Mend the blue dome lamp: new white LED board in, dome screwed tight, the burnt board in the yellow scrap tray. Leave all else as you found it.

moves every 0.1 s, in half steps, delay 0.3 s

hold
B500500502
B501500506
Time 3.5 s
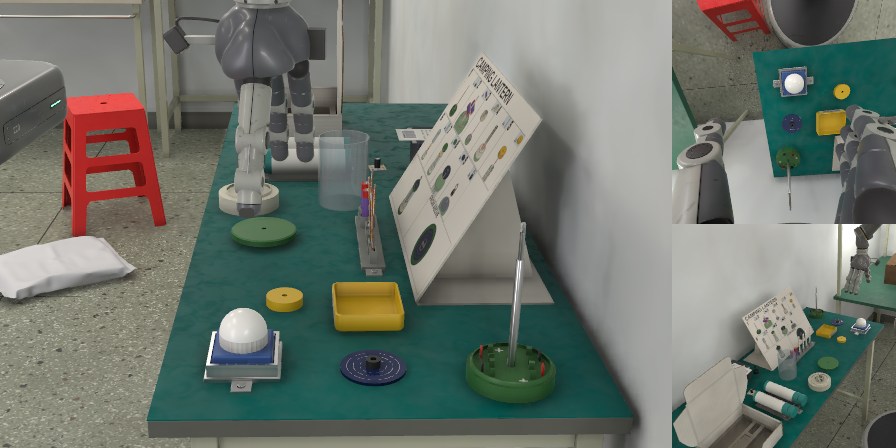C522 R483583493500600500511500599152t500408676i530590678m500590678r470590678e414459537

B502500510
B502500512
B502500512
B502500509
hold
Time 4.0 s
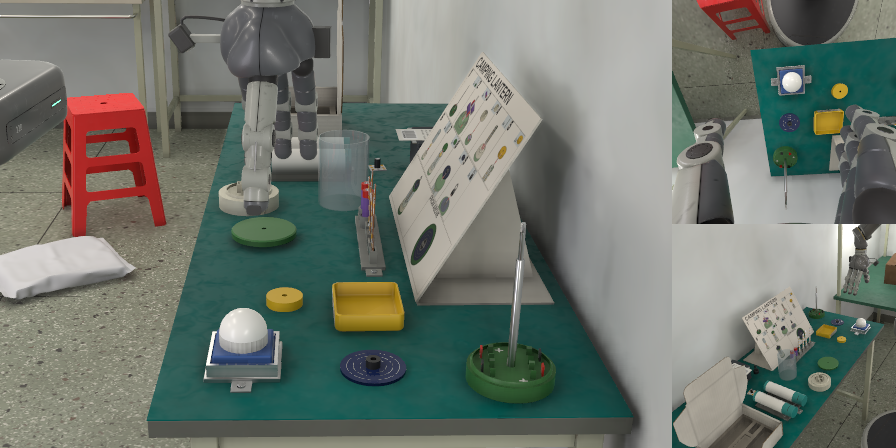C522 R485583496500600500509500600152t500408676i530590678m500590678r470590678e415458538

B500500501
B500500501
hold
B500500502
B500500503
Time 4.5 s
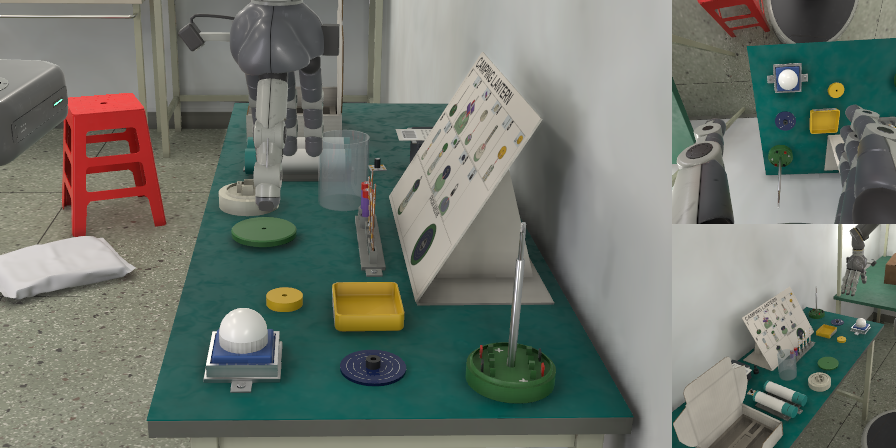C522 R487583499500600500506500600152t500408676i530590678m500590678r470590678e415459539

B500500504
B501500504
B501500504
B501500505
B501500505
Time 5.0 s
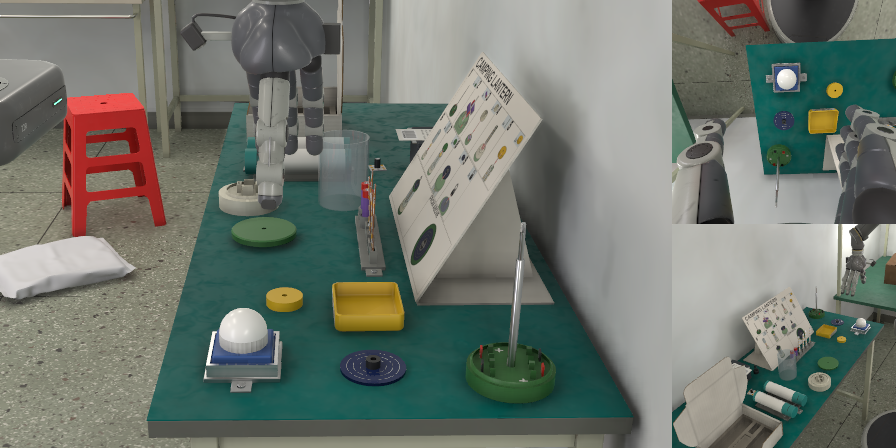C522 R487583500500600500505500600152t500408676i530590678m500590678r470590678e416459540

B501500506
B501500506
B501500507
B501500507
B501500507
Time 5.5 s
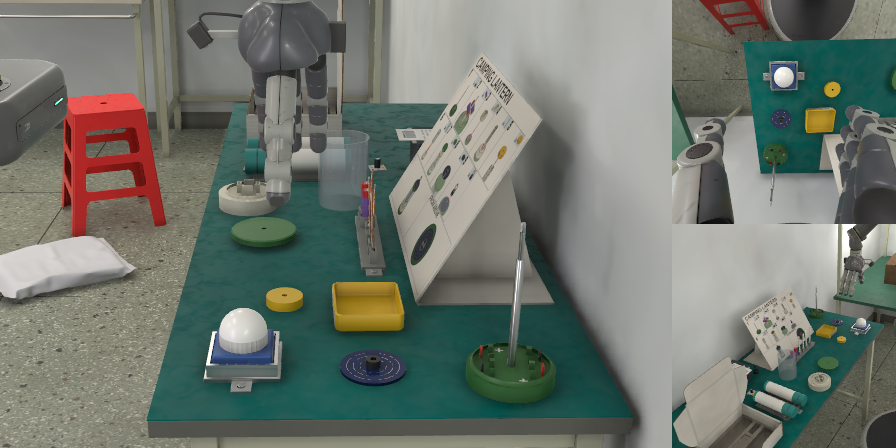C522 R489583502500600500503500600152t500408676i530590678m500590678r470590678e416459541

B501500507
B502500508
B500500499
hold
hold
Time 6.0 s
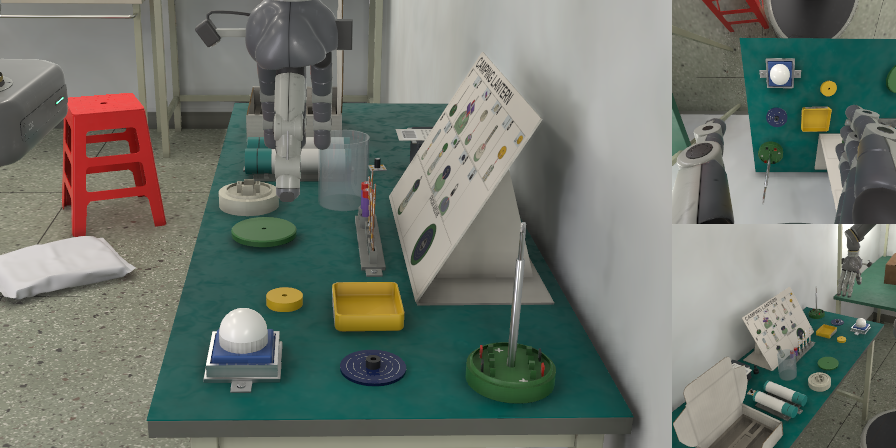C522 R490583506500600500501500600152t500408676i530590678m500590678r470590678e417459542

hold
hold
hold
hold
hold
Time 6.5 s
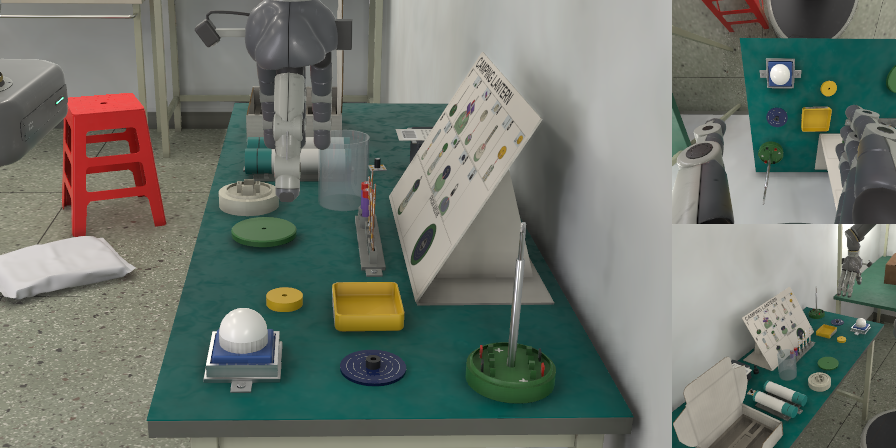C522 R490583505500600500501500600152t500408676i530590678m500590678r470590678e417458542

hold
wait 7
B500500498
B499500494
B498500491
B499500492
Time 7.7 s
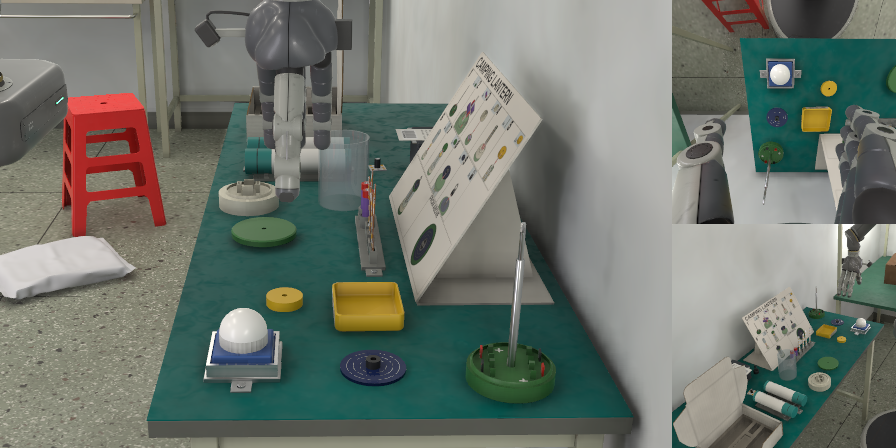C522 R490583505500600500501500600152t500408676i530590678m500590678r470590678e417459542

B500500501
R502500502 E509501
R501500504 E526504
E550508
R500500498 E575512
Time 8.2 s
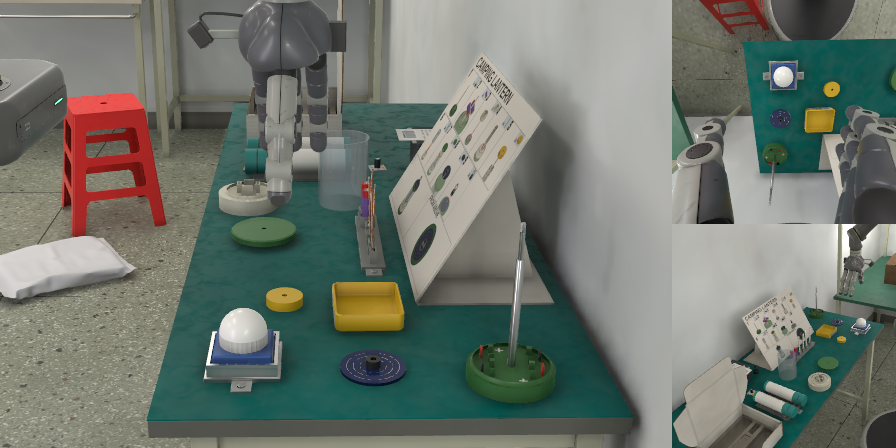C522 R489583503500600500503500600152t500408676i530590678m500590678r470590678e416458541

E599516
R499500497 E621520
E640523
E656525
E667527
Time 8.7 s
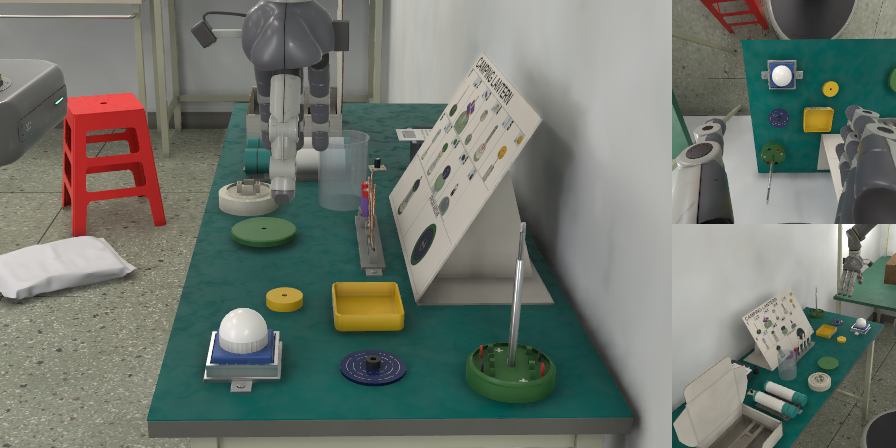C522 R489583504500600500503500600152t500408676i530590678m500590678r470590678e416459541

E674528
E676528
E674528
E667527
E656525
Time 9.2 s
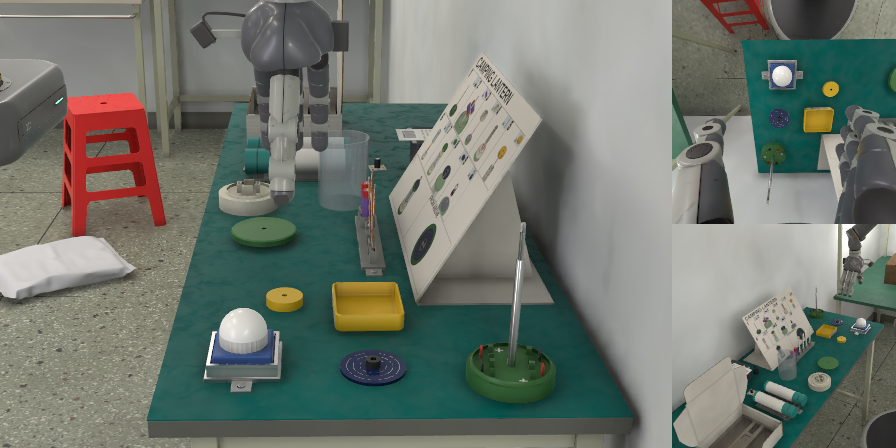C522 R489583503500600500503500600152t500408676i530590678m500590678r470590678e416459541

E641522
E622519
E600516
E575512
E548508
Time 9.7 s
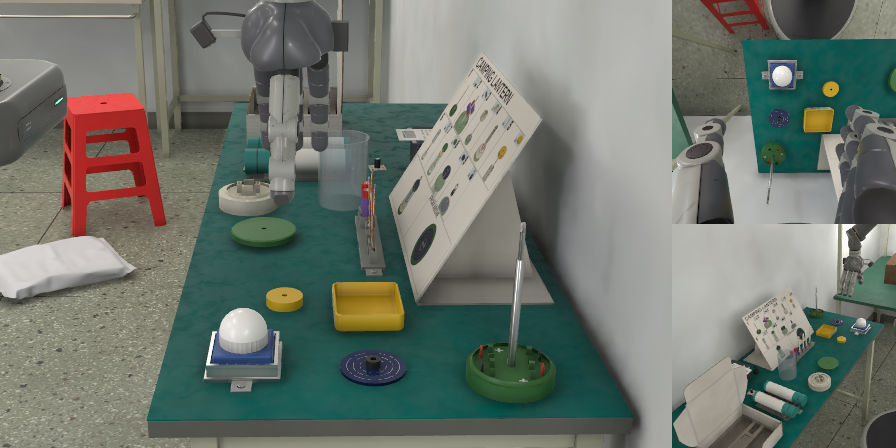C522 R489583503500600500503500600152t500408676i530590678m500590678r470590678e416459541

hold
hold
hold
hold
hold
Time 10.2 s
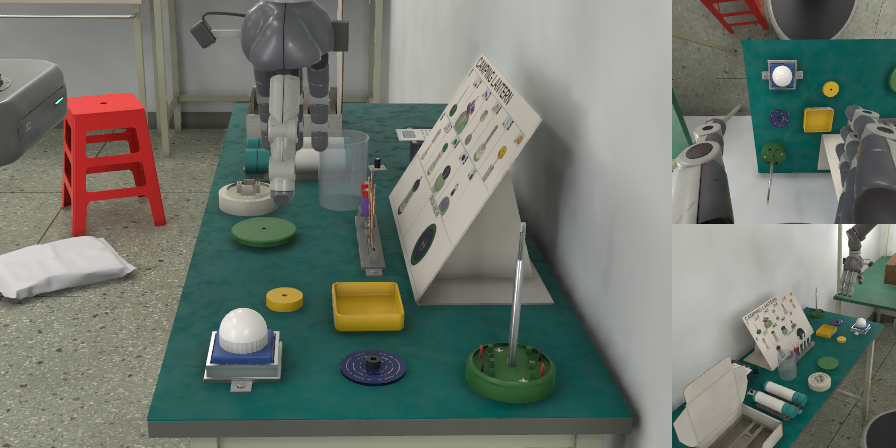C522 R489583503500600500503500600152t500408676i530590678m500590678r470590678e416459541

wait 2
E496500
E484498
E466496
E444493
E421491
E400488
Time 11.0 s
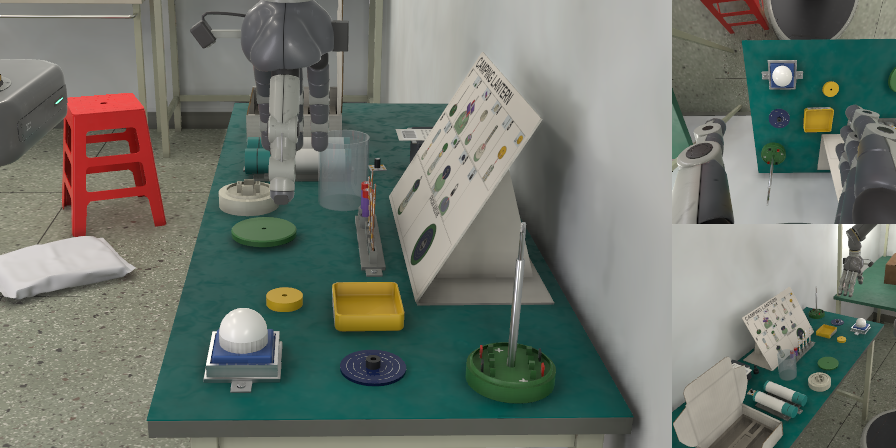C522 R489583503500600500503500600152t500408676i530590678m500590678r470590678e416459541

E380486
E363483
E348482
E336480
E326479
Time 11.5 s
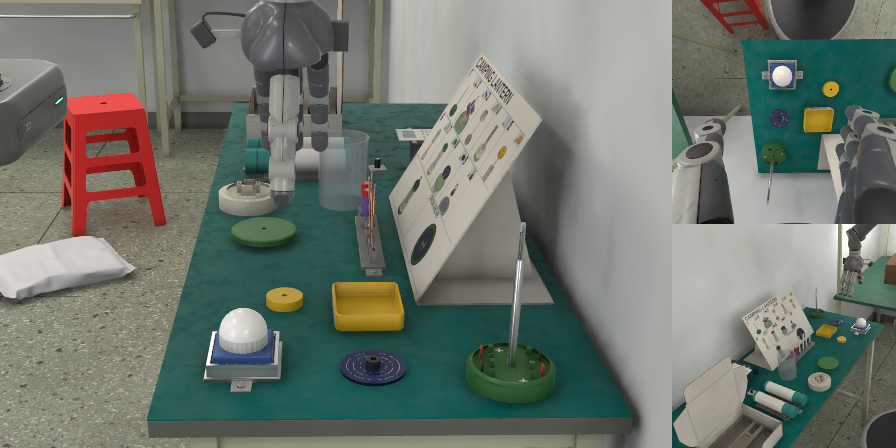C522 R489583503500600500503500600152t500408676i530590678m500590678r470590678e416459541

E320478
E318478
E319478
E323479
E330480
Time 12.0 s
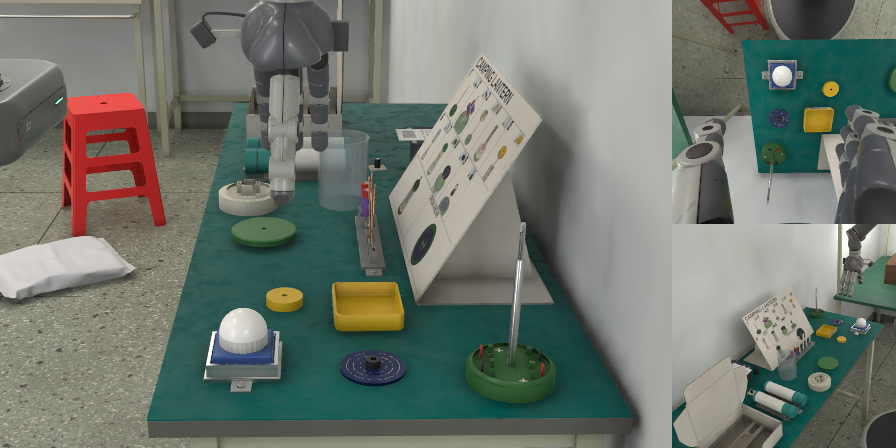C522 R489583503500600500503500600152t500408676i530590678m500590678r470590678e416459541

E341481
E354483
E371484
E389487
E410489
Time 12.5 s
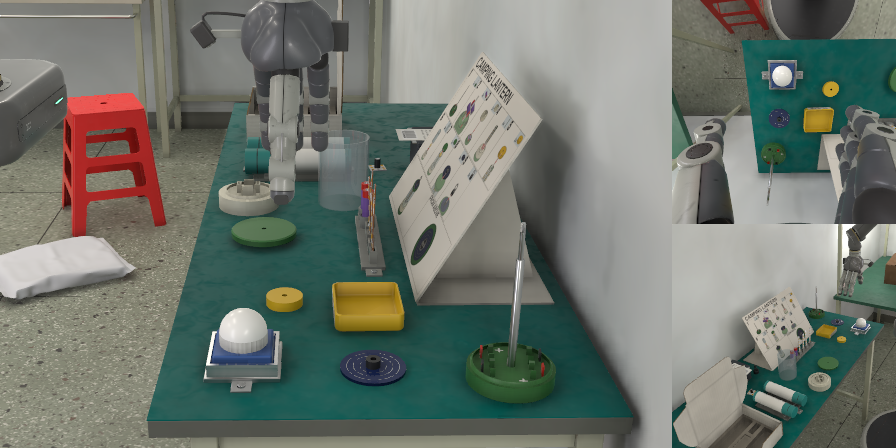C522 R489583503500600500503500600152t500408676i530590678m500590678r470590678e416459541

E432492
E456495
hold
hold
hold
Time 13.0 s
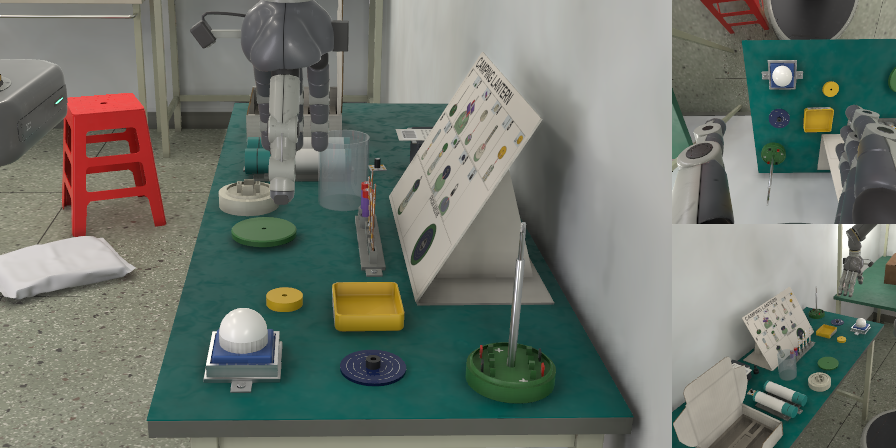C522 R489583503500600500503500600152t500408676i530590678m500590678r470590678e416459541

hold
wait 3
B499500497
B495500488
B489500473
B483501459
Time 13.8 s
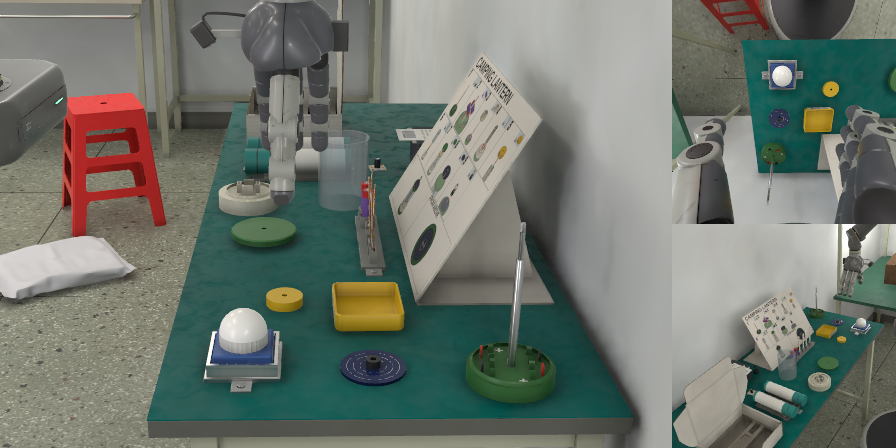C522 R489583503500600500503500600152t500408676i530590678m500590678r470590678e416459541

R497498497 B479501447
B475501439
B472502432
R497500499 B471502429
B472502431
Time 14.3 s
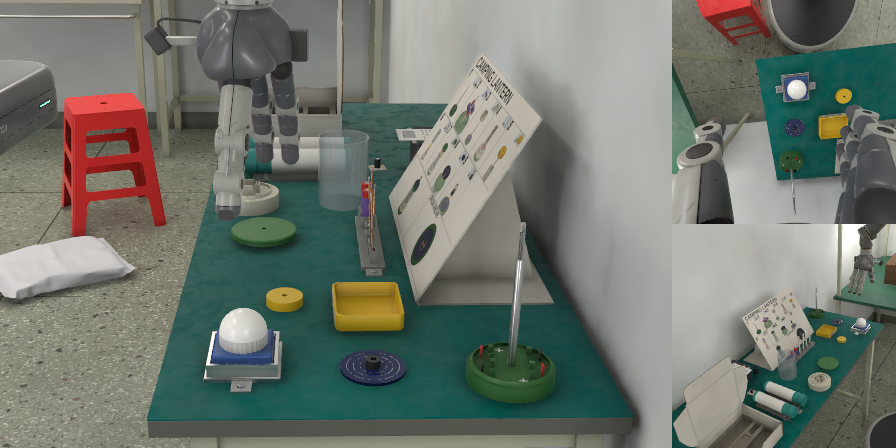C522 R476583489500600500514500599152t500408676i530590678m500590678r470590678e409459536

B474502436
B477501444
R501500502 B481501455
B486501466
R504500501 B492501479
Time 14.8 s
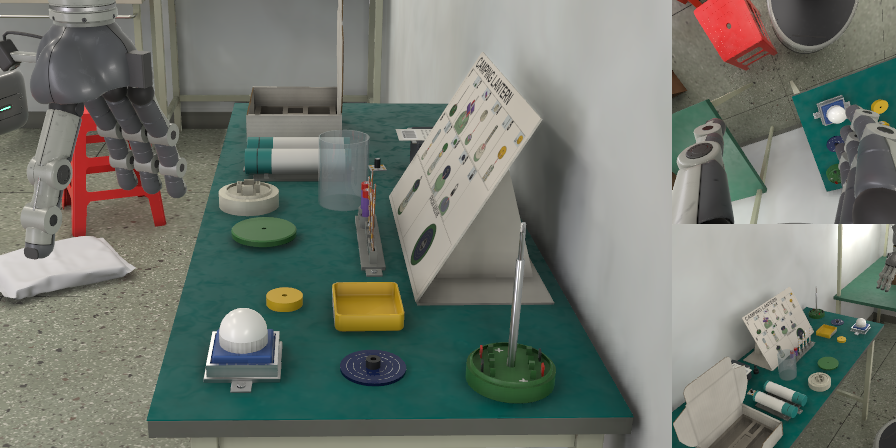C522 R442583464500600500540500592152t500408676i530590678m500590678r470590678e389459527

B496500495
R503500503 B496500511
B492500525
R500498503 B487500539
B482500552
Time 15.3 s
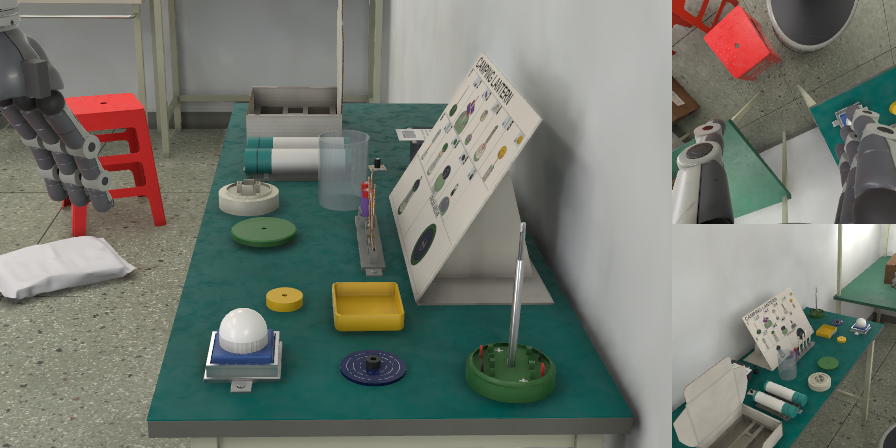C522 R426583457500600500549500587152t500408676i530590678m500590678r470590678e380459525

R500500503 B479499562
R500500503 B477499569
B476499572
B475499573
B476498571
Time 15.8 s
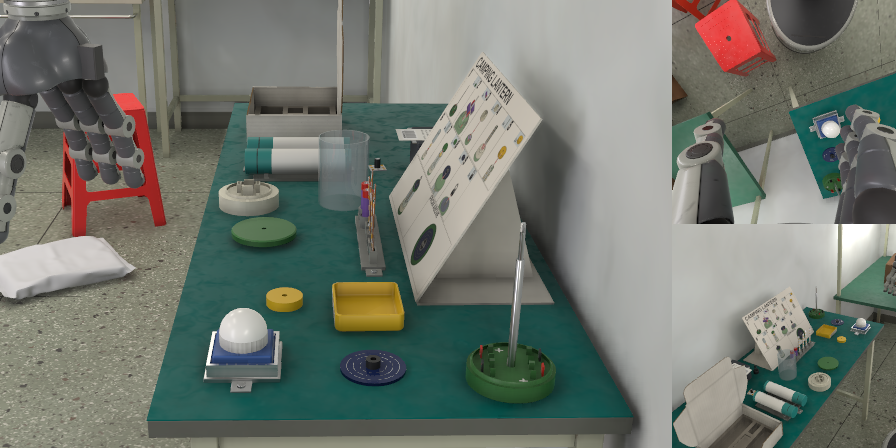C522 R434583476500600500535500594152t500408676i530590678m500590678r470590678e377458536

B478499566
B481499556
B485499545
B489499531
R501500497 B494500516
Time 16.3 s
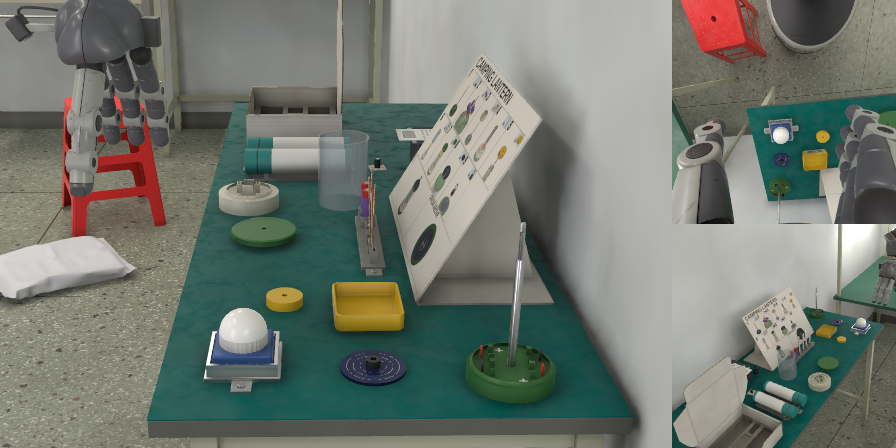C522 R439583510500600500509500600152t500408676i530590678m500590678r470590678e369458552

B501500508
R501502496 B511500513
B523500527
R503502503 B535501541
R505500505 B544502554
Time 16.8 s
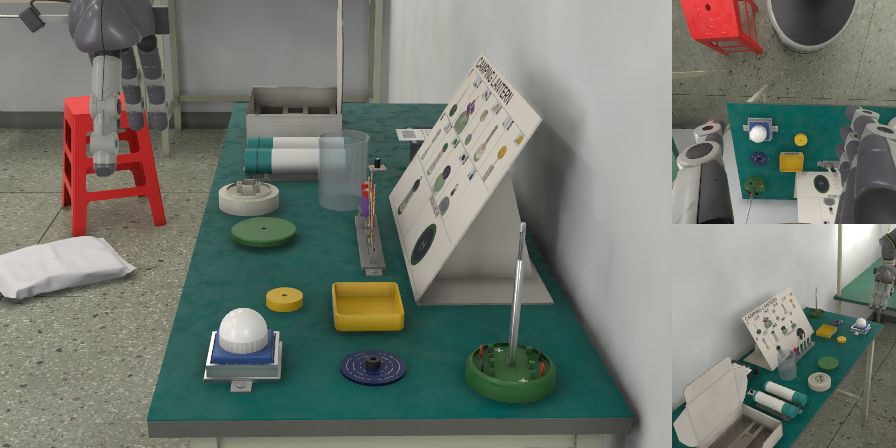C522 R439583523500600500499500600152t500408676i530590678m500590678r470590678e364458558

B550502562
B554503566
B556503570
R500502502 B554503567
B549503561
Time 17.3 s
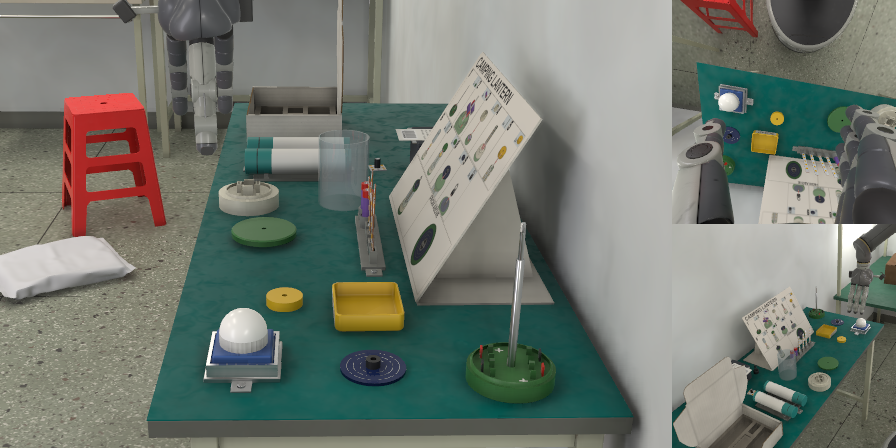C522 R463583547500600500482500598152t500408676i530590678m500590678r470590678e384458569

B541502552
B532501540
B521501526
R497498495 B510500513
R497498495
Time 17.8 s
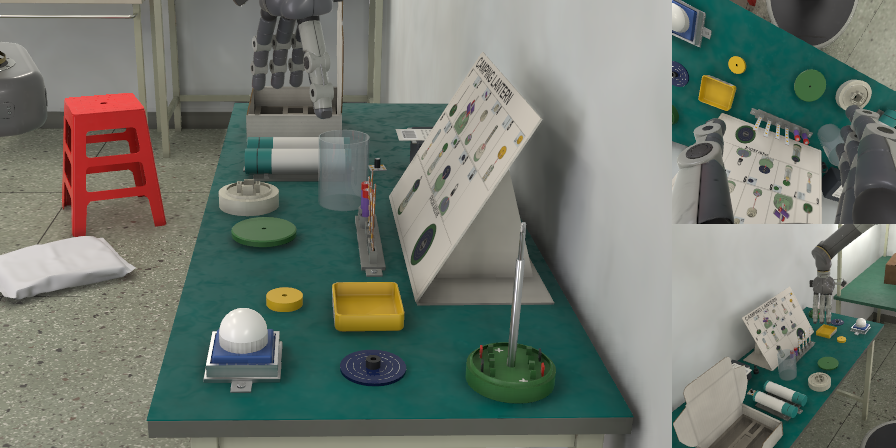C522 R490583588500600500458500591152t500408676i530590678m500590678r470590678e408459590

hold
hold
hold
hold
hold
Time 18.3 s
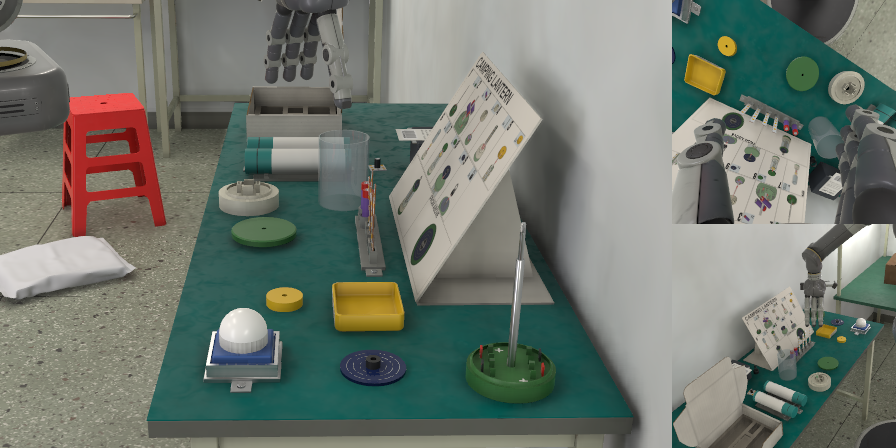C522 R494583596500600500454500589152t500408676i530590678m500590678r470590678e412459594

Ri500502499r500502499
Ri500510495r500510495
Ri500520490r500520490
Ri500523487r500523487
Ri500524484r500524484
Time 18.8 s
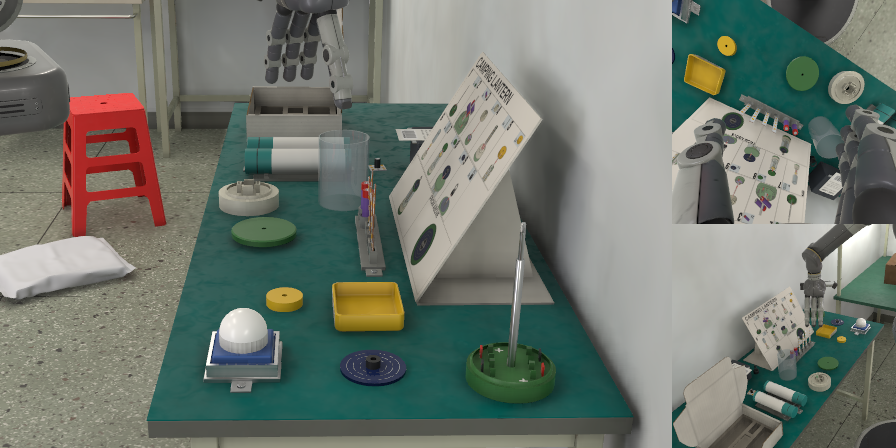C522 R494583596500600500454500589152t500408676i530591678m500590678r470591678e412458594

hold
Ri500509492r500509492
Ri500503497r500503497
Ri500502498r500502498
R499500496500506500500t500508500i500503497m500493500r500503497
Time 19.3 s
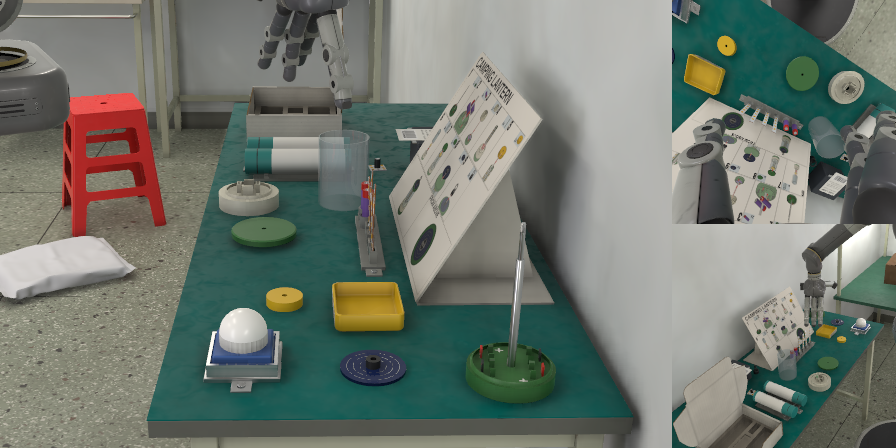C522 R494583596500600500454500589152t500407676i530622660m500590678r470622660e412458594

R498504489500518500500t500512500m500488500
R495506481500534500500t500511500m500489500
R493510468500556500500t500509499m500490499
R491514458500576500500t500507499m500489499
R488518449500592500500t500507500m500489500
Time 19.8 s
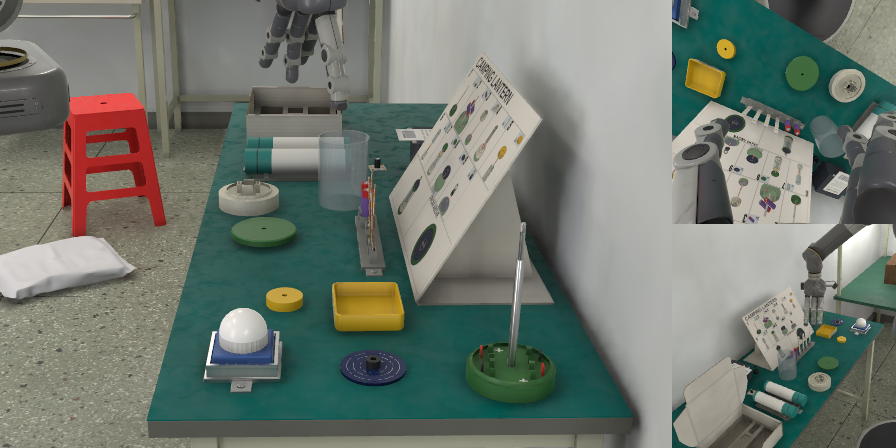C522 R494583595500600500460500592145t500415677i530621660m500583679r470621660e412458594

R487520443500600500500t500507500m500488500
R487518443500604500500t500507500m500488500
R485518443500604500500t500508500m500488500e510506514
R487520443498604500500t500508499m500488500
R487520443498604500500t500508499m500488500
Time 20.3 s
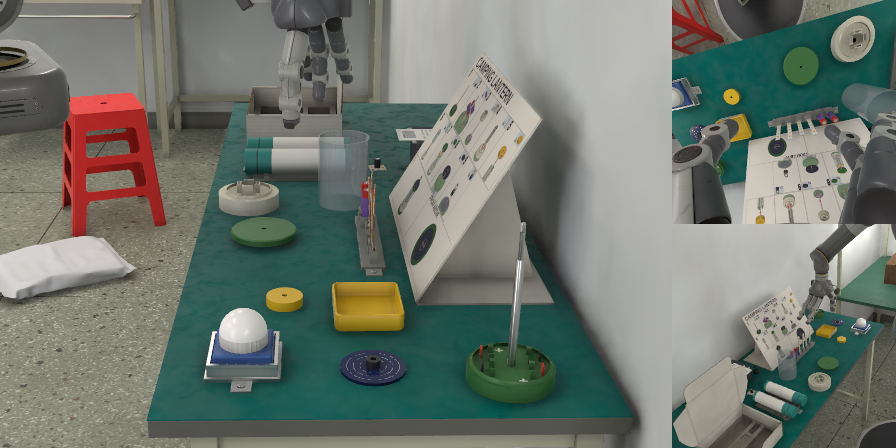C522 R491588583500600500534500594116t500426676i530621661m500565678r470621661e413459594

R488520441500602500500t500509500m500489500
R486522441500602500500t500509500m500495500
R485522443500604500500t500510500m500497500e531522523
R487522445500604500500t500510500
R487524443498602500500t500510500
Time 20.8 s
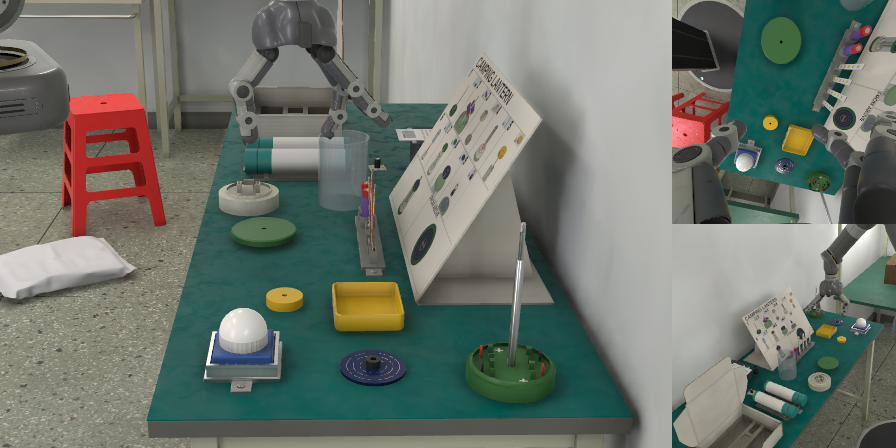C522 R487593567500600500598500521086t500437676i530621661m500547678r470621661e417461598

R488524441498602500500t500502500m500495500
R487522443500602500500t500509499i500501499m500482497r500501499
R487522443500602500500t500504500i500504496m500500501r500504496e553544523
R487524443500604500500t500504500m500505501
R487524443498604500500i500505496m500509501r500505496
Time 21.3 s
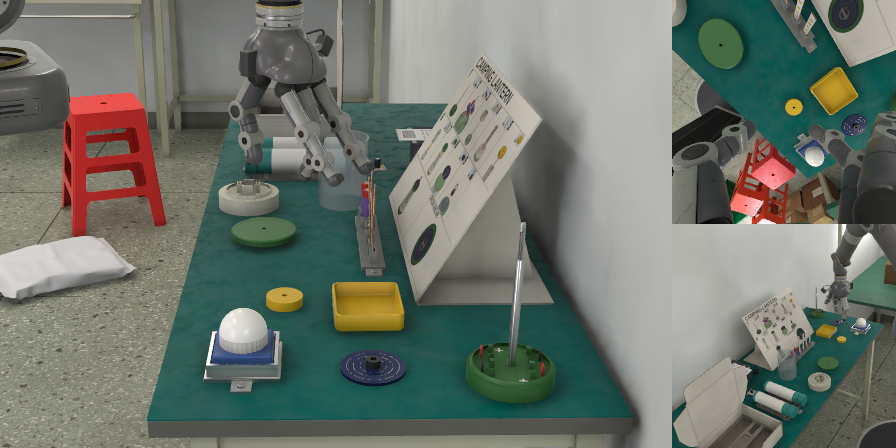C522 R483600551500600500569500428070t500450676i530621661m500543678r470621661e428469604

R485524443498602500500
R485524443498602500500i500505496r500505496
R487524443500602500500i500502498r500502498
R488526441500604498500e557572498
R488526441498604498500i500501499r500501499
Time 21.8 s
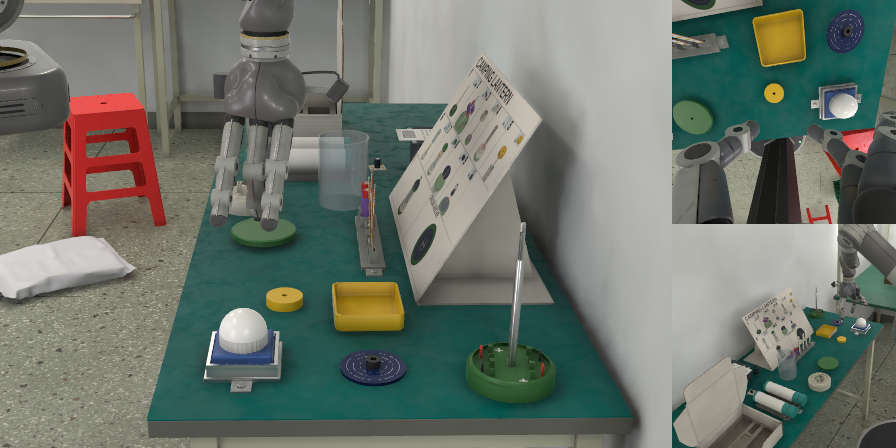C522 R480606535499600500475500403065t500454676i530623659m500543678r470623659e443483609

R487526443498604500500i500503497r500503497
R487528443500602500500i500503497r500503497
R487528443500602500500
R486528441498602500500i500503497
R487526447498598500500
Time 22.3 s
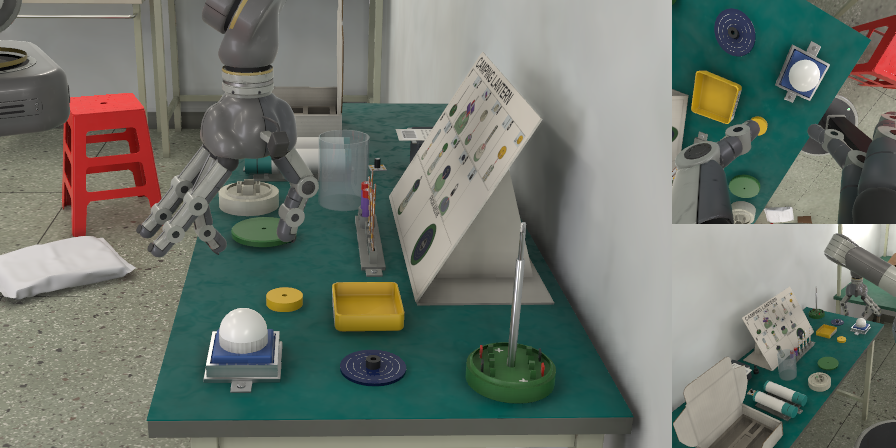C522 R476613519500600500405500470066t500454676i530623659m500543678r470623659e459503607

R490522454500586500500
R490518462500568500500
R494512473498546500500e513540484
R496506485498526500500e507526493
Re502508498
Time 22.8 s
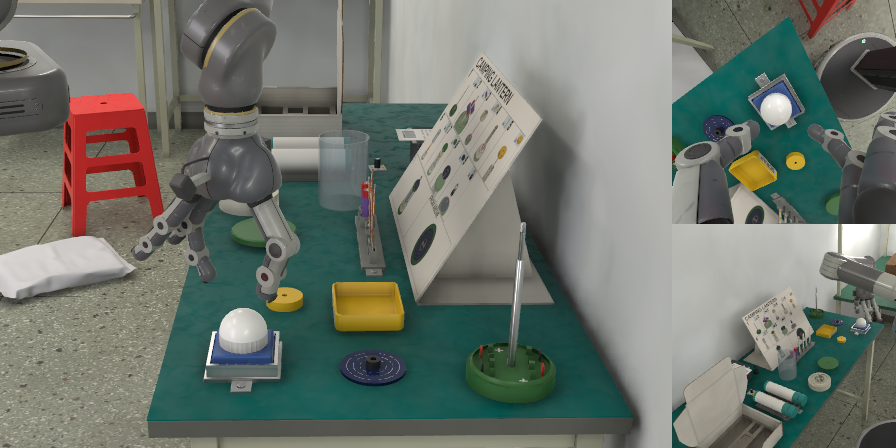C522 R473620504500600501420499560066t500454676i530622659m500543678r470622659e469522598

hold
R500500500500500500500
hold
hold
R507502505
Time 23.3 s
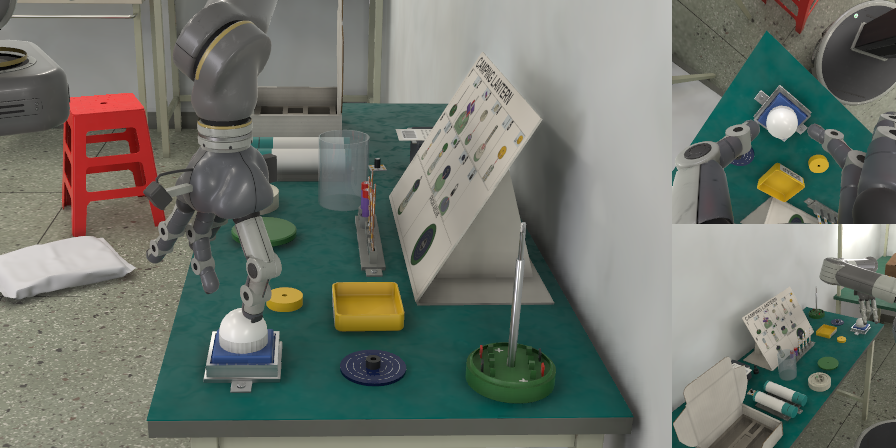C522 R472622500500600500436500577066t500454676i530622659m500543678r470622659e471528595

R515506509
R515518509
R511530506
R506540503
R502542502
R500534502
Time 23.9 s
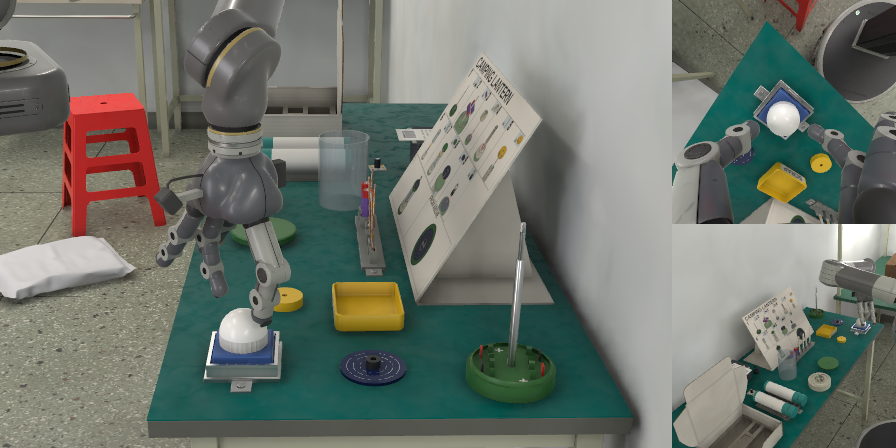C522 R475625501500600500436500577066t500454676i530622659m500543678r470622659e471530596

R500520500
R500510500
hold
hold
hold
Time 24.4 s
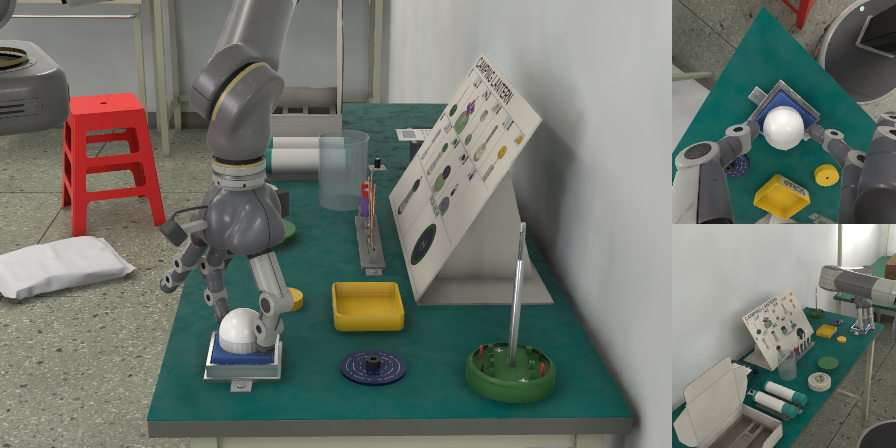C522 R475634502500600500436500577066t500454676i530622659m500543678r470622659e472536596

R500500500t500505500i500502498m500495500r500502498
hold
R500502500500498500500t500505500m500495500
R500500500500496500500t500505500i500503497m500495500r500503497
R498500500500496500500t500505500m500495500
R498500500500496500500t500505500m500499500
R500500500500494500500t500505499i500503497m500491498r500503497
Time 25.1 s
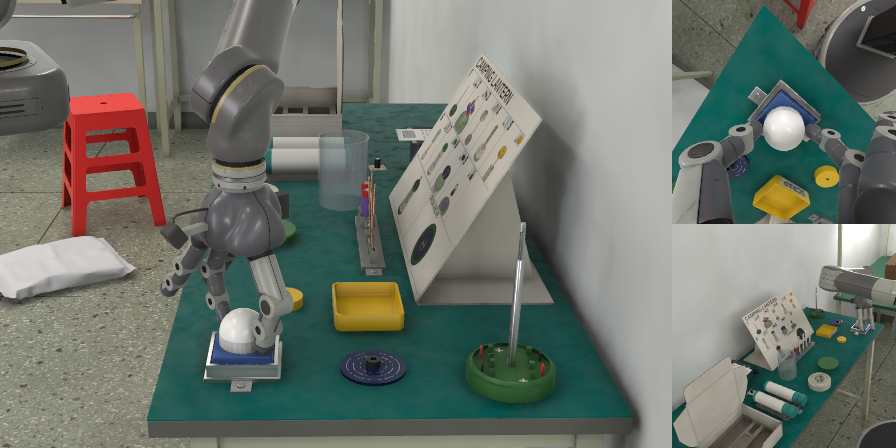C522 R475634502500600500436500576056t500459676i530621660m500539678r470621660e472536596

R500500500500492500500t500516496i500500499m500474493r500500499
R500500500500478500500t500526492i500497503m500459485r500497503e500496500
R500500500500458500500t500529490i500494505m500457482r500494504
R500500500500430500500t500530490i500494504m500456482r500494504
R500500500500406500500i500493505r500493505
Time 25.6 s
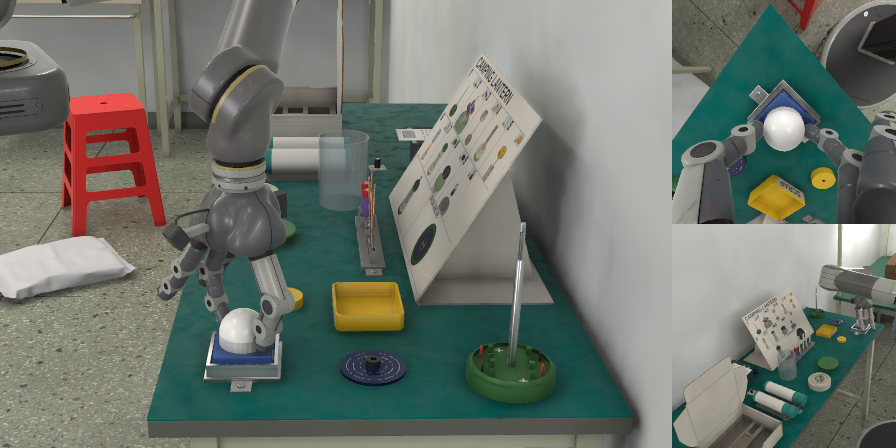C522 R475634502500600500430500572051t500462676i530618663m500536678r470618663e472535596

R500500500500396500500i500495504r500492505e493454481
R500500500500394500500i500493504r500492505
R500500500500394498500i500496502r500493504
R500500500500394498500i500499500r500493504e488454476
R500500500500394500500
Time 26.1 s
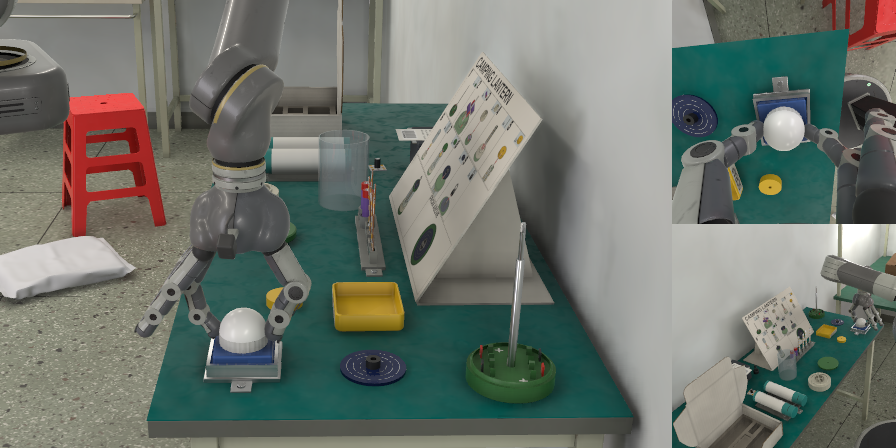C522 R475634502499600500400499490049t500463675i530608670m500535678r470606671e470524591

R500500500500396500500
R500500500500396500500
R500500500500396500500r500498501
R500500500500396500500e481458466
R500500500502394500500
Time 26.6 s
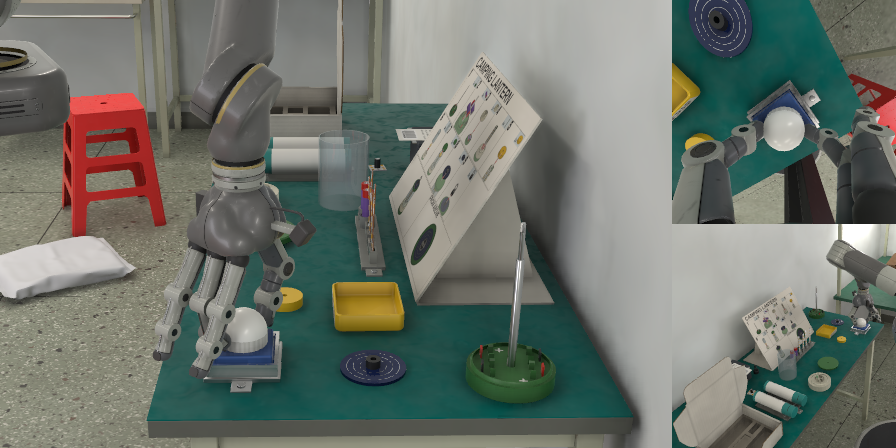C522 R475634502500600500456500410049t500463675i530601674m500535678r470600675e466510584

R500500500502396500500
R500500500500396500500e476462461
R500500500500396500500
R500500500502396500500
R498500500502396500500e474470459
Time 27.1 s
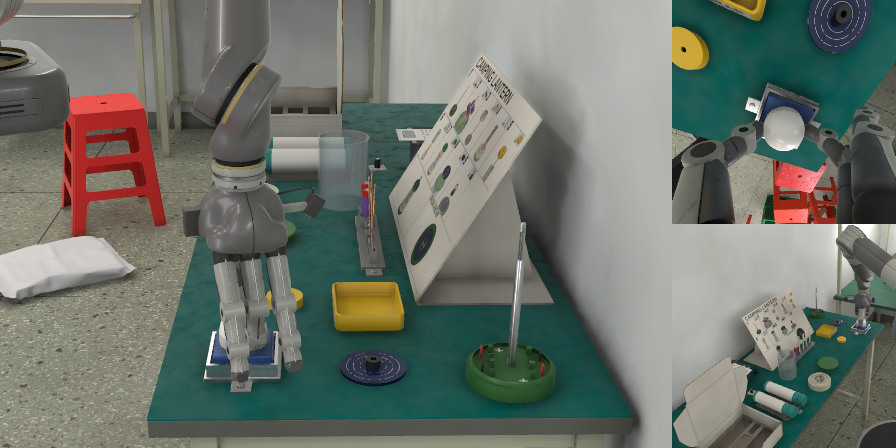C522 R475634502500600500554500416049t500463675i530601674m500535678r470598675e460498573

R498500500500396500500
R498500500500396500500
R498500500500396500500
R498500500500396500500e474482463
R498500500500396502500
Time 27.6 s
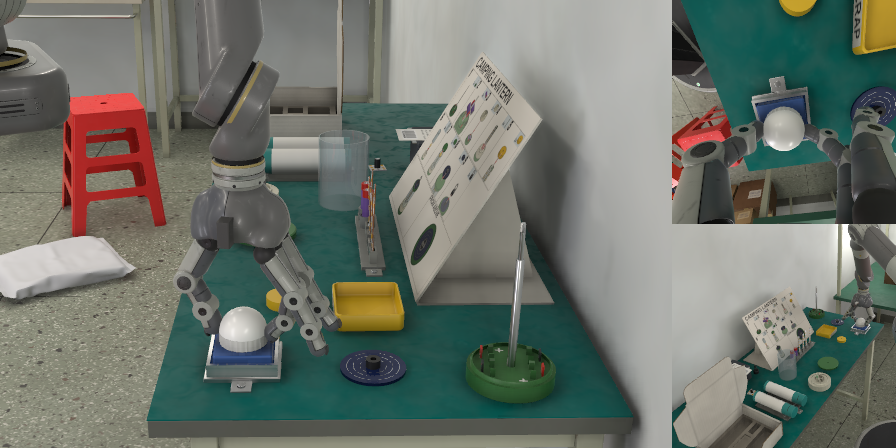C522 R475634502500600499600500492049t500463675i530601674m500535678r470598675e454491564

R500500500500394502500
R500500500500394500500
R498500500500396500500
R498500500500396500500
R500500500500398500500e479494468
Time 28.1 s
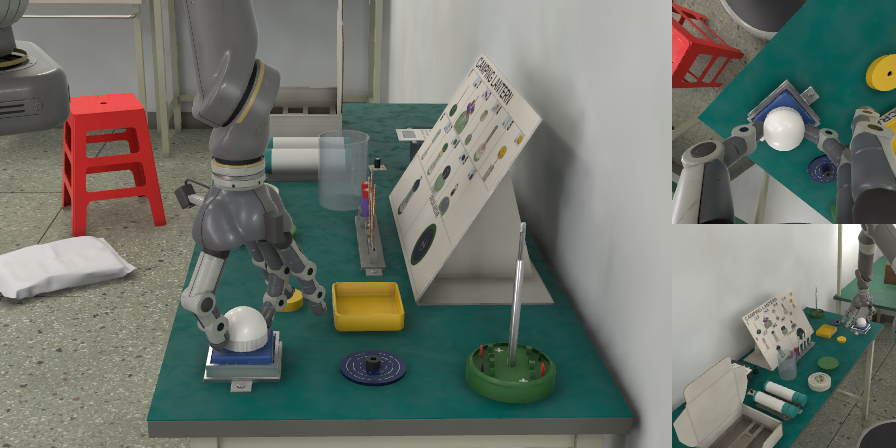C522 R475634502500600500559500581049t500463675i530601674m500535678r470598675e446485553

R500502500500402502500
R500502500500414502500e467496456
R498500500500428500500e455496444
R498502500500436498500e453498443
R500502500500444500500
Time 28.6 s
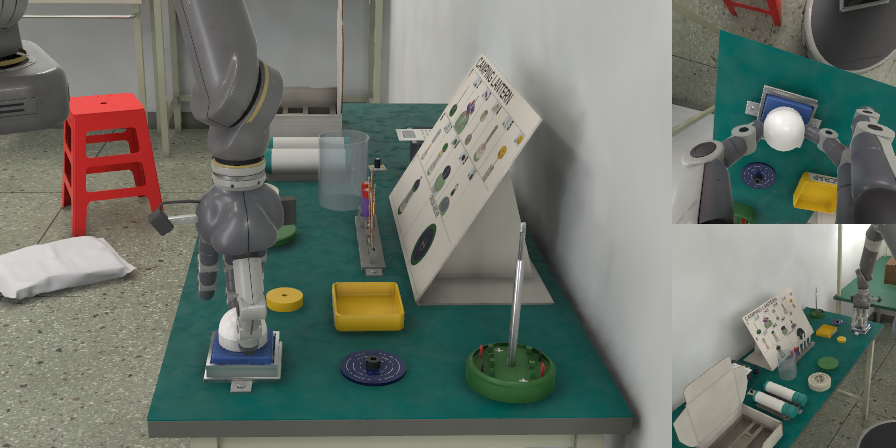C522 R475634502499600500466500594049t500463675i530601674m500535678r470598675e439483543

R500500500500456500500
R500502500500474498500
hold
R500500500500500500500
hold
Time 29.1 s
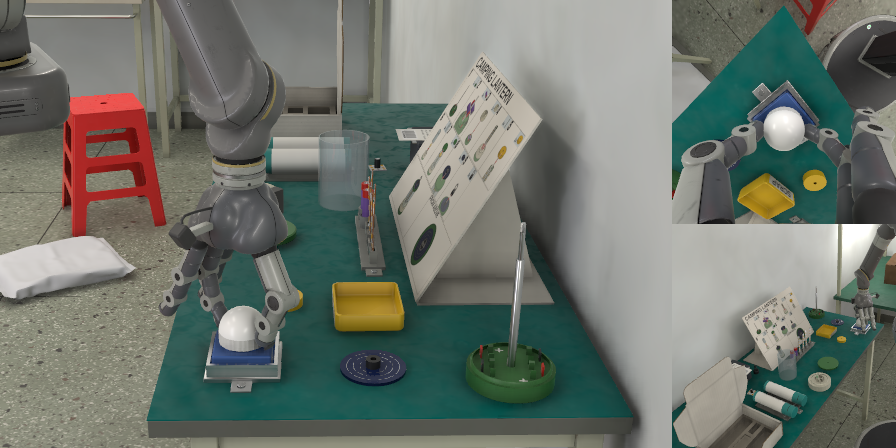C522 R475634502500600500423500563049t500463675i530601674m500535678r470598675e427482529

Rt500527492i500506497m500460485r500499500
Rt500512497i500503498m500481495e491502490
R500498500t500499500i500499500m500500501r500501500
R498498500500502500500t500498500i500496503m500501500r500501500
R500498500500504500500t500497500i500499501m500502500e491500490
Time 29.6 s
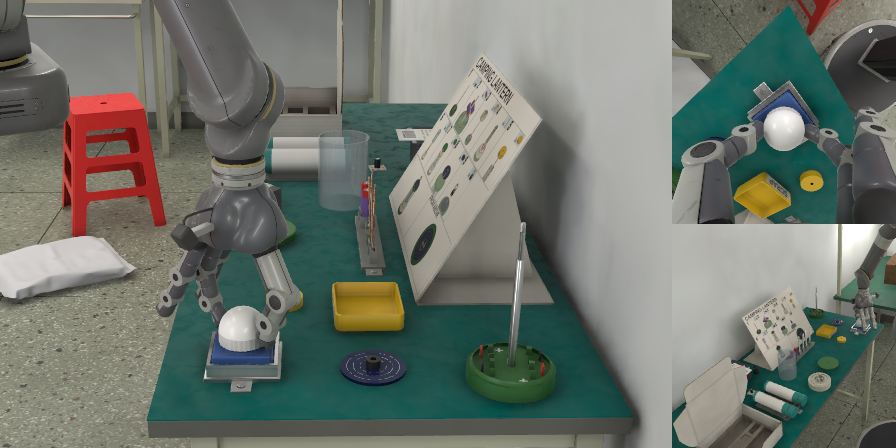C522 R475633502500600500421500562050t500463675i530604673m500535678r470597675e425483527

R500500500500520500500t500497500m500503500e488502488
R498500500500542500500t500494500i500508495m500506500r500510494
R500500502500568500500t500495500i500510493r500515491e509496510
R502498502500590500500i500515489r500515490
R500500500500602500500i500511492r500514490
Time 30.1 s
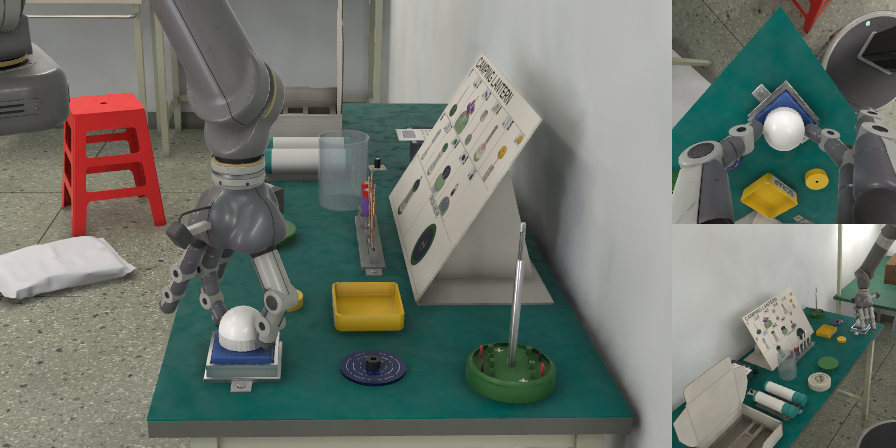C522 R475633502500600500429500571057t500459675i530603673m500539678r470599675e423483524

R500500498498604500500r500512491
R500500500498604500500i500511490r500509493
R500498500500604500500i500509492
R500498500500604500500i500508493r500502498
R500500500500604500500i500508493
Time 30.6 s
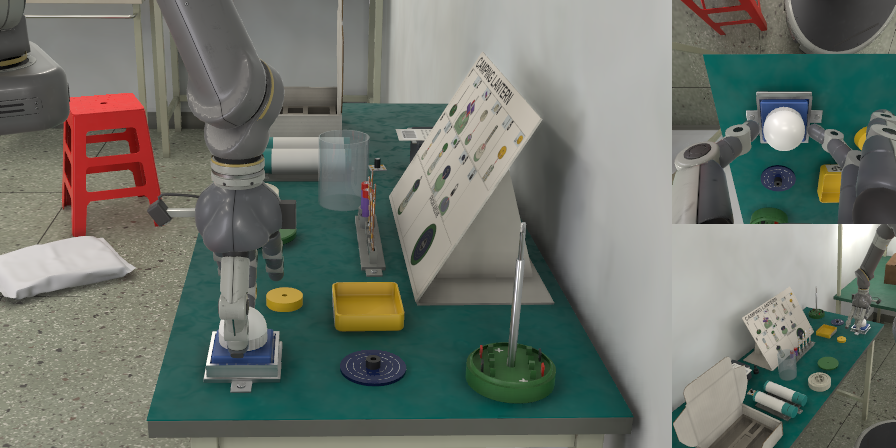C522 R475633502500600500512500599066t500455675i530616665m500543678r470622660e428482530

R500500502500604500500i500505496
R500500500500604500500
R500500500500602500500
R500500502500602502500e531508542
R500500502500604502500
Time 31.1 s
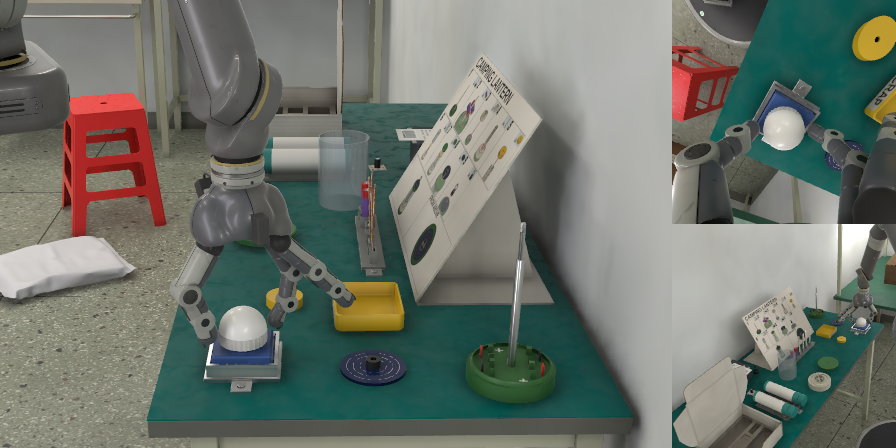C522 R475633502500600500591500541066t500455675i530624657m500543678r470624657e434482538

R500500500500604500500
R500500500500602500500
R500500500500604500500
R500500500498604500500
R500500502500604500500
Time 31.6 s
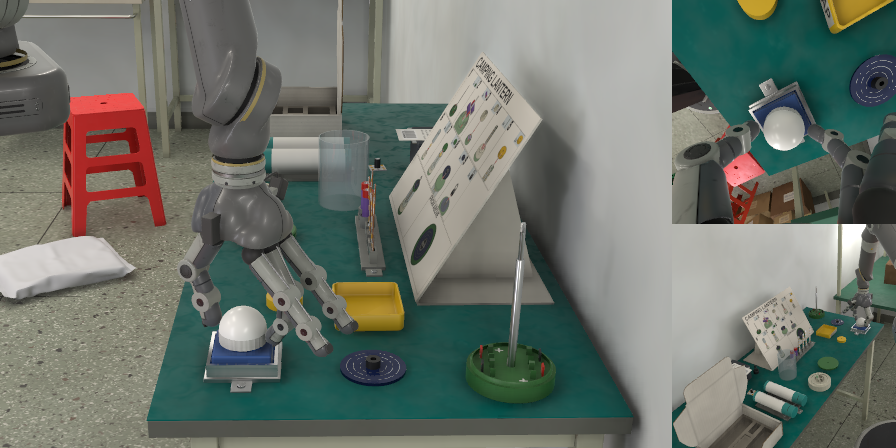C522 R475633502500600500583500444066t500455675i530625657m500543678r470624657e442484549

R500500500500602500500
R500500500500602500500
R500500502500604500500
R500500500500604500500
R500500500500604500500e534534548
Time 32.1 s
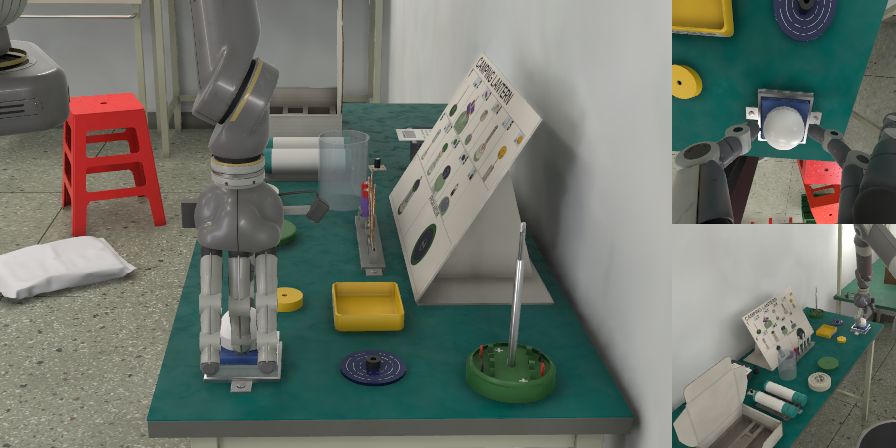C522 R475633502500600500497500400066t500455675i530625657m500543678r470624657e450488559

R500502500500604502500
R500502500500602502500
R500500500498602500500
R500500500498604500500
R500500502500604500500
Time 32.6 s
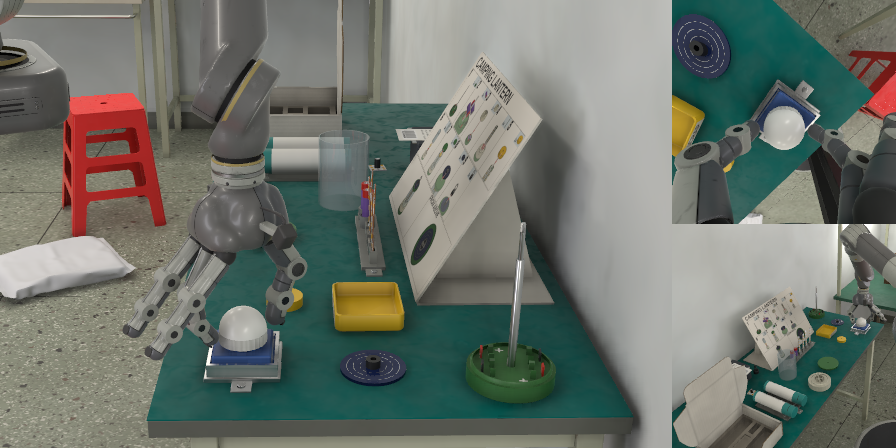C522 R475633502500600501413500451066t500455675i530625657m500543678r470624657e459496572

R500500500500604500500
R500500498500604500500
R500502500500584500500
R500502500500556500500
R500500500500530500500
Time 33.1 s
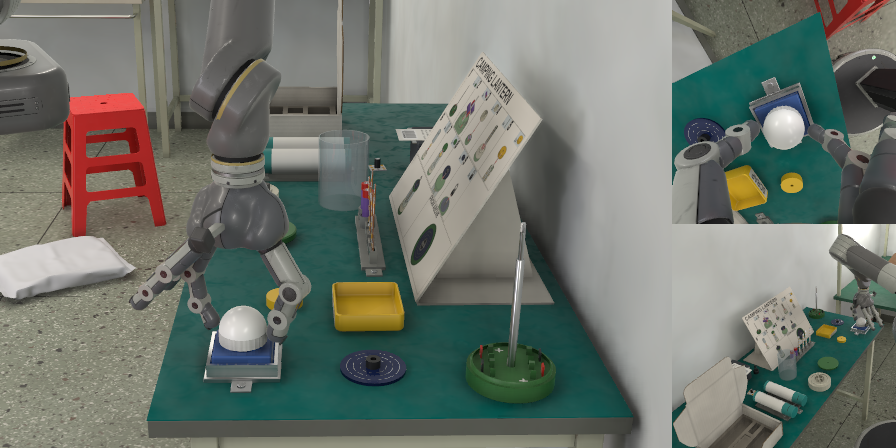C522 R475633502500600500412500548066t500455675i530625657m500543678r470624657e465508583

hold
hold
Rt500501501m500498500
R498502500t500505501m500495500
R498502500500498500500t500505500m500495500
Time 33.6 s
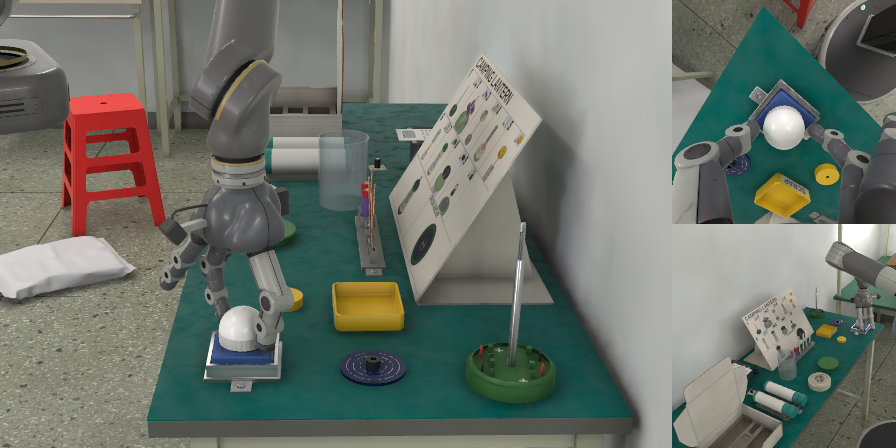C522 R475633502500600500436500577066t500455675i530625657m500543678r470624657e468514587

R500500500500496500500t500505500m500495500
R500500500500496500500t500505500m500495500
R500500500500492500500t500505500m500494500
R500500500500474500500t500501500m500498500
R500502500500452500500t500511497i500497502m500483495r500497503
R500502500500426500500t500522494i500494505m500467489r500493506
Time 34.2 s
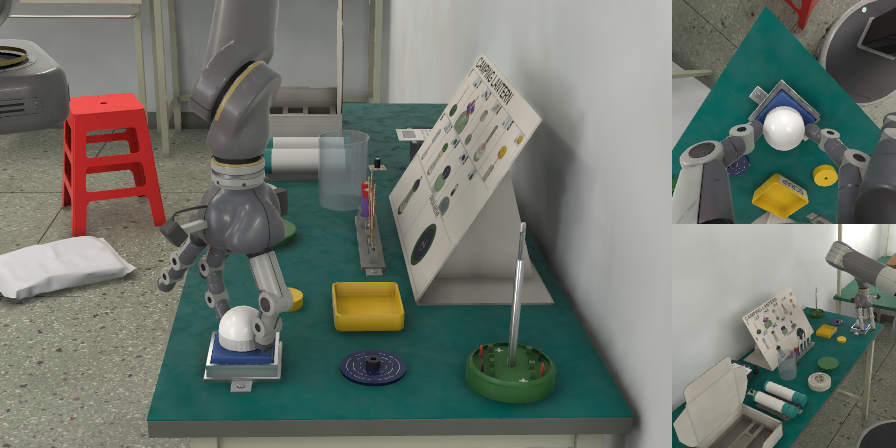C522 R475633502500600500435500576055t500460676i530625657m500538678r470624657e468514586

R500500500500404500500t500529490i500493506m500456482r500493506
R500500500500396500500i500492506m500457483r500492506
R500500500500396500500t500529490i500492506m500456482r500492506
R500500500500396500500t500529491i500492506r500492506
R500500500500394500500i500492505r500492505
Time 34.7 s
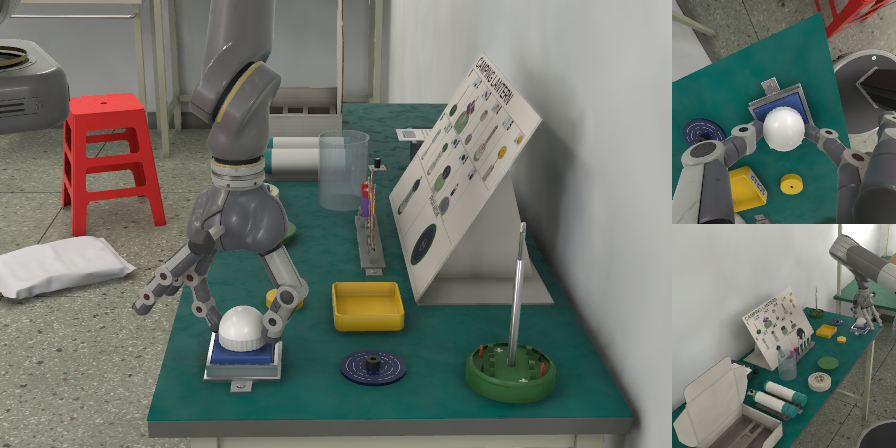C522 R475634502500600500404500529050t500462675i530620661m500535678r470619662e465507581

R500500500500396500500i500492505r500492505
R500500500500396500500i500492505r500493504
R500500500500396500500i500492505r500493504
R500500500500396500500
R500500500502396500500r500495502
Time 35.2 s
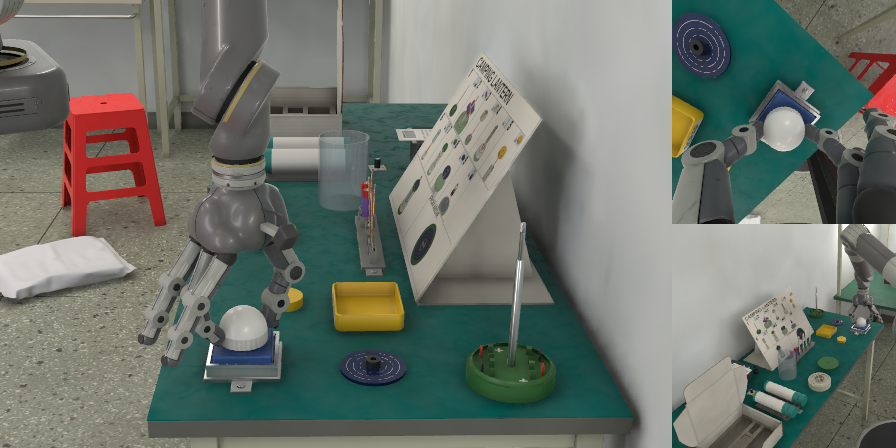C522 R475634502500600500425500434049t500463675i530607670m500535678r470607670e458496571

R500500500502396500500
R500500500500396500500r500497501
R500500500500398500500r500496502
R500500500502398500500
R498500500502396500500
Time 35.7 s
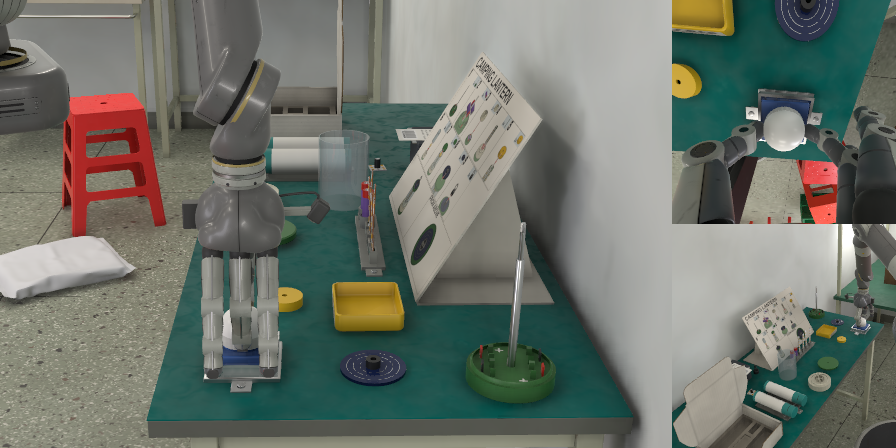C522 R475633502500600500528500404049t500463675i530599675m500535678r470598675e449486557

R498500500500396500500
R498500500500396500500
R498500500502396500500
R500500500502396500500
R498500500500396500500
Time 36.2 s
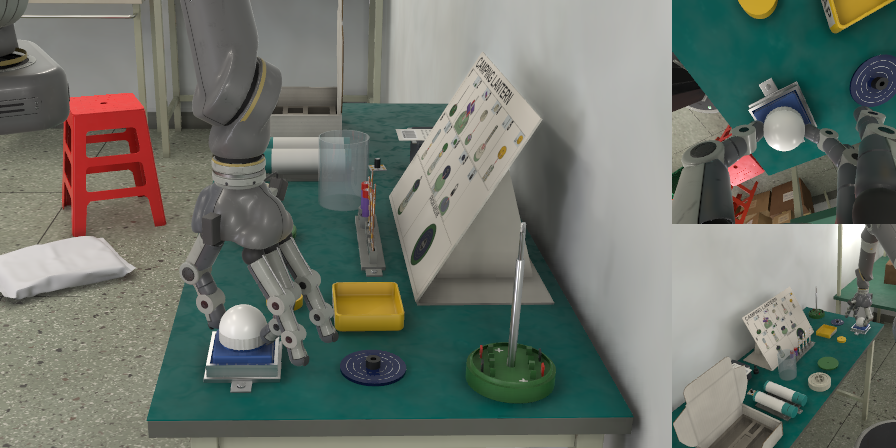C522 R475633502500600500593500463049t500463675i530599675m500536678r470594677e442483548

R498500500500396500500
R498500500500396500500
R498498500500396500500
R500498502500396500500
R500500502500398500500
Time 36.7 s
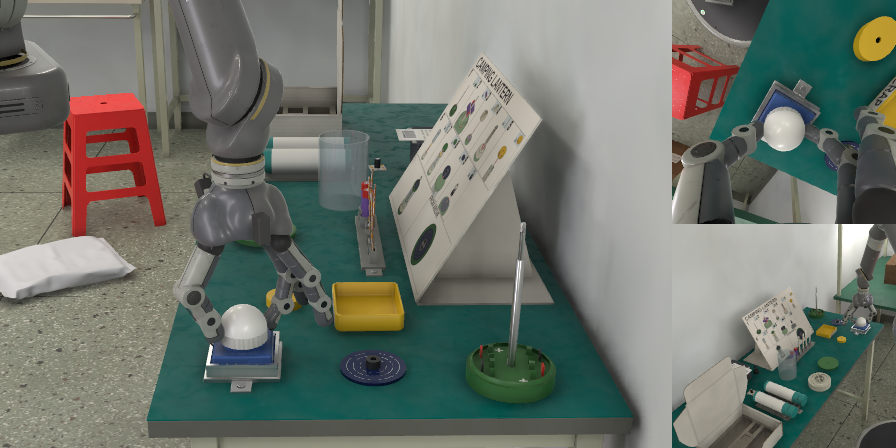C522 R475633502500600500574500567049t500463675i530599675m500536678r470594677e433481536

R498498500500398500500e478504474
R498498500500396500500
R500498500500396500500
R500498500500400500500
R500494500500424500500e466508464
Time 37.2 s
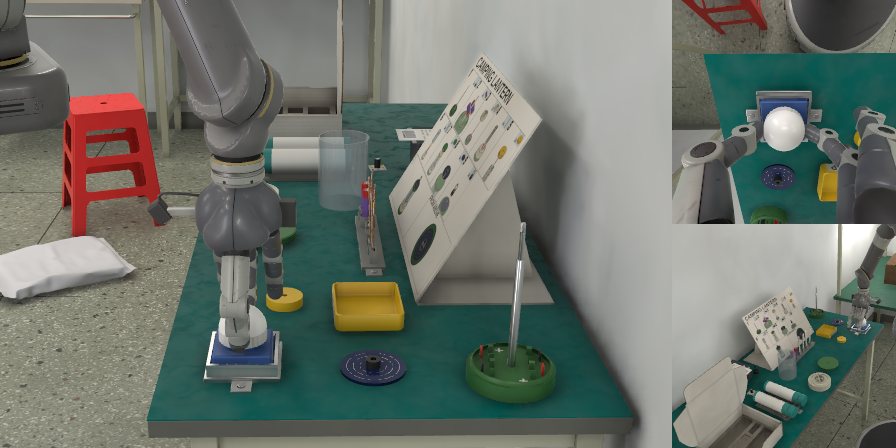C522 R475633502500600500492500600049t500463675i530599675m500536678r470594677e427482529

R500492500500454500500e464508463
R498486500500478500500e475502482
R500480500
R502476502
R500476502
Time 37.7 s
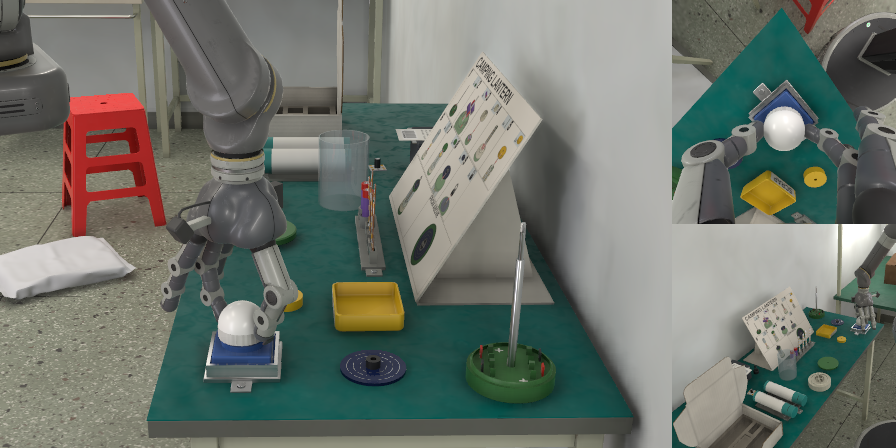C522 R475632502500600500423500564049t500463675i530599675m500536678r470594677e418484520

R500480500
R500486500
R500494500
R500498500
hold
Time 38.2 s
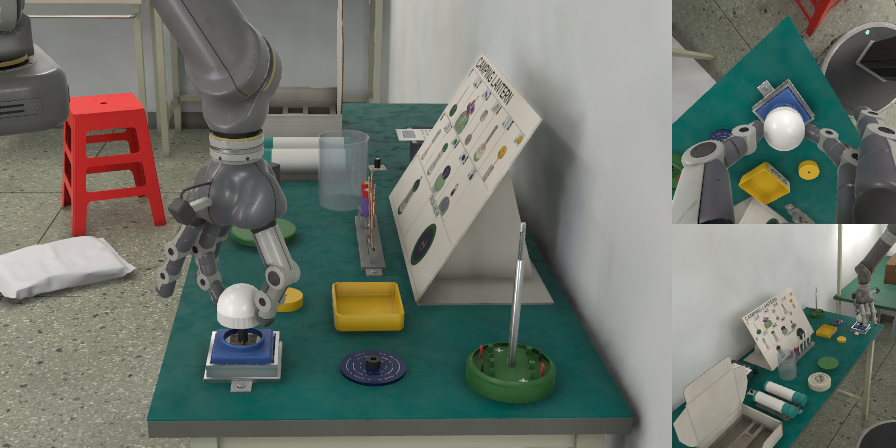C522 R475626502500600500421500562049t500463675i530599675m500536678r470594677e415480522

hold
R494496511500510500500
R486492524500524500500
R477490541500540500500
R468490557500556500500
R465496573500570500500
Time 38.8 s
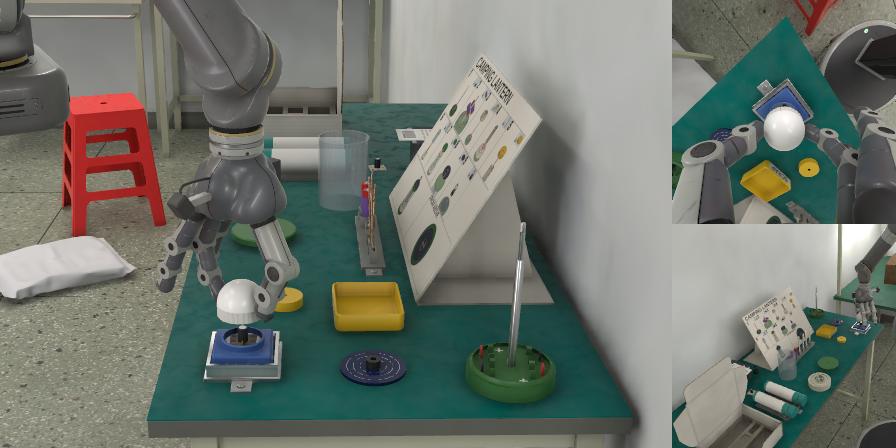C522 R474624503500600500425500566049t500463675i530599675m500536678r470594677e414478524

R465506585500578500500
R473520589500580502500
R483530586502576502500
R493538576502566500500
R497544562500554500500
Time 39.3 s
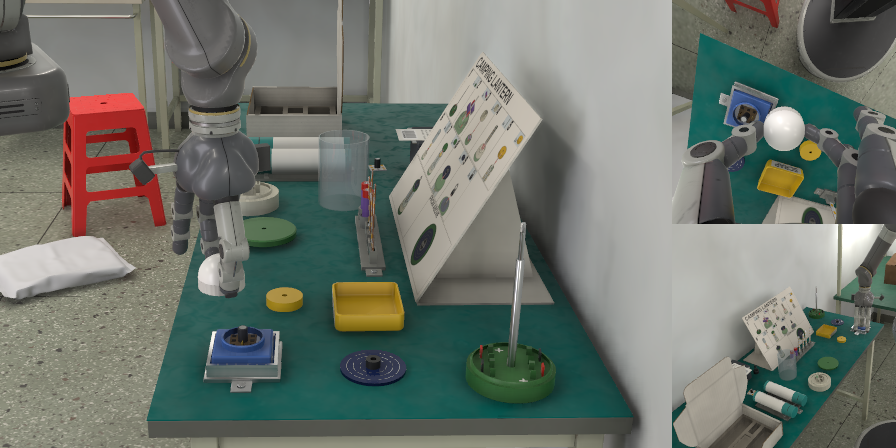C522 R466624520501600500471500596049t500463675i530599675m500536678r470594677e416471536

R501548545500536500500
R504548527500522500500
R500540512
R499530504
R500518500
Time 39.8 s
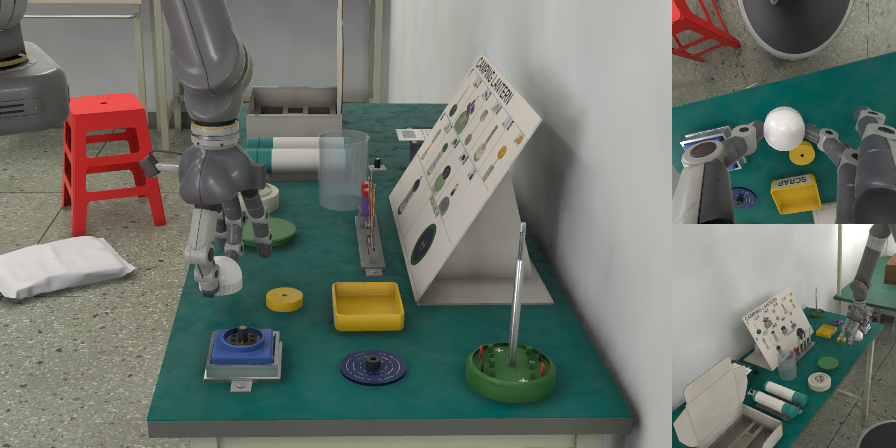C522 R464635539500600500527500596049t500463675i530599675m500536678r470594677e430473548

R500508500500500500500
hold
hold
Rt500523493m500464487
Rt500509498m500485497
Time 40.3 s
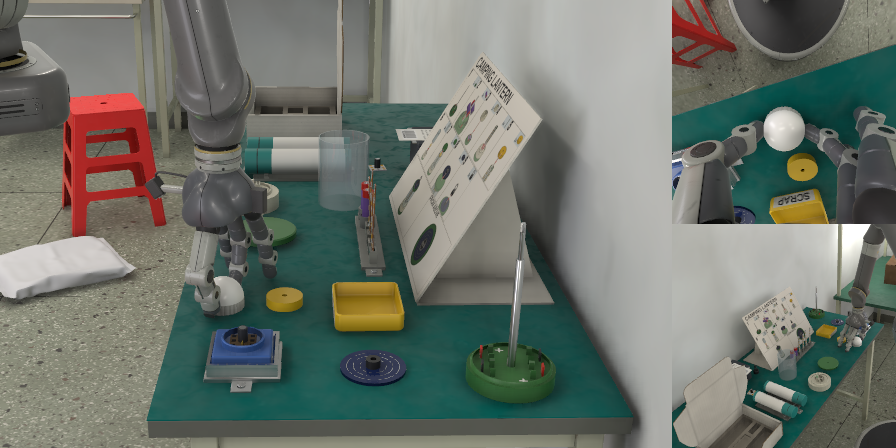C522 R464642540500600500531500595049t500463675i530599675m500536678r470594677e436478548

R500498500t500499500m500501500
R500496500t500498500m500502500
R500488500t500497500m500502500
R500480500t500496500m500503500
R500470500t500495500i500511493m500504500r500514493
R500466500i500518488r500517491
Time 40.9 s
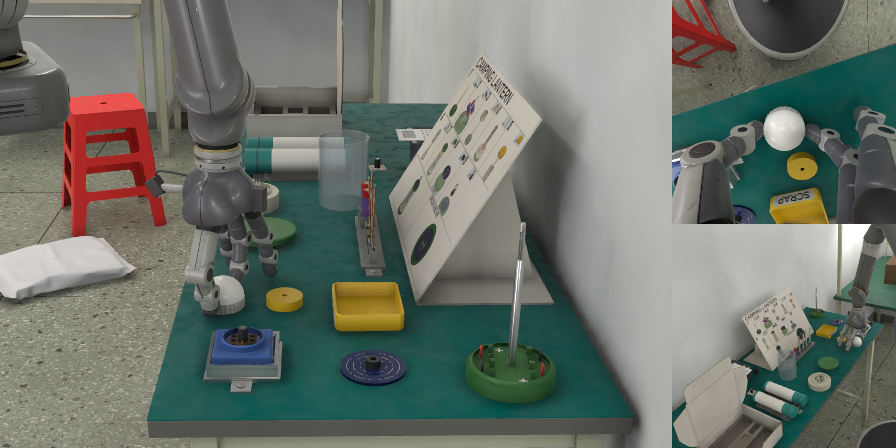C522 R464641540500600500531500595055t500460675i530599675m500539678r470594677e435477548

R500478500i500519487r500517490
Ri500514489r500514490
R500500500i500509493r500512491
Rr500510492
Rt500504501i500503497m500496500r500507494
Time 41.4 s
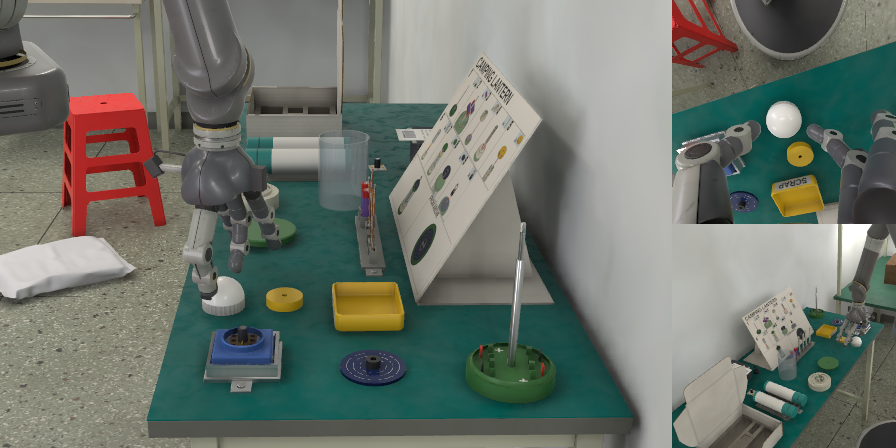C522 R464635540500600500531500595063t500456675i530617663m500542678r470612667e430473549

R500492500500502500500t500512501i500501499m500488500r500503497
R501484496500506500500m500488500
R505472485500518500500t500512500m500488500
R511466471500532500500t500513500m500488500
R516466452500552500500t500506500m500496500
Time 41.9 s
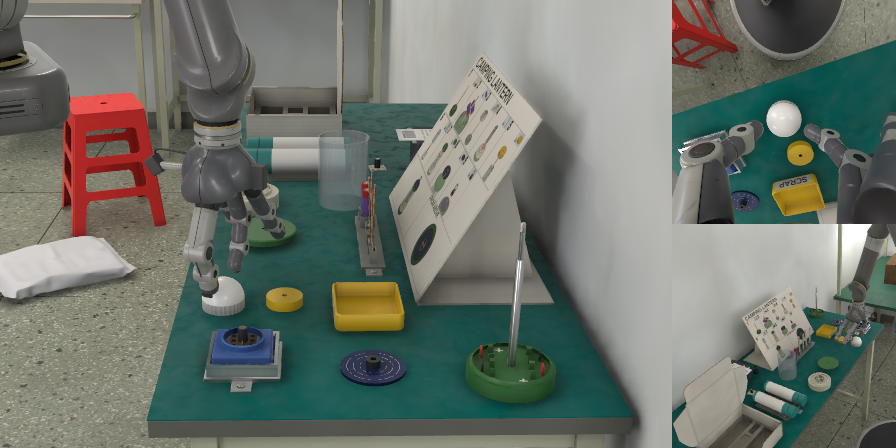C522 R465633540500600500533500595050t500462676i530624657m500535678r470623659e430473549

R519472434500570500500t500508498i500497503m500488497r500502498
R521484424500584500500t500504500i500499500m500496500r500504497
R522498419500590500500t500506498i500499501m500492497r500503497
R522506417500590500500t500516494i500497503m500479491r500499500
R520510418500588500500t500502500i500503497m500498500r500502498
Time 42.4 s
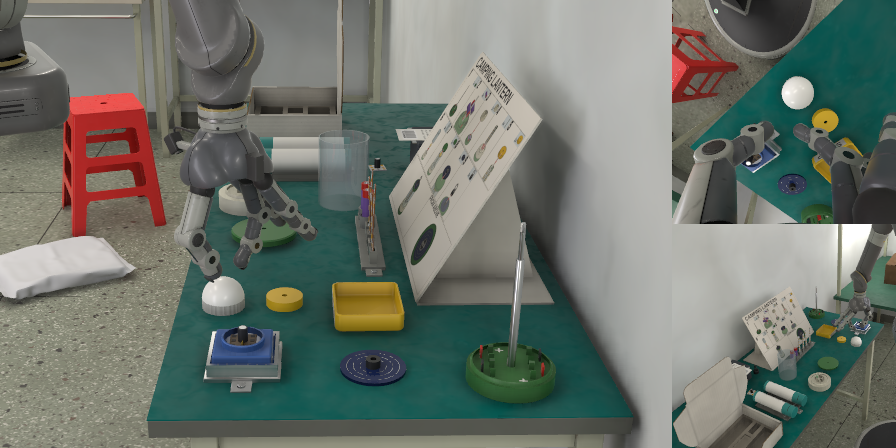C522 R468625528500600500573500569022t500475675i530624658m500520677r470621661e425470549

R516510430500578500500t500507498i500500499m500491497r500497502
R516506444498562500500t500494503i500503497m500511505r500503498
R511502461498542500500m500509504
R506502479498524500500
R502500488498512500500
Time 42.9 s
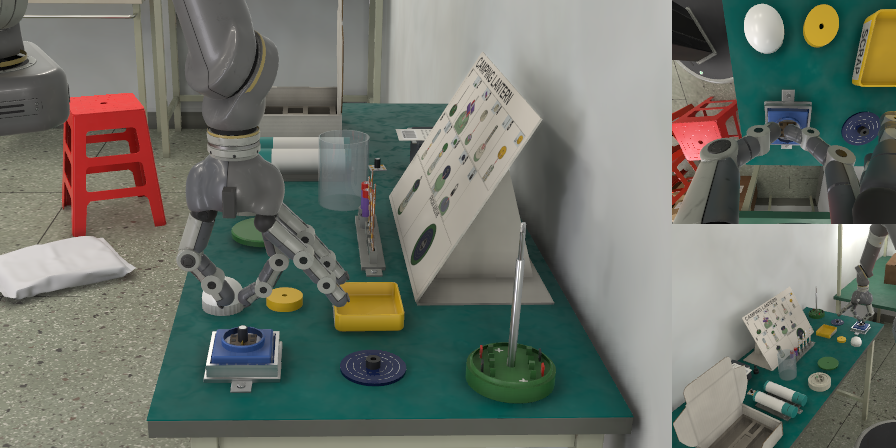C522 R474627506500600501600500494001t500484673i530622659m500509674r470622659e432476544

hold
R500500500
hold
hold
R500510502
R500518502
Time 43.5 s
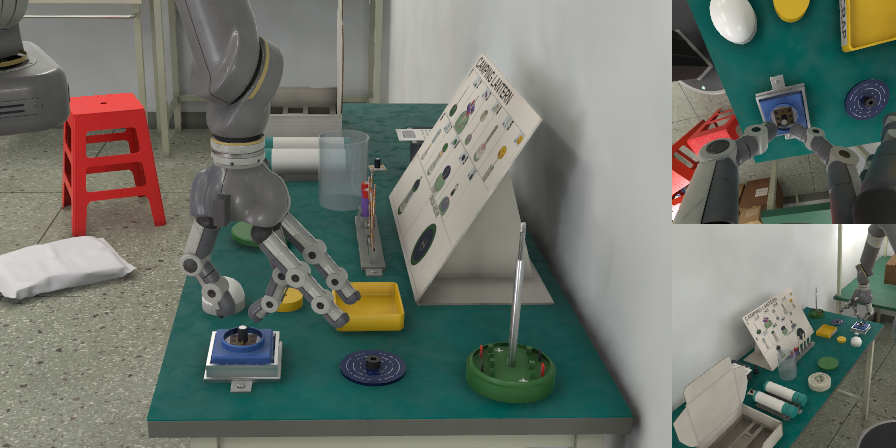C522 R475627502500600500597500477016t500479675i530624657m500519678r470625657e434479544

R500524500
R500524498
R500518500
R500510500
R500504500500500498500
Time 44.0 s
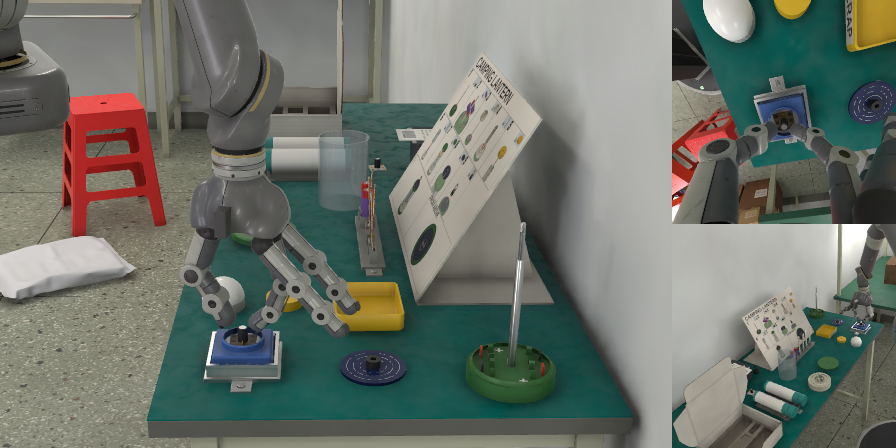C522 R475632502499600500597500477016t500479675i530624657m500519678r470625657e436481543

hold
hold
Rt500499501
Rt500502501m500496500
R502504500t500503501m500495500
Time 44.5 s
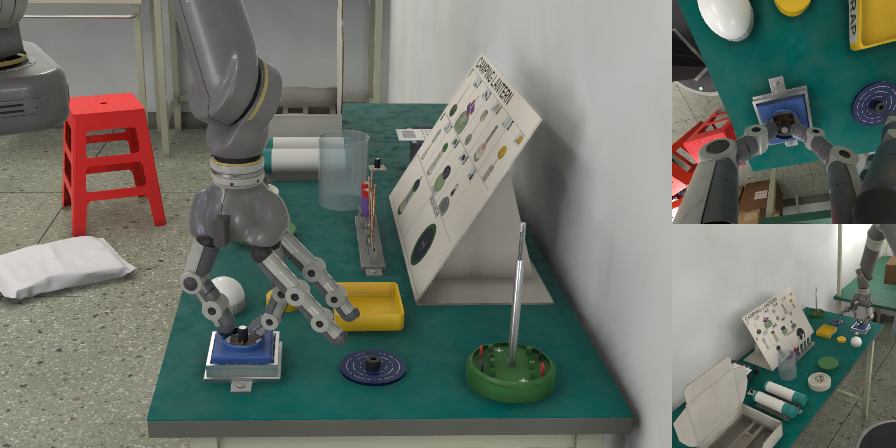C522 R475633502500600500597500477016t500479675i530624657m500519678r470625657e437482541

R502506500t500504501m500495500
Rt500505500m500499500
Rt500502499m500498499
R502506500t500504498i500497503m500493497r500498502
R504502501t500505498i500493506m500492497r500495504
R504494503i500493506m500492497r500493506
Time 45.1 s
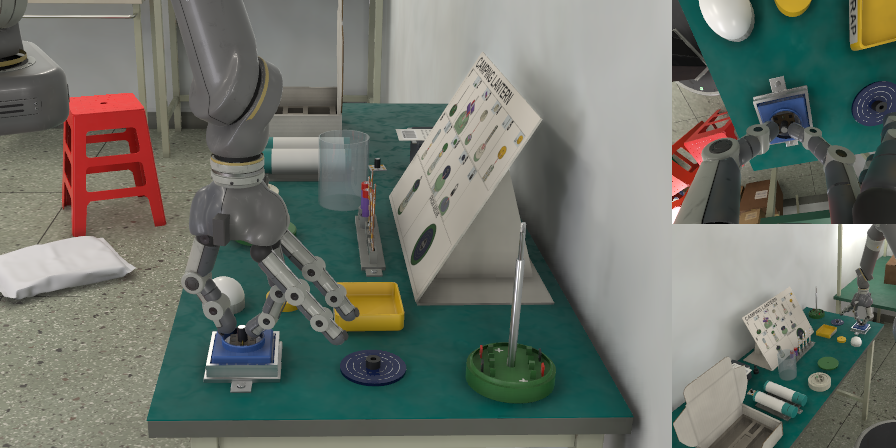C522 R475633502499600500597501476012t500481676i530624657m500516679r470625657e437482542

R503482505t500505498i500492506m500492497r500493506
R514472515500504500500t500506498i500492506m500491497r500492506
R530470527500506500500i500492506m500490496r500492506
R550474541500508500500t500507497i500492505r500493505
R564480552500512500500i500492505r500493505
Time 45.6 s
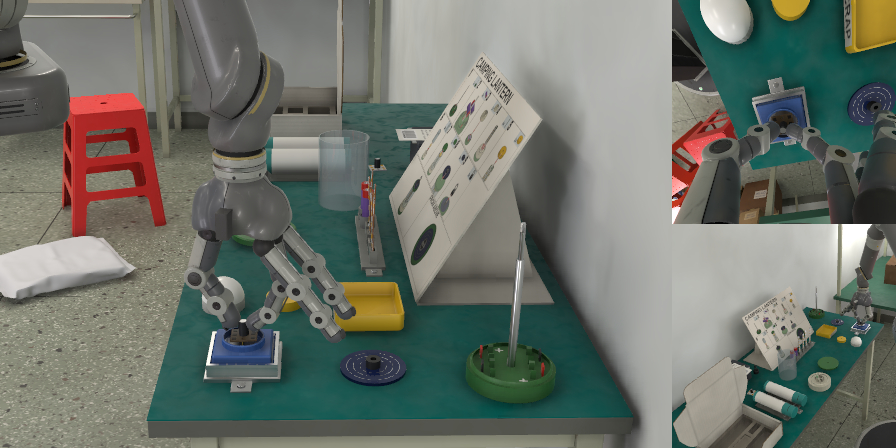C522 R476631502500600500597500476007t500482675i530616664m500513677r470617663e436481542

R575494559500514500500i500493504
R582508565500516500500i500493504r500497502
R584514567500516500500t500506498i500494503r500500499
R578516568500514500500
R566516566500512500500i500496502r500498501
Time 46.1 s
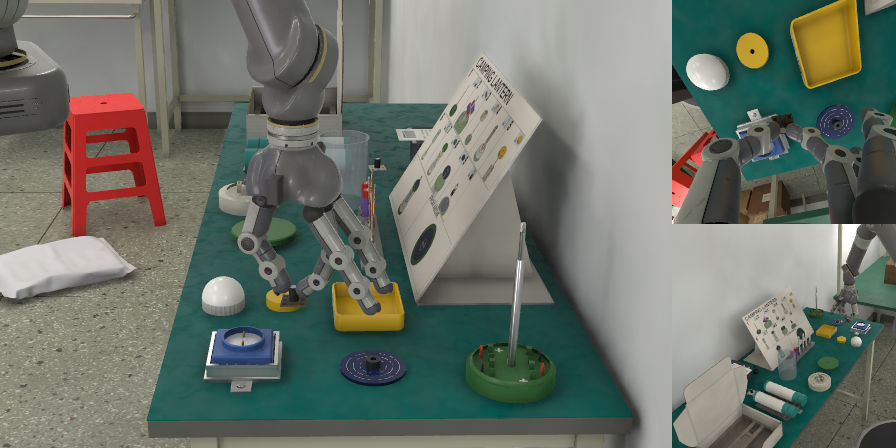C522 R492626516500600500594500466007t500483675i530604672m500513677r470607671e441480553

R555514558500512498500i500496502r500493504
R540510541500508498500
R524506524500504500500
R512502512
R503502505500500498500i500498500r500498501
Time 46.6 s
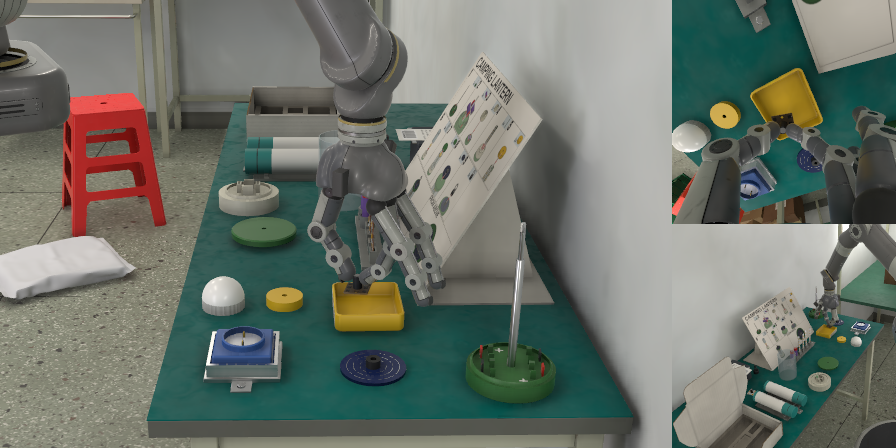C522 R511630533500600500589500454007t500483675i530597676m500513677r470602673e452488565

hold
hold
hold
R500510500
R498524500
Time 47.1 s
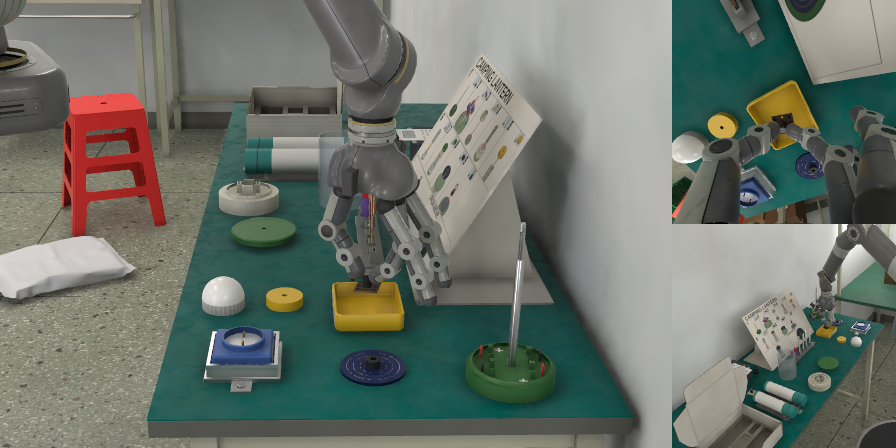C522 R513631535500600500588500453007t500483675i530594676m500513677r470598675e454490567

R500536500
R500538500500502500500
R500528500
R500516500
hold
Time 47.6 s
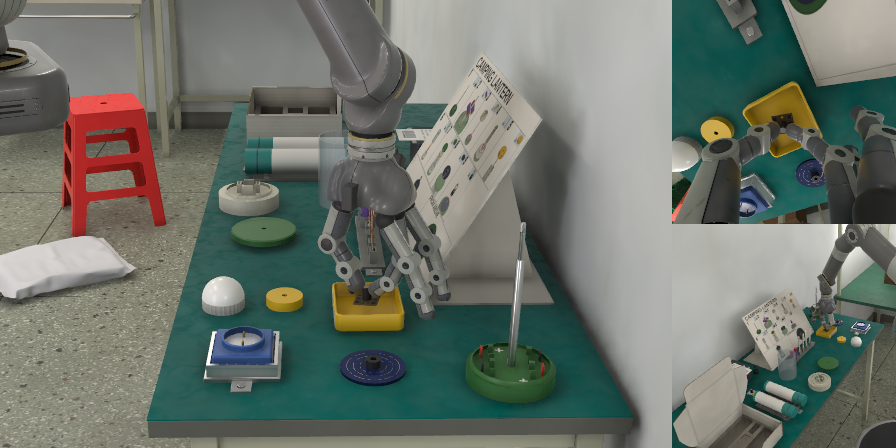C522 R513637535500600500588500453007t500483675i530594676m500513677r470598675e455493566

hold
hold
Rt500505498m500493497r500499500
Rt500502499m500497499
R500498500t500499500m500501500r500501500
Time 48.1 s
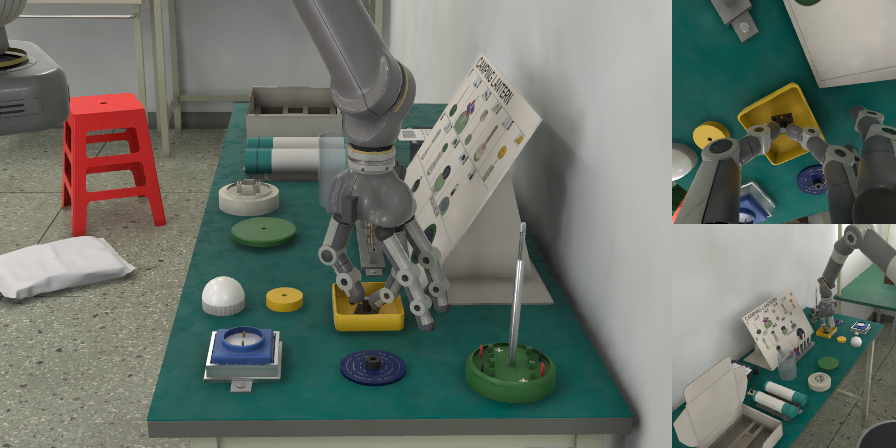C522 R513640535500600500588500452007t500483675i530594676m500513677r470598675e457495566

Rt500498500m500502500r500501500
Rt500496500m500503500
R500498500t500495500m500504500
R498490500t500496500i500507497m500505500r500506497
R496478499i500519490m500504500r500514491
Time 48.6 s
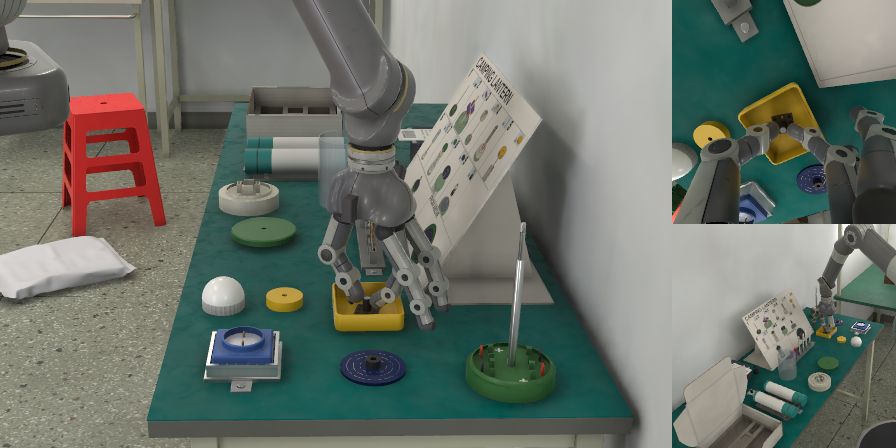C522 R513640535500600500588500452011t500481675i530594676m500515678r470599675e457495566

R492458501i500520489m500503500r500519488
R484440501i500519488r500517488
R471424501i500513490r500512490
R463414504i500508493r500507494
R460416518500494502500i500504496r500504496
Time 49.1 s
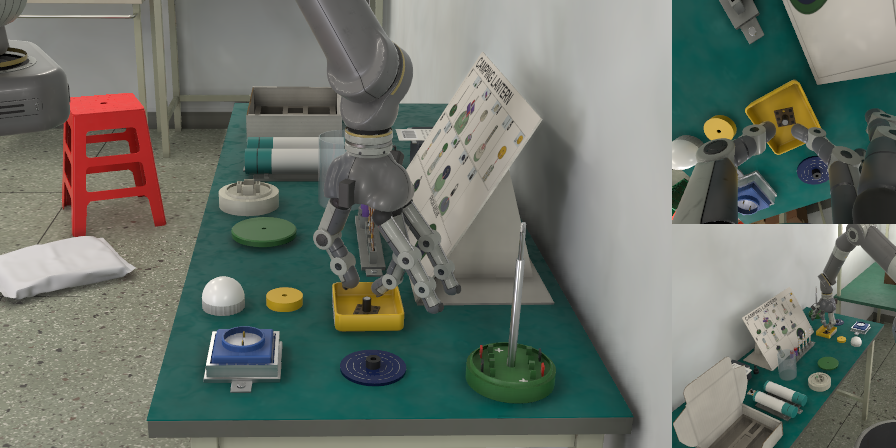C522 R512633535500600500588500452020t500477675i530613667m500520678r470614666e455491566

R464428534500488502500i500503497m500501501r500503497
R474448556502480502500i500503497r500505496
R483464574502472502500
R492478594500466502500i500503497
R498486607500464502500i500503497
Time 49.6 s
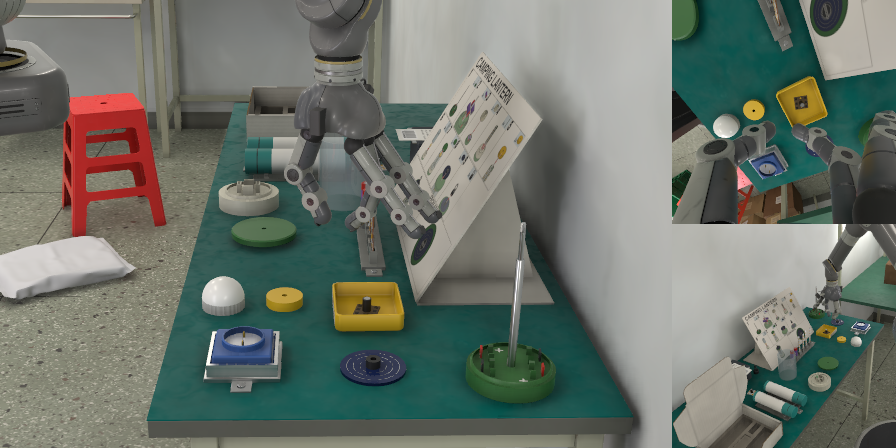C522 R502611543501600500592499460022t500477675i530618663m500522678r470620661e437472573

R500488609500462502500
R500490608500460502500i500505496
R500490609500460500500i500506495
R500490609502462500500
R500488609502462502500i500505496
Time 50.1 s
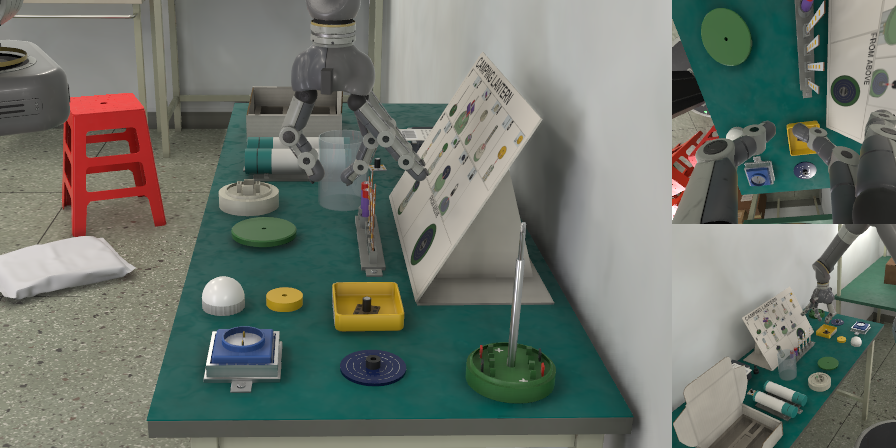C522 R501606568500600500600500491022t500477675i530615665m500522678r470623658e432468581

R502488608500462500500i500505496
R502490608500460500500i500505496
R498490609500460500500i500503497
R500490609502462500500
R500490609502462500500
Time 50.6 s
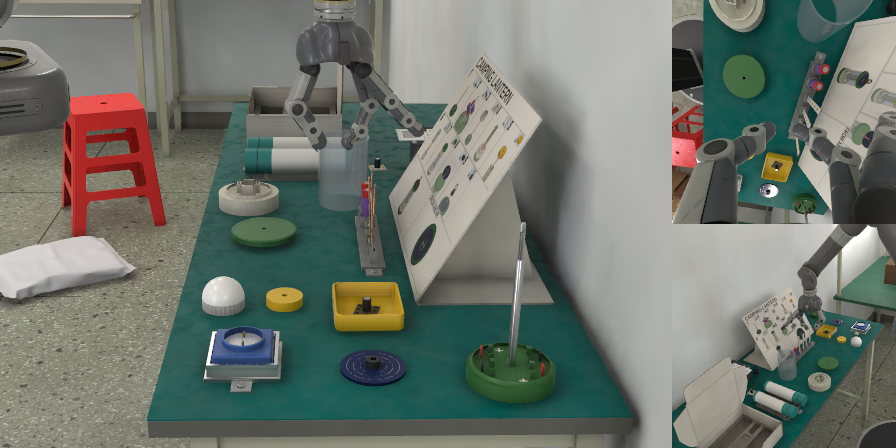C522 R501603598500600499596500528022t500477675i530622659m500522678r470623658e429467590

R500490608500462500500
R500488608500462500500
R500488609502460500500
R500492608502462500500
R505496604500462500500
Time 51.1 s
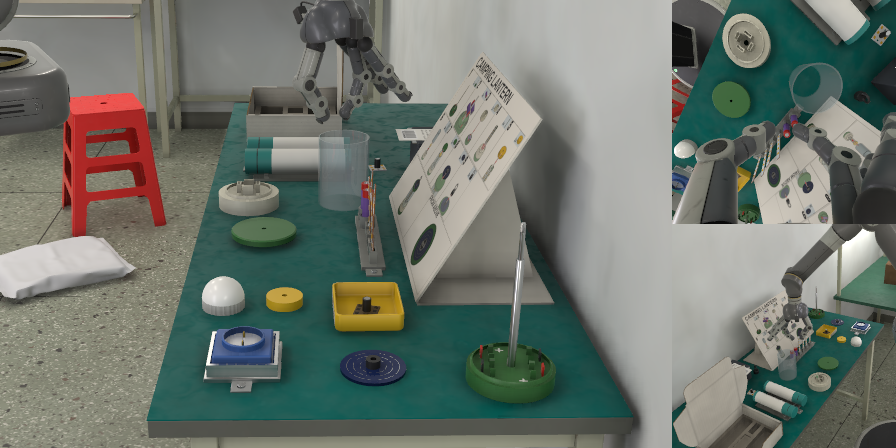C522 R501600632500600499576500565022t500477675i530624657m500522678r470623658e430470601

R509502603500464500500
R516518596500466498500
R526534586502468498500
R538550577502472500500
R546560573502476500500
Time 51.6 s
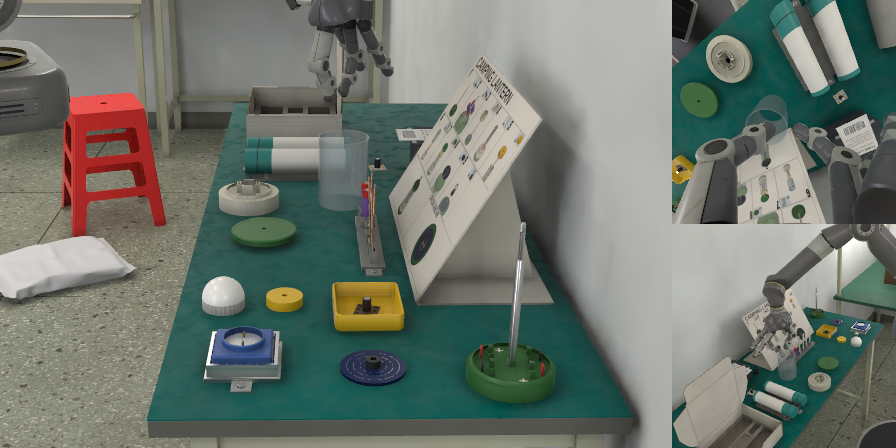C522 R502599658500600499551501586022t500477675i530625657m500522678r470623658e434475609

R549568569500476498500
R549566567500476498500
R543560560502478498500
R536552549502482498500
R525536533503488496500
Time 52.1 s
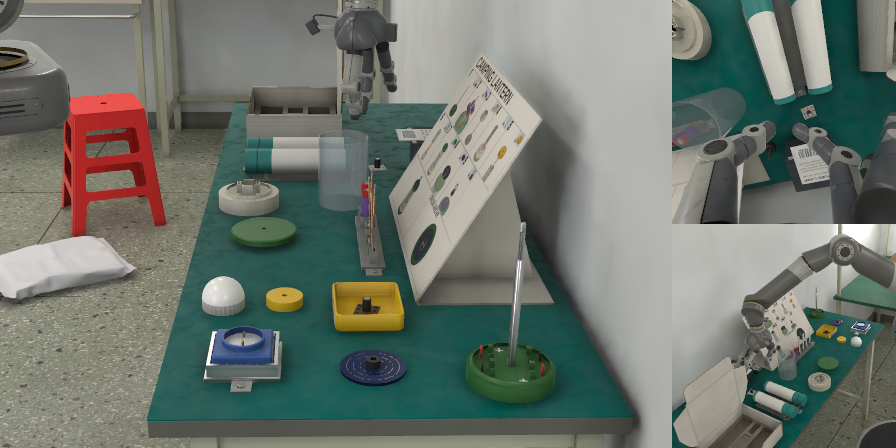C522 R514615679499600499527501596022t500477675i530625657m500522678r470623658e447495622

R515522517503494496500
R509508508
hold
R502500500
R500500500500500500500
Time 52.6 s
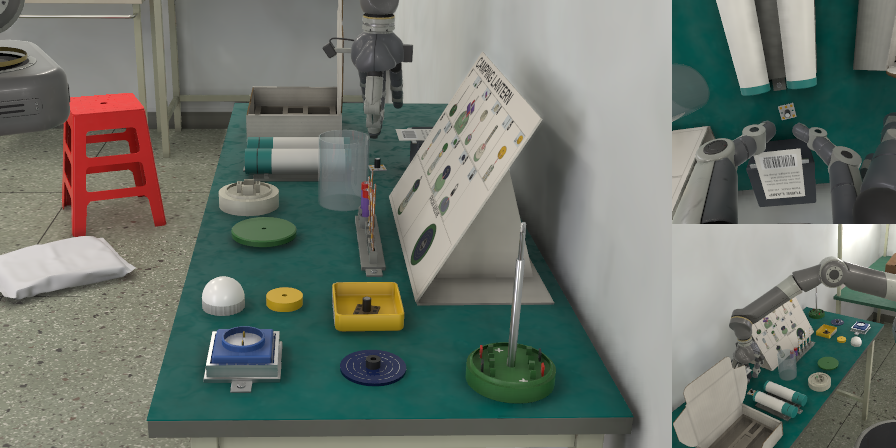C522 R521625689500600500515500599022t500477675i530625657m500522678r470623658e453514630

hold
hold
R502510502
R503522505
R503538505
R504548503
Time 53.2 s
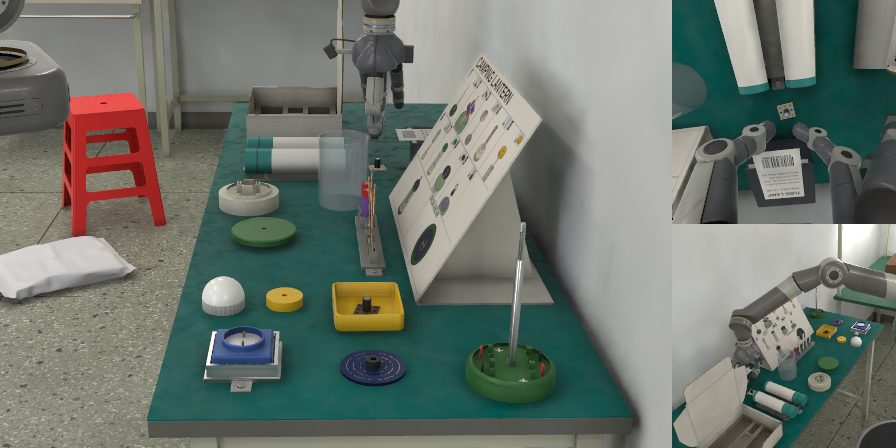C522 R521626690500600500515500599022t500477675i530625657m500522678r470623658e453515631

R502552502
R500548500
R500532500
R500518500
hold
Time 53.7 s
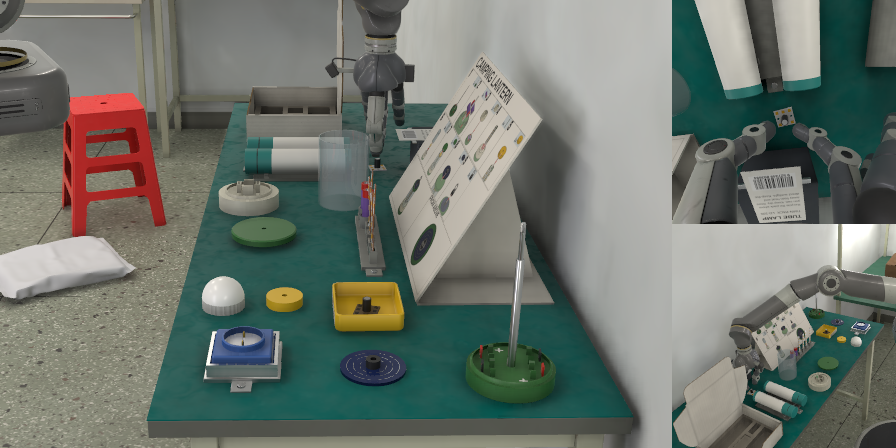C522 R522637691500600500515500599022t500477675i530625657m500522678r470623658e455525633

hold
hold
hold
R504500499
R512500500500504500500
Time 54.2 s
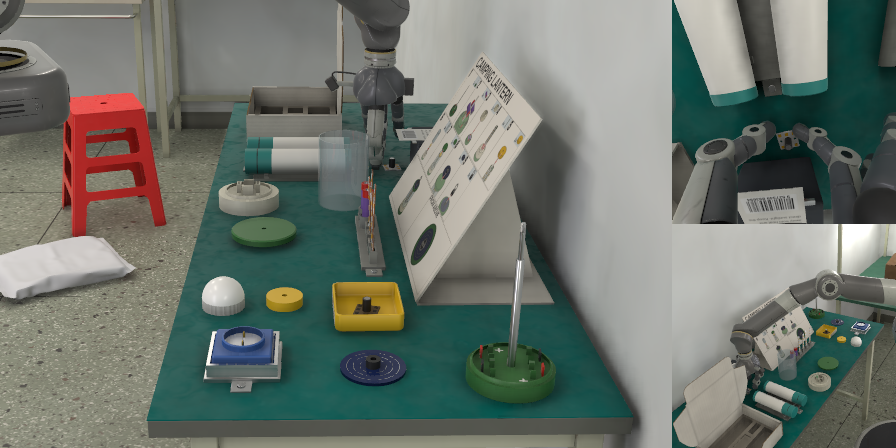C522 R522641691500600500515500599022t500477675i530625657m500522678r470623658e456526633

R520500501500508500500
R524500504500508500500
R520500503500506500500
R514500502500506500500
R508500501
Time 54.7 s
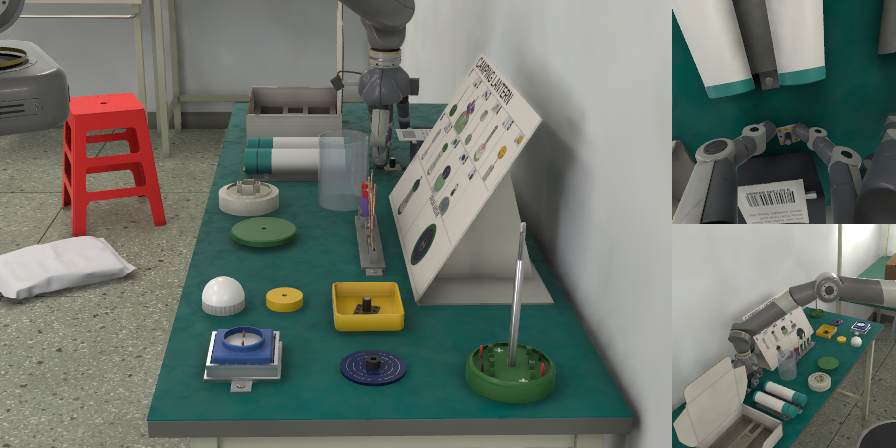C522 R525641691500600500519500598022t500477675i530625657m500522678r470623658e456529633

R504500501
hold
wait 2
R504500499500510500500
R506500499500520500500
R506500501500522500500
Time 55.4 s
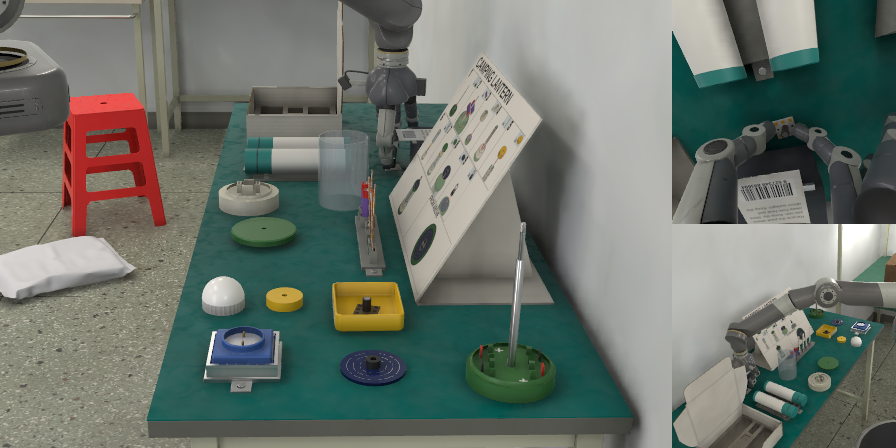C522 R528641691500600500522500598022t500477675i530625657m500522678r470623658e457534634

R506500501500522500500
R506500501500514500500
R502500500
hold
hold
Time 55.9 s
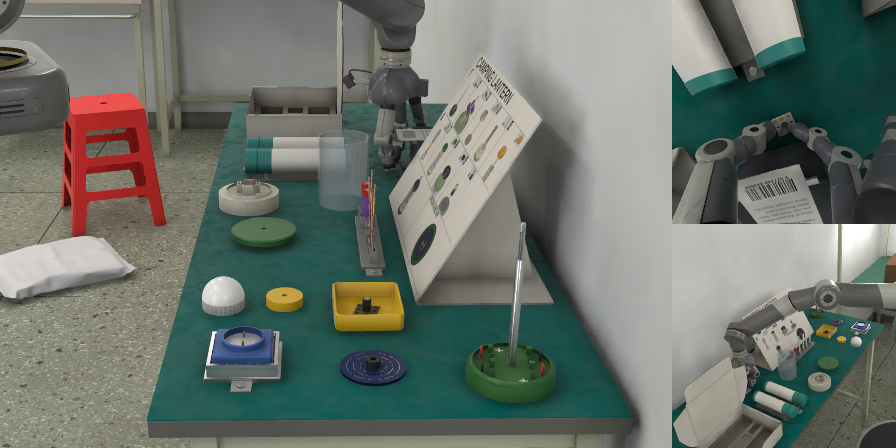C522 R529641691500600500537500593022t500477675i530625657m500522678r470623658e457537635

hold
Rt500503501m500495500r500502498
R500502500t500504501m500494500
Rm500494499
Rt500505500m500494500r500502498
Rt500506500m500494500
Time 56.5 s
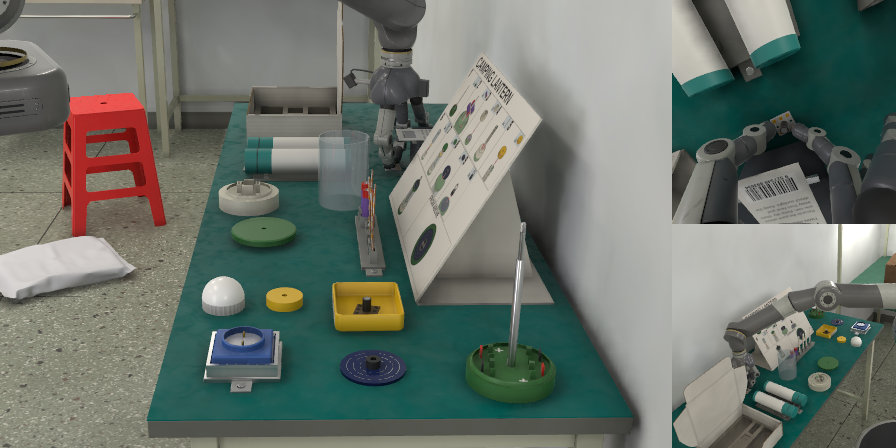C522 R529641691500600500539500592019t500478676i530625657m500520679r470623659e457537635

Rt500506500m500495500
R500498500t500502499m500496498r500502498
R498496500t500504497i500496504m500492496r500500499
R492494499t500507496i500493506m500487494r500496503
R486490500i500493506r500493505
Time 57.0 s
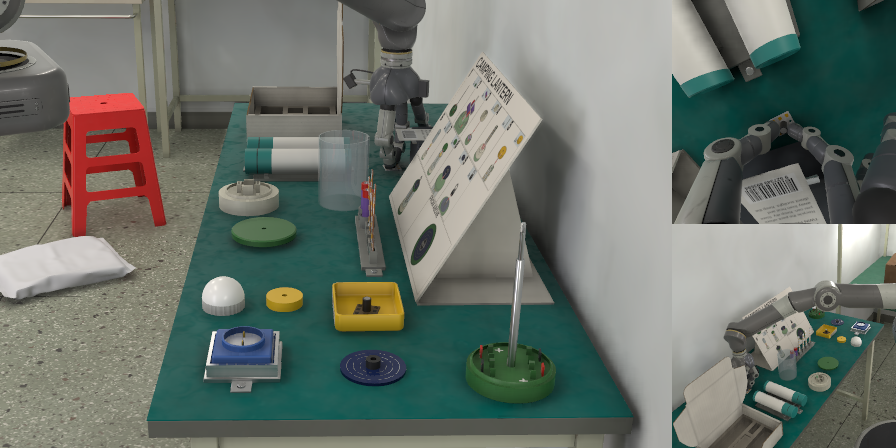C522 R529641691500600500539500592008t500483677i530625657m500514679r470622659e457537635

R478486498t500508497i500492506r500494505
R474482500500498500500i500492506r500496503
R474470500i500492506
R476458498500498500500i500492505r500498501
R478442496i500492505
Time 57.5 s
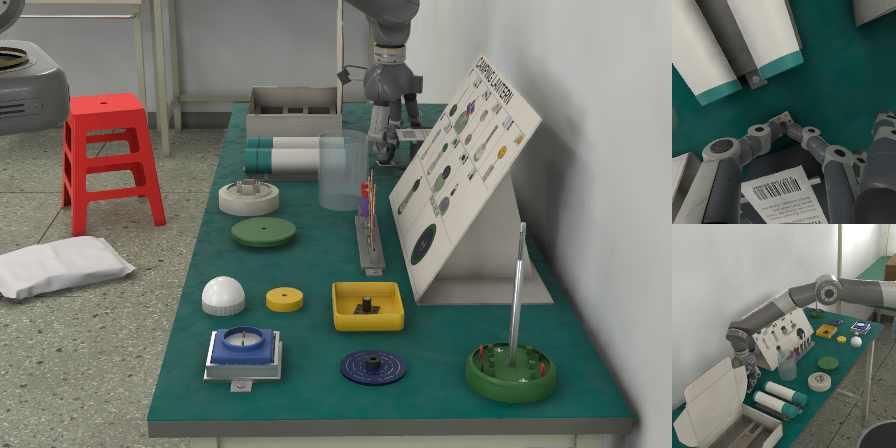C522 R525638691500600500539500592007t500483676i530614665m500513678r470610669e455528634

R475432494i500493504r500498501
R462430487i500493504r500496502
R448432481r500495503
R433432474i500496502r500495503
R422434470i500497501r500495502
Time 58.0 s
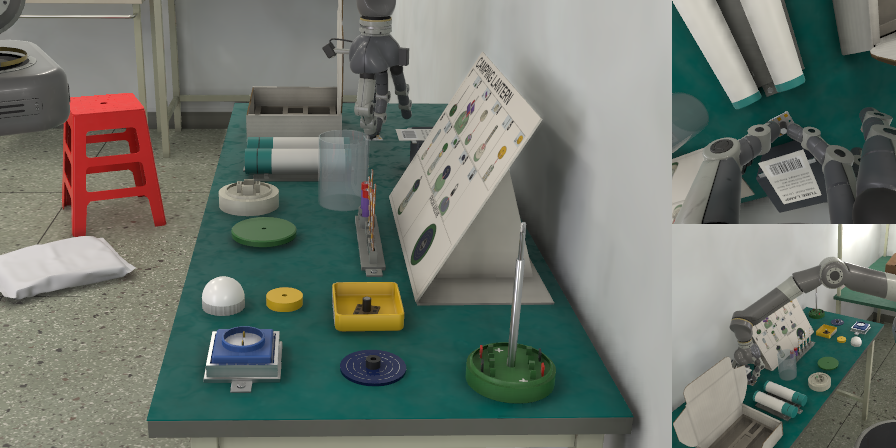C522 R519624690501600500538500593007t500483676i530604672m500513678r470607670e452514632

R418436468500502502500
R419440464i500497501r500497501
R420450460i500497501r500495502
R415458449i500491505
R454472421500494500500i500496502
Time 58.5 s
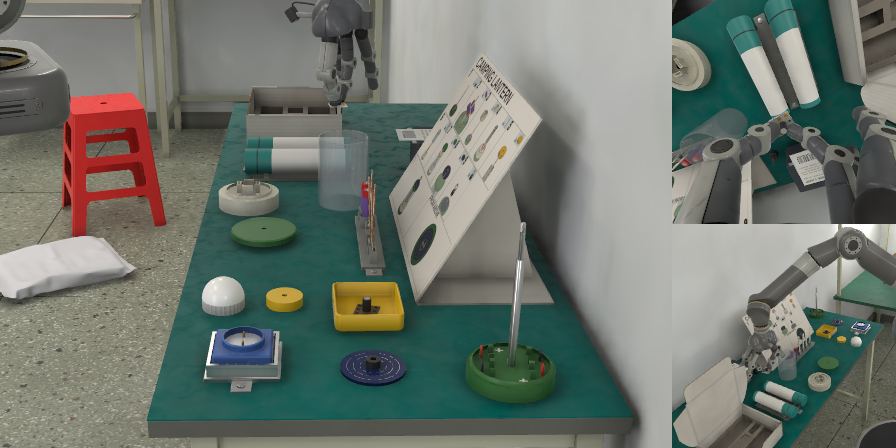C522 R501605680501600500543500590007t500483676i530606671m500513678r470599674e437484622

R482494404
R490504395500500502500
R488502392
R490504393498502502500
R492506391
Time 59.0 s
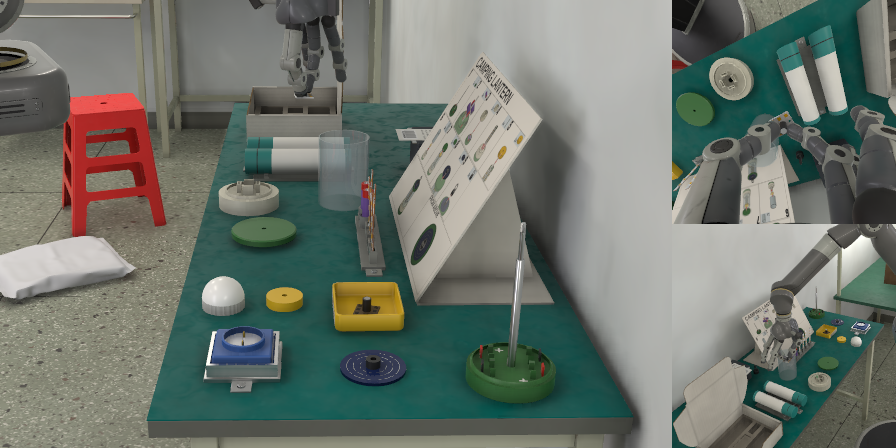C522 R487600662501600500540499592007t500483676i530595676m500513678r470595676e428471612

R492506391500502502500
R490504391500502500500
R490504391
R492504391498502502500
R492506391498504502500
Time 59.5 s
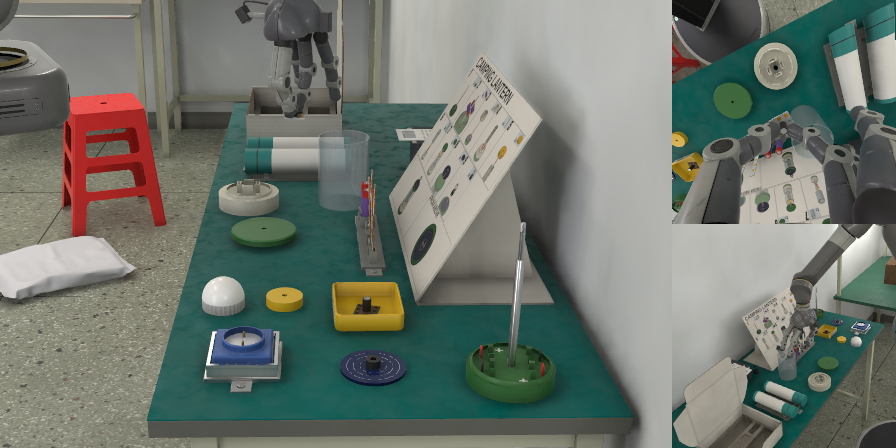C522 R484601632500600501541499591007t500483675i530595676m500513678r470595676e422464598

R492506391
R490504391500502500500
R490504393
R492506393498502500500
R492506393498504502500
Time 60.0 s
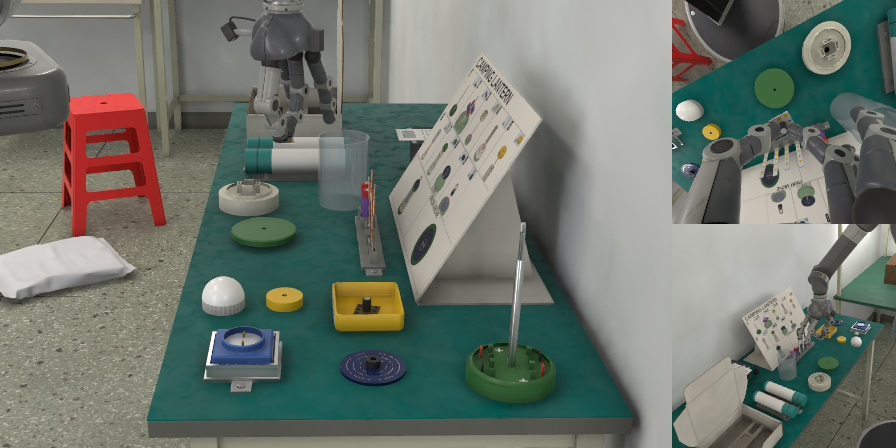C522 R482602601500600500543500590007t500483675i530595676m500513678r470595676e418460586

R492504391
R490504391500502500500
R490504391
R490506393498502500500
R491512395498504500500
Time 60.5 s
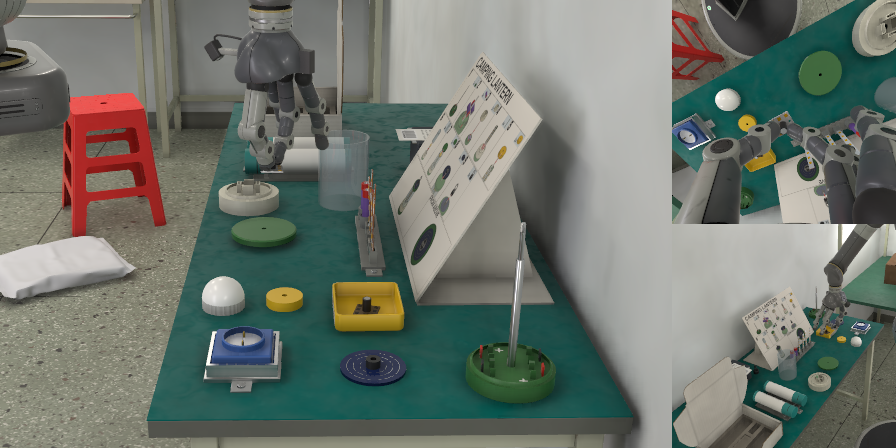C522 R479604571500600501545500589007t500483675i530595676m500513678r470595676e416459576

R493520395
R495530398
R495534408498502500500
R497522445
R499506482
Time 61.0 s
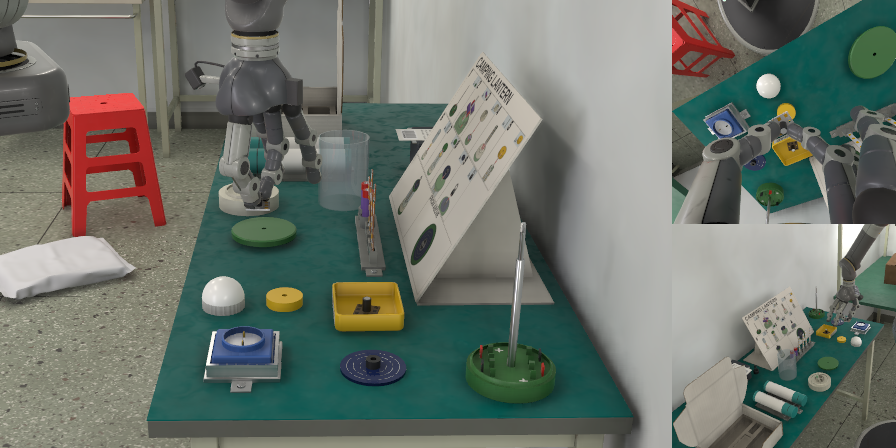C522 R477608542500600501547499588007t500483675i530595676m500513678r470595676e418461565

hold
hold
hold
hold
R498522461
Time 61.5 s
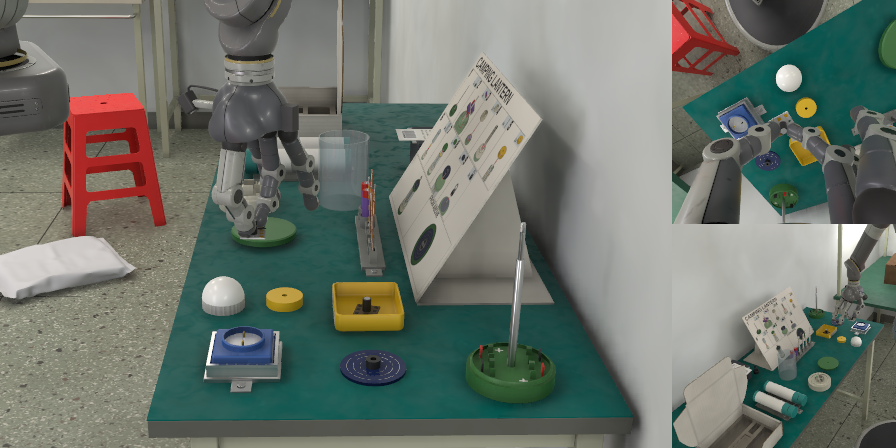C522 R476611532500600500548500588007t500483675i530595676m500513678r470595676e421465559

R498546418500502500500
R497556400
R496552406500502500500
R495544422
R497538437
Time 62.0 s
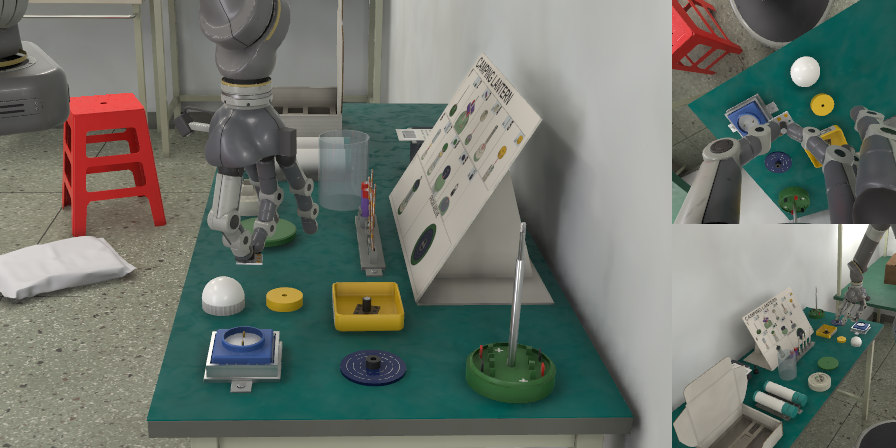C522 R476618520500600500548500587007t500483675i530595676m500513678r470595676e425468553

R499528457
R498518475
R500508490
hold
hold
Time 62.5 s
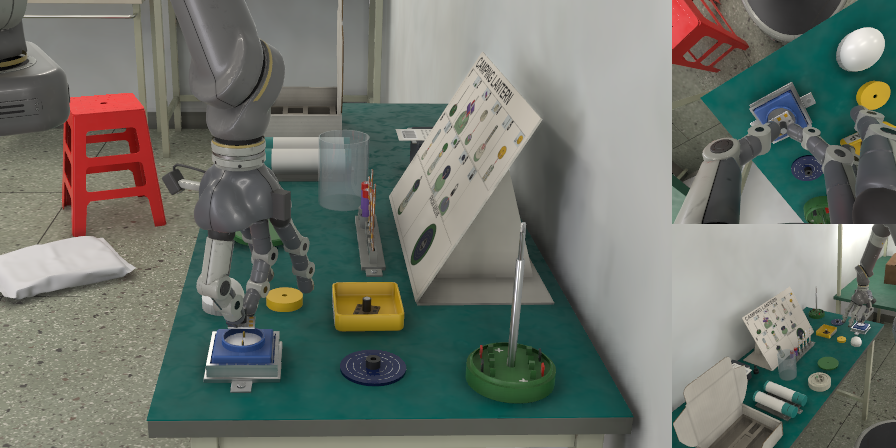C522 R475629502500600500549500587007t500483675i530595676m500513678r470595676e430478539

R500498500500502500500
hold
R500500500
hold
hold
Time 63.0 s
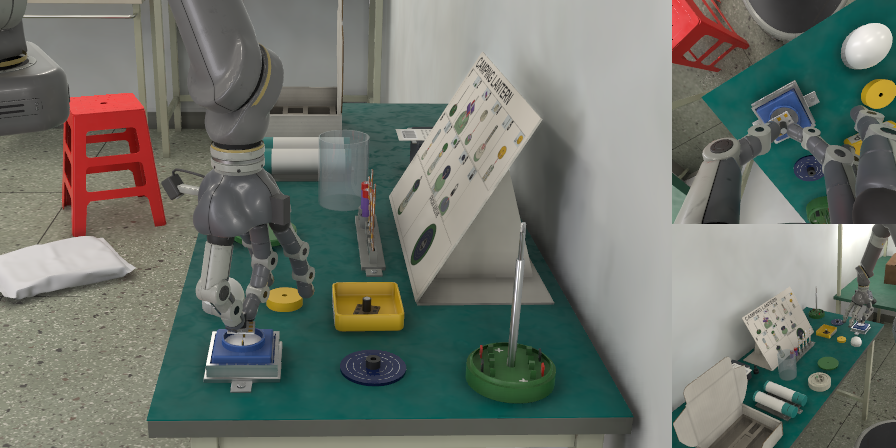C522 R475629502500600500550500587007t500483675i530595676m500513678r470595676e431479538

R500502502
R502504502500502500500
R502508502
R502508502500502500500
R502510502
R500510500
R500510500
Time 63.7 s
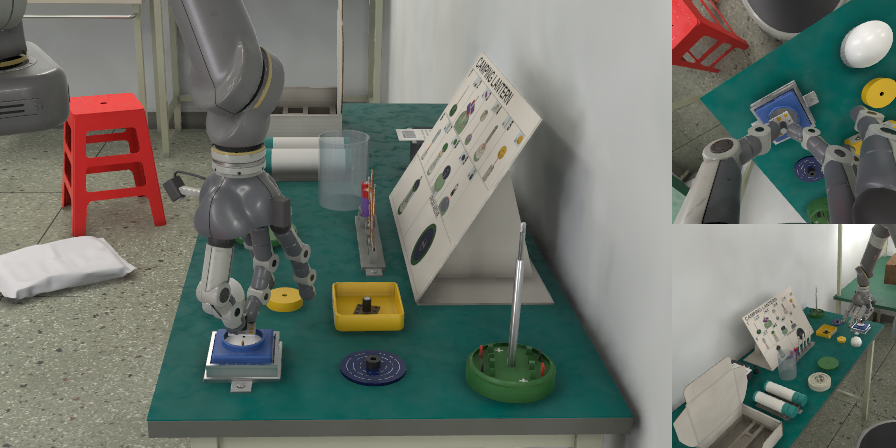C522 R475630502500600500551500586007t500483675i530595676m500513678r470595676e432480538

R500510500
R500508500
R500506500
hold
hold
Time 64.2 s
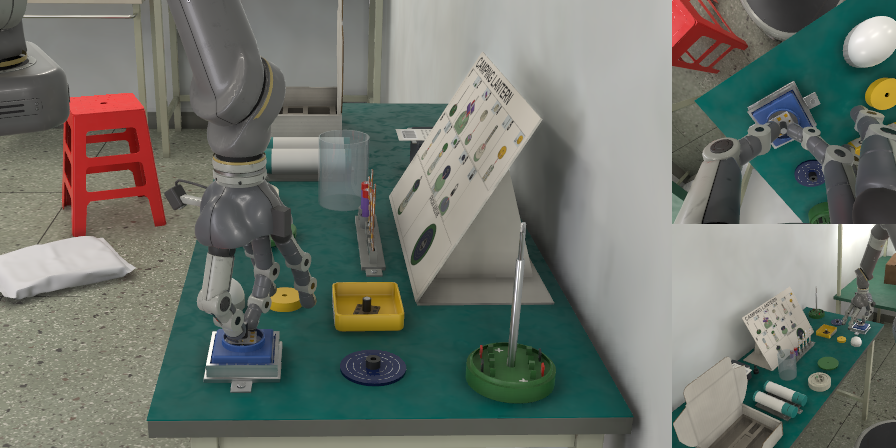C522 R475633502500600500551500586007t500483675i530595676m500513678r470595676e433482537

hold
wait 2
Rt500504499m500494498
R500498500t500499500m500499500
Rt500498500m500501500
R500498500t500497500m500503500
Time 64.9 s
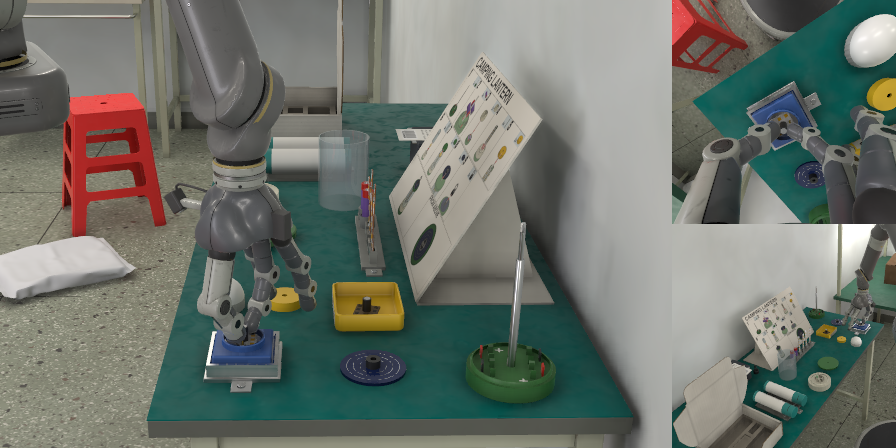C522 R475634502500600500551500586007t500483676i530595676m500513678r470595676e433482536

Rt500496500m500504500
R500498500t500492500i500508496m500509500r500508496
R499492504t500482500i500517491m500516500r500516491
R497484508500496500500t500471499i500517490m500522499r500517490
R492478523500488500500t500474499i500516489m500523499r500516490
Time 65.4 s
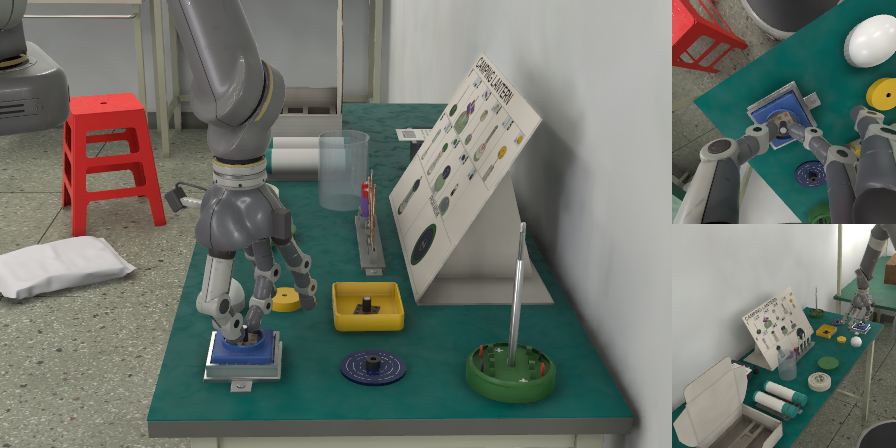C522 R475633502500600500551500586016t500479675i530597675m500519678r470597675e433482537

R487474542500478500500t500487500i500514490m500514500r500512491
R480478568500468500500t500497500i500511492m500506500r500510492
R475486587500460500500m500501500r500507494
R473496597500452500500i500502498
R473504599500450500500t500501500
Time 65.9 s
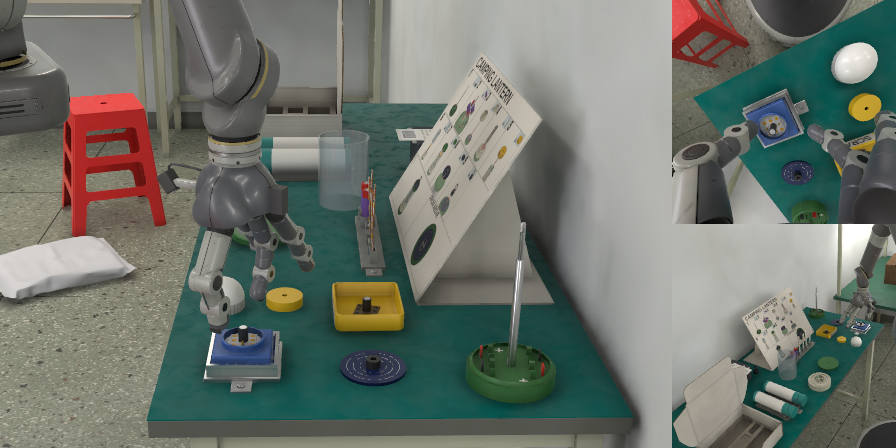C522 R473628509500600500540500592068t500452675i530620661m500544678r470618662e430477540

R475510589500458502500i500503497r500501499
R477514573502466502500
R486512548502476500500
R491508529502486500500r500501500
R496504513500494500500
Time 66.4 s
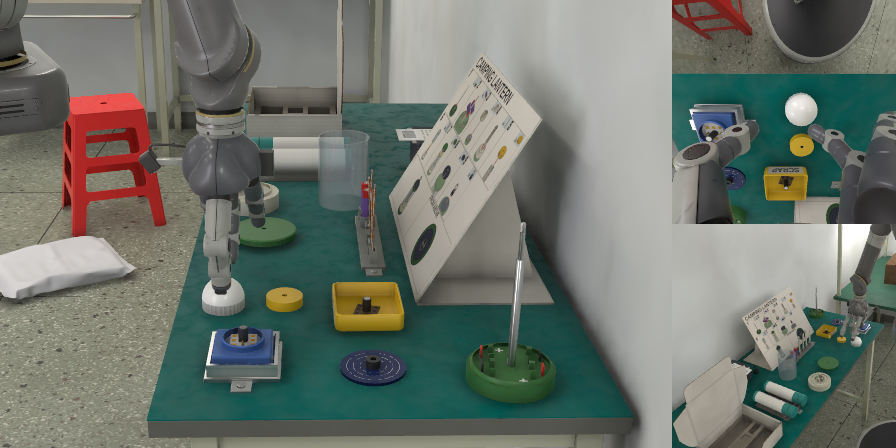C522 R466629535500600499499501600067t500453675i530622660m500544678r470624657e426470550

R499504504500498500500
hold
R500500500
hold
hold
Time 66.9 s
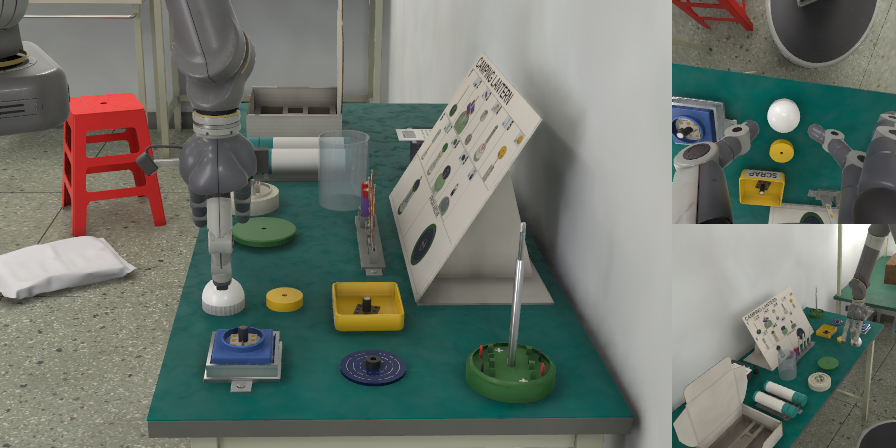C522 R464631540500600500488500599067t500453675i530622659m500544678r470625657e428470552

hold
R500510500
R500524500
R500538500
R500546500
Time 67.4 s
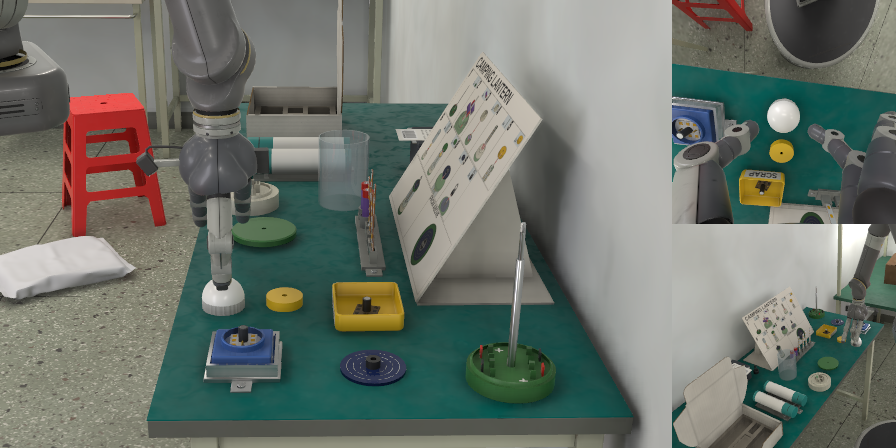C522 R464631540500600500489500599067t500453675i530622659m500544678r470625657e428470552

R498538500
R498524500
R500510500
hold
hold
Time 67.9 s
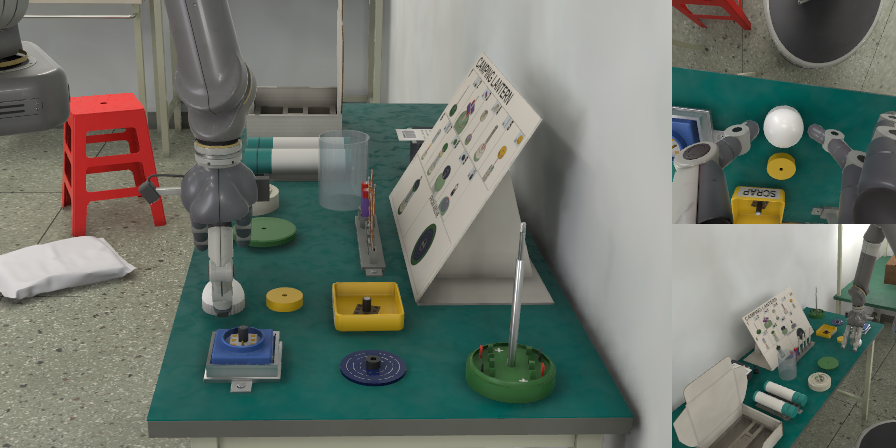C522 R464641540500600500489500599067t500453675i530622659m500544678r470625657e435477549

hold
R500502500t500504500i500503497m500496500
Rt500505500m500495500
R500502500500498500500m500495500
R500500500500496500500t500505500i500503497m500495500
R500500500500496500500t500505500m500495500
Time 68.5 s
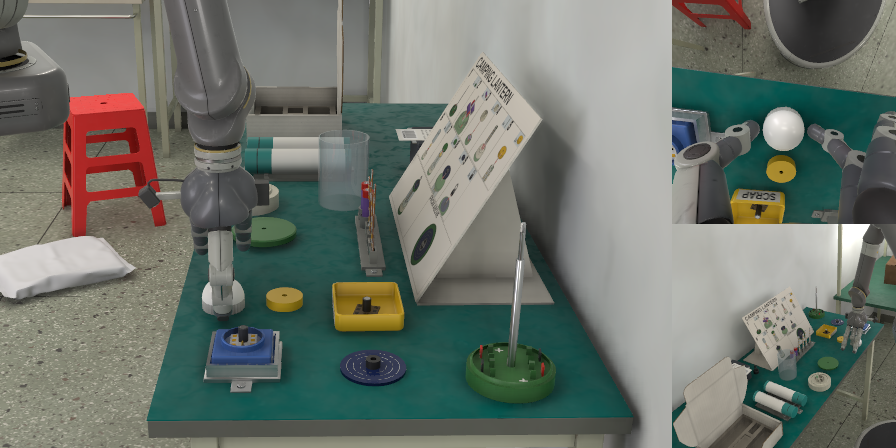C522 R464642540500600500489500599062t500456675i530622660m500541678r470625657e437478549

R500498500500496500500m500495500
R500498500500496500500t500500501m500499500
R500496500t500510498i500502498m500483496r500498502
R500490500t500521494i500498501m500468489r500494505
R500482498t500530490i500495504m500458483r500492507
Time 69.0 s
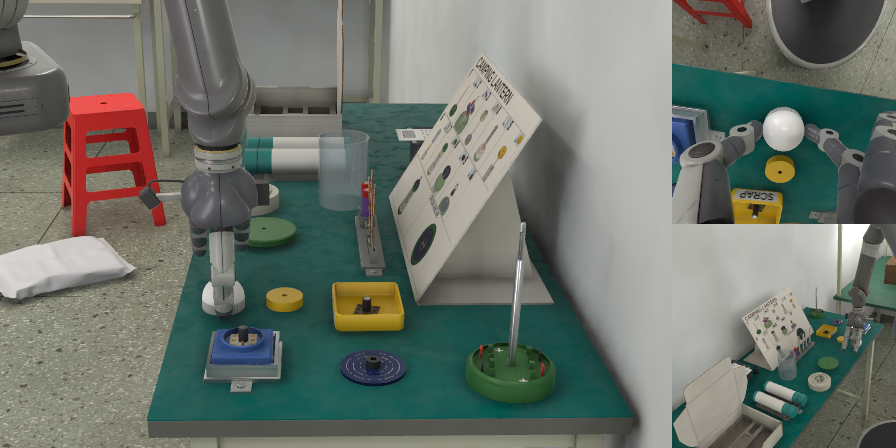C522 R464642540500600500485500599054t500460676i530621660m500537678r470625657e436478549

R499468492500496500500i500494505r500492506
R499458482500490500500t500530491i500495504m500458483r500492506
R500454464500482500500t500529491i500496503m500457483r500492506
R505454444500472500500r500492505
R514460427502462500500i500498502r500492505e460492461
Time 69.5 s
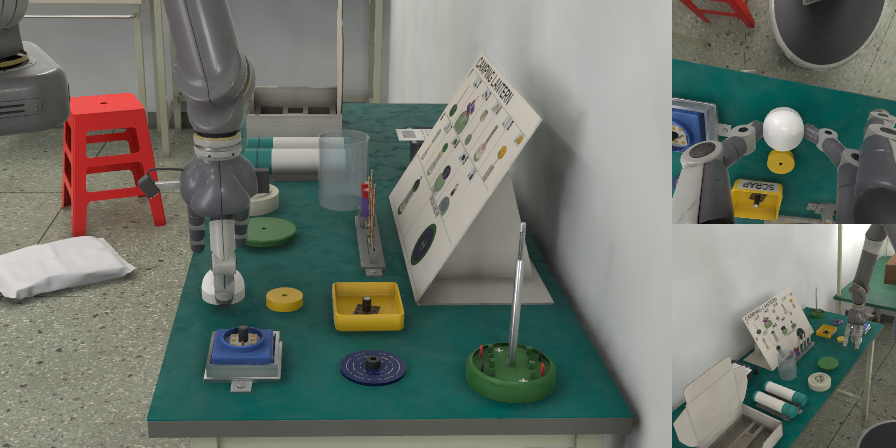C522 R465636539500600500482500598049t500462675i530613667m500534677r470616664e433475549

R522470417502454500500r500494504e469504454
R529480414500452500500r500493504e478516448
R533486412500450500500i500497502e483522444
R531492422500454500500i500495503r500497501e484528440
R525500435500462500500i500496502r500497501e480530438
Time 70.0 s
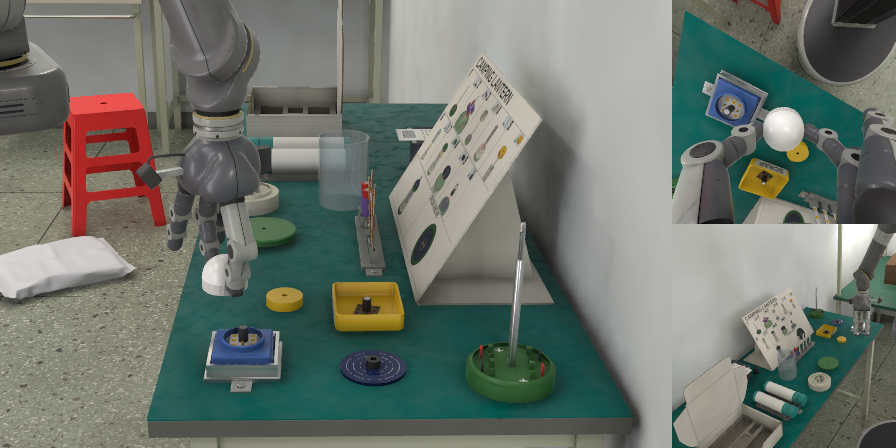C522 R468626521500600500450500587049t500462675i530608670m500535677r470605672e421471540

R516504452498474500500r500497501e484526453
R509504469498484500500i500498501r500496502e489518470
R504502487i500496502r500496502e491510482
Re491504490
R500500500500500498500
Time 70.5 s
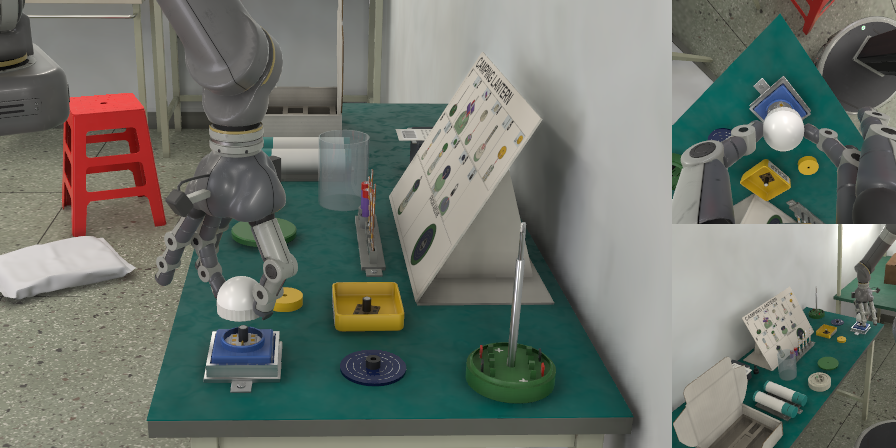C522 R475625503499600500423499564049t500462675i530603673m500534677r470598675e416479525

Ri500497501e493502493
R500500502
Ri500497501
Ri500497501
hold
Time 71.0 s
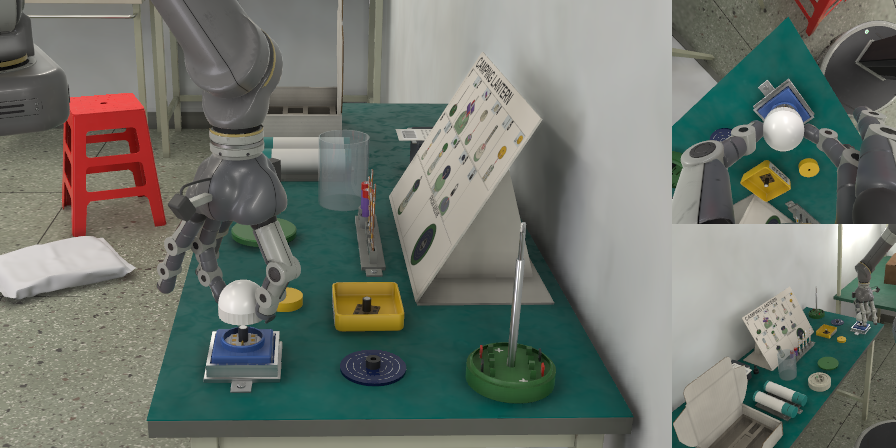C522 R475625502500600500422500562049t500462675i530598675m500535677r470595676e414480521

R500502500
R500510500
R498518502
R498526502
R500530500
R500526500
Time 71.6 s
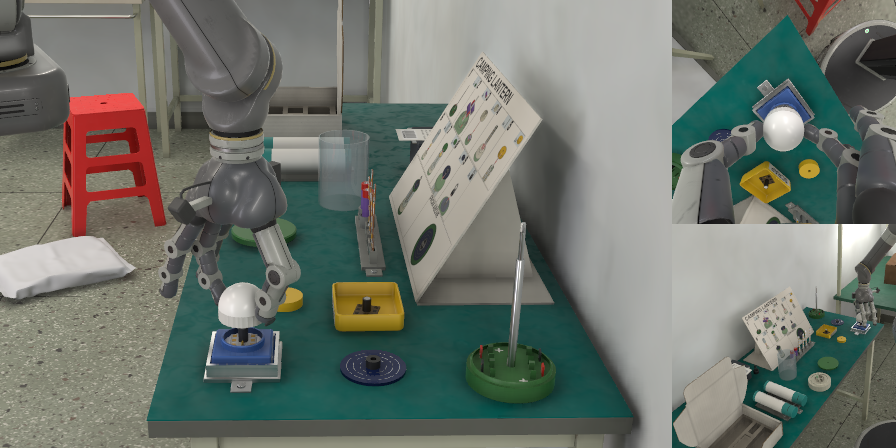C522 R475626502500600500422500562049t500462675i530595676m500534677r470595676e414481521

R500518500
R500510500
R500506500
hold
hold
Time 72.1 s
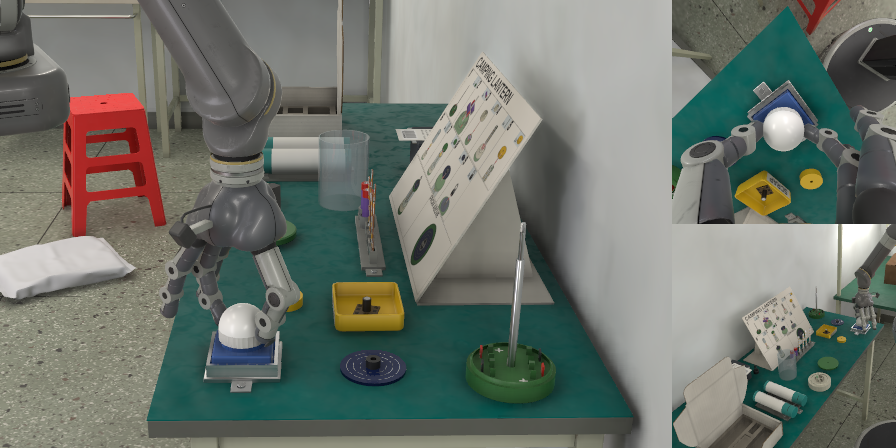C522 R475633502500600500422500562049t500462675i530595676m500535677r470595676e417485519

R500504500500520500500
R500502500500542500500
R500502500500570500500
R500504500500594500500
R500502500500606502500
R500502500500608502500
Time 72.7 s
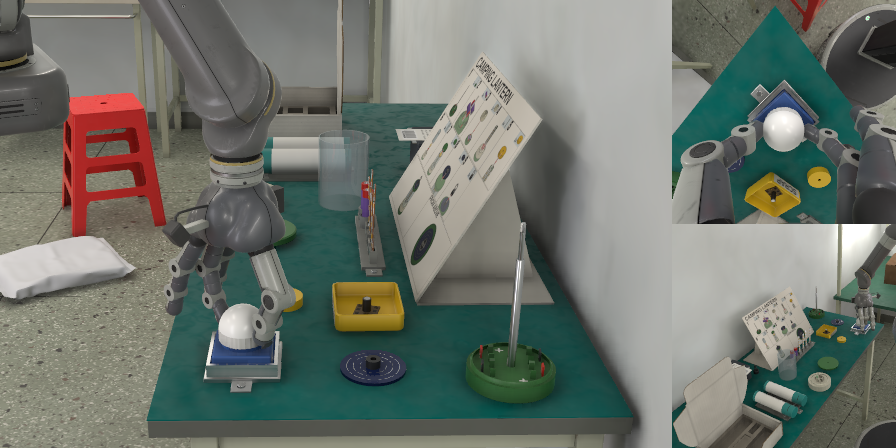C522 R475633502500600500432500574049t500462675i530595676m500535677r470595676e419484520

R500504500500606500500
R500502500500606500500
R500502500500606500500
R500504500500606500500
R500502500500606500500
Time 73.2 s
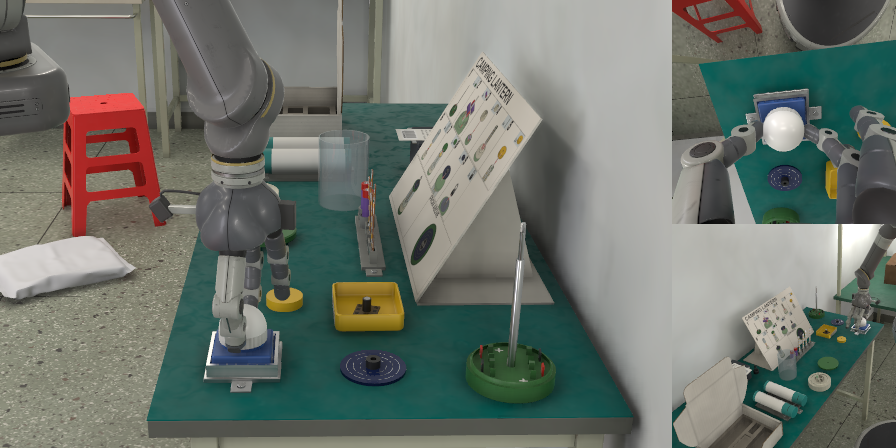C522 R475633502500600500522500597049t500462675i530595676m500535677r470595676e425482528

R500502500500606502500
R500504500500606502500
R498502500500606500500
R498502500500606500500
R498504500500606500500
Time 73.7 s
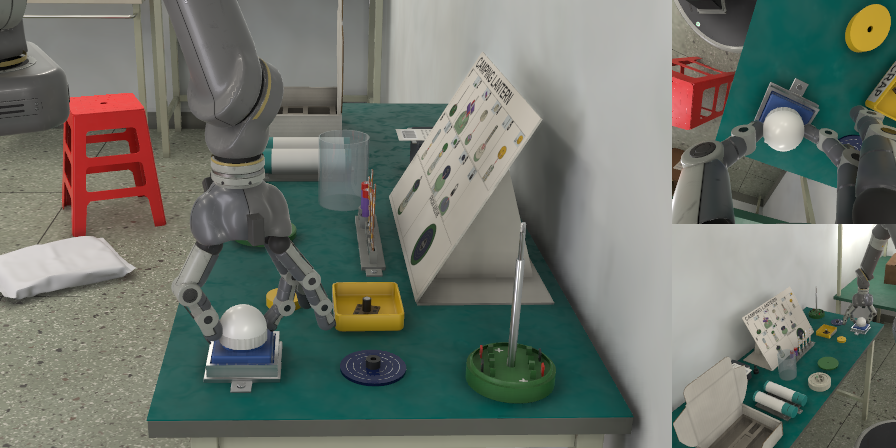C522 R475633502500600500597500522049t500462675i530595676m500535677r470595676e434482538

R500502502500606500500
R500502502500606500500
R500504502500606502500
R500504502500604502500
R500502502500604500500
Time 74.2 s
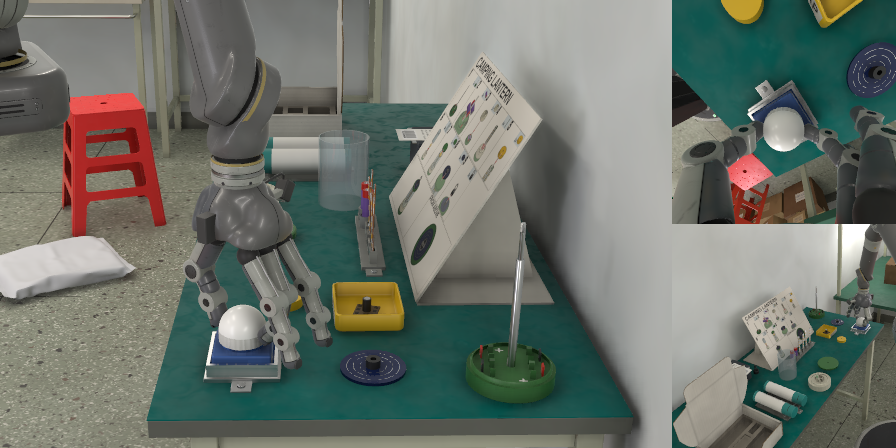C522 R475633502501600500577500436049t500462675i530595676m500535677r470595676e440483546

R500502502500606500500
R500504502500606500500
R500504502500604500500
R500502500500604500500
R500504500500604500500
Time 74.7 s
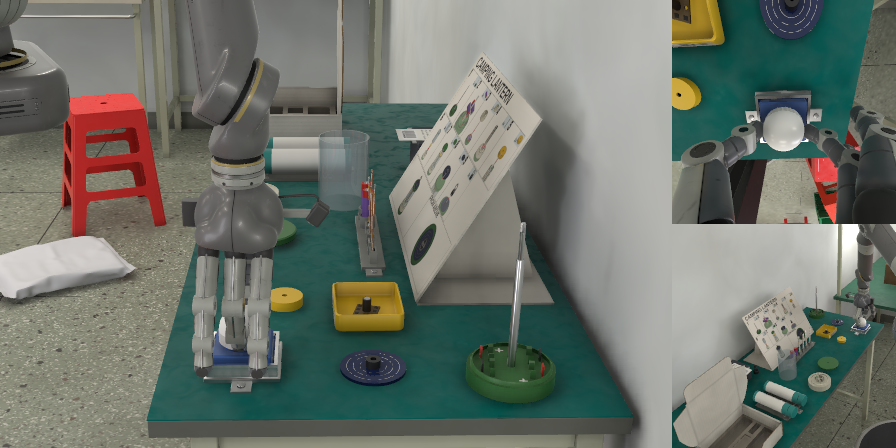C522 R475633502500600500485500401049t500462675i530595676m500535677r470595676e448487557

R500504502500606500500
R500502502500606500500
R500504500500604500500
R502504500500604500500
R502502500500606500500
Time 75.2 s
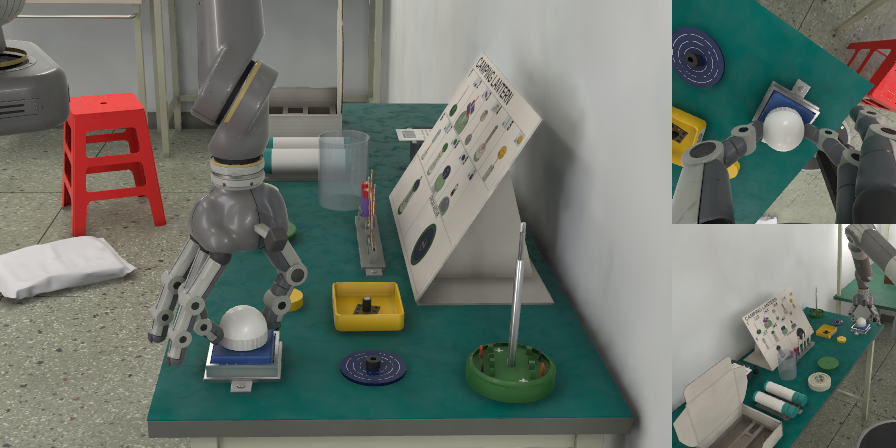C522 R475633502500600500408500461049t500462675i530595676m500535677r470595676e456494568

R502502500500600500500
R500502500500576500500
R500502500500550500500
R500502500500524500500
R500502500500506500500
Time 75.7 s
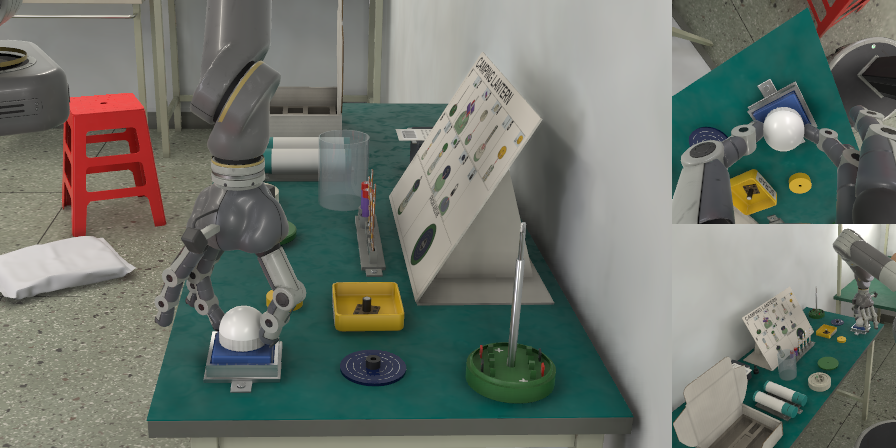C522 R475634502500600500418500557049t500462675i530595676m500535677r470595676e464504579

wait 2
R500500500t500515497m500477494
R500498500t500499500m500499500
R500498500500498500500t500498500m500501500
R500498500500492500500t500498500m500502500
R500498500500474500500t500497500m500503500
R500500500500452500500t500494500i500509496m500506500r500508496
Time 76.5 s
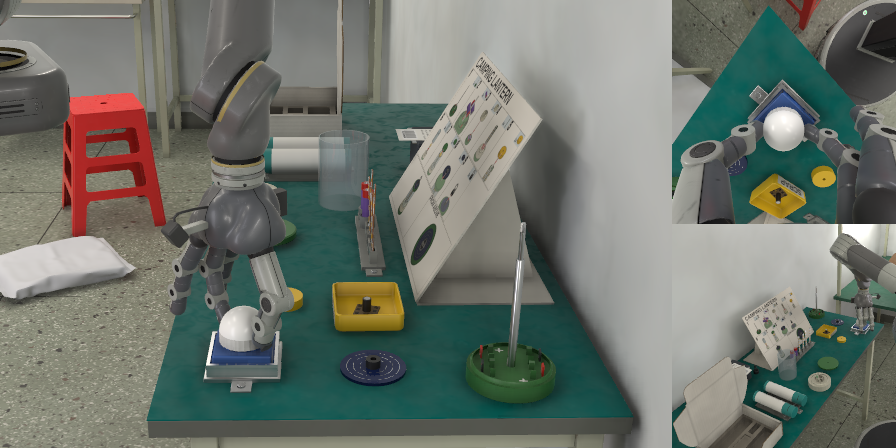C522 R475633502500600500433500574051t500461675i530595676m500536678r470595676e465507582

R500500500500426500500t500494500i500517491m500506500r500517491
R500500500500406500500t500497500i500517490m500504500r500522486
R500498500500398498500i500516489r500519487
R500498500500396498500i500514489r500512491
R500500500500396500500i500511492r500507494
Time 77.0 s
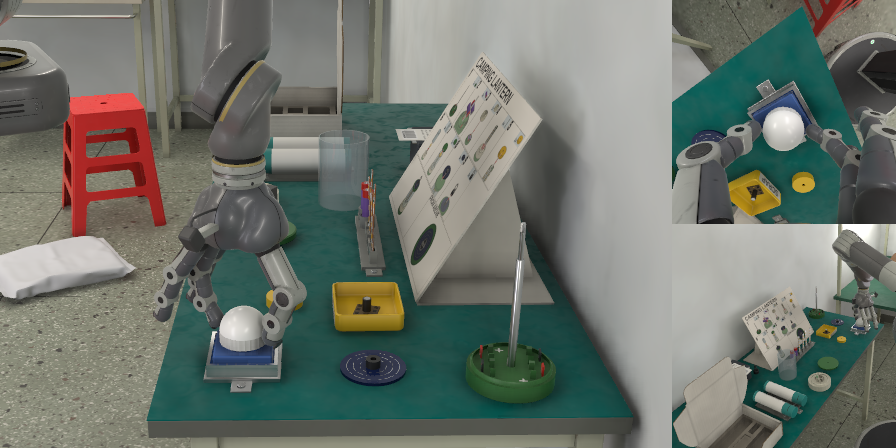C522 R475633502500600500411500545063t500456675i530603672m500542678r470603673e463503578

R500500502500396500500r500503497e471466455
R500500500500396500500i500503498r500503497
R498498500500398500500
R500498500500396500500
R500500500500396500500r500505496
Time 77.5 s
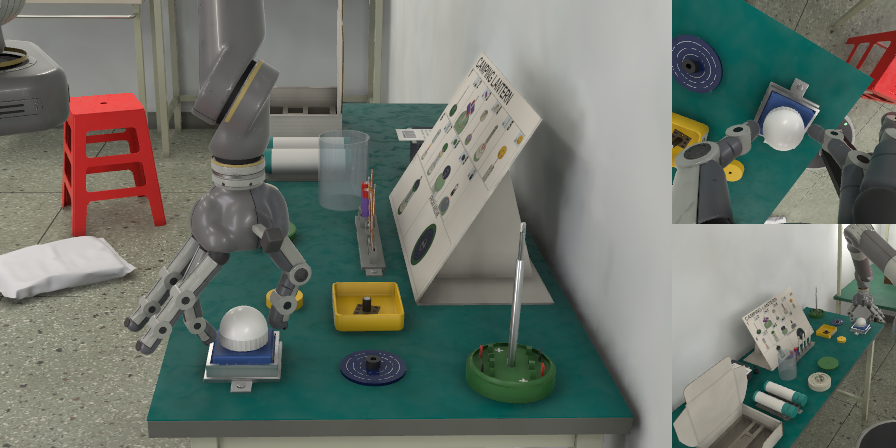C522 R475633502500600500414500448065t500455675i530624658m500543678r470621660e455492567

R500500500500398500500
R500500502502398500500r500502498
R500498502502398500500
R498500500500398500500i500501499
R498500500500396500500
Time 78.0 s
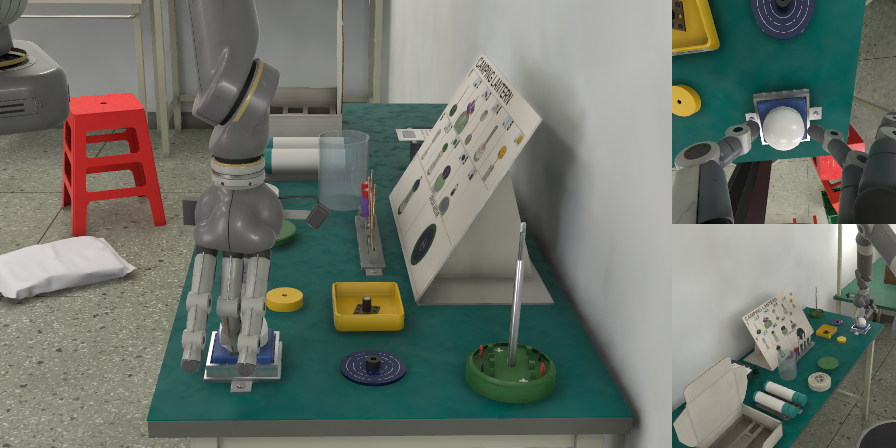C522 R475633502500600500499500400065t500455675i530624658m500543678r470624657e447486556

R500500500500396500500
R500500500500398500500
R500500500500398500500
R500498500500398500500
R500498500500398500500
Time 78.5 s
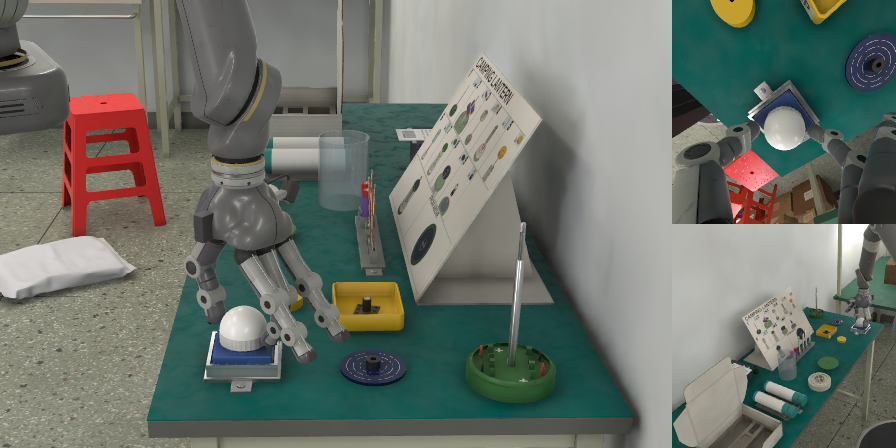C522 R475633502500600500589500455065t500455675i530623658m500543678r470625657e438482543

R498500500500398500500
R498502500502396500500
R500500500502396500500
R500500498500398500500
R500500500500398500500
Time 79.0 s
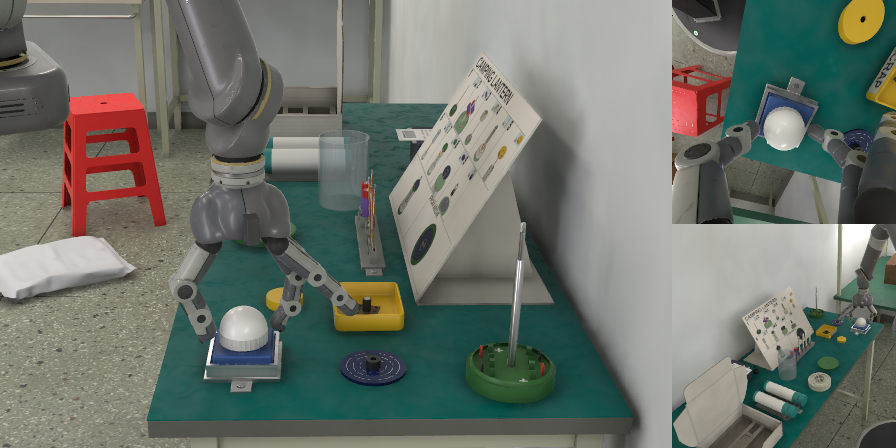C522 R475633502500600500586500551065t500455675i530623658m500543678r470625657e431482534

R500500500500398500500
R500500500500398500500
R500500500500396500500
R500500500500396500500
R500500500500402500500
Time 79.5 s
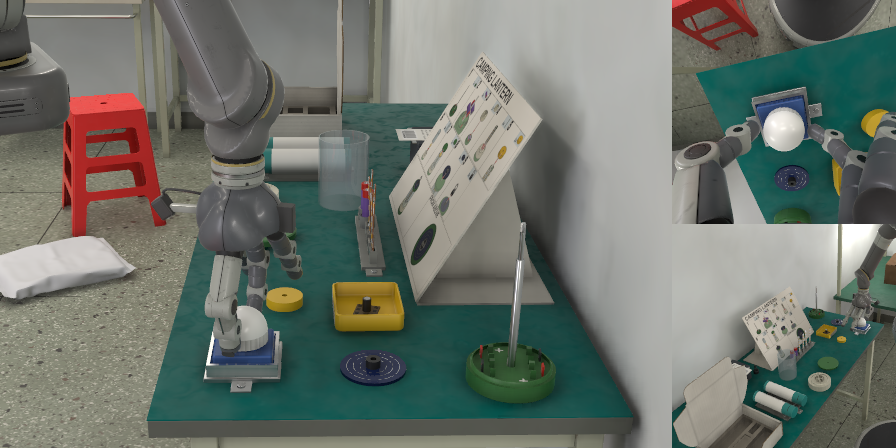C522 R475633502500600500512500599065t500455675i530623658m500543678r470625657e425483527

R500500500500426500500
R500500500500452500500
R500500500500476500500
hold
hold
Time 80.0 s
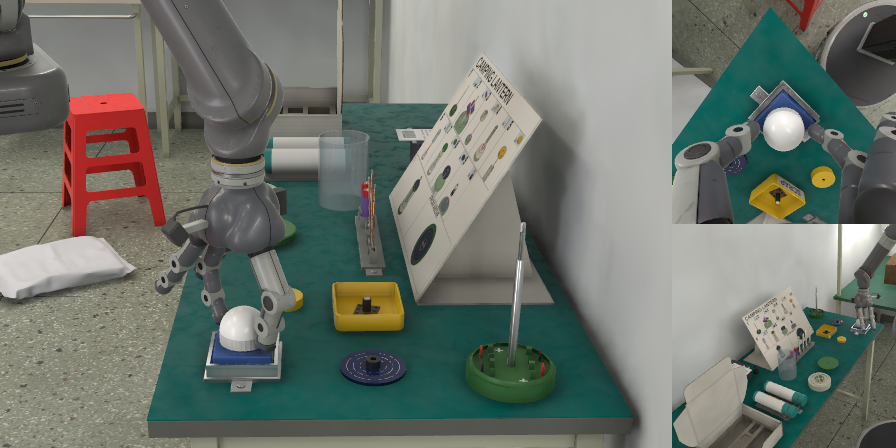C522 R475633502500600500429500570065t500455675i530623658m500543678r470625657e419485519

R500502502t500504500m500496500
Rt500505500m500495500
R500502500500502500500m500495500
R500500500500504500500t500505500m500495500
R500500500500506500500t500504500m500495500
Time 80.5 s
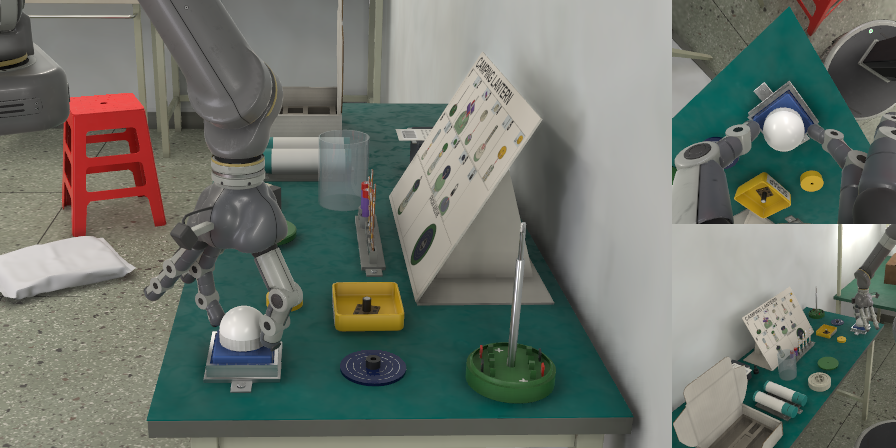C522 R475633502500600500422500562064t500455675i530623658m500543678r470625657e418485518

R500500500500508500500t500500501m500499500
R500500500500526500500t500510498i500499500m500484496r500497503
R500500500500548500500t500521495i500496503m500468490r500493506
R500500500500574500500t500529491i500493506m500457483r500493506
R500500500500594500500i500494505r500492506
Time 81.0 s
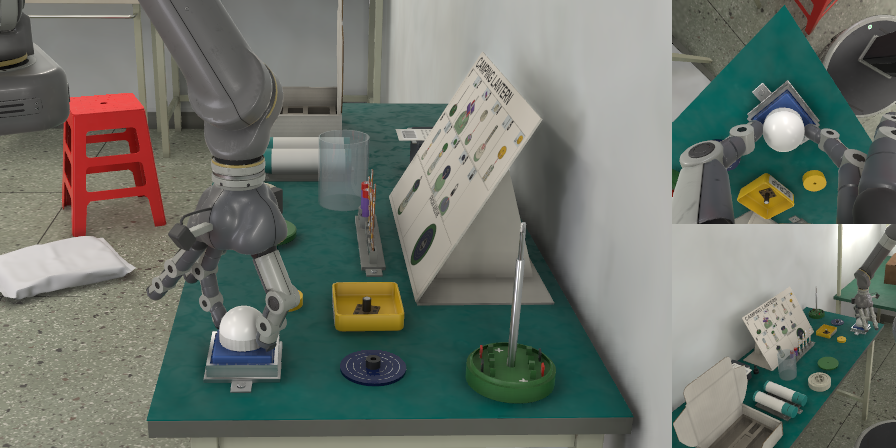C522 R475634502500600500426500567055t500460676i530623658m500538678r470625657e419485519

R500500500500602500500t500530490i500495504m500457482r500492506
R500500500500604500500i500495503r500492506
R500500500500604500500i500496503r500492505
R500500500500602500500t500529491i500497502r500492505
R500500500500602500500i500495503r500493504
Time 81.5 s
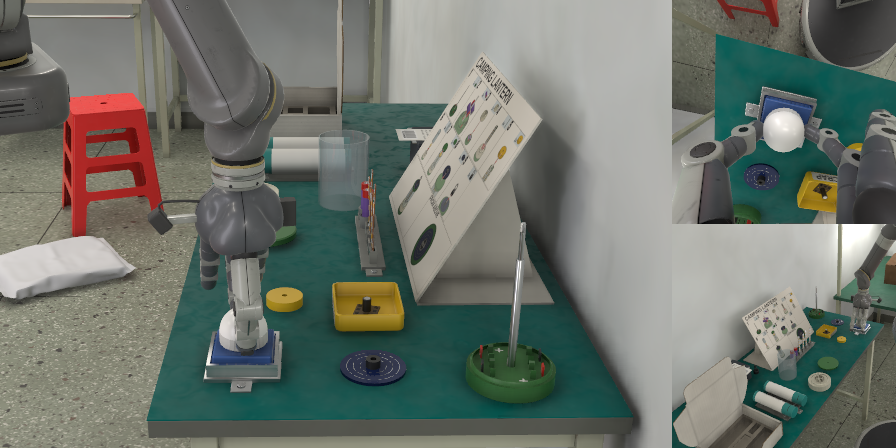C522 R475634502500600500489500599050t500462675i530613667m500535678r470615665e423483524

R500500500500602500500i500498501r500492504
R500500500500602500500i500498501
R500500500500604500500i500497502r500494503
R500500500500604502500i500496502r500494503
R500500500500602502500
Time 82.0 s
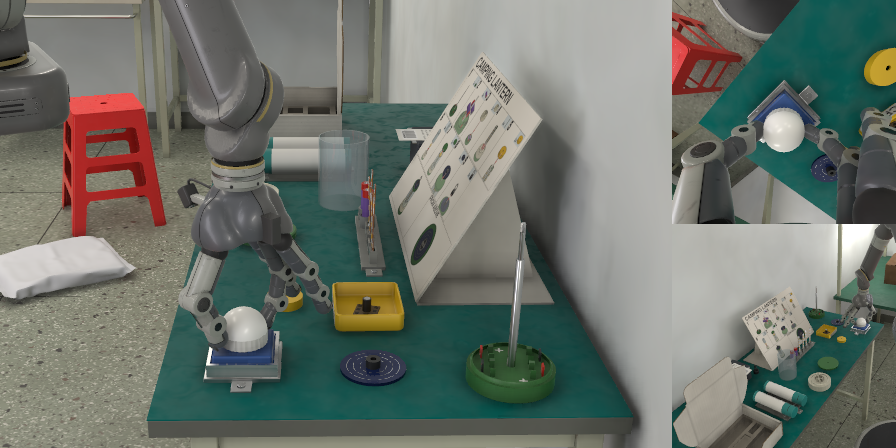C522 R475634502500600500578500563050t500462675i530606671m500535678r470603673e430482532

R500500500498602500500
R498500500498602500500i500497501
R498500500500602500500
R498500500500604500500i500496502
R498500500500602500500i500495502
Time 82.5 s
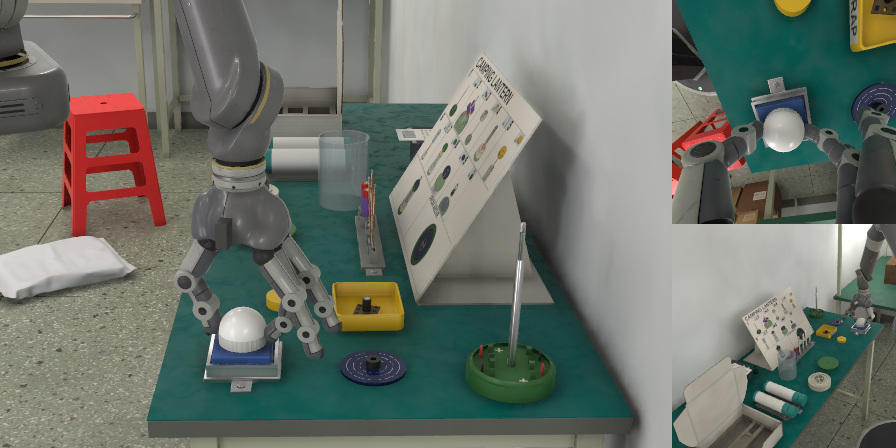C522 R475634502500600500595500468050t500462675i530602673m500535678r470595676e438483542

R498500502500602500500
R500502502500602500500
R500502502500602500500
R500500500500602500500
R498500502500604500500
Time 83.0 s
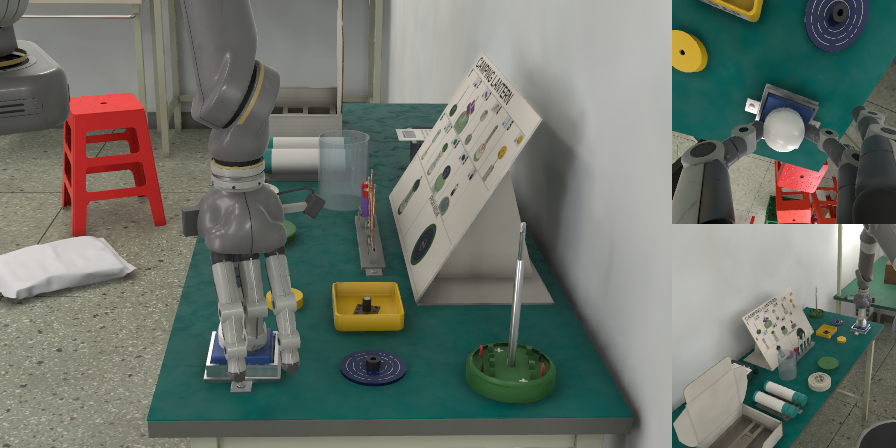C522 R475634502500600500524500403050t500463675i530596676m500535678r470595676e445485552

R498500500500604500500
R500502500500602500500
R500500502500602502500
R500500502500602502500
R500502500500602500500
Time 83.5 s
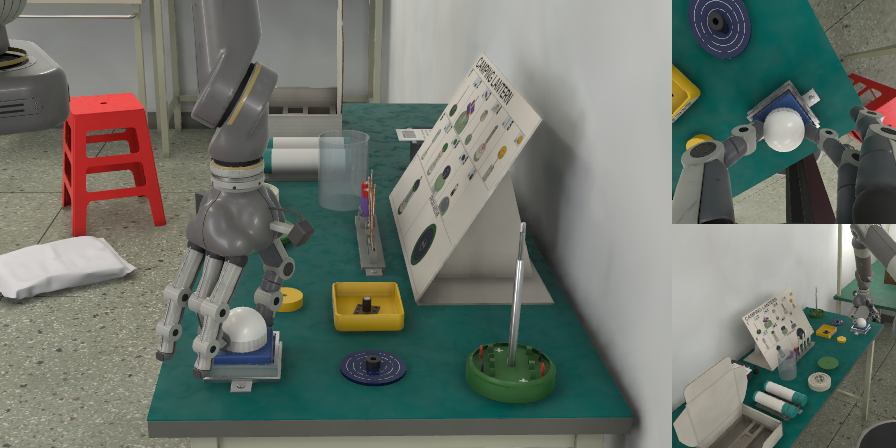C522 R475634502500600500430500428050t500462675i530595676m500535678r470595677e453490563

R500502500500600500500
R500500500500588500500
R502500502500572500500
R500500502500556500500
R500500502500544500500
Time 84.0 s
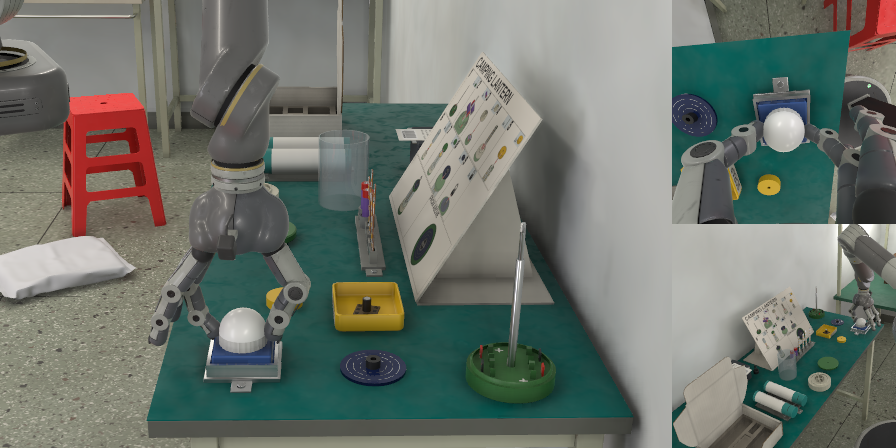C522 R475634502500600500402500519050t500463675i530595676m500535678r470595677e461500574

R502500502500534500500
R502500500500528500500
R502500502500524500500
R502502502500520500500
hold
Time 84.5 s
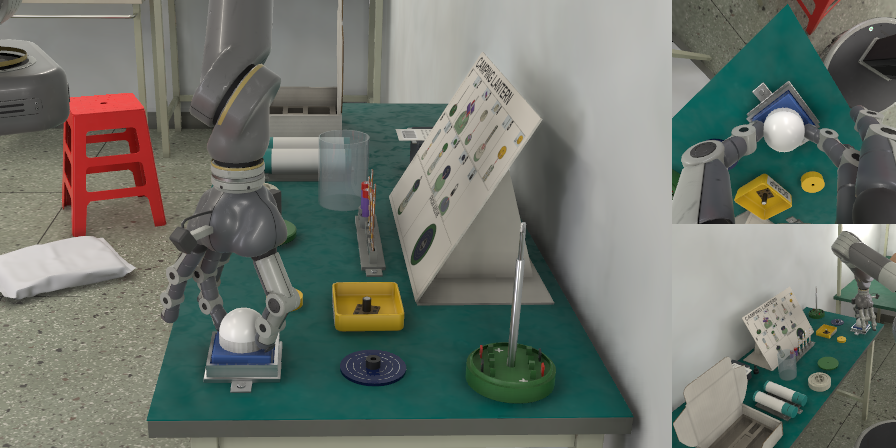C522 R475634501500600500424500565049t500463675i530595676m500535678r470595677e464506580

hold
R500502500t500522494m500466489
R500500500500504500500t500507499m500488498
R500500500500502500500t500499500m500501500
R500498500t500498500m500502500
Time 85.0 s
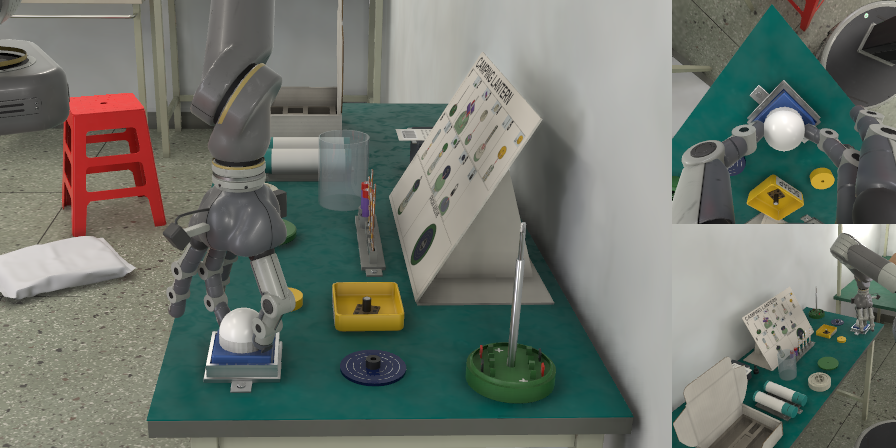C522 R475634502500600500431500572049t500463675i530595676m500535677r470595677e465507581

R500488502500502498500t500497500m500502500
R500474502t500496500m500503500
R498456500t500488500i500514492m500511500r500515492
R498440498t500486500i500520489m500514500r500519489
R500430500t500488500i500520488r500519489
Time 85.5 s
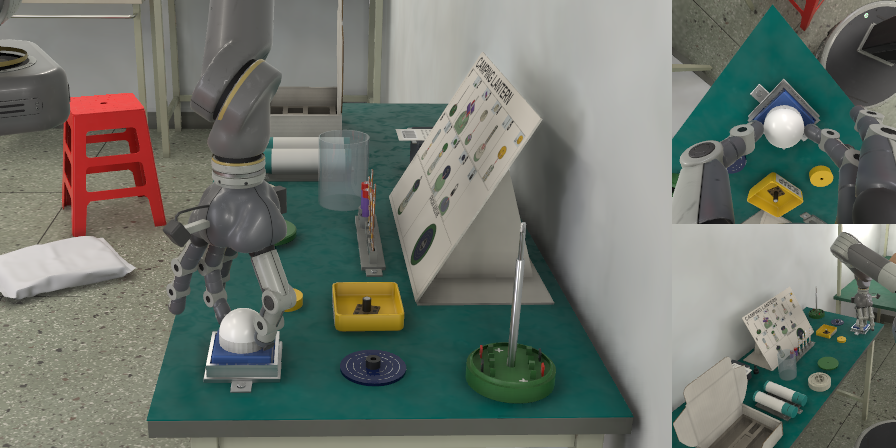C522 R475632502500600500431500572055t500460676i530595676m500538678r470595677e465506581

R500428500i500516489m500506500r500516489
R500430500i500511492r500511491
R500436500500500502500i500507494r500507494
R500452500r500504496
R500470500i500503497
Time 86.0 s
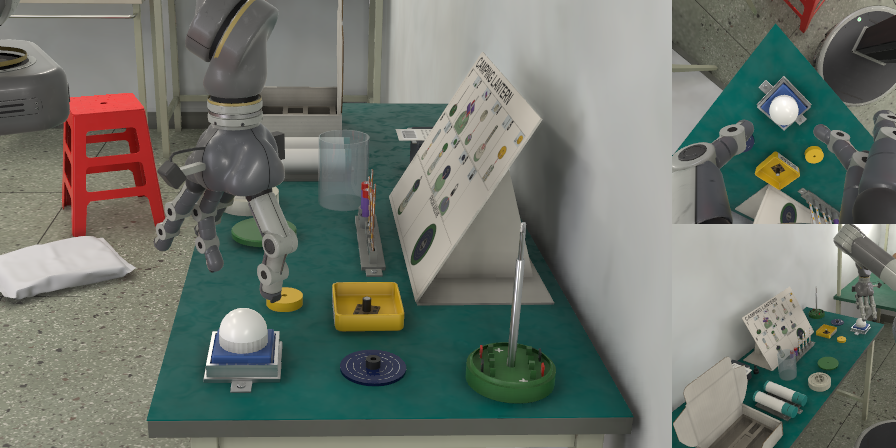C522 R475615502501600500431501572083t500446676i530619661m500552678r470619662e459496585

R500486498
R500496500r500501499
hold
hold
hold
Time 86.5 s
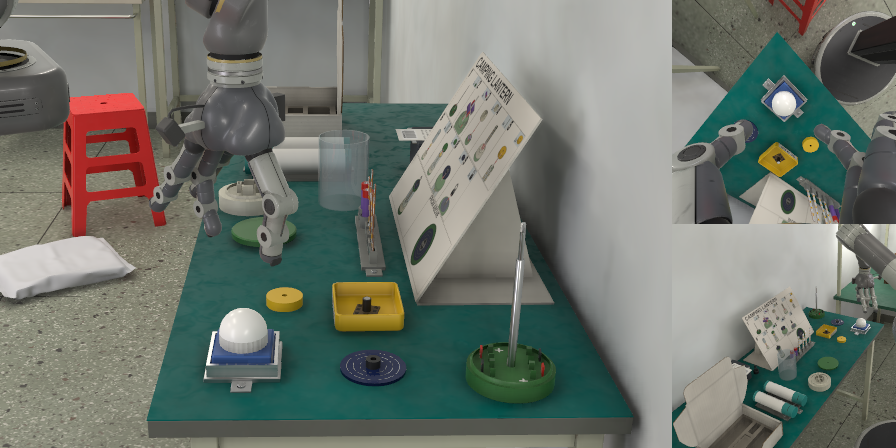C522 R475605502500600500431500572084t500445676i530622659m500552678r470624657e455491587

hold
hold
hold
hold
hold
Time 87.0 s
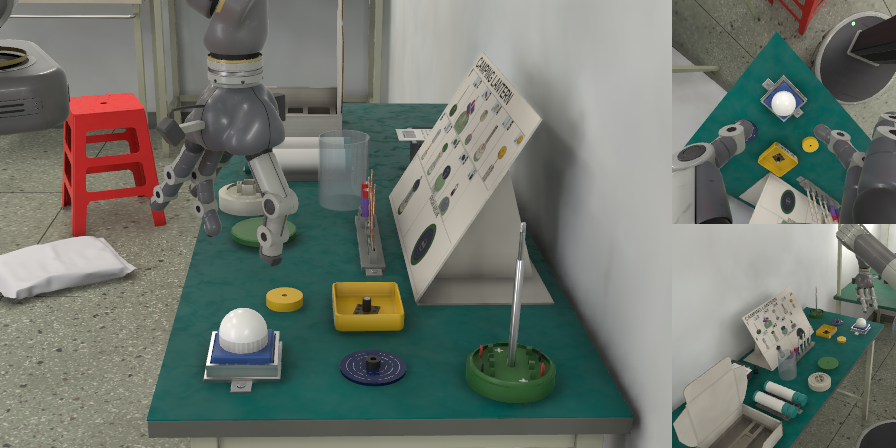C522 R475605502500600500431500572084t500445676i530622659m500552678r470624657e455491587

hold
hold
hold
hold
hold
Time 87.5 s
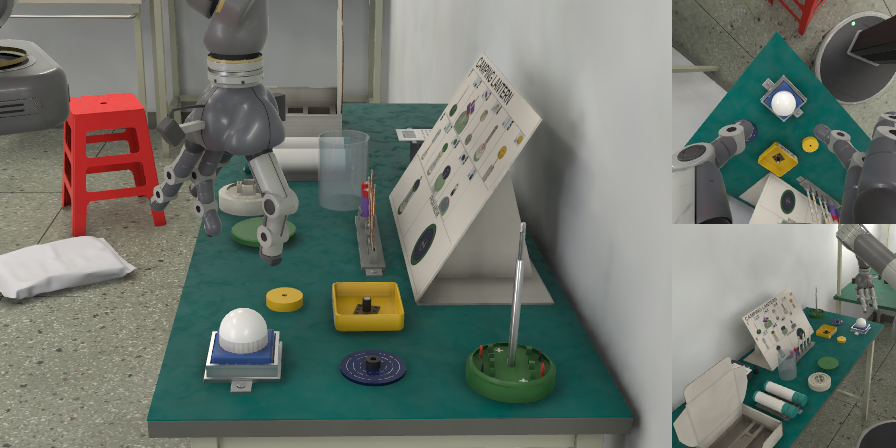C522 R475605502500600500431500572084t500445676i530622659m500552678r470624657e455491587

done
